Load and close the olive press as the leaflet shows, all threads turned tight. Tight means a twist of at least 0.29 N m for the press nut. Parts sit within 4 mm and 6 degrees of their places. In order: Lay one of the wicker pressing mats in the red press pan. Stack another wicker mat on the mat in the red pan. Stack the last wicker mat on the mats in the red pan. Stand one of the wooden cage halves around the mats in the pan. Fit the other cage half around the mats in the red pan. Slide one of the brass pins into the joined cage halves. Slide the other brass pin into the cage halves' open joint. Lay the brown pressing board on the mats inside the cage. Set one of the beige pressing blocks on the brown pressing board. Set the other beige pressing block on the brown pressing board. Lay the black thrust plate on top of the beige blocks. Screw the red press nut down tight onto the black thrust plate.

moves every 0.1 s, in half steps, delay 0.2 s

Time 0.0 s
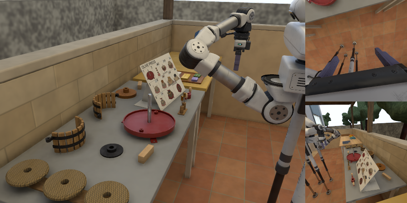C524 R601581533500600500535500594110e538554477

hold
R500496500
R500484500e500484500
R500466500e500466500
R500452500e500454500
R500446500e502452501
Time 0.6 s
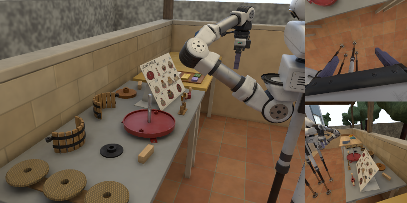C524 R601577533500600500535500594110e538551477

R500450500e502454501
R500458500e500458500
R500460500e500458500
R500458500e500458500
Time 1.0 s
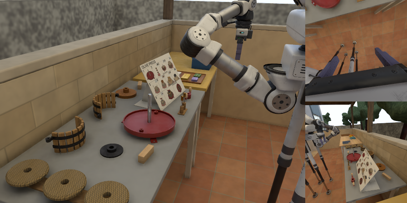C524 R601566533500600500535500594110e539541477

R500462500e500460500
R500472500e496464499
hold
R500498500
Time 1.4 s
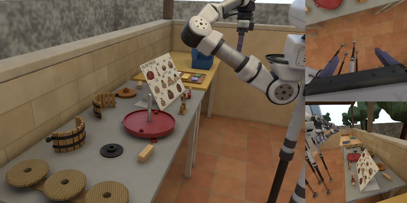C524 R601558533500600500535500594110e538532477

hold
hold
hold
hold
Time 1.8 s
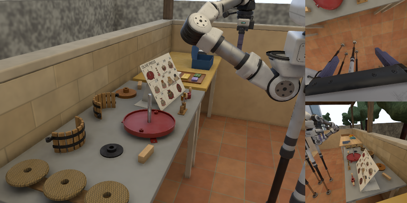C524 R601558533500600500535500594110e538532477

R499502502500498500500
R498506501499494498500
R495512503500490494500e495502486
R492518506499484489500e491506479
R488524507499478487500e490508475
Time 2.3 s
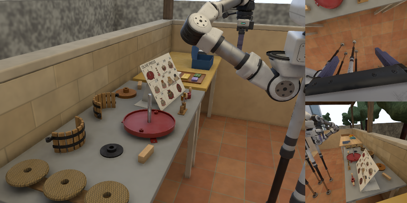C524 R600560534502600500531500595110e538532476

R485530508498472485500e488510468
R483536510496466482500e486510459
R478542511497460479500e486514453
R474546512498454477500e486516444
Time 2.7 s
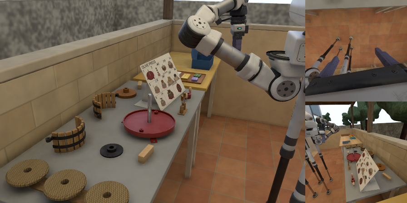C524 R597566536513599500511499599110e535534469

R470548513497448472500e486518436
R463550513496442470500e488520430
R457552513497436466500e492522423
R451554512495430464500e496524416
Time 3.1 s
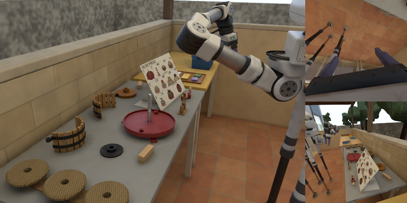C524 R591576538532595506472503596110e532538456

R444554510496424462500e500526409
R433556509496418460500e507528405
R424556504497414456500e515528398
R412556497498410454500e522530394
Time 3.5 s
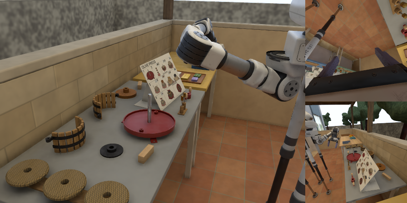C524 R579589541549583526428521567110e532543437

R402556488498406452500e531532392
R392558477499402450500e540536391
R384558463502400447500e552532392
R378560446504398445500e562530392
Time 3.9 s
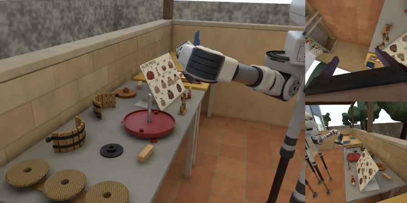C524 R558601538545566560415552508110e539550414

R372562430507394444500e571532397
R366562414513390445500e580534403
R364558403517392451500e578532419
R368548398521398460500e572530432
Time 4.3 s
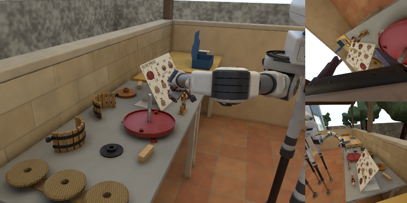C524 R530614524509548587459582459110e553558392

R372538397522404473500e559526450
R381528397519412482500e544522466
R389520396518418488500e530514479
R399518392516422494500e523516483
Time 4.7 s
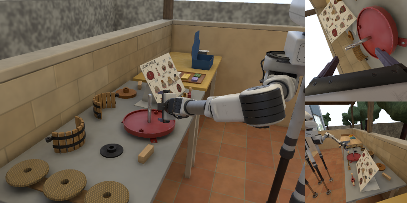C524 R503623501456537582510593464110e567564380

R410516387513428499500e518516488
R423516384510430503500e510516492
R437516381506434502500e507516496
R452516379504436501500e508514494
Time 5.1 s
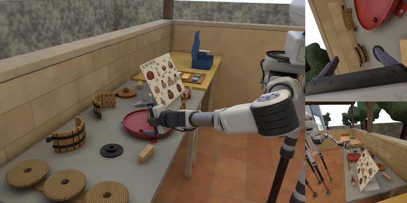C524 R484627476420531551528595485110e571568377

R466516379501440502500e507516496
R482518383499444502500e504516499
R492518390499446502500e503510497
R501514397498450501500e502512499
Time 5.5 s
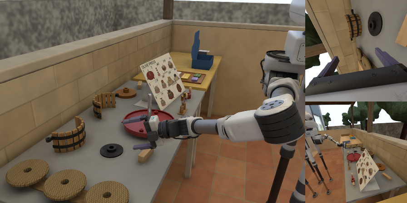C524 R477632450405530511530595502110e574572375

R509512405496456501500e504514499
R515510415496460501500e505510497
R517510428496464501500e500512500
R519508439494470500500e500508500
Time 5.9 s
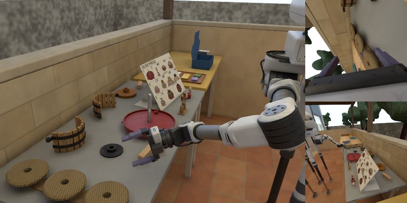C524 R479635428407530478528595511110e576574374

R518506447494474500500e500508500
R518504455496478501500e499506498
R515502467498482501500e500506500
R510500478498488501500e500504500
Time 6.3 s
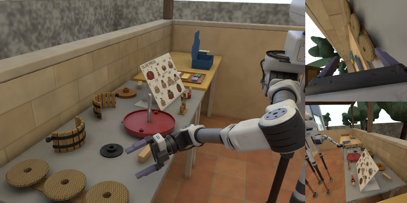C524 R484637416413528459525596513110e577576374

R506500487498494499500
R502502494
hold
hold
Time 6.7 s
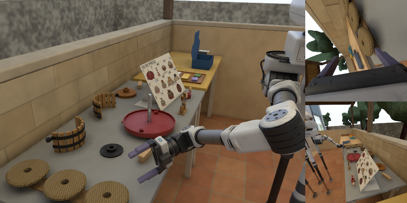C524 R485637412416528454524596513110e577576374

R498512499499500504460
R495526497497498505460
R493534496497500505460
R492534498496500507500
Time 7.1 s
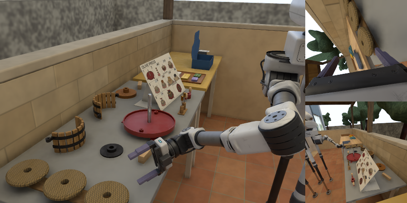C524 R485640412415525453522597512110e576579375

R494534498496500507500
R493534496496500507500
R486532490498500506500e489524510
R476528487498500506466e485516510
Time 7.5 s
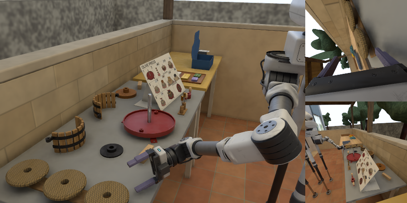C524 R483647411414520452517598509100e574586376

R465518482
R460508479
R466502480
R475500487
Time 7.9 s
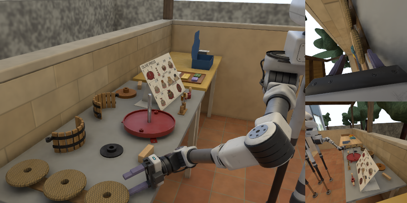C524 R476651407414517452515599508066e571588378

R485500494
R493502496
hold
R500500500
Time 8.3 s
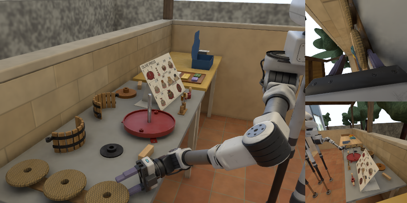C524 R473652405414517452515599509066e571588379

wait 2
R500500500500500500460
R500500500500500500460
R500500500500500500460
hold
R500500500500500500460
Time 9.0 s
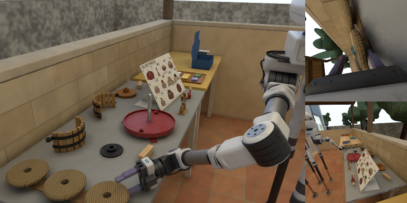C524 R472652405414517452515599509060e571588379

R500500500500500500462
hold
hold
R500494500
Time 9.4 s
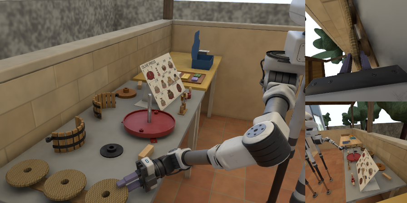C524 R473652405414517452515598509020e571588379

R499476502498500501500
R500452506497504505500
R505426526496514507500e509452490
R509410550498524506500e514430487
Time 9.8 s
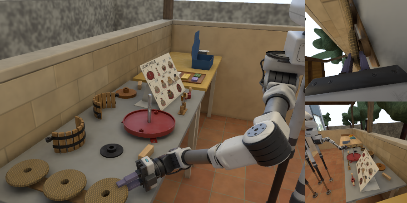C524 R473649406414517453515599508020e571586378

R514404572499534504500
R516404585499540504500
R517406592498542506500e522422496
R518410596500544506500e520422501
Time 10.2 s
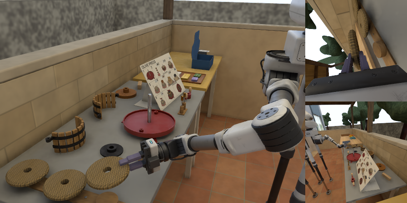C524 R475630418405514471513599504020e576569375

R522420603501544504500
R524430610501546504500
R528446619501546504500e505464505
R531460624501546504500e492478508
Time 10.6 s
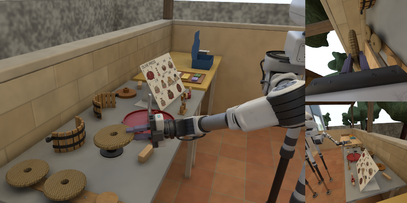C524 R479612440401512503512599500020e580555375

R532476629501546504500e476498512
R534488629501544504500e465514513
R535498632501544502500e456526517
R536504630501544502500e452534518
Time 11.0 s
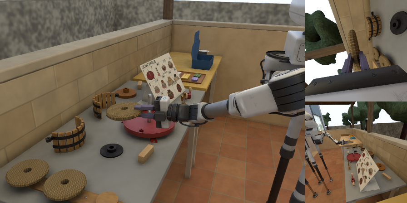C524 R486605466407510536509600497020e575553378

R536510628503542503500e444544522
R538512628503542503500e438546531
R539518626503542503500e436552537
R536520619503542503500e440556540
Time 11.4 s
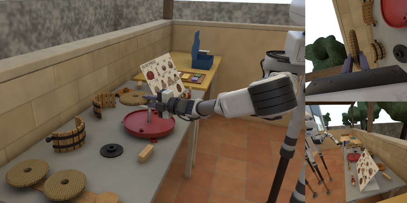C524 R494606494423508564506600495020e563560383

R533520602503536503500e448556538
R526516581501528502500e460550533
R518512557502518501500
R509506536502512501500
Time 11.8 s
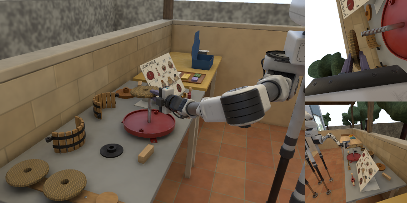C524 R501610518444506583503600495020e552570391

R506502518
R502502507502502501500
R501500502
hold
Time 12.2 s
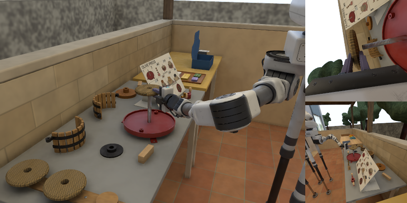C524 R503612525451506587503600495020e550574393

hold
R500512500501502502500
R502528499499502502500
R502544499
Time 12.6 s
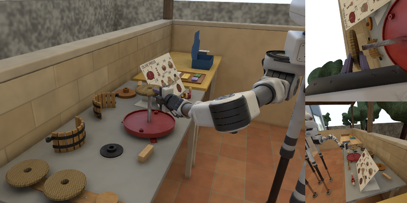C524 R503612525451505587503600495020e550576393

R502556501498500499500e499540504
R500572500495500497500e494532509
R500580500489500493500e490526516
R499582502488500493500e485518519
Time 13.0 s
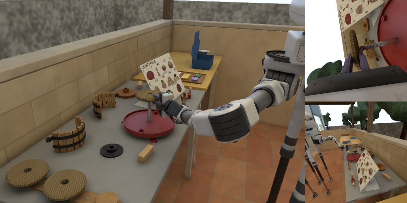C524 R503623525452507587503600494020e550583394

R499576502487500494500e485514519
R500558500491500495500e487510517
R500538500495500497500e493510511
R502520501e497506505
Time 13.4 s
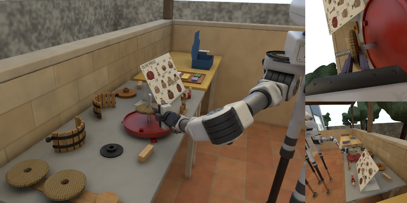C524 R503640525453518586508598484020e547586398

R502508501498500499500e499504502
R500502500
hold
hold
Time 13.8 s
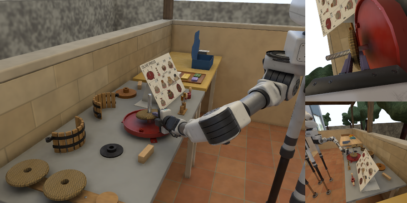C524 R503644526453521586510598482020e546587399

hold
R500498500500500500540
R500498500500500500540
R500498500502500501540
R500500500502500501540
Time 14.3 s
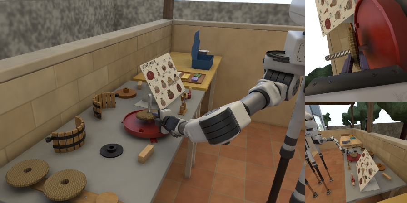C524 R503644525453521586510598481020e546586399

R500500500500500500540
R500500500500500500526
hold
hold
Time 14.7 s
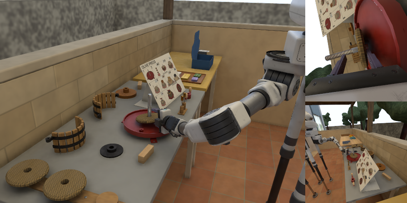C524 R503644526453521586510598481070e546587399

hold
hold
R508496486
R514492473
R518486465
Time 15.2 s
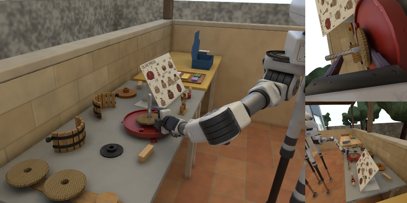C524 R503644525453521586510598482082e547587398

R518480465
R513466468
R502456469500496500500
R479466453500484500500e515448481
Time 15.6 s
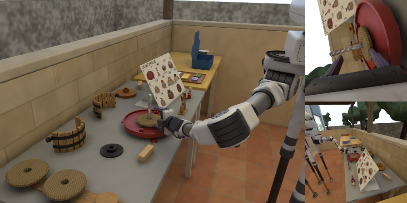C524 R507641518453521586510598482082e553583391

R456484432500472500500
R435498412499460498500
R426502397499454498500e521470483
R422504390499452498500e518476488
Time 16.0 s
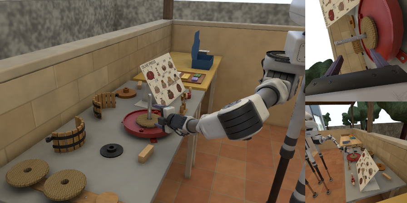C524 R501635506441521578513598483082e557574386

R420504388499450498500e513476491
R423504386499450498500e510484494
R423504386499450498500e505486497
R425504387499450498500e500490500
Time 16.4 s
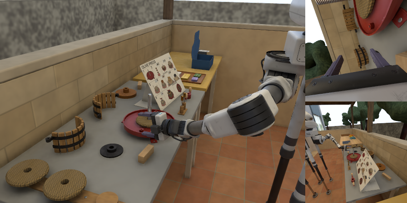C524 R484635482418523552520597488082e561569384

R425504387499448498500e492494506
R427504385499448498500e490496508
R429504386499450498500e484502514
R429502388499450498500e482502514
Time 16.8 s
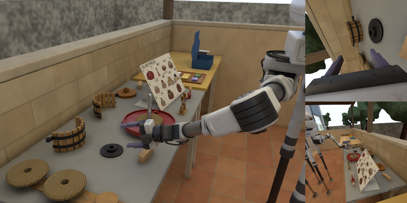C524 R469636458405525519525597496082e560568384

R432502391499452498500e479508517
R444502406499458498500e479508517
R456502426498466499500e479508517
R470502450498476499500
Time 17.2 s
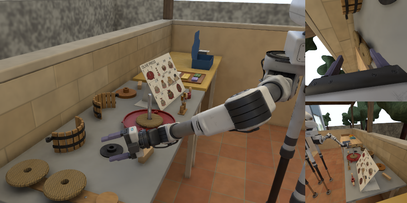C524 R454637434405527485526596505082e557569387

R481504470501486498500
R490500483500492500500
R494498492
hold
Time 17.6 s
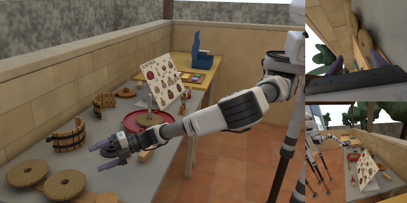C524 R448637424409527470526596509082e554570389

hold
hold
R498518499499500502484
R494536498498500506500
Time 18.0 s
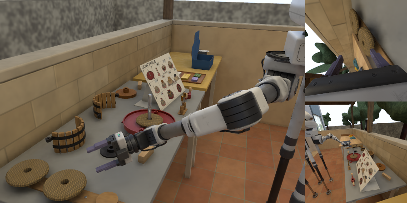C524 R448637423409527469526596508082e554570389

R490548497497498510500
R489548495497498510500e486546515
R481544493498500508500
R470536490496500507500
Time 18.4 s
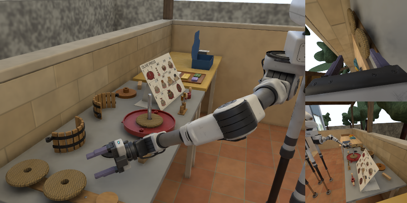C524 R446646422408521468520598507071e552580391

R462524488
R459512485
R466502489
R477500492e501514502
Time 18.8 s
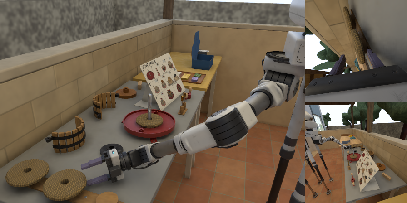C524 R438651420407518468517598505066e549586395

R486500496e507518498
Re507516496
R498500499
hold
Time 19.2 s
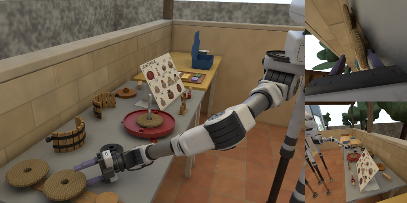C524 R435651418407518468517598505066e549589395

hold
R500500500
R500500500500500500460
R500500500500500500460
R500500500500500500460
hold
R500500500500500500460
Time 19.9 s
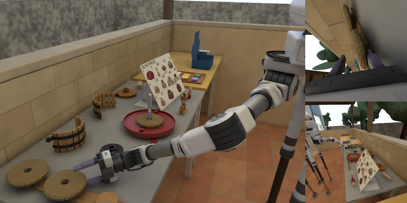C524 R435651418407518468517598505063e550589395

R500500500500500500460
R500500500500500500473
hold
R500496500
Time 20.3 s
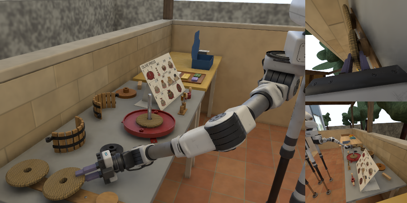C524 R435652419407518468517598505020e550589395

R499476502499502502500
R504450507498504506500
R514424525498512508500
R526408548500522506500e522438471
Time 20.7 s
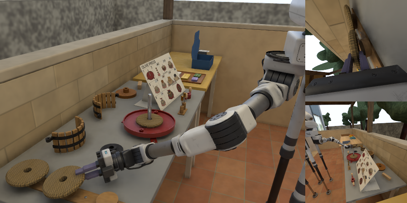C524 R435647419406517469516599505020e550587394

R536402566500530506500e527426468
R544404576498536506500e535426468
R548408583499538504500e536432473
R549410586501538504500e535434478
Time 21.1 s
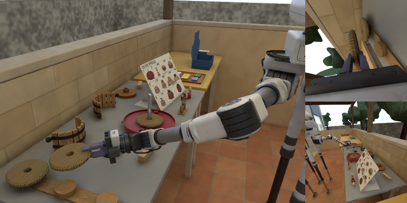C524 R443627432402513489513599502020e557572387

R556418594501540504500e531442486
R560432601501542504500e531458486
R565446606501542504500e523474490
R570462610501540504500e517488490
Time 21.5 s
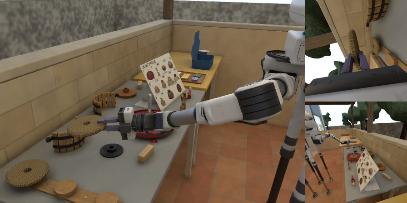C524 R454610452402512518512599498020e564559383

R573476615501540502500e505504497
R574490617501540502500e496516499
R575498615503540503500e489528501
R577504616503540503500e481536507
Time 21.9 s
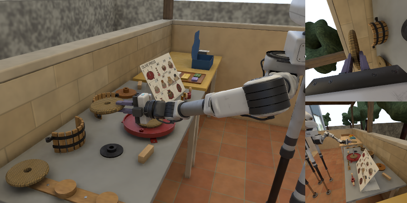C524 R470605476412510546509599495020e565558382

R577508614503538503500e477540508
R578512612503538503500e472542513
R578516612503538503500
R575520607501536502500
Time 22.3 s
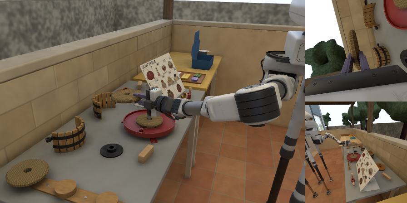C524 R486607501428508569506600495020e560565385

R566518592501532502500e466548526
R554516575503526503500
R536510551502518501500
R523506531502512501500
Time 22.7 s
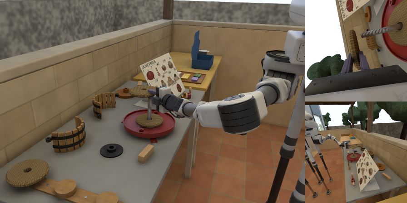C524 R500611521446506584503600495020e553575390

R512502516
R506500508502502501500
hold
hold
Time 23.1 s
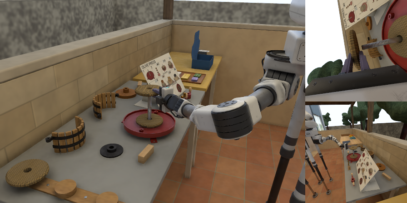C524 R503612525451506587503600495020e551578392

hold
R502510499501502502500e502514499
R503526497e507534496
R502542499
R502556501498500499500
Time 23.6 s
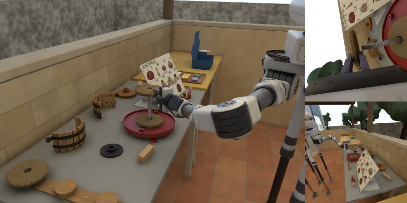C524 R503614525452506588502600495020e552581392

R500572500495500497500
R500580500491500495500e492528514
R500582500487500494500e485512519
R500578500488500493500e482506520
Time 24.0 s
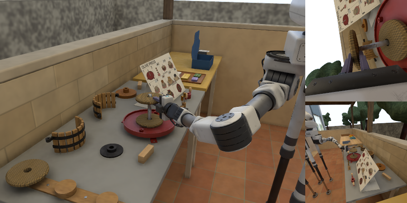C524 R503627525452509587504600492020e552590393

R500558500491500494500e488508515
R500538500495500497500e493508511
R500520500496500499500e497504505
R502508501e499504502
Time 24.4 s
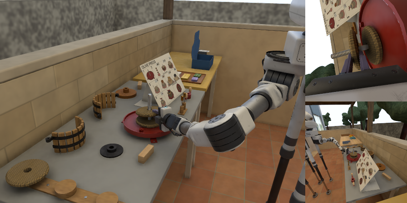C524 R503642525453519586509598484020e549591397

R500502500e500502500
Re502504499
R500498500
hold
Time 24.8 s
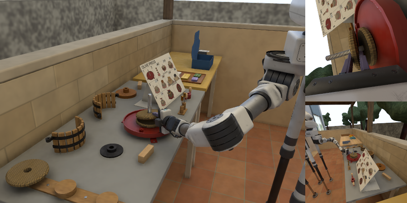C524 R503644525453520586509598482020e548591397

hold
hold
R500498500500500500523
hold
hold
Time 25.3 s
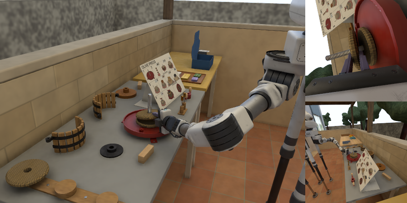C524 R503644525453521586510598482020e548590397

hold
R500500500
hold
hold
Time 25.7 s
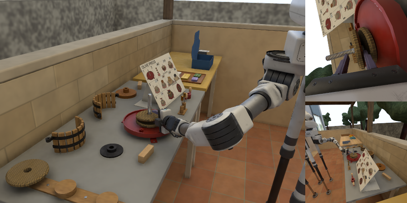C524 R503644525453520586509598482043e548591397

hold
R507496488
R516492473
R518488463
R518482463
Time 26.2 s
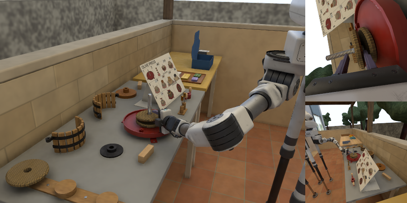C524 R504644524453520586509598482043e551590394

R511466468
R497454472500496500500
R468464465500486500500
R439484450500476500500
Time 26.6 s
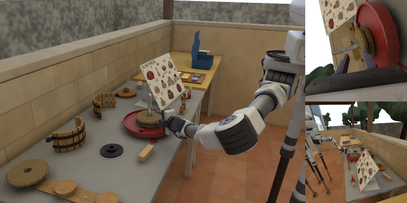C524 R507638516453520586509598482043e556584388

R412498435501466498500
R396502424499460498500e492472506
R389504418499456498500e484468512
R389504418499456498500e482472514
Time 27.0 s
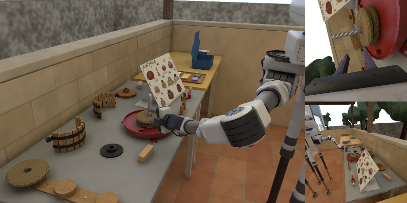C524 R493635504437521575514598484043e557578387

R392504417499456498500e479480515
R392504417499456498500
R392504417499456498500e474488526
R392504417499456498500e469486531
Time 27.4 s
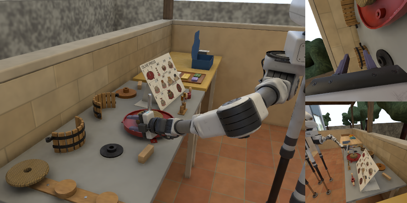C524 R469635486417523551520597489043e553574390

R392502415499454498500
R394502416499454498500
R396504416499456498500e464504542
R396506416497456497500
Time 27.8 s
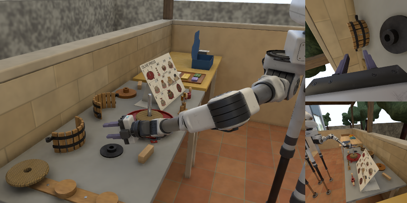C524 R446636468405524521524597496043e547573397

R398504417497456497500e458510555
R403504420499458498500e457512561
R415502430499462498500e463514560
R432500444498470499500e468516556
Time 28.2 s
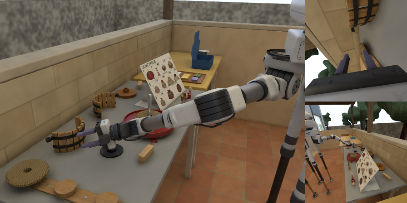C524 R424637450404526490526597503043e538575408

R454502463500478500500e478518542
R473504478501486498500
R485502488
R491498495498496499500
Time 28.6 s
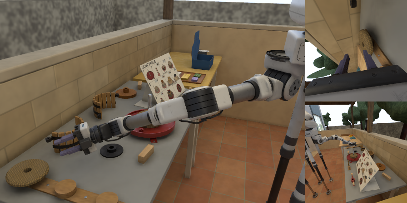C524 R411637439408527472526596508043e534578417

hold
hold
hold
R501500498
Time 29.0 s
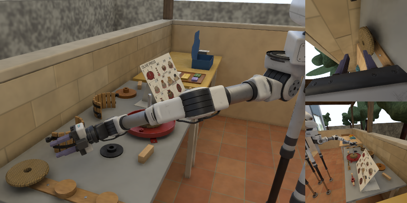C524 R410637438409527469526596508043e533579418

hold
hold
R496518499499500504523
R494534498498500508500
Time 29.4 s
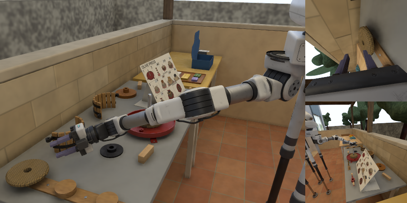C524 R410637438409527469526596508043e533579418

R492546498497500510500
R488546497497500510500
R481544493498500508500
R473536491498502508500
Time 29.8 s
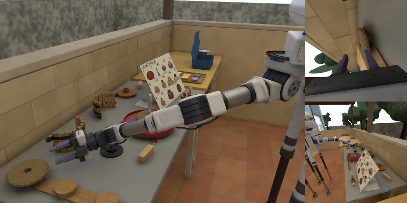C524 R408645437408521468520598507064e532588422

R464524488
R456512486499500502500
R462504488
R473502493
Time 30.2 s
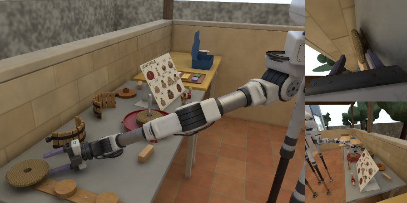C524 R400651434407517469516598506066e531597431

R485500496
R492500498
hold
hold
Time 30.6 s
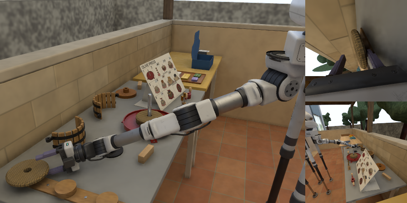C524 R396652433407517468517598506066e530600437

hold
R501498498500500500460
R500500500500500500460
R500500500500500500460
R499500502500500500460
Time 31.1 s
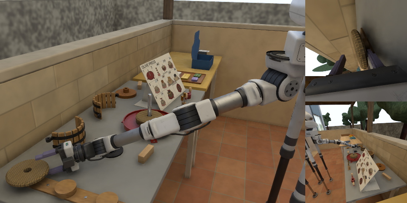C524 R396651433407517468517598506066e530600437

R499498498500500500460
R500498500500500500466
R500500500
hold
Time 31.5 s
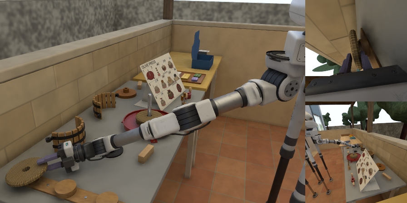C524 R396652433407518469517598506020e530600437

R500486500499500502500
R504462501498502506500e497468472
R513436512498506508500e502442445
R530422529498516506500e509422420
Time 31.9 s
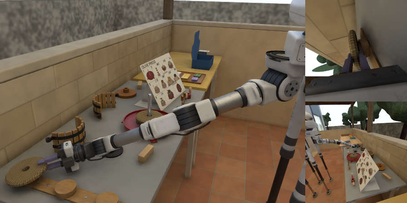C524 R396650433407517468516599506020e530597435

R548412544499524504500e519412406
R562410554501530504500e529410408
R568410564501534504500
R571412569501534504500
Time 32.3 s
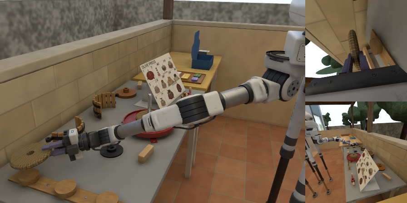C524 R404633440403514481514599503020e534579416

R576418572499536504500e540426442
R581426576499538504500e540436451
R586438579501538502500e541450455
R591448585501536502500e541468457
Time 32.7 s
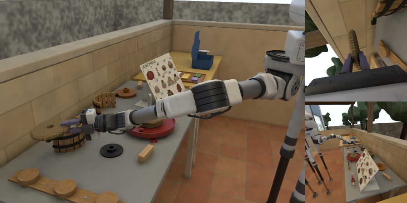C524 R420616455401512507512599499020e542563403

R596460588503536505500e534478466
R600474589503538505500
R602484590501538504500
R602492590501536502500e521516475
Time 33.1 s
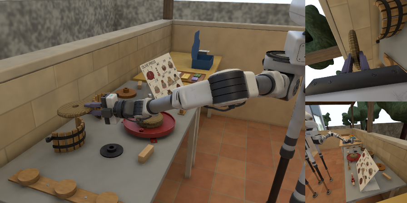C524 R440606473406510533510599497020e550557395

R602500590503536503500e513522483
R604504590503536503500e507526488
R604506590503536503500e505534489
R607508589503534503500e500538494
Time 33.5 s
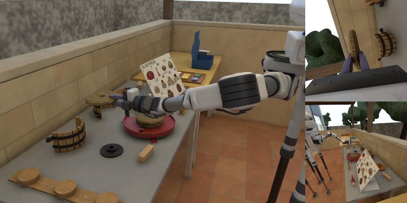C524 R462606492418509556507600495020e554560391

R607512589503534503500e497546495
R605514586503536503500e491546504
R597516580503534503500
R583514568501528502500
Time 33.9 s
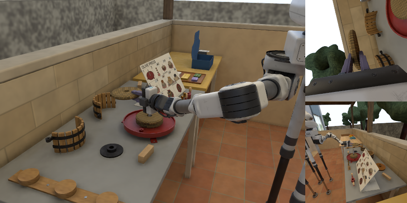C524 R484609510434507575505600495020e553568390

R565512551502522501500
R543506534502514501500
R526504519502508501500
R514502510
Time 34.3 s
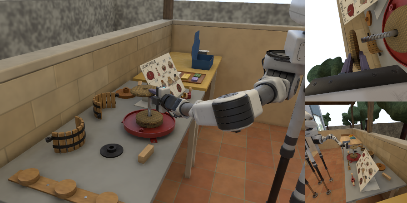C524 R500612523450506586503600495020e551574392

R505500505502502501500
R501498502
hold
R501498498501500502500
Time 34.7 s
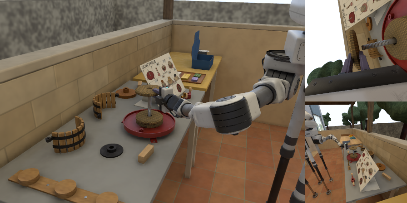C524 R503612525452506588503600495020e550576393

hold
hold
R502510501
R504524501e495510505
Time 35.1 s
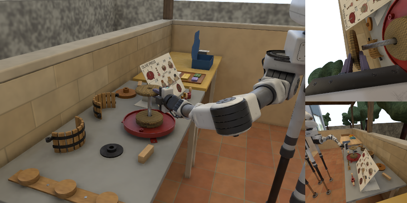C524 R503612525452505588502600495020e551576392

R504540501500500500500e495520505
R502550501499500498500e499536504
R500562500495500497500e498540508
R500572500493500496500e495536509
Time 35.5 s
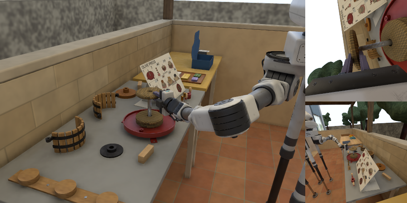C524 R504619525452506588503600495020e550581393

R499574502491500495500e490526514
R500568500491500495500e490520514
R500550500493500496500e493514511
R502530501495500497500e496510507
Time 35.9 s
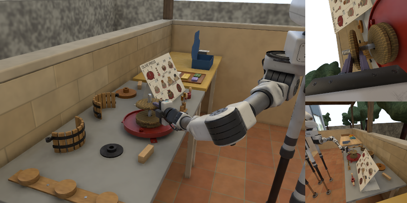C524 R503634525452513587506599489020e548586396

R500516500e499508502
R500506500e500504500
R500500500e499502502
Re500500500
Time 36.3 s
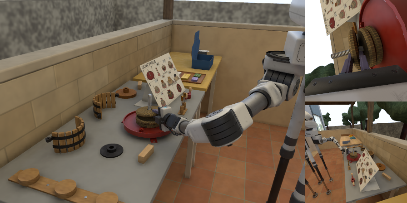C524 R503641525453517586509598485020e547588397

Re502504499
hold
R500498500500500500512
hold
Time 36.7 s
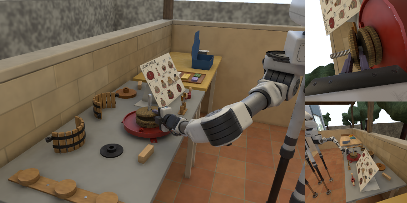C524 R503641525453517586509598485020e547587397

hold
hold
R500500500
hold
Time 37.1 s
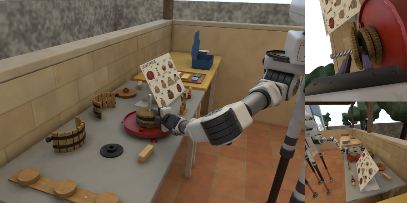C524 R503640525453517586509598485032e547587398

hold
R508498486
R516494473
R518488465
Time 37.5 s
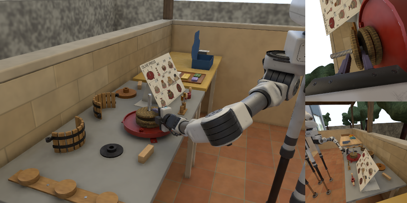C524 R504641524453517586509598485032e548587397

R518482465
R514468471500498500500
R506456477499492498500
R493462481496480493500
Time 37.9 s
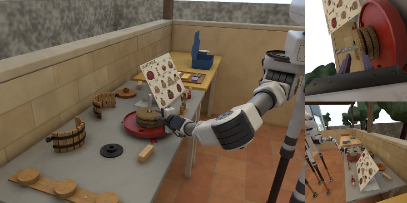C524 R508636517452517586509598485032e554584390

R480478480493464488500
R467490475490448485500e451418559
R463496469485436479500e445426574
R462498465483430477500e446442579
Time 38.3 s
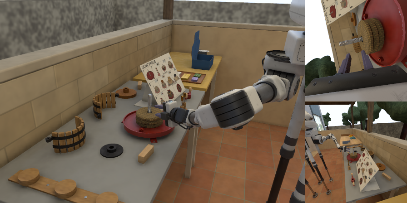C524 R504630513434525571521597485032e548566396

R464498463485428477500e449468582
R467496462488428476500e456486579
R469496463492428475500e462500573
R471494463496428476500
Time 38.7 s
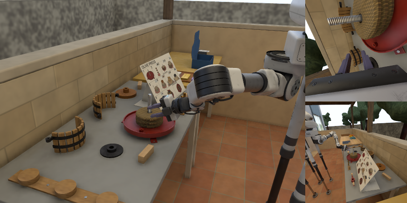C524 R496629505415544528544590492032e538558412

R474494466499428475500
R476494467503428474500e474524549
R479494470507428475500e478526544
R481494472509428475500e482512545
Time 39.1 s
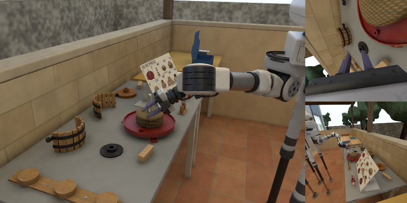C524 R491628498422560484557580519032e532561423

R481496476511430476500e487480550
R483494485514430479500e491454556
R484494491517428484500e494460554
R485498502520430487500e493478548
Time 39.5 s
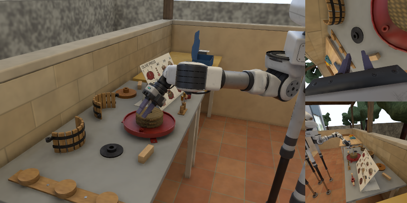C524 R487627493451575455551566555032e529558433

R485500510522430487500e492500537
R483502516523430490500e493506533
R484504523526432495500e494506531
R482502528525432499500e496510524
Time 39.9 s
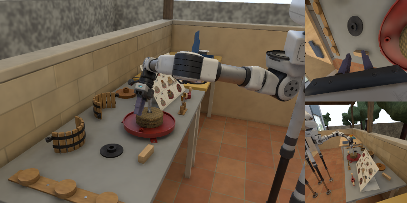C524 R483627494484586451519551584032e527557443

R482502530525430500500e492524521
R481504532526430505500e493528511
R477504533525432509500e497522503
R475502533524432513500e498516499
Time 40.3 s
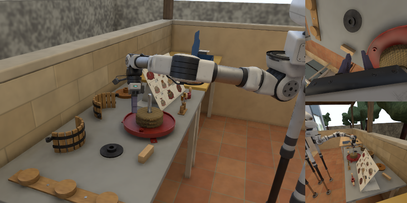C524 R479627501506594466472534590032e526561447

R475502533523432514500e500510492
R475502531521432516500
R473502530518434517500
R474500526516442517500
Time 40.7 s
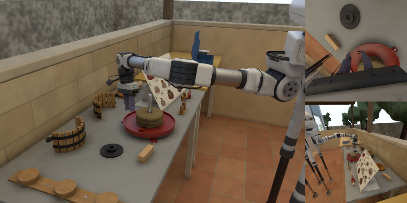C524 R474628508509599487428516568032e526563446

R480500520513454514500
R488502513510468509500
R491500510507480506500
R495500505503490503500
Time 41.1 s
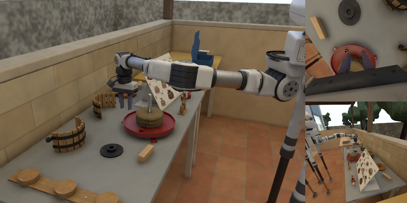C524 R469628512502600498408502539032e526565444

R498500501501494502500
hold
hold
hold
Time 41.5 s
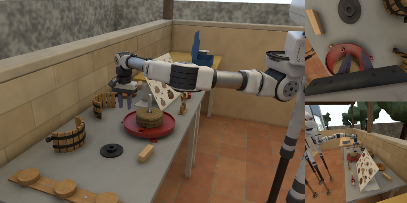C524 R469628513500600500406500534032e526565444

B505497500
B513492500
B523485499
B532480499
B540475499
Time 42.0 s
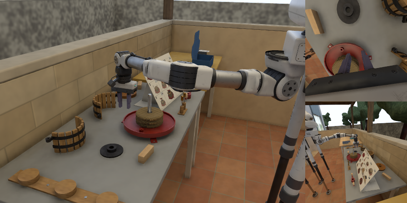C524 R466627516500600500406500534032e522565448

B547471499
B552468499
B555466499
B556465499
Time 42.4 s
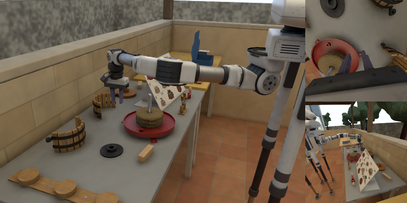C524 R454627534500600500406500534032e508565467

R500500500 B556465499
B555466498
B551468498
B546471499
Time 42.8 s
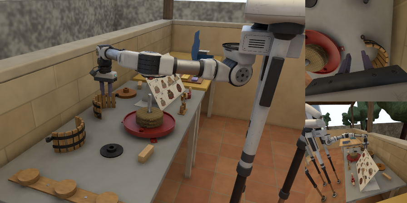C524 R436628557500600500406500534032e491565490

B540475500
B533479499
B524485499
B514491500
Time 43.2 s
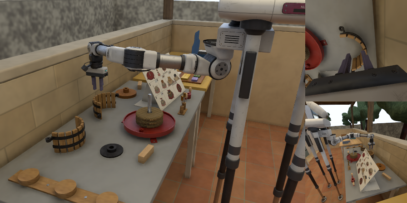C524 R423628576500600500406500535032e478565508

B505497500
hold
hold
hold
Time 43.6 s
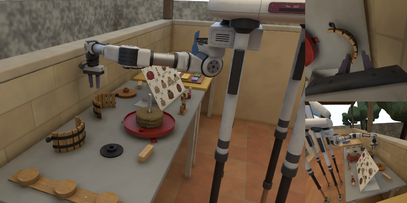C524 R419628581500600500406500535032e476565511

hold
hold
R500502500500500500518
R501520504
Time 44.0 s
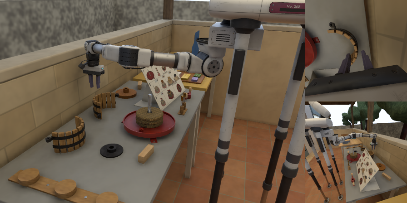C524 R419628581500600500406500535032e476565511

R504538507500502500500
R504538507
R503528505500502500500
R501518504
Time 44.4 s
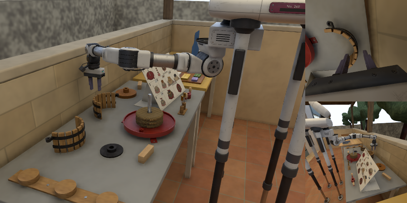C524 R420634582500600500407500536050e475569512

hold
R500504500
hold
hold
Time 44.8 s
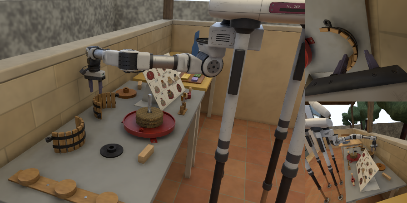C524 R420636583500600500407500536050e475570512

hold
R497516495500498500500
R497532489
R497544489500498500500e499516498
R499544496
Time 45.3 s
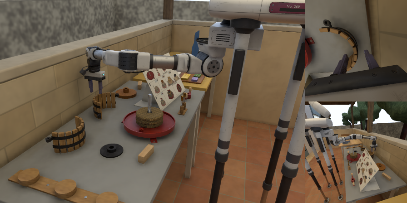C524 R420639582500600500406500535050e475572512

R500534500
R500524500
R500512500
R500506500
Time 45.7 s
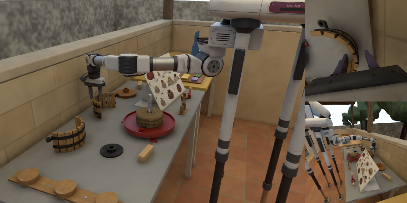C524 R419647581500600500406500535050e475575512

R500502500
hold
hold
R500500500500500500460
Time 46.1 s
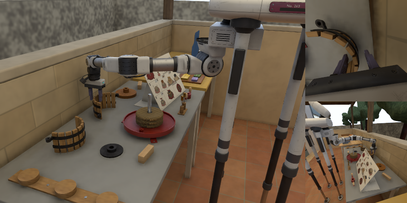C524 R419648581500600500406500535050e475576512

R500500500500500500460
R500500500500500500460
R500500500500500500460
hold
hold
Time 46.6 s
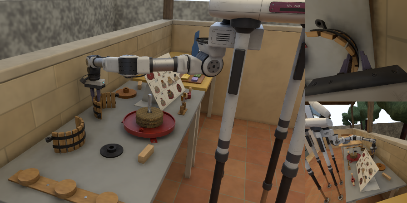C524 R419648581500600500406500535013e475576512

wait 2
R502488499
R505468495
R523452483
R551448464e513460437
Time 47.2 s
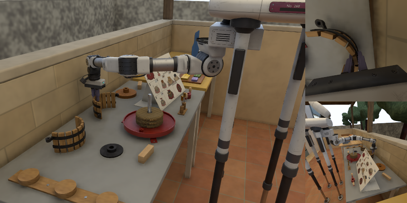C524 R420647581500600500406500535013e475574511

R576452448e520458416
R591454438501502498500e530462404
R597456431e539462401
R600456429e547462403
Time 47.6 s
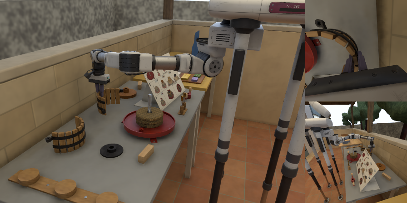C524 R432637573499600500406499535013e480566493

R602456430e551466410
R601456432499502498500e556466416
R592460436e557468426
R579466445
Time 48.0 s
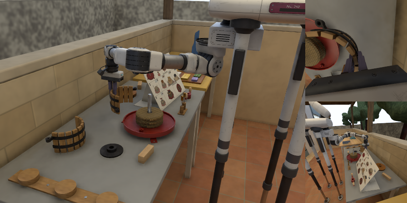C524 R453628558499600501407499536013e491559473

R560474460
R540482474
R523490485
R510494492
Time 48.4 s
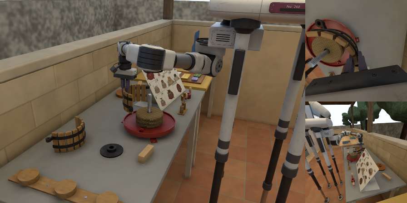C524 R469621548499600500407499537013e500555463

R505496497
hold
hold
R500498500
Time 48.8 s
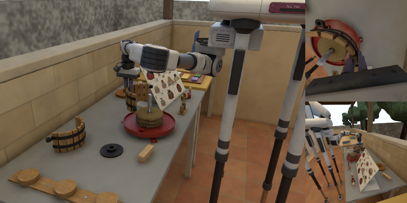C524 R471620546500600500407500537013e501555462

hold
R505508497
R517528492
R522548489500498500500e507516488
R519564491e503524490
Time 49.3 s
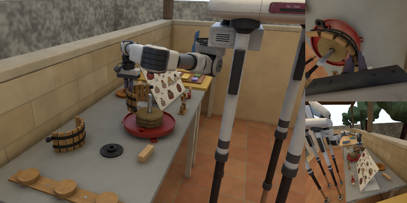C524 R472623545500600500407500537013e502556461

R514568493e498530493
R514560495500500500500e497530497
R516542494e502518494
R519520493
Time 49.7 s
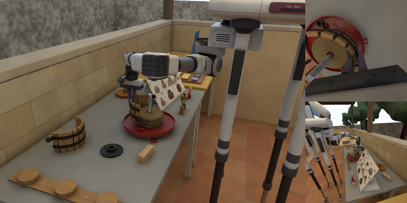C524 R476637544499600500407499536013e502562459

R517506492
R509502496
hold
hold
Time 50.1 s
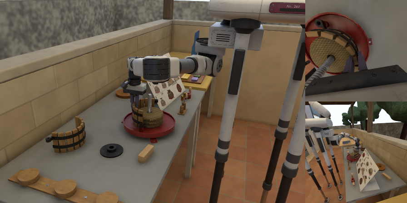C524 R479641542499600500407499536013e503563458

R500498500
hold
hold
R500500500500500500538
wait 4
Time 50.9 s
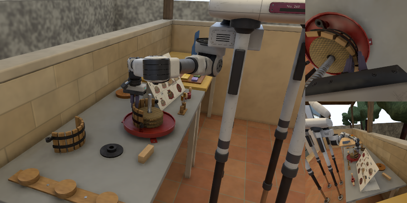C524 R479641542499600500407499536025e503563458

hold
hold
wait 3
R500476500
R498452499
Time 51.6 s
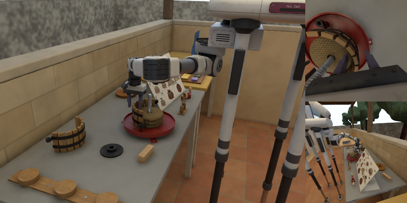C524 R479641542499600500407499536051e503563458

R490442491
R477446479
R451454458e528476481
R428462437501500498500e531484477
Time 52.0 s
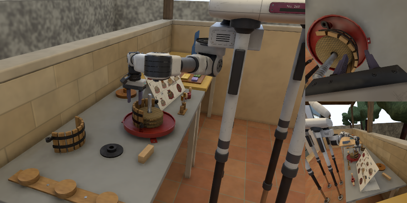C524 R477631541499600500407499536051e506559456

R413470423e526496480
R408478419e519502484
R404488418e508506492
R404496416e498510499
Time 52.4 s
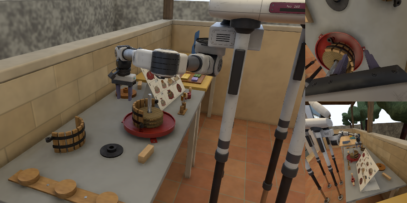C524 R461623527500600501407500536051e511557452

R404508416e491516504
R406522419498500499500e483522508
R409536422e475528514
R414546425e473536516
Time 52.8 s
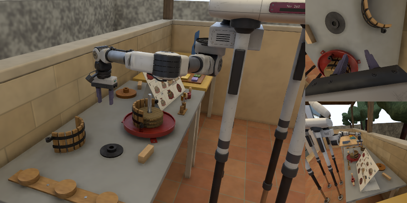C524 R441623509500600501407500536051e510560452

R428550437e475534516
R443546450
R459534466
R474522481
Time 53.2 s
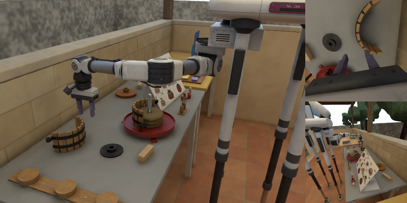C524 R424632494501600500407501536051e504567456

R486512490
R493506496
R496504499500498500500
hold
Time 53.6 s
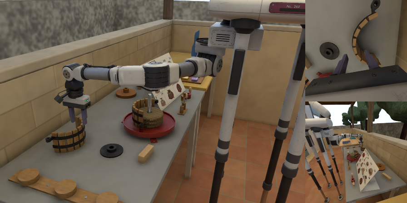C524 R420636489500600500407500536051e503570457

hold
hold
R503516497
R506532491499498502500
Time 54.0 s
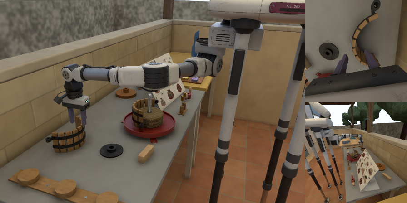C524 R419637489501600500406500535051e502570457

R506542493
R503542497e501518498
R500534500e498512501
R500522500e498506501
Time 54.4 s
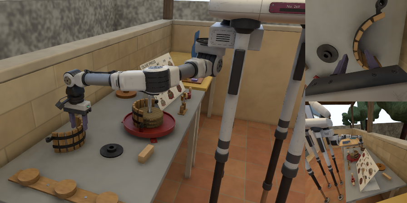C524 R420645488500600500406500534051e503574456

R501512498
R500506500
hold
hold
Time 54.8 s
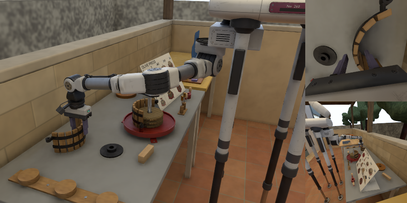C524 R420648488500600500406500534051e503575457

hold
R500500500500500500460
R500500500500500500460
R500500500500500500460
hold
R500500500500500500460
hold
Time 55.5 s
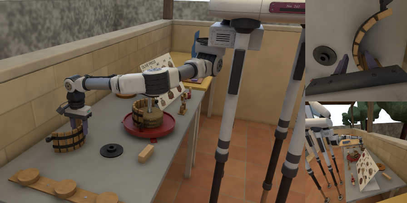C524 R420648488500600500406500534034e503575457

hold
hold
R501488498
R502470499
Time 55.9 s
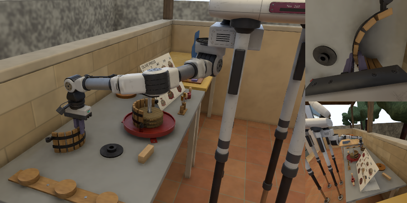C524 R420648488500600500406500534013e503575457

R511444497
R527418491e527456478
R540402484e541442472
R549398480e548444469
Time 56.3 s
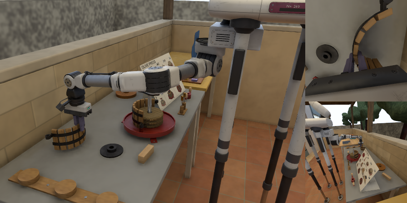C524 R422640488500600500406500534012e506570454

R551400479e553444471
R552398477
R553400479
R551404481
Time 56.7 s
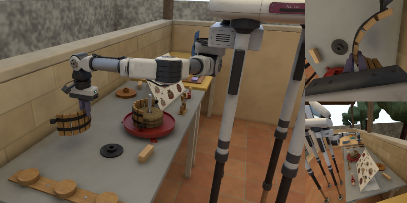C524 R432619483499600500406500534012e517558448

R544416481e542456489
R535430485e535462493
R525448490e526476495
R516468494e515484498
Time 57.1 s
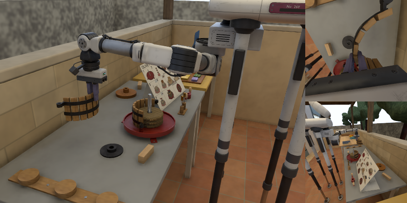C524 R443600479500600500406500534012e526549445

R509482496
R503488497
hold
hold
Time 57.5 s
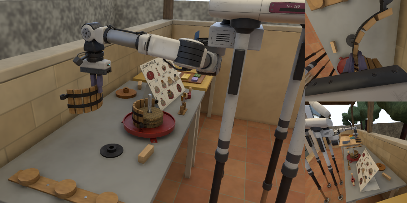C524 R446594478500600500406500534012e529546445

R500498500
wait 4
B497498500
B493493500
B489486500
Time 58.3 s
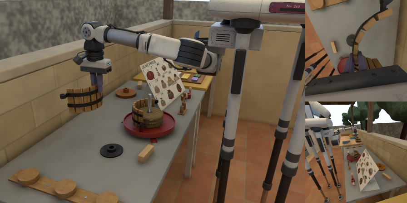C524 R446593478500600500406500534012e529546445

B485481499
B481476499
B477472499
B474468499
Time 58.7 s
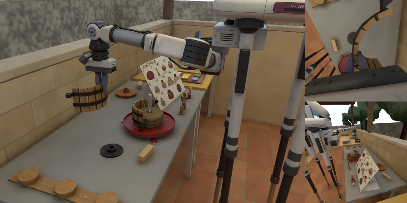C524 R453593482500600500406500534012e537546450

B471464499
B469461499
B467460499
B466459499
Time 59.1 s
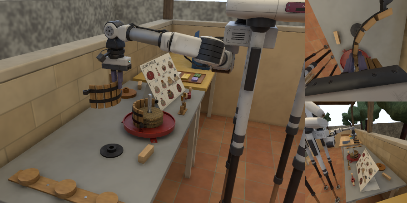C524 R469593492500600500406500534012e554546460

B465458499
B465457499
B466458499
B467460499
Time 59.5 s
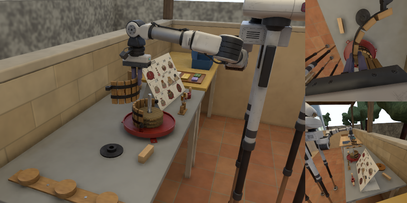C524 R489593504500600500406500535012e574546472

B469462499
B472465499
B475468499
B477472499
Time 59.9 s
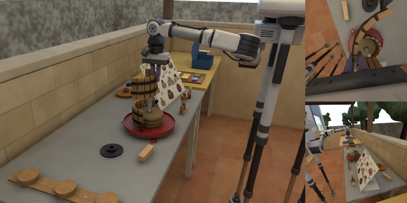C524 R509593515500600500406500535012e593546482

B481477499
B485482500
B490487500
B494493500
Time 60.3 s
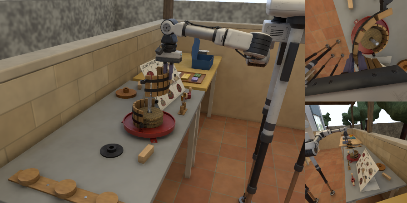C524 R522593523500600500406500535012e604546489

hold
hold
hold
hold
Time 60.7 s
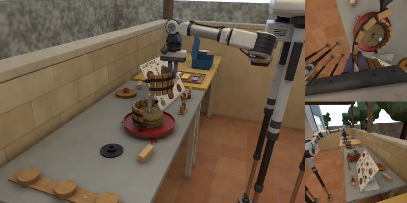C524 R525593524500600500406500535012e607546490

hold
hold
hold
R501520502
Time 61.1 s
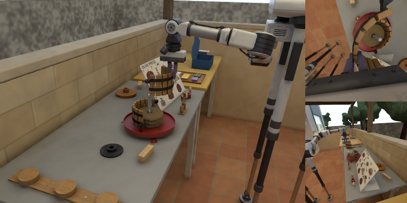C524 R524593524500600500406500535012e606546490

R501544504
R501574504
R502592507502502501500e497542489
R502588507e498538491
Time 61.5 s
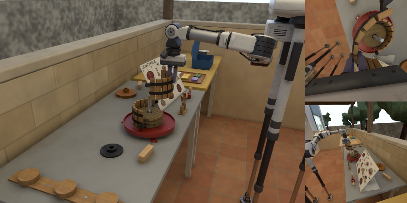C524 R524603525500600499406500535012e606551489

R502570507e498534493
R501548504e497522497
R501528502
R501514502
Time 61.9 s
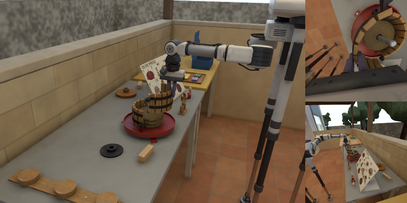C524 R525619526500600500407500536012e606558487

R502506501
R500500500
hold
hold
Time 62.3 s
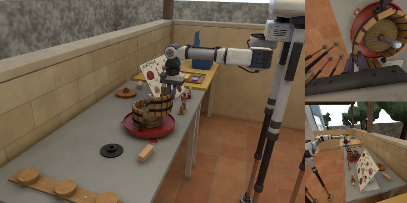C524 R525621526500600500407500536012e606559487

hold
R500518494
R499540487
R499558489500500500500
R497566495
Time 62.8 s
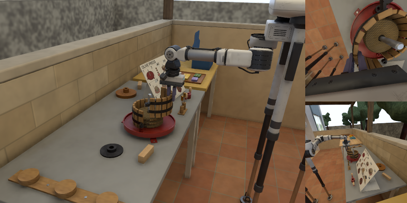C524 R525625525500600500407500536012e606562486

R494560500e487528503
R488548505e484518506
R481526509
R474510512
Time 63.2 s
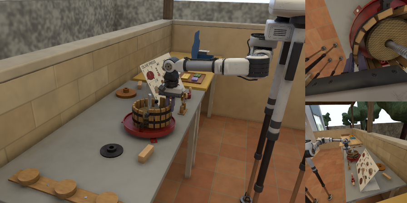C524 R523638525500600500407500536012e603568487

R475500510
R481500507
R489500503
R496502501
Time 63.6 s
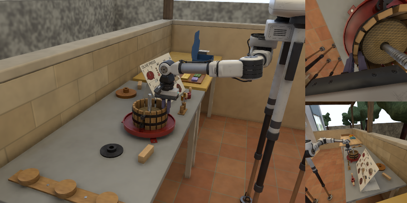C524 R518640527500600500407500536012e599570489

hold
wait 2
R500500500500500500526
hold
hold
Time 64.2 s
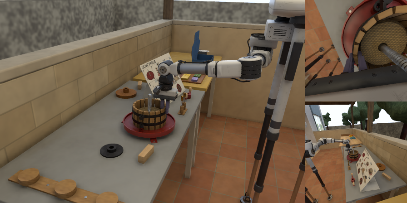C524 R518641527500600500407500536012e598570489

hold
hold
hold
hold
hold
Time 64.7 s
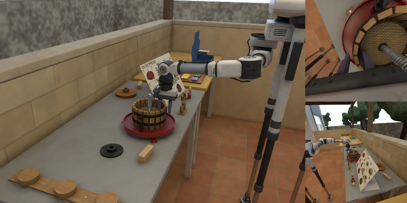C524 R518641527500600500407500536038e598570489

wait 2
R500480500
R499458502
R502444507e501466502
R510442517
R524450542498496499500
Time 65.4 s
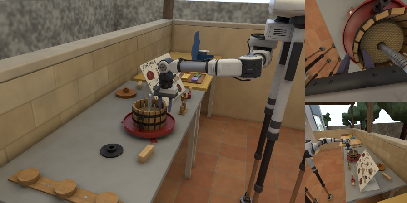C524 R518635527500600500407500536038e599566490

R538460568500494500500
R547470587500492500500e496472507
R553476595500492500500
R556484600501492498500
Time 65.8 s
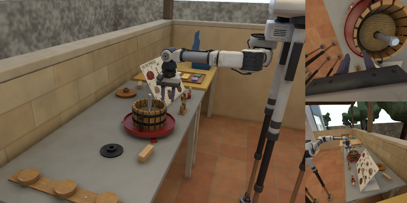C524 R524625538500600500406500533038e599560490

R555492602501492498500e474488518
R555504602501492498500e467490524
R555514602500492500500e461492529
R555526598500492500500e456502532
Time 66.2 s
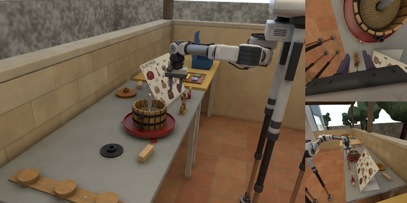C524 R535622560500600499404500527038e594557494

R551534588502492501500e456508534
R540536573502494501500e461510531
R531532556501496498500
R521522539501498498500
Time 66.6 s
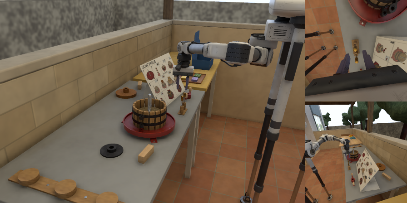C524 R546628580500600499402500522038e585558501

R512512524502498501500
R507506512
R505504505
hold
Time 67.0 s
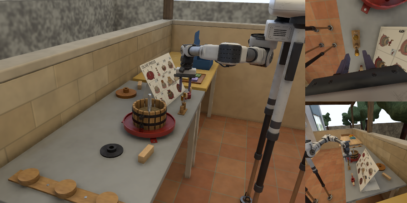C524 R550632588500600500402500520038e581559505

hold
hold
R497520503
R494540507
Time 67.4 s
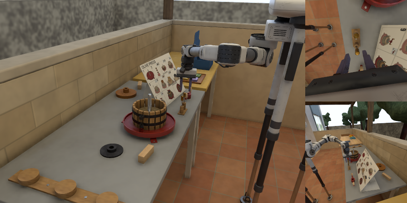C524 R551633588500600500402500520038e581560505

R497544505
R499536502e492514508
R500522500
R500510500
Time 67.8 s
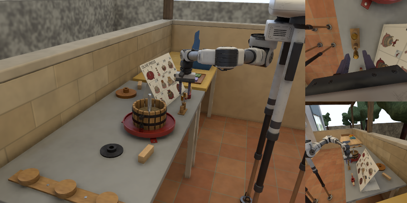C524 R550641589500600500402500520038e579564506

R500504500
hold
hold
R500500500500500500462
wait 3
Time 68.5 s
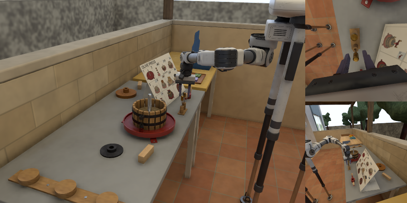C524 R550642589500600500402500520038e578564506

hold
hold
R498488501
R498468501
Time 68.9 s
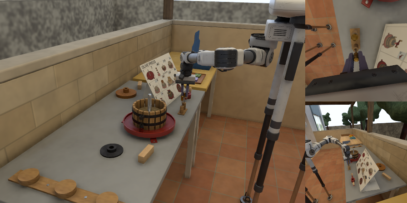C524 R550642589501600500402501520015e578564506

R496450499
R494436498
R482438489499502502500e514464493
R461450475499504502500
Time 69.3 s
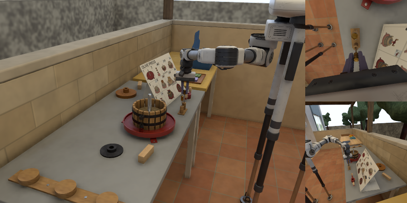C524 R550635589501600500402501520015e580560506

R441458459500506500500
R423460446500508500500
R413458439500510500500
R409458438500510500500e502490501
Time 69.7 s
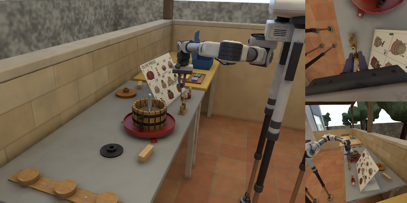C524 R540624582500600500403500523015e583557503

R409460438499510502500e496488507
R412462441499510502500e491490512
R423466448499508502500
R435470456499506502500
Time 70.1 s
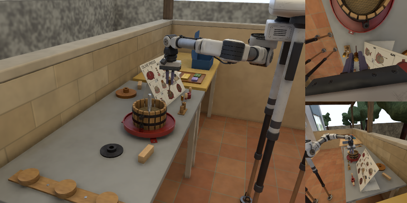C524 R521615569500600500405500530015e582555504

R453478469498506499500
R470486482
R484494490
R491496494
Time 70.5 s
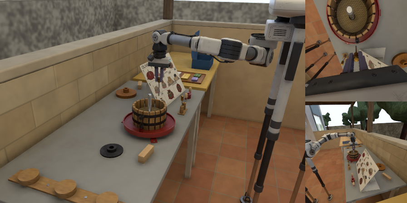C524 R509609560501600500406501535015e580555507

hold
R498500499
hold
hold
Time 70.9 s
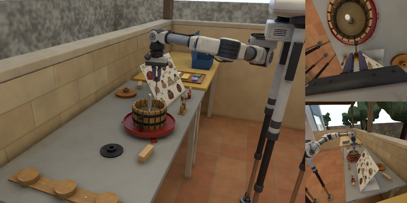C524 R507609559500600499406501535015e580555507

hold
R504512501501502502500
R506526502503502505500
R506532500e509510488
R502532499
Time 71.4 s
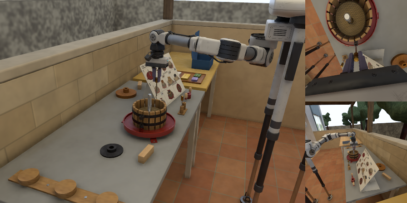C524 R508611559499600500407499536015e580557506

R500536500
R499540502
R500544500
R500546500
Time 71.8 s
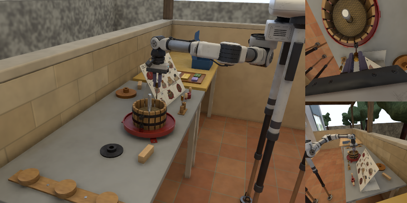C524 R508619559498600501407498536015e580560505

R499544502
R499540502e498514499
R502536501e498512499
R502534501e498514499
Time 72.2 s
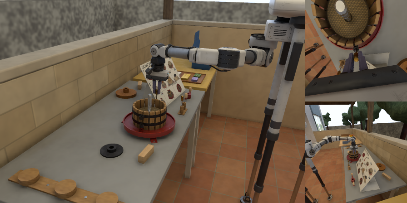C524 R508629559498600500407498536015e580565505

R500528500
R500522500
R500514500
R500508500
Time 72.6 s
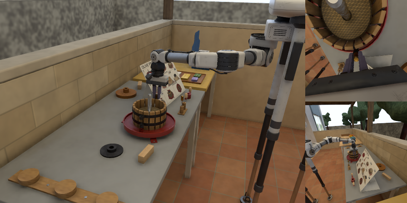C524 R508635559498600500407498536015e579567504

hold
hold
R500504500500500500523
hold
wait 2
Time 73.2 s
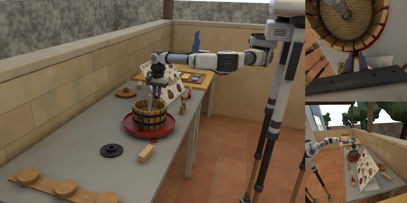C524 R508636559498600500407498536020e579568504

hold
R500498500
hold
hold
R500480500
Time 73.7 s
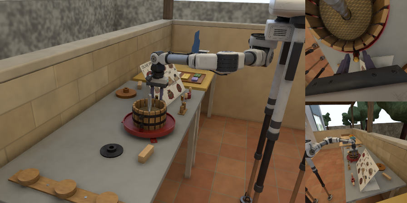C524 R508636559498600501407498536038e579568504

R500458500500502500500
R500442500500512500500
R504438501500524500500e504468501
R517448507500536500500e509470496
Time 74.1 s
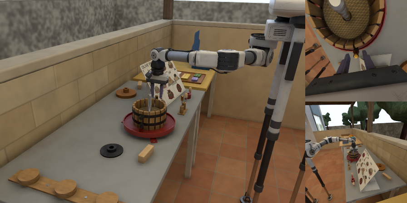C524 R508629560498600501408498539038e580565504

R533466515501544498500e513482491
R560484524501552498500e519496482
R580496532501560498500e525498478
R590508535501566498500e527500476
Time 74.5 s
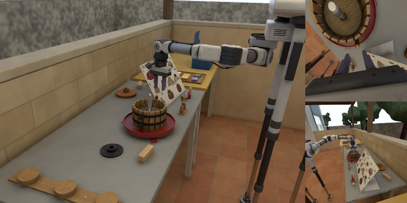C524 R515620563499600501425498566038e583561502

R590514537501568498500
R586528535501568498500
R577538531498564499500
R562540525498554499500
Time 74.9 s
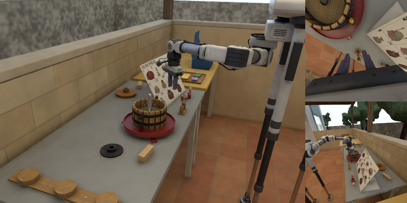C524 R534624570499600501466499594038e588563498

R547536519501542498500e503516495
R530528512501528498500
R517518507501516498500
R509510505500508500500
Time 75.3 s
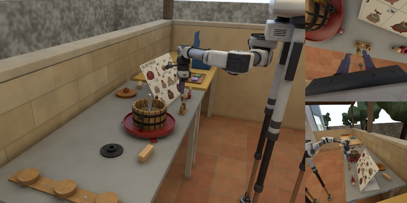C524 R544631575500600500498500600038e589566496

R504504501500504500500
R502502501
hold
hold
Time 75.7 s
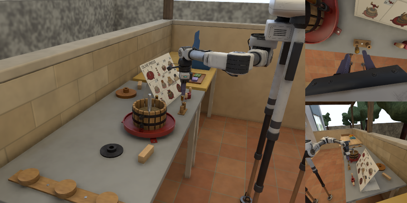C524 R546633575500600500502500600038e589567496

hold
R497520503
R496540507
R496544507
R498534501
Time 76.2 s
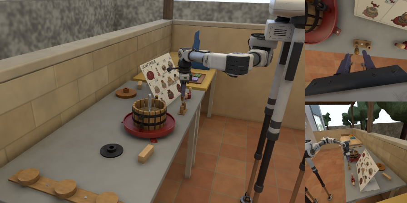C524 R545637576500600500502500600038e587570497

R500522500
R500512500
hold
R500500500
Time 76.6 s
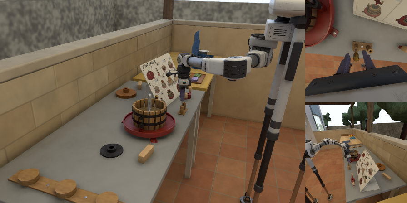C524 R545642576500600500502500600038e587573497

hold
hold
R500500500500500500462
hold
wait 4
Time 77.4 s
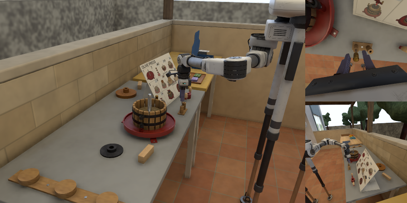C524 R545642576500600500502500600022e587573497

hold
hold
R500496500
R500480500e499482502
R500458500
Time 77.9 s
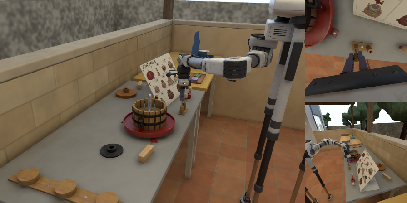C524 R545642576500600500502500600015e587573497

R500442500500502500500
R498436499500506500500
R493440496500516500500
R488450491501532498500
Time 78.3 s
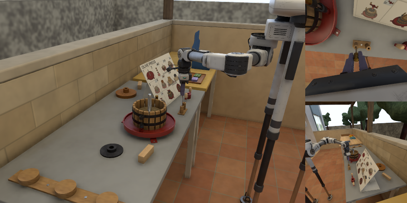C524 R545631576500600500504500600015e588567497

R481452485501550498500e507480498
R476446481500562500500e506478500
R476442483500568500500e504482499
R474442483500570500500e499486504
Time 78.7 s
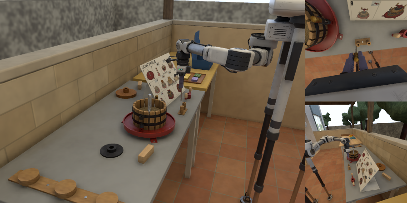C524 R541620573500600500537499593015e589562497

R474442481500570500500e499486504
R474442481500570500500
R476442481500572500500
R476442481500572500500e496484507
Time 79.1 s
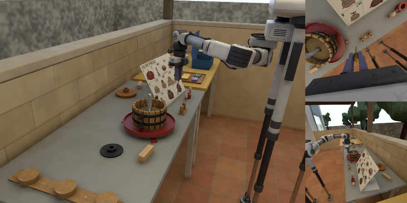C524 R536607569500600500579500562015e589560497

R474442481500570500500e504454509
R474440483500570500500e501456511
R476442483500570500500e503458511
R476446483500566500500e503460511
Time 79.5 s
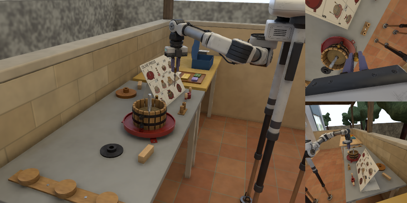C524 R530594565500600500599500513015e589553499

R479454484500556500500e499474510
R484462490500544500500e496490507
R489476493500530500500e497496505
R493486494500518500500
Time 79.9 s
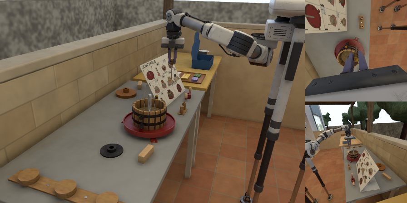C524 R526584562500600500596500472015e588548501

R497492497500510500500
R499496498500506500500
hold
R500500500
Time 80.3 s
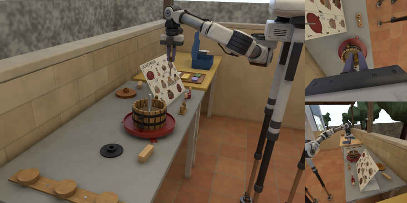C524 R525582561500600500593500462015e588547502

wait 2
B501500501
B507499508
B518496522
B530493538
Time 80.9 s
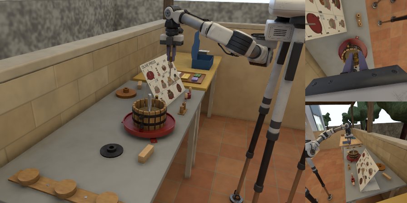C524 R525581560500600500593500463015e587547501

B541491551
B550490561
B554489567
B555489568
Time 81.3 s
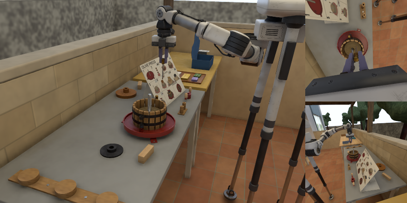C524 R510581544500600500597500476015e581547495

B552490565
B547491558
B538492548
B527494534
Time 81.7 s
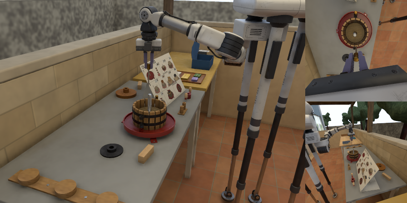C524 R494582519500600500600500496015e573547485

B514497519
hold
hold
hold
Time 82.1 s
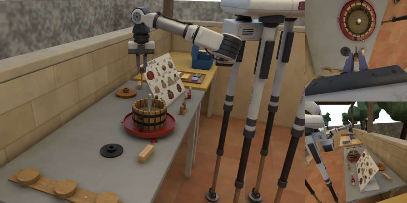C524 R489582510500600500600500502015e571547481

hold
hold
hold
hold
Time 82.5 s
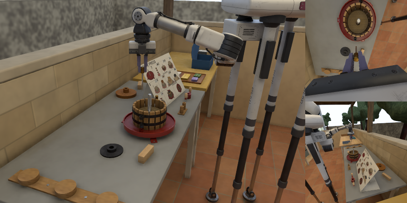C524 R490582510500600500600500502015e571547481

R500520500
R498546499
R497576497e503536488
R494592498e503542488
R496588499e501544490
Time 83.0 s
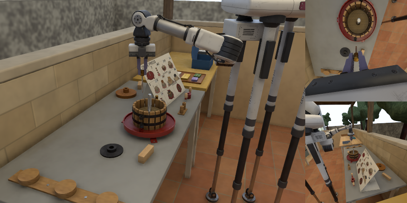C524 R489588510500600500600500502015e571552479

R496572499e505536491
R498548499
R500530500
R500516500
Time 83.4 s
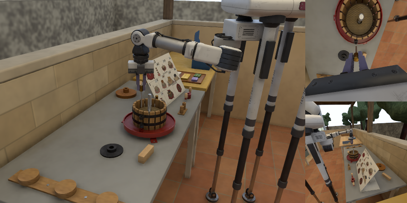C524 R488606509500600500600500502015e571560477

R498508499
hold
R500500500
hold
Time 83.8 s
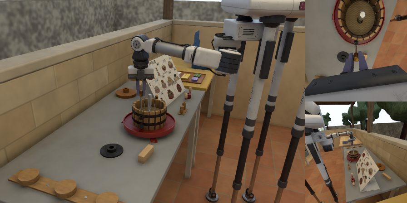C524 R488609509500600500600500502015e571561477

hold
R501512502504500501500
R503526505506500502500
R503532505
R501532502501500502500
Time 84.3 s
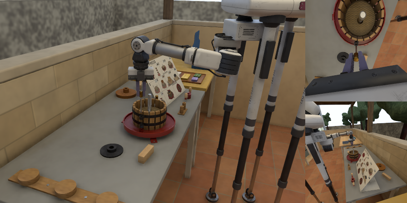C524 R489612510500600502600500502015e572564477

R500536500e505514497
R501540498
R502542499
R502546501
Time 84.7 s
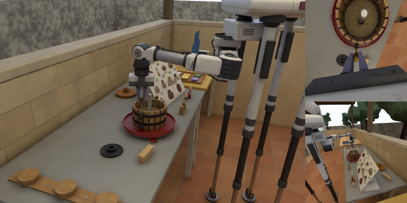C524 R489620510499600503600501502015e573567476

R500544500
R500540500
R500536500e500510500
R499532502e498510499
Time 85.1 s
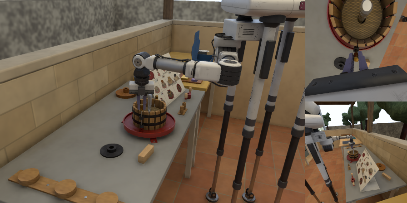C524 R489629510499600503600501503015e573573476

R500524500e500512500
R500520500e498508499
R502516501
R500506500
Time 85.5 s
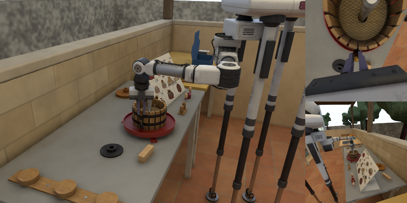C524 R489635510499600503600501502015e573575476

hold
hold
R500504500501500498540
R500504500501500498540
R500504500500500500540
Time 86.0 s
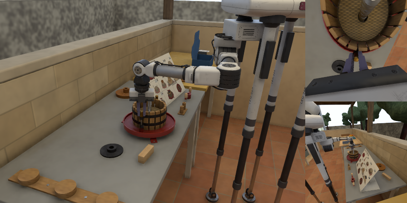C524 R489636510499600503600501502015e573575476

R500504500500500500540
R500500500500500500540
R502498501500500500530
hold
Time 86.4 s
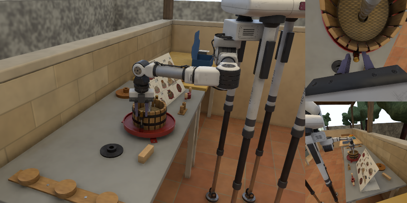C524 R489636510499600503600501502049e573575476

R500500500
hold
hold
hold
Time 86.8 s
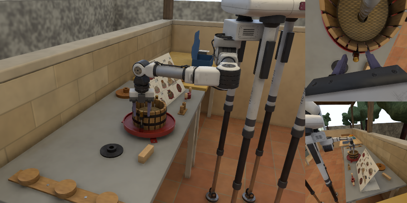C524 R489636510499600503600501503065e573575476

hold
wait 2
R500478500
R499458504500498500500
R490450520500490500500
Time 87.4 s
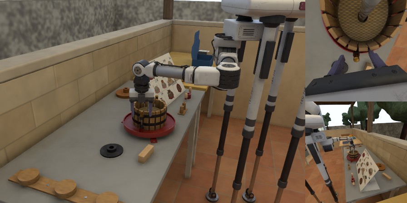C524 R489635510499600503600501502072e573575476

R479454540500482500500
R465454567500470500500e443468520
R456454588498460499500e426462530
R451452599498454499500e417464538
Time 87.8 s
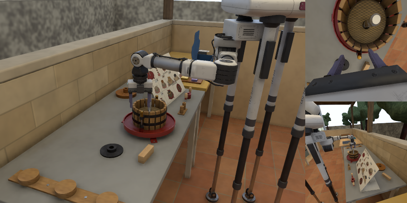C524 R485624518499600503599501516072e566569478

R450452602500452500500e415468546
R450450602500454500500e418462552
R450452601498454499500e417464561
R450454602498452499500e420466567
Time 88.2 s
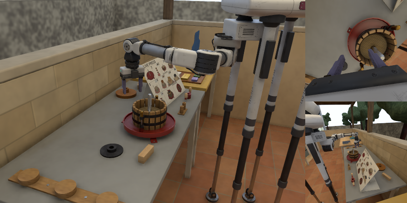C524 R474614540499600502587500548072e548561488

R451458605499452502500e425470571
R454466608499450502500e430472576
R460480611500448500500e432476583
R467500615500448500500e435486586
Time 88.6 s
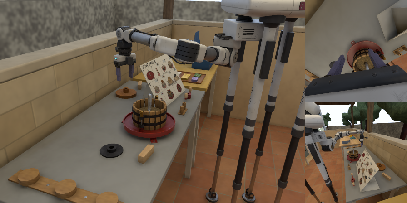C524 R463605563498600501564501576072e531554503

R473516617499446502500e442498584
R481536615499446502500e450508580
R491552611500448500500e454516579
R499564605500452500500e459526574
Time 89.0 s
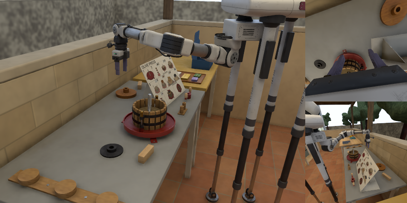C524 R457607588499600500530501595072e518553522

R502570602501454502500e464530571
R503572598501454502500e468534572
R503572598500454500500e473534578
R504572600500454500500e475536586
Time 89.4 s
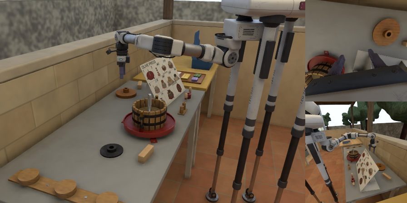C524 R457622610499600499494501600072e510559538

R504572600502452501500e482536584
R503572598501454502500
R501568596499456502500
R502558583500462500500
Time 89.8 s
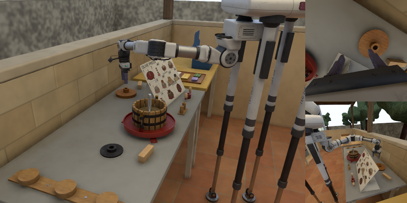C524 R458638632500600500460500592072e506568557

R503548567502470501500
R501532544501478502500
R501520527499486502500e502504530
R500510515
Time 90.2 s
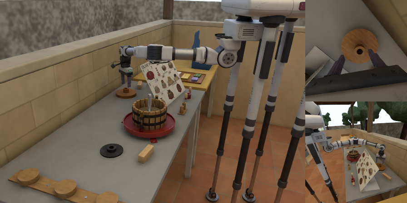C524 R458648647500600500440501580072e506575572

R500504508502498501500
hold
hold
hold
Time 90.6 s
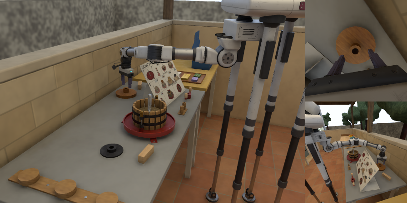C524 R458650649500600500437500578072e506575575

hold
Re502478509
Re504456516
Re506436522
Re508442523
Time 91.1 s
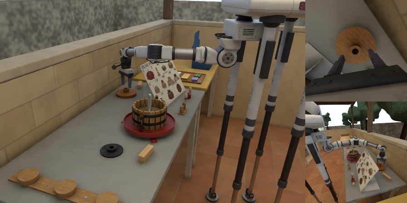C524 R458650649500600500438500578072e506572576

Re508454525
Re511454528
Re513458530
R501500498e512464532
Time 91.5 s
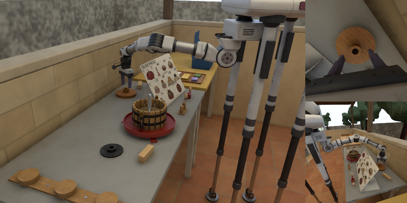C524 R458650649500600500438500578072e508560581

Re511470528
hold
hold
hold
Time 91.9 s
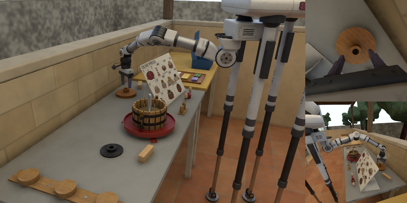C524 R458650649500600500438500578072e511554586

R495520497
R493538494498498499500e492536500
R495544495e491542494
R499534498500500500500e490538489
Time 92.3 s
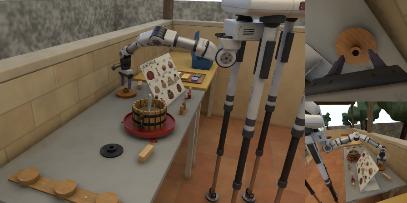C524 R457654648500600500437500578072e510558586

R500520500e492528490
R499510502e496518491
R500504500e497508495
Re499502498
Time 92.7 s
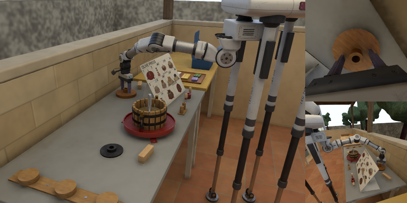C524 R457659648500600500437500578072e509564584

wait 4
R500500500500500500460
R500500500500500500460
R500500500500500500460
hold
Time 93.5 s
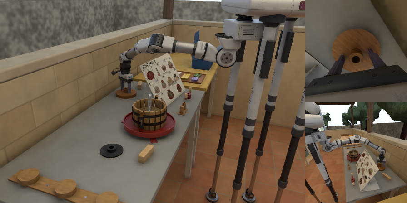C524 R457659648500600500437500578072e508564584

R500500500500500500460
R500500500500500500460
R499500502500500500490
R500502500500500500490
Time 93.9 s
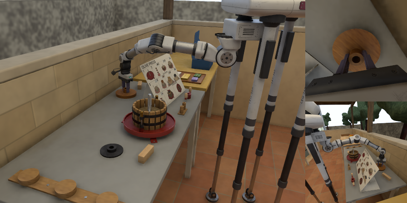C524 R457659648500600500437500578039e508564584

R501490498498500499490
R500468492e500486485
R501446471500502500500e495470455
R505434437500506500500e493462417
R507428413501508498500
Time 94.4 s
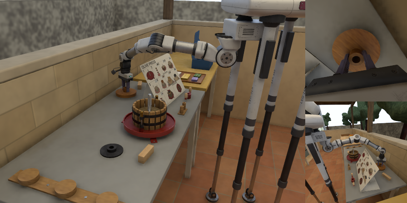C524 R457655647500600499437501578039e508561579

R508428401501510498500
R509428397501512498500e513454390
R510426395501512498500e519462391
R508428394500510500500e525474391
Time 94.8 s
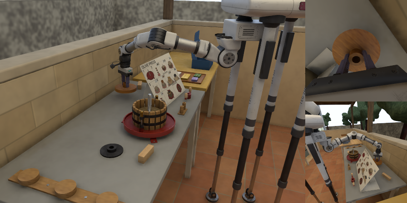C524 R459640628500600500443500582039e509550557

R508428394500510500500e528494389
R510428393499512498500e532500395
R512430393499512498500e537502402
R520434396500512500500e546496405
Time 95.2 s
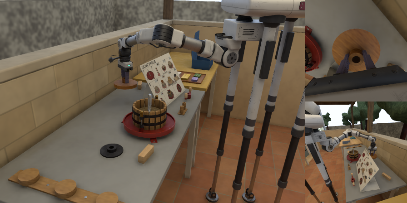C524 R461625605500600500449500586039e515547533

R534440395501512498500e553502402
R552450398501512498500
R569462405500512500500
R578476419500512500500e574496416
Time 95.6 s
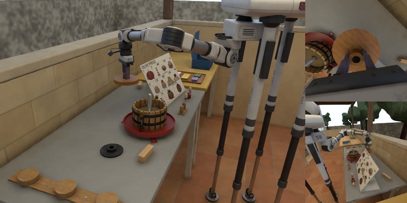C524 R467611583500600500457500591039e527547512

R575488437501510498500e560522429
R559496456501508498500
R542500474
R525498486499502498500
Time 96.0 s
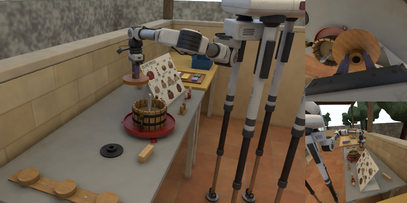C524 R482607567499600500465500594039e541549497

R512498493
R505498497
hold
hold
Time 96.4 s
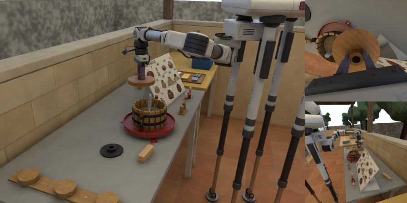C524 R487607564500600499466501594039e543548495

hold
R507500481502500501500
R517502459
R526502433
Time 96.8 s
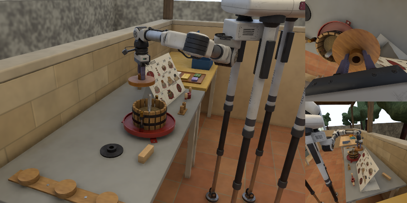C524 R487607563500600500466501594039e544549494

R532502418e575508452
R534504412502500501500e583508454
R531504415e579510461
R526504433e564508472
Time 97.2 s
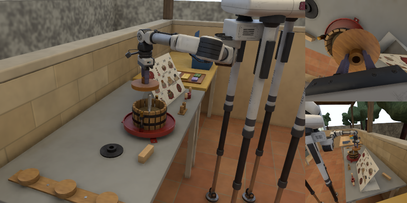C524 R494608546499600501466499594039e559551484

R519504451
R509512473
R505522491
R501526498499500502500
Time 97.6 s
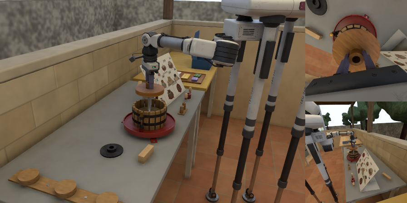C524 R498610535499600501466499594039e569553479

R500530500
R500540500
R499552502
R499558502e495526497
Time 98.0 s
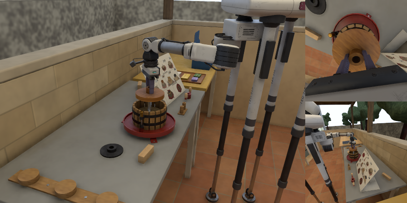C524 R498617535498600501466499594039e569557479

R500558500e494524498
R502556501e494526498
R502554501e497528497
R501540502e496518499
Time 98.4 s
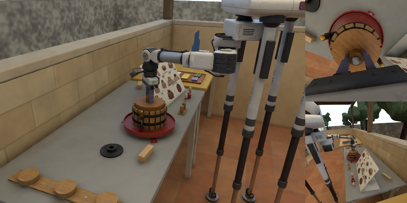C524 R498630535499600501466499594039e568563478

R499526502e496512501
R500512500e498504501
R502506501
hold
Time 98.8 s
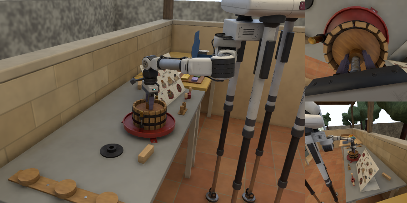C524 R498637535498600500466499594039e567566478

hold
R502504501502502499540
R502504501502502499540
R500504500502500501540
R499504502500500500540
R500504500500500500540
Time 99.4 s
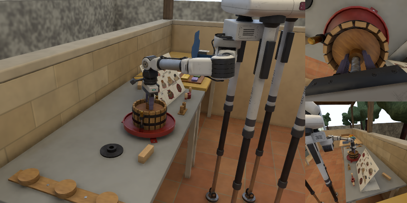C524 R498637535499600500467499594039e567566478

R500500500502500501540
R500500500502500501539
R500500500
hold
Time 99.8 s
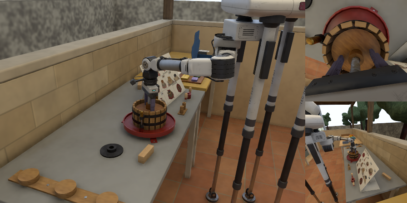C524 R498638535498600501466499594081e568567478

hold
hold
hold
hold
hold
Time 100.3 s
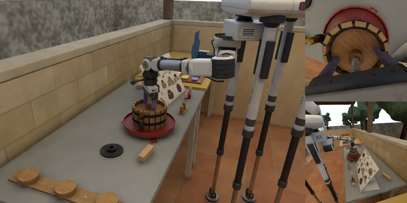C524 R498638535498600501466498594110e568567478

R500478500
R500452500
R500430500
R499420498e508462502
R497428487500504500500e514460502
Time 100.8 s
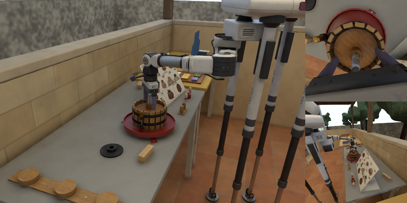C524 R498629535498600501466498594110e569563478

R498442470500508500500
R496454439501516498500
R493462411501524498500
R492472392501530498500e542506489
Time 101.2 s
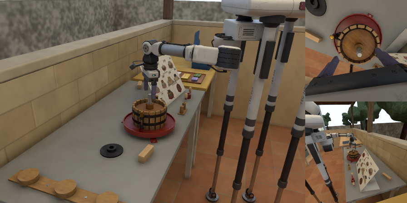C524 R497615528498600501473499596110e573557477

R490480383500532500500e540506490
R490492381500532500500e533508492
R490508381498532499500e522518494
R492536390498532499500e514530493
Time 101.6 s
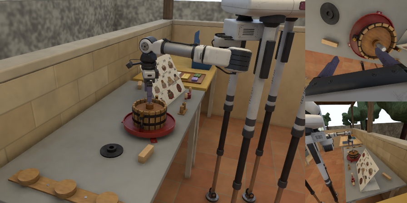C524 R496610504499600502495498600110e582559475

R492564405498534499500e506542493
R494588424498534499500e502550494
R496604439498532499500e501550496
R496608447499530502500e499552498
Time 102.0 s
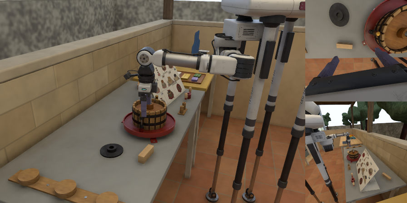C524 R494622483500600501520499598110e584567474

R496604453499530502500
R496590460498526499500
R496572468498520499500
R497550479498514501500
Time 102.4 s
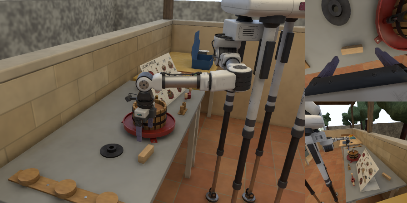C524 R494644472501600501540499591110e583579474

R499530487499508502500
R500516494500504500500
R499508498e496498501
Re500490500
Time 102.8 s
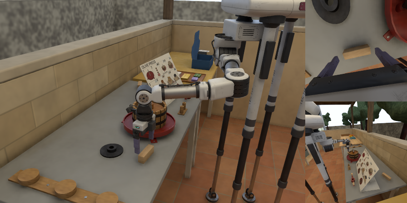C524 R494652468500600501547499588110e582583474

hold
R500500500
hold
R500502500
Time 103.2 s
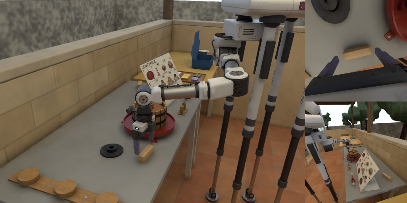C524 R493652468501600500547499588110e582582474

R506516500499498502500
R513530497499496502500
R509532498
R504526499
R500518500
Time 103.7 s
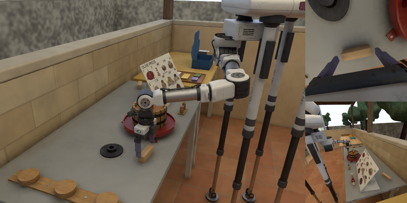C524 R495657468500600500546500589110e584585474

hold
R500502500
hold
hold
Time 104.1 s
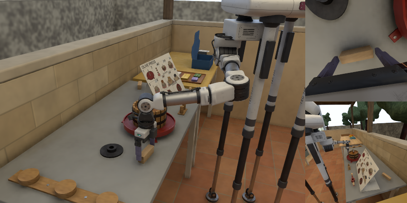C524 R495659468500600500546500589110e584586474

hold
R500500500500500500460
R500500500500500500460
R500500500500500500460
hold
R500500500500500500460
R500500500500500500490
R501488502500500500490
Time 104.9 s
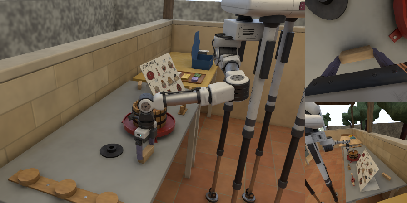C524 R495659468500600500546500589095e584586474

R505466505500500500490
R515448523
R532438550500498500500e537464493
R547434573500496500500e545458494
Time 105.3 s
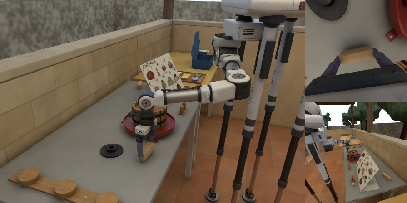C524 R497653470500600500546500589095e586583474

R556432583500494500500
R559432588501494498500
R559430590502496499500
R554432593502496499500e531460502
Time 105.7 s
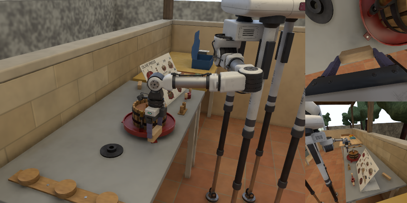C524 R508639487499600499542501591095e596575473

R549434596501494498500
R530442603501494498500
R505454611501494498500e454472500
R482468605e425476503
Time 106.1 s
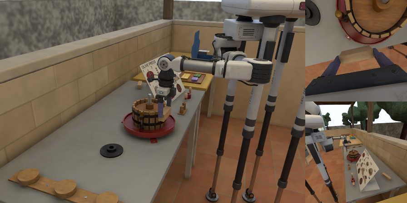C524 R517625508499600499539501592095e600567473

R468484589502496501500e417484507
R466494565502496501500e430490508
R474498543
R483500524
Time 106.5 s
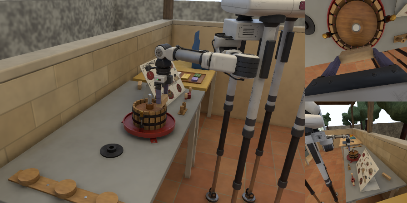C524 R512621527500600499536501593095e584563474

R491500512
R497500505
hold
hold
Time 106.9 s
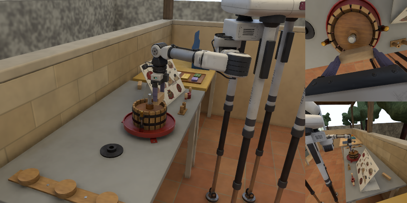C524 R509621531500600500535500593095e580563475

hold
R489512503
R482528506
R486540505
R494542500
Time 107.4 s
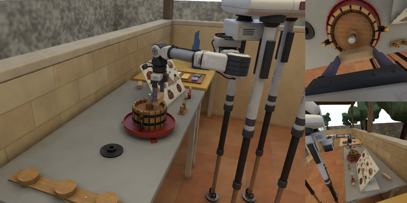C524 R508622531500600500536500593095e578565475

R499534502
R499524502e503506497
R500514500499500502500
R501508498
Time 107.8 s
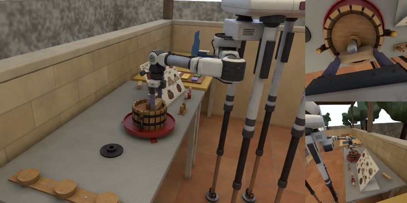C524 R507631532500600500535500594095e576568475

R500502500
hold
R500500500500500500500
hold
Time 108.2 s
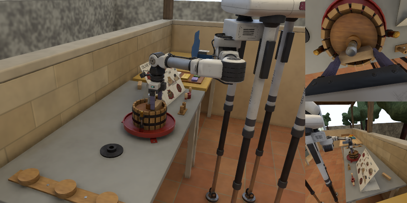C524 R507632531499600500535500594095e577569475

R500500500500500500515
hold
hold
hold
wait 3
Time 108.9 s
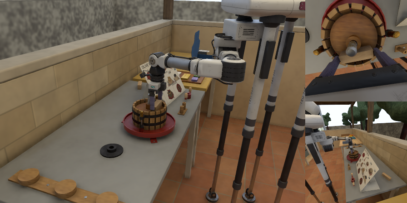C524 R507632532499600500535500594110e577569475

hold
R498482501
R495462505500498500500
R478456521
R458462541500498500500
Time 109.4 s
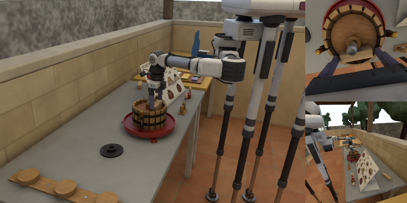C524 R506628532499600500535500594110e576567475

R438466562500496500500e413474530
R426466575498494499500
R420462580498494499500
R420462582500494500500
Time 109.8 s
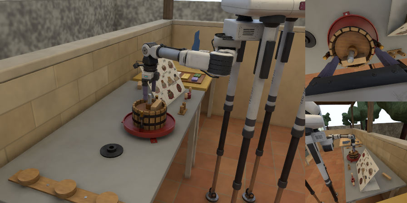C524 R494620544499600500532501595110e559562482

R418462582502494501500e405478568
R420464582500494500500e412476574
R420464582499494502500e419478578
R420464582499494502500e424484583
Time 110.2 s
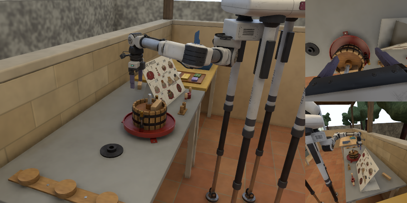C524 R476612562500600500528500596110e537557496

R419464580499494502500e428484590
R420464582e435486594
R423468587501496502500e440488602
R430474591499494502500e446492608
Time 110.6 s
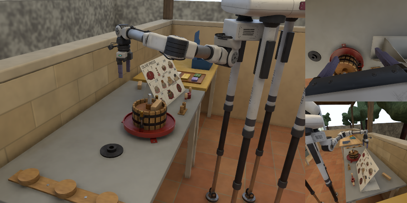C524 R459604580500600500524500597110e522554516

R444486599499492502500e454496608
R460500609499492502500e463504606
R483518611499494502500e470512596
R503534611499494502500e478518581
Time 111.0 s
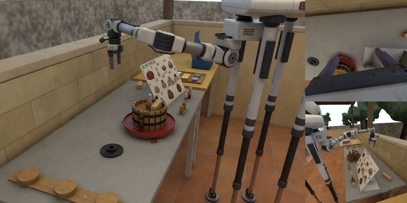C524 R447600601500600500519500598110e511553540

R523548606499494502500e485522564
R538554599499494502500e487524555
R543558594500494500500e490526551
R545558595502494501500e492526552
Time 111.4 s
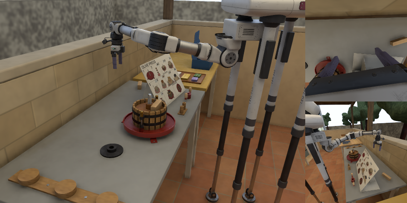C524 R451609624500600499515501599110e508557555

R547558595502494501500e496524555
R545558595
R545558595500496500500
R545558595500494500500
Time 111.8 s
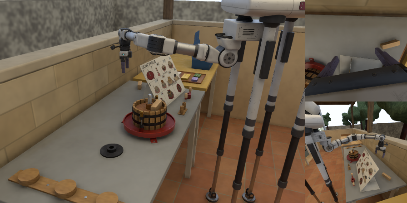C524 R460622645500600500511500599110e506563568

R547556595502494501500e507530574
R545556595501494502500e514524580
R545556593499494502500
R545554589500496500500
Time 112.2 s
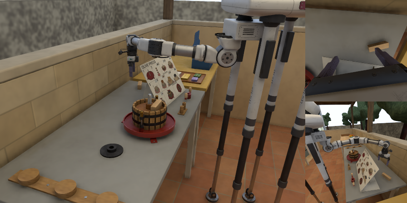C524 R470634666500600500506500600110e508570585

R536544576502496501500
R529538562
R520526543500498500500
R512514526
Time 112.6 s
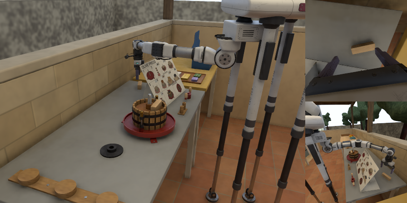C524 R478645682500600500503500600110e513577600

R505508512e507498512
R502504507
R501500502
hold
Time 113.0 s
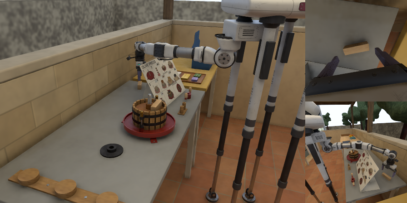C524 R480647686500600500502500600110e516577605

hold
hold
hold
hold
Re501492498
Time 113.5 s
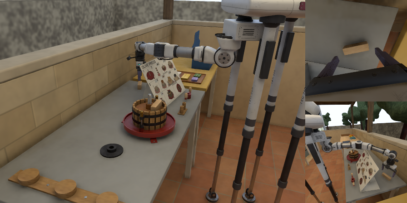C524 R480647686500600500502500600110e515578604

Re501474504
hold
R500500500
Re512446516
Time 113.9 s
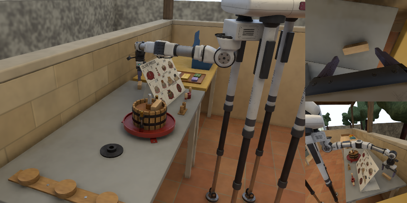C524 R480646686500600500502500600110e516574605

Re517432523
R496494499e516450519
Re516464517
Re518466519
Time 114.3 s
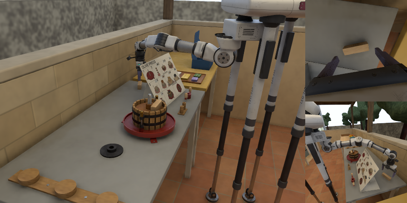C524 R480647686500600500503500600110e518565608

Re516474517
R498498499500498500500
hold
hold
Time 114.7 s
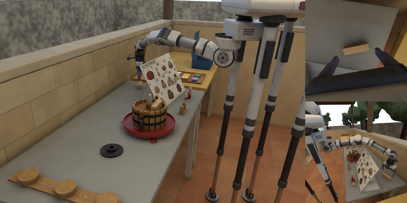C524 R480647686500600500502500600110e521559612

hold
hold
R501518498500502500500
R501538498e491532494
R500548500e489546493
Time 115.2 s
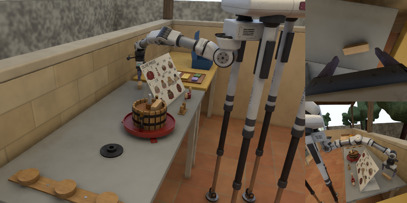C524 R480647686500600500502500600110e521560612

R500548500e493544496
R502538501e497532497
R502524501e497522495
R500512500e499512498
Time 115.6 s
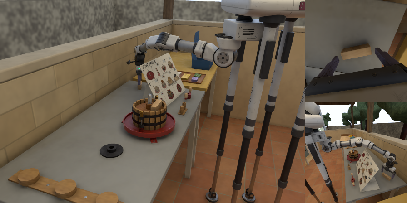C524 R480657686500600500503500600110e519569611

R498506499e498510499
Re499506498
R500502500
hold
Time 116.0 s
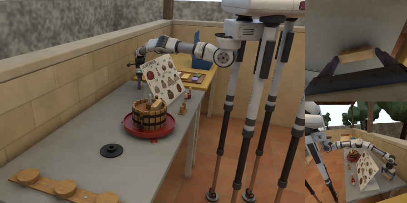C524 R480659686500600500502500600110e519571610

hold
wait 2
R502500501
hold
hold
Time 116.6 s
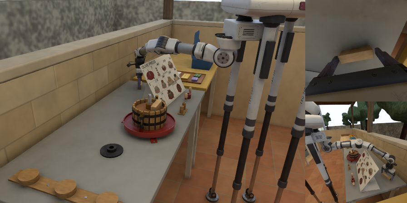C524 R480660686500600500502500600110e519571610

hold
R500500500500500500460
R500500500500500500460
R500500500500500500460
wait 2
R500500500500500500460
R500500500500500500490
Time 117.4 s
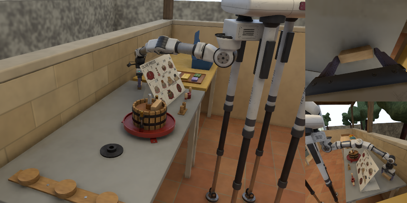C524 R480659686500600500502500600096e519571610

R500500500500500500490
R501490498500500500490
R500472494
R490456475500502500500
R477452446500504500500
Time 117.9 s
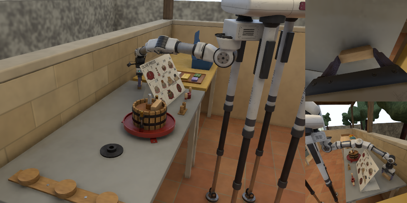C524 R480657685500600500502500600095e518569609

R465454420500506500500e470448426
R461454407501506498500e472448418
R457454399501506498500e478450413
R457454397499506498500e479470409
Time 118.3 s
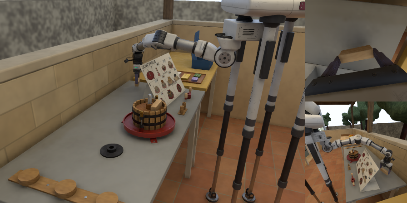C524 R474647670500600500506500600095e513559594

R457454397498508499500e482480406
R455454399500508500500e488478412
R455454399500506500500e497472418
R457454399500506500500e504468424
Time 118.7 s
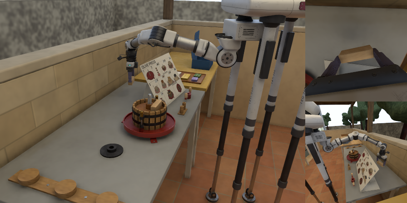C524 R464637648500600500512500599095e509552574

R460456396499506498500e505482419
R465456391499508498500e507490413
R478464389500508500500
R491468388500508500500e516496401
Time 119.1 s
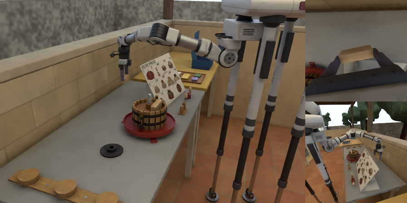C524 R456627625500600500517500599095e510548557

R504472385500508500500
R517480384501506498500e531502392
R531486386501506498500e540504391
R542494389498506499500
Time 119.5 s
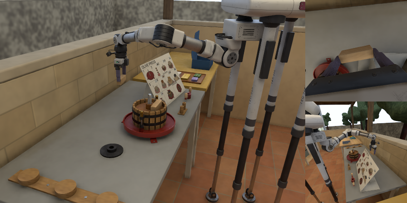C524 R456621600500600500523500597095e515547534

R552498392498508499500e555510395
R556498393501508498500
R556500393501506498500
R556500393501506498500
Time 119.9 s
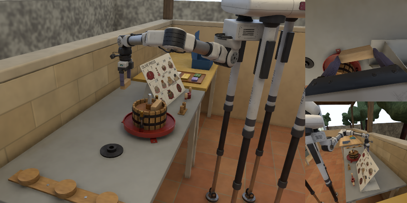C524 R467620577499600500528500596095e527548511

R555500395501506498500e580490426
R555500397500506500500e584488434
R550500408500506500500e579492445
R542500422501506498500
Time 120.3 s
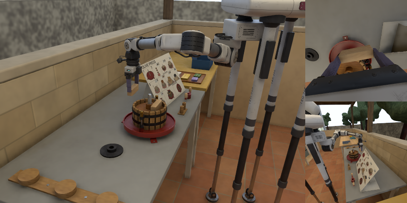C524 R479620554499600500532500595095e545547494

R530500442499504498500
R518500463
R510500480
R505500489
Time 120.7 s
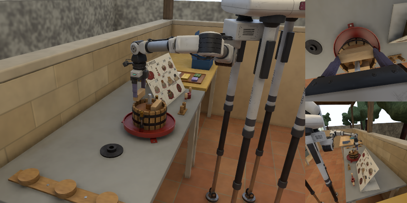C524 R486620541500600500535500594095e556547487

hold
hold
R500500500
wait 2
R514510495501502502500
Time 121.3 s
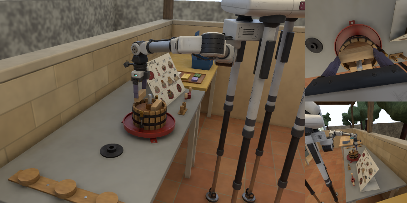C524 R486620539500600500535500594095e557547486

R523524492
R519536493e513510491
R507542498e499510498
R502538501
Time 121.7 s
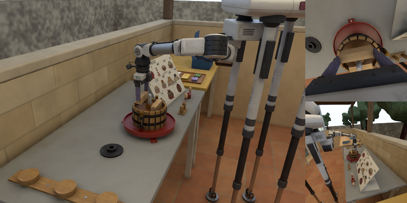C524 R490625538499600501536500593095e560549484

R500528500
R500518500
R500508500
hold
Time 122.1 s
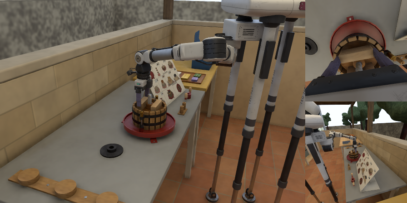C524 R490632538499600500536500593095e559551484

hold
R500502500500500500511
hold
hold
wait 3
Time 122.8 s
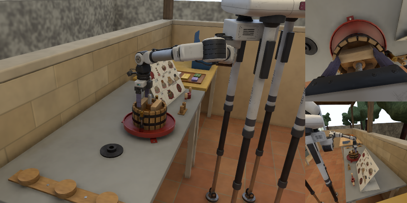C524 R490632538499600500536500593106e559552484

hold
hold
R499478498
R496458491
R482454468
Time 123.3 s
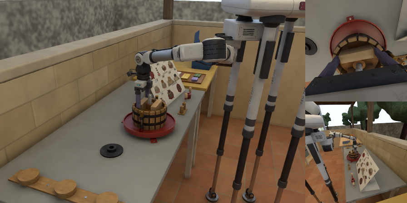C524 R490631538499600500536500593106e559551484

R466460443e511488499
R450464418e506494500
R441470403e498504499
R437480396e487514501
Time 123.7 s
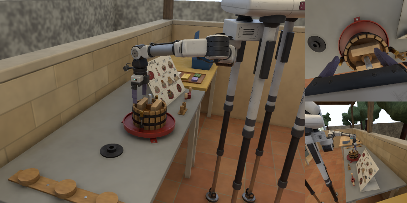C524 R483621526499600500536500593106e561549484

R435492396e478518504
R437514396e469528506
R440538401500502500500e461540508
R446566415e461552508
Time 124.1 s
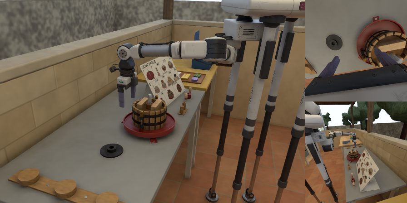C524 R470620504499600501536500593106e557553484

R457592430e462560509
R464606443e462566510
R468606450e465566513
R474596458e465560515
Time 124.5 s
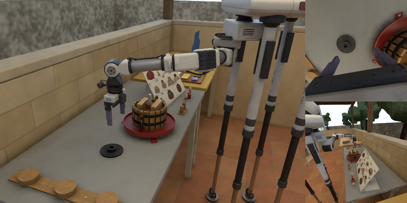C524 R460637488500600501537499593106e549565487

R478578465
R483554477
R491536487498500499500
R493518494
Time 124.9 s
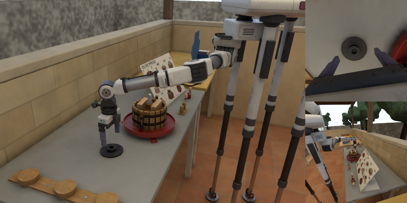C524 R455653480500600501537499593106e543576490

R497510497
hold
hold
hold
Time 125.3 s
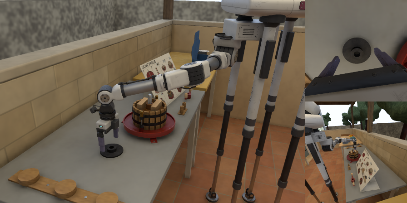C524 R455656479500600500537500593106e541578491

hold
R500500500500500500468
hold
hold
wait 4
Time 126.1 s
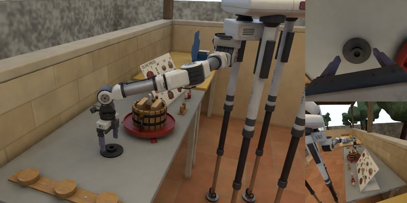C524 R455656479500600500537500593085e542578491

hold
R500502500
R506516500
R513530497
R511534497
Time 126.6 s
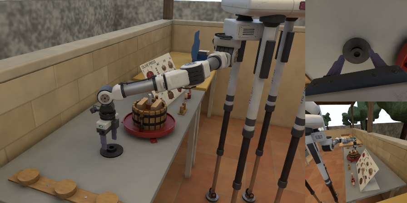C524 R455657479500600500537500593074e542579491

R502526499499500502500
R500516500
R500508500
hold
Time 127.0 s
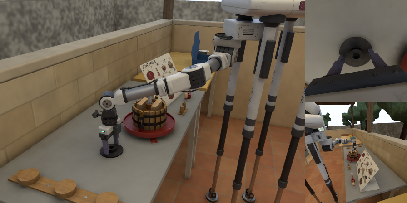C524 R456663479499600500537500593074e543582490

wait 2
R500500500500500500460
R500500500500500500460
R500500500500500500460
hold
R500500500500500500460
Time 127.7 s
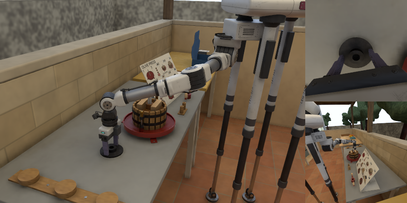C524 R456663479499600500537500593074e543582490

R500500500500500500460
R500500500500500500490
R500500500500500500490
R501490502500500500490
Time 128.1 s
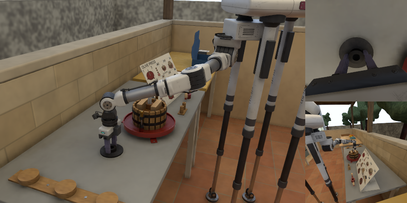C524 R456663479499600500537500593044e543582490

R500468506e505474495
R503440521499502502500e511454489
R506414545500508500500
R510404563500510500500
R510402571500512500500
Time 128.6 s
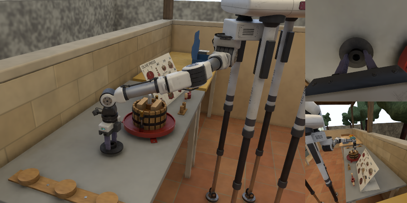C524 R457655482499600500538501593043e545574488

R511404575501512498500e508442500
R510402577501512498500e505440505
R513400576500512500500e507442506
R520402574500512500500e509442506
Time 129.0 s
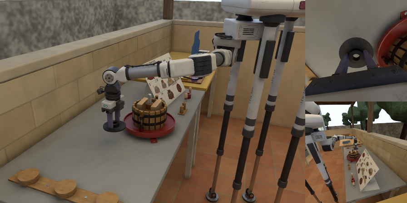C524 R459635497499600500546501589043e548562488

R536412566502514499500e523444500
R561428552502514499500e542452489
R576450533500512500500e560464479
R577474514500510500500e562476477
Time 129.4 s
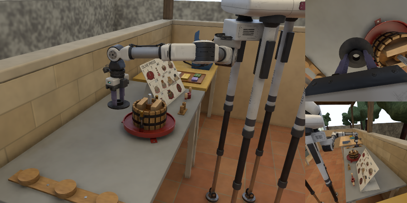C524 R465616512499600500554500584043e553551487

R564488503501508498500e553486481
R542494499e537492487
R525496500e520496493
R512498501500502500500e511498497
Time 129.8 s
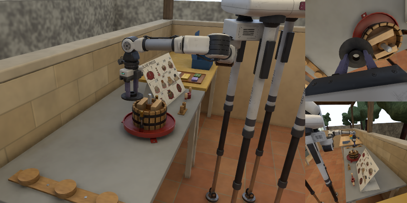C524 R480612515500600500560501580043e564547483

R506498502e504498499
Re502500499
hold
hold
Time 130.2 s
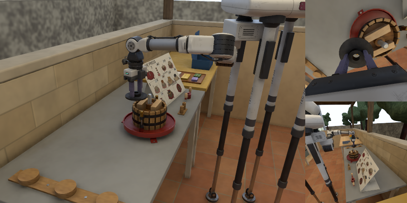C524 R482612515500600500561501580043e566547483

R514498516
R530498535
R547498556502500501500
R558500569e517512490
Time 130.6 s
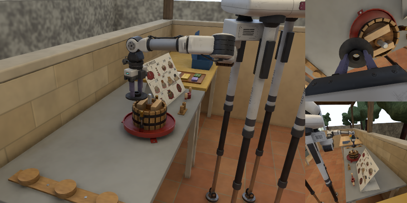C524 R484612518500600500561501580043e567547482

R557500567e513516491
R546502554
R528510534
R514518518
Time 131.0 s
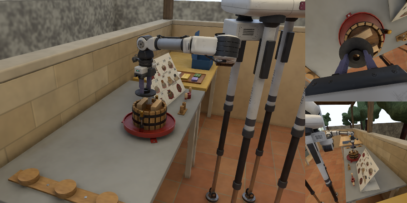C524 R495612531499600500561500580043e570549481

R504522507
R501524502
R500534500
R500544500e495518497
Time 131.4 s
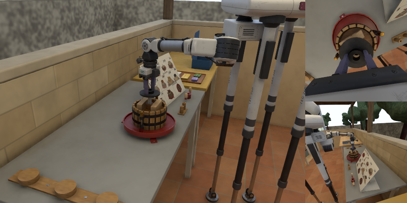C524 R498617535500600501561500580043e569551480

R500540500e494514498
R500526500e497512497
R500512500e499508498
R502506501
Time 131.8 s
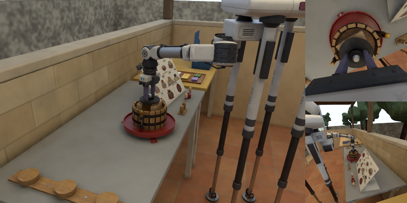C524 R498626535500600501561500580043e568555480

hold
hold
R500502500500500500529
hold
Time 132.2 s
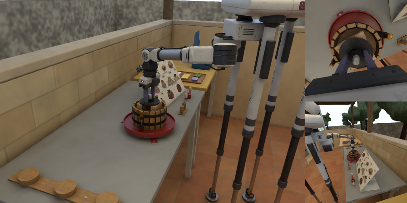C524 R498627535499600500561500580043e568555479

hold
hold
hold
hold
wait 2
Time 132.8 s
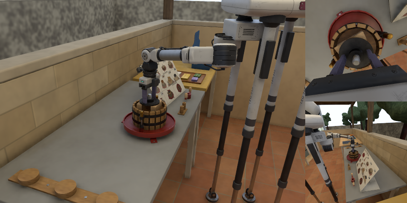C524 R498627535499600500561500580073e568555479

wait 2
R500478500
R499454502e507474504
R500438515500506500500e499464510
R501432535500512500500e488466513
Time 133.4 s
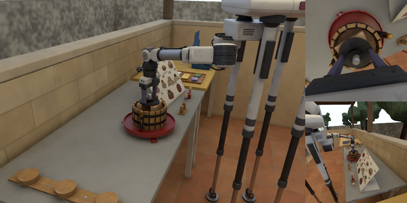C524 R498624535499600500561500580072e568553480

R502426561500520500500e474466520
R505422582500526500500e459464528
R508422593501530498500e443488528
R511426596501530498500e436498530
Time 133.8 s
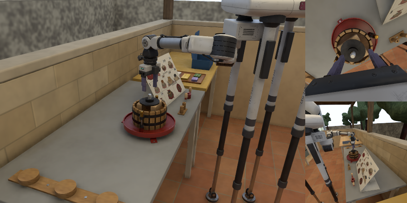C524 R498609545499600500569500572072e563545484

R523444599501534498500
R538466605500536500500
R553498603500538500500e446490539
R561526595500536500500e448496538
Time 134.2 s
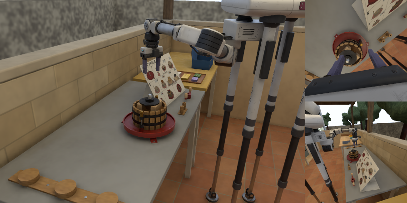C524 R502595566500600500584500554072e550543492

R568548587502532499500e448508538
R572562579502530499500e448514538
R573568574500530500500e444514545
R572568571500530500500e439514556
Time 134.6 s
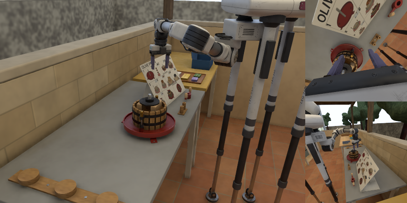C524 R516602586500600500595500530072e539544501

R572568571501530498500e434514567
R571568573502530499500e433516579
R571568573502528501500
R572566571500528500500
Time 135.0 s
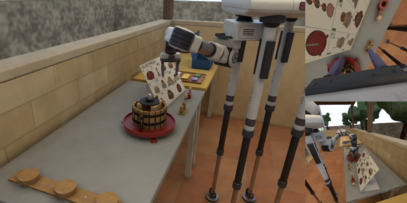C524 R531616602500600500600500508072e524546516

R572566571500530500500
R571566573502530501500
R571566573502528499500e458536632
R568564570501528498500
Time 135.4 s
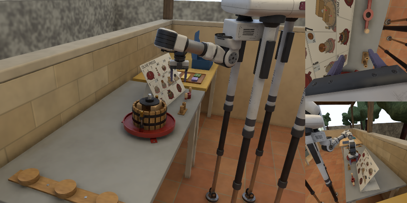C524 R547631618500600500599500486072e511553541

R559554559500524500500
R547544548502520501500
R533530532502514501500
R521518520500508500500
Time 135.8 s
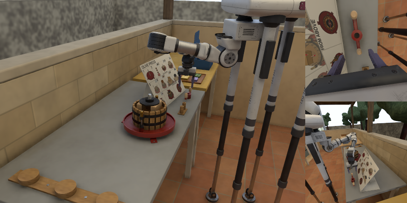C524 R561644632500600500595500467072e507561567

R511508511
R505504505
hold
hold
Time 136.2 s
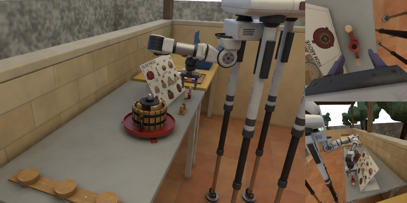C524 R565648636500600500593500462072e507563573

R499514510
R501528519e499514520
R500540516e500518523
R500544506500498500500e502524517
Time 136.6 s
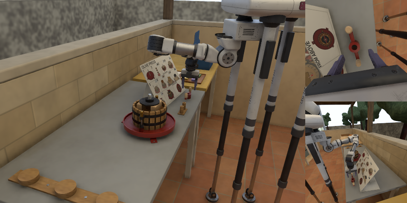C524 R565650638500600500593500463072e507565575

R499546502e498526508
R500542500
R500530500
R500520500
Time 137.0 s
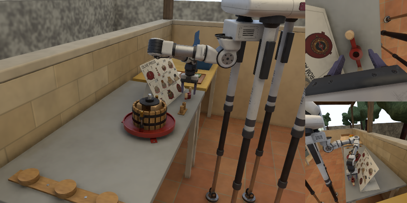C524 R565659639500600500593500463072e507570578

R500510500
R501506498
R500504500
hold
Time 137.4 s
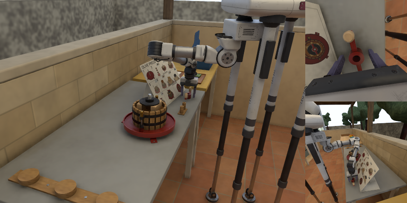C524 R565663639500600500593500463072e507572578

hold
hold
R500500500500500500460
R500500500500500500460
R500500500500500500460
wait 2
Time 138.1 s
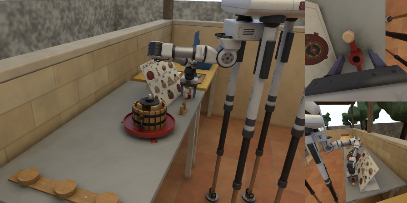C524 R565664639500600500593500463072e507573578

R500500500500500500460
R500500500500500500460
R500500500500500500490
R499488498500500500490
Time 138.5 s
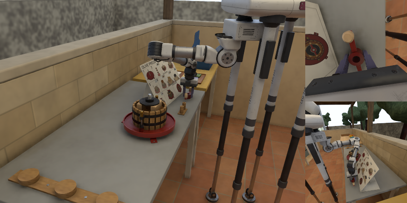C524 R565664639500600500593500463042e507573578

R495468497500498500490
R481448487500488500500
R458434472500474500500e496454429
R439428457500462500500e500444401
R429424450500454500500e507442382
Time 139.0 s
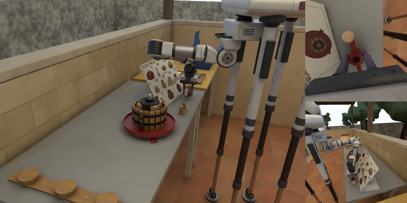C524 R562656637500600500595500469042e506566570

R425422447500452500500e518444380
R423424446500452500500e529448386
R422424444500450500500e538450388
R422424444498450499500
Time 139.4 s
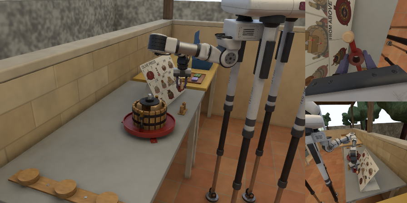C524 R546640626500600501600500503042e510554544

R423426440498450499500
R425430434499450502500
R427438424499448502500e552500406
R432448415500446500500e555512409
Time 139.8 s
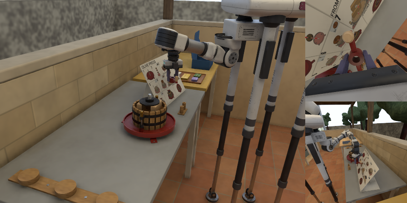C524 R530624613501600501592499539042e520546522

R436460406500446500500
R442470400498448501500
R450480393498448499500
R453488388500448500500e581498431
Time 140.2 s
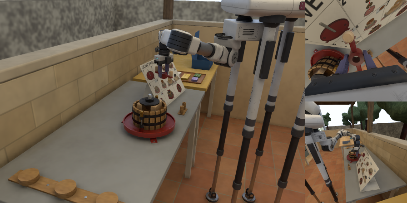C524 R515613594500600501569499572042e534548503

R458494387500450500500e581498439
R460498388498452501500e576498450
R465500399498458501500e564500461
R469498415500464500500e551500472
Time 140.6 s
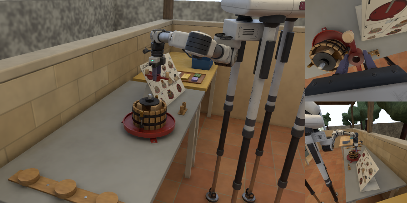C524 R506611569500600501537499593042e551548489

R478498436500472500500
R486498459498482499500
R492498477498490499500
R496498491
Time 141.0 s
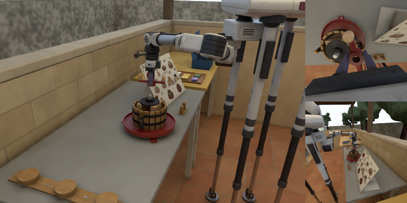C524 R500612552500600501513499599042e560548485

R499498496
hold
hold
hold
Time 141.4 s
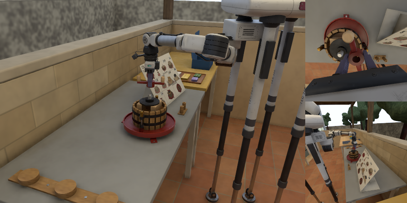C524 R499612550500600500511500599042e560548485

R499500479502500501500
R498502454
R496502437e543510478
R497502435502500501500e540508484
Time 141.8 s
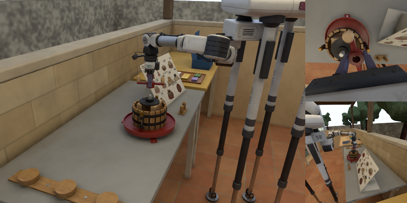C524 R499612546500600501511499599042e563550483

R498510454e528510487
R499518475e512512493
R498522491e503508497
R501520498
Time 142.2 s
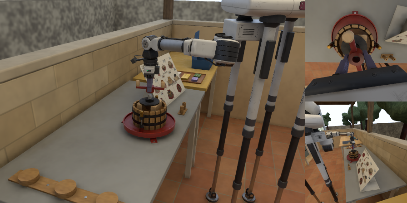C524 R498615535500600502511498599042e570552480

R500512500500510500500
R501504502501526498500
R501504502502548499500
R501504502502568499500e497518497
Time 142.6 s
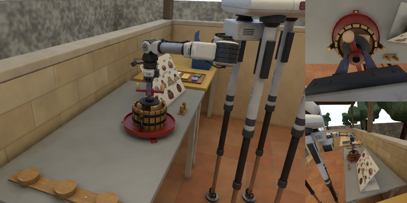C524 R498617535499600501519499598042e569554479

R501504502501586498500
R501504502501600498500e495524497
R501504502501606498500
R499504502501606498500e495524497
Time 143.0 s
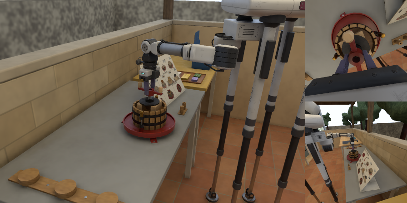C524 R498617535500600500572500570042e568558479

R499504502501606498500e494518498
R499504502501604498500
R500504500501594498500e496516499
R500504500499582498500
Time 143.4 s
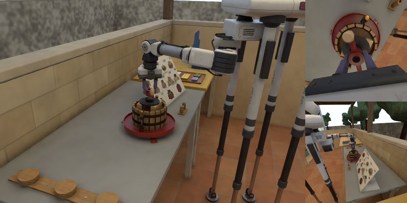C524 R498617535500600500600500499042e568563478

R498504501498566499500
R498504501498552499500e496504501
R498504501501536498500
R498504501501522498500
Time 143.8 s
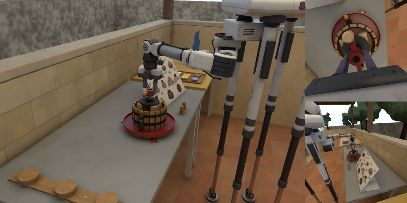C524 R498617535499600499587500451042e567565478

R498504501498512499500
R498502501498506499500
hold
hold
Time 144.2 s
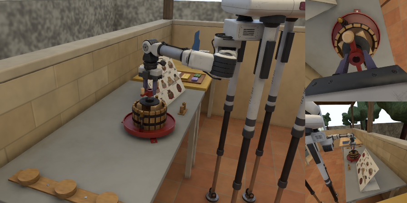C524 R498617535499600499581500442042e568565478

R498506501501502498512
hold
hold
hold
R499502502498500499500
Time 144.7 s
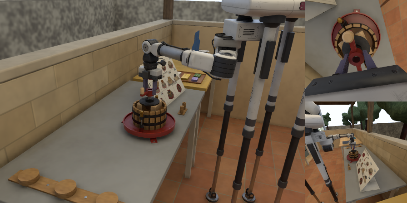C524 R498618535499600499581500441052e567566478

hold
hold
hold
R495486488
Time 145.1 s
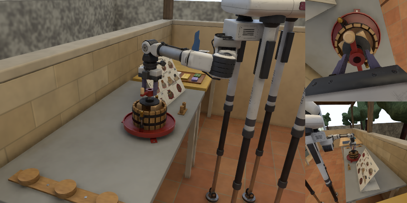C524 R498618535499600499581500441054e567565478

R490474477
R482470468
R473476464
R465484462e493490504
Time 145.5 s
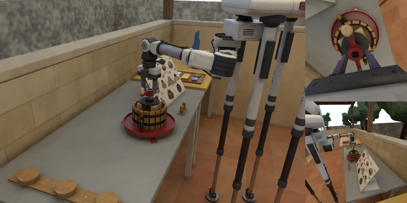C524 R496614531499600499581500441054e568564478

R457492468e484494506
R446498492e461498514
R437502520e439496525
R437502556e427496534
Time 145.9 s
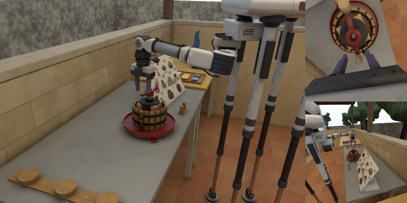C524 R487611525500600499581500441054e563563480

R448500585e420494543
R481500603e436490539
R516500604e460492526
R560502586e490494508
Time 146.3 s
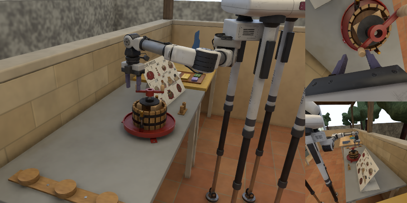C524 R477612541500600499581500441054e548561488

R590500559e517496490
R604500520e550498470
R606502483e575502458
R590502443e595510453
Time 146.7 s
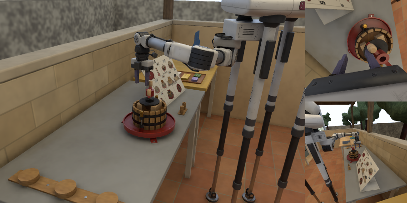C524 R494612554499600498581500441054e551560486

R565500414e608514454
R526500397e594516465
R491502394e563516480
R448502407e516510494
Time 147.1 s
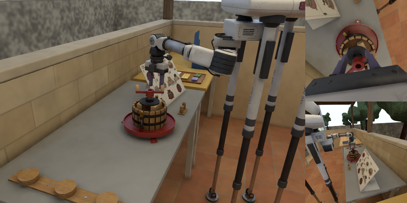C524 R507612538499600499581501441054e572563477

R417502432e469504508
R398504471e430502521
R394502509e411494532
R407502552e402490542
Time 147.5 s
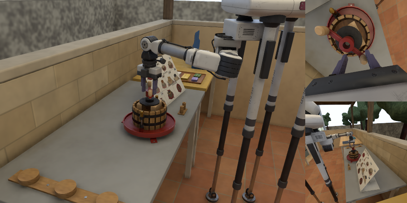C524 R492613524500600499581500441054e568565478

R428502582e407494545
R466500603e427496540
R504500607e448494534
R545500595e480496513
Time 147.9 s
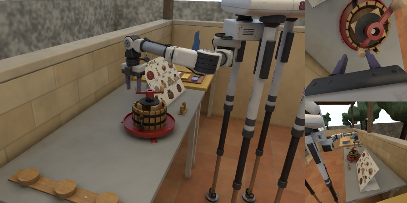C524 R477613539500600499581499441054e549563487

R578500573e507494496
R600502535e537494479
R608500498
R597500456
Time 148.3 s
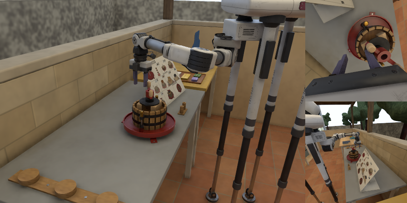C524 R491613554499600498581500441054e550562487

R577502423
R539502401e602514461
R503502395e580510474
R462502403e534506490
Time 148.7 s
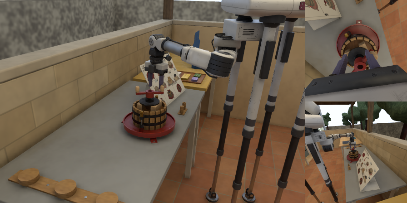C524 R507613540498600499581500441054e570565477

R428502423
R404502458
R394502494e414498529
R399502537e403494538
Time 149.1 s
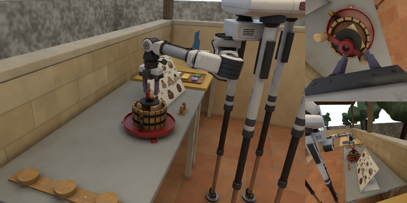C524 R494614524500600499581500441054e570566477

R417502569e405488545
R451502582
R481500578
R501500558
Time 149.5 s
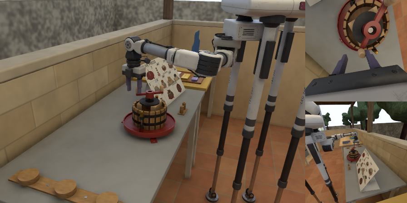C524 R477614536500600499581499441054e551565486

R508500539
R508500523
R507500514
hold
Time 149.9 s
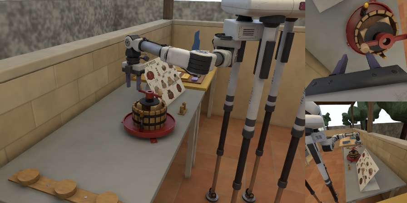C524 R478614545499600499581500441054e546565488

hold
hold
R508500515
R521500530e497490503
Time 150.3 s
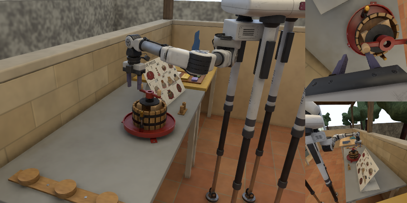C524 R478614546499600499581500441054e546565488

R543500541
R564500540
R585500523
R596502499e556500468
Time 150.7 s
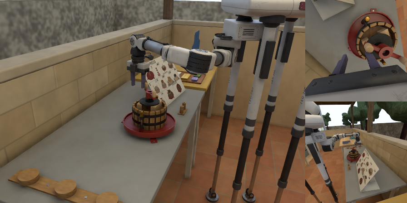C524 R487614553499600499581500441054e547564488

R590502464e582502456
R576500433e597510456
R545500411e595514463
R514502402e582512472
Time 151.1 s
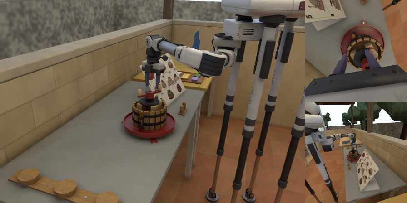C524 R505615547498600499581500441053e564565479

R478502405e547510486
R446502417e507508498
R420504443e466498510
R404502472e435498520
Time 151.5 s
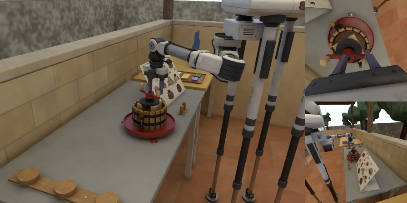C524 R502615527499600499581500441054e574568476

R400500510e413496530
R408502543e407496537
R431502573e412492543
R457502592e425492542
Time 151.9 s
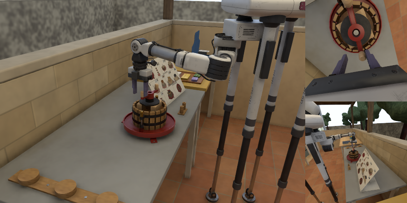C524 R482615527500600499581499441054e558567481

R494502600e448494532
R526500596
R562500579
R584500556e518498488
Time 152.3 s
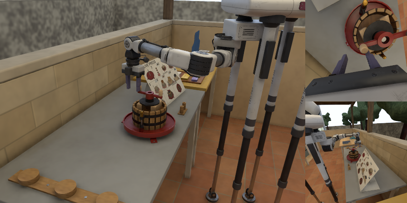C524 R479616547500600498581499441054e546566488

R596500520e545498473
R597500487e566500464
R581500462
R560500448
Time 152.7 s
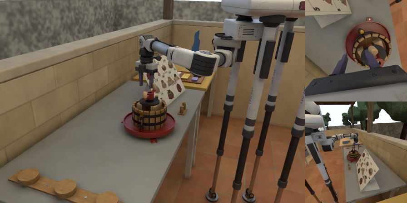C524 R498616553499600498581500441054e554566483

R537502448
R520502456
R507500465
R501500471
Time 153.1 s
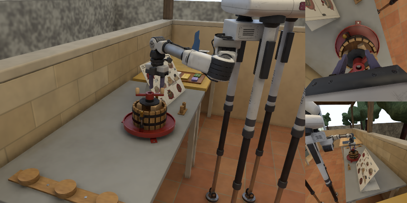C524 R507616543499600499581500441054e568568477

R500500477
R500500477e516494496
R499500479
R499500481
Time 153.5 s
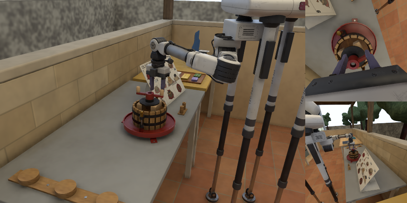C524 R508616539499600499581500441053e572569476

hold
hold
hold
R500500500
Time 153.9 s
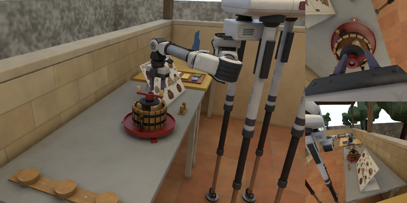C524 R507616538499600500581501442052e573569476

R501498511
R502482515
R500466515
R500462508
R499470502
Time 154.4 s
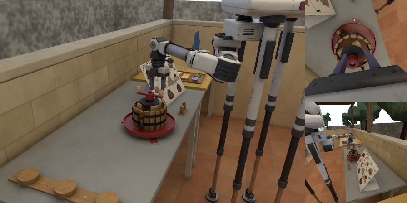C524 R508613540499600499581500441054e570566477

R498480499
R500490500
hold
hold
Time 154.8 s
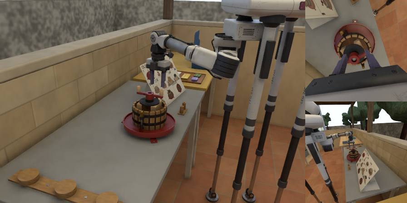C524 R508608540499600499581500441054e569564477

hold
R515486504500500500540e511484499
R535470507500500500540e530456498
R558454514500500500540e546436500
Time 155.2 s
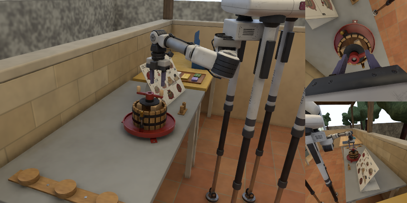C524 R509606541499600499581500441054e570563477

R574442518500500500540e549446501
R570444519501500498540e542466499
R558454514501500498532e533478499
R541468509e523486500
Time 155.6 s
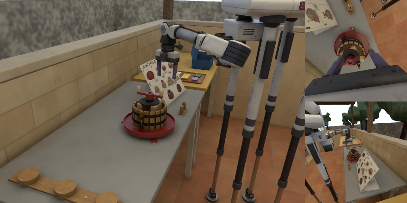C524 R523595544499600498581500441092e580552477

R527480507e515490500
R514490504
R506494502
hold
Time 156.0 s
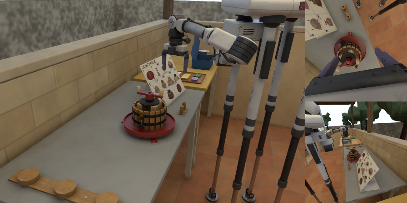C524 R529590546499600498581500441110e584550477

hold
R500500500
hold
hold
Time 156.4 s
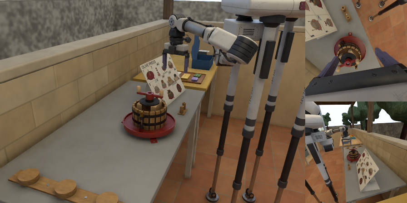C524 R529590546500600499581499441110e584550477

hold
hold
hold
hold
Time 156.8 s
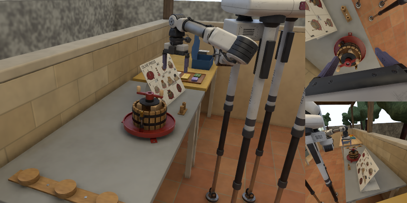C524 R529590546500600499581499441110e584550477

hold
hold
hold
hold
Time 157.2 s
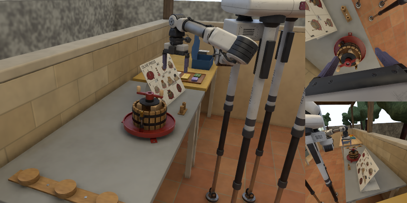C524 R529590546500600499581499441110e584550477

done
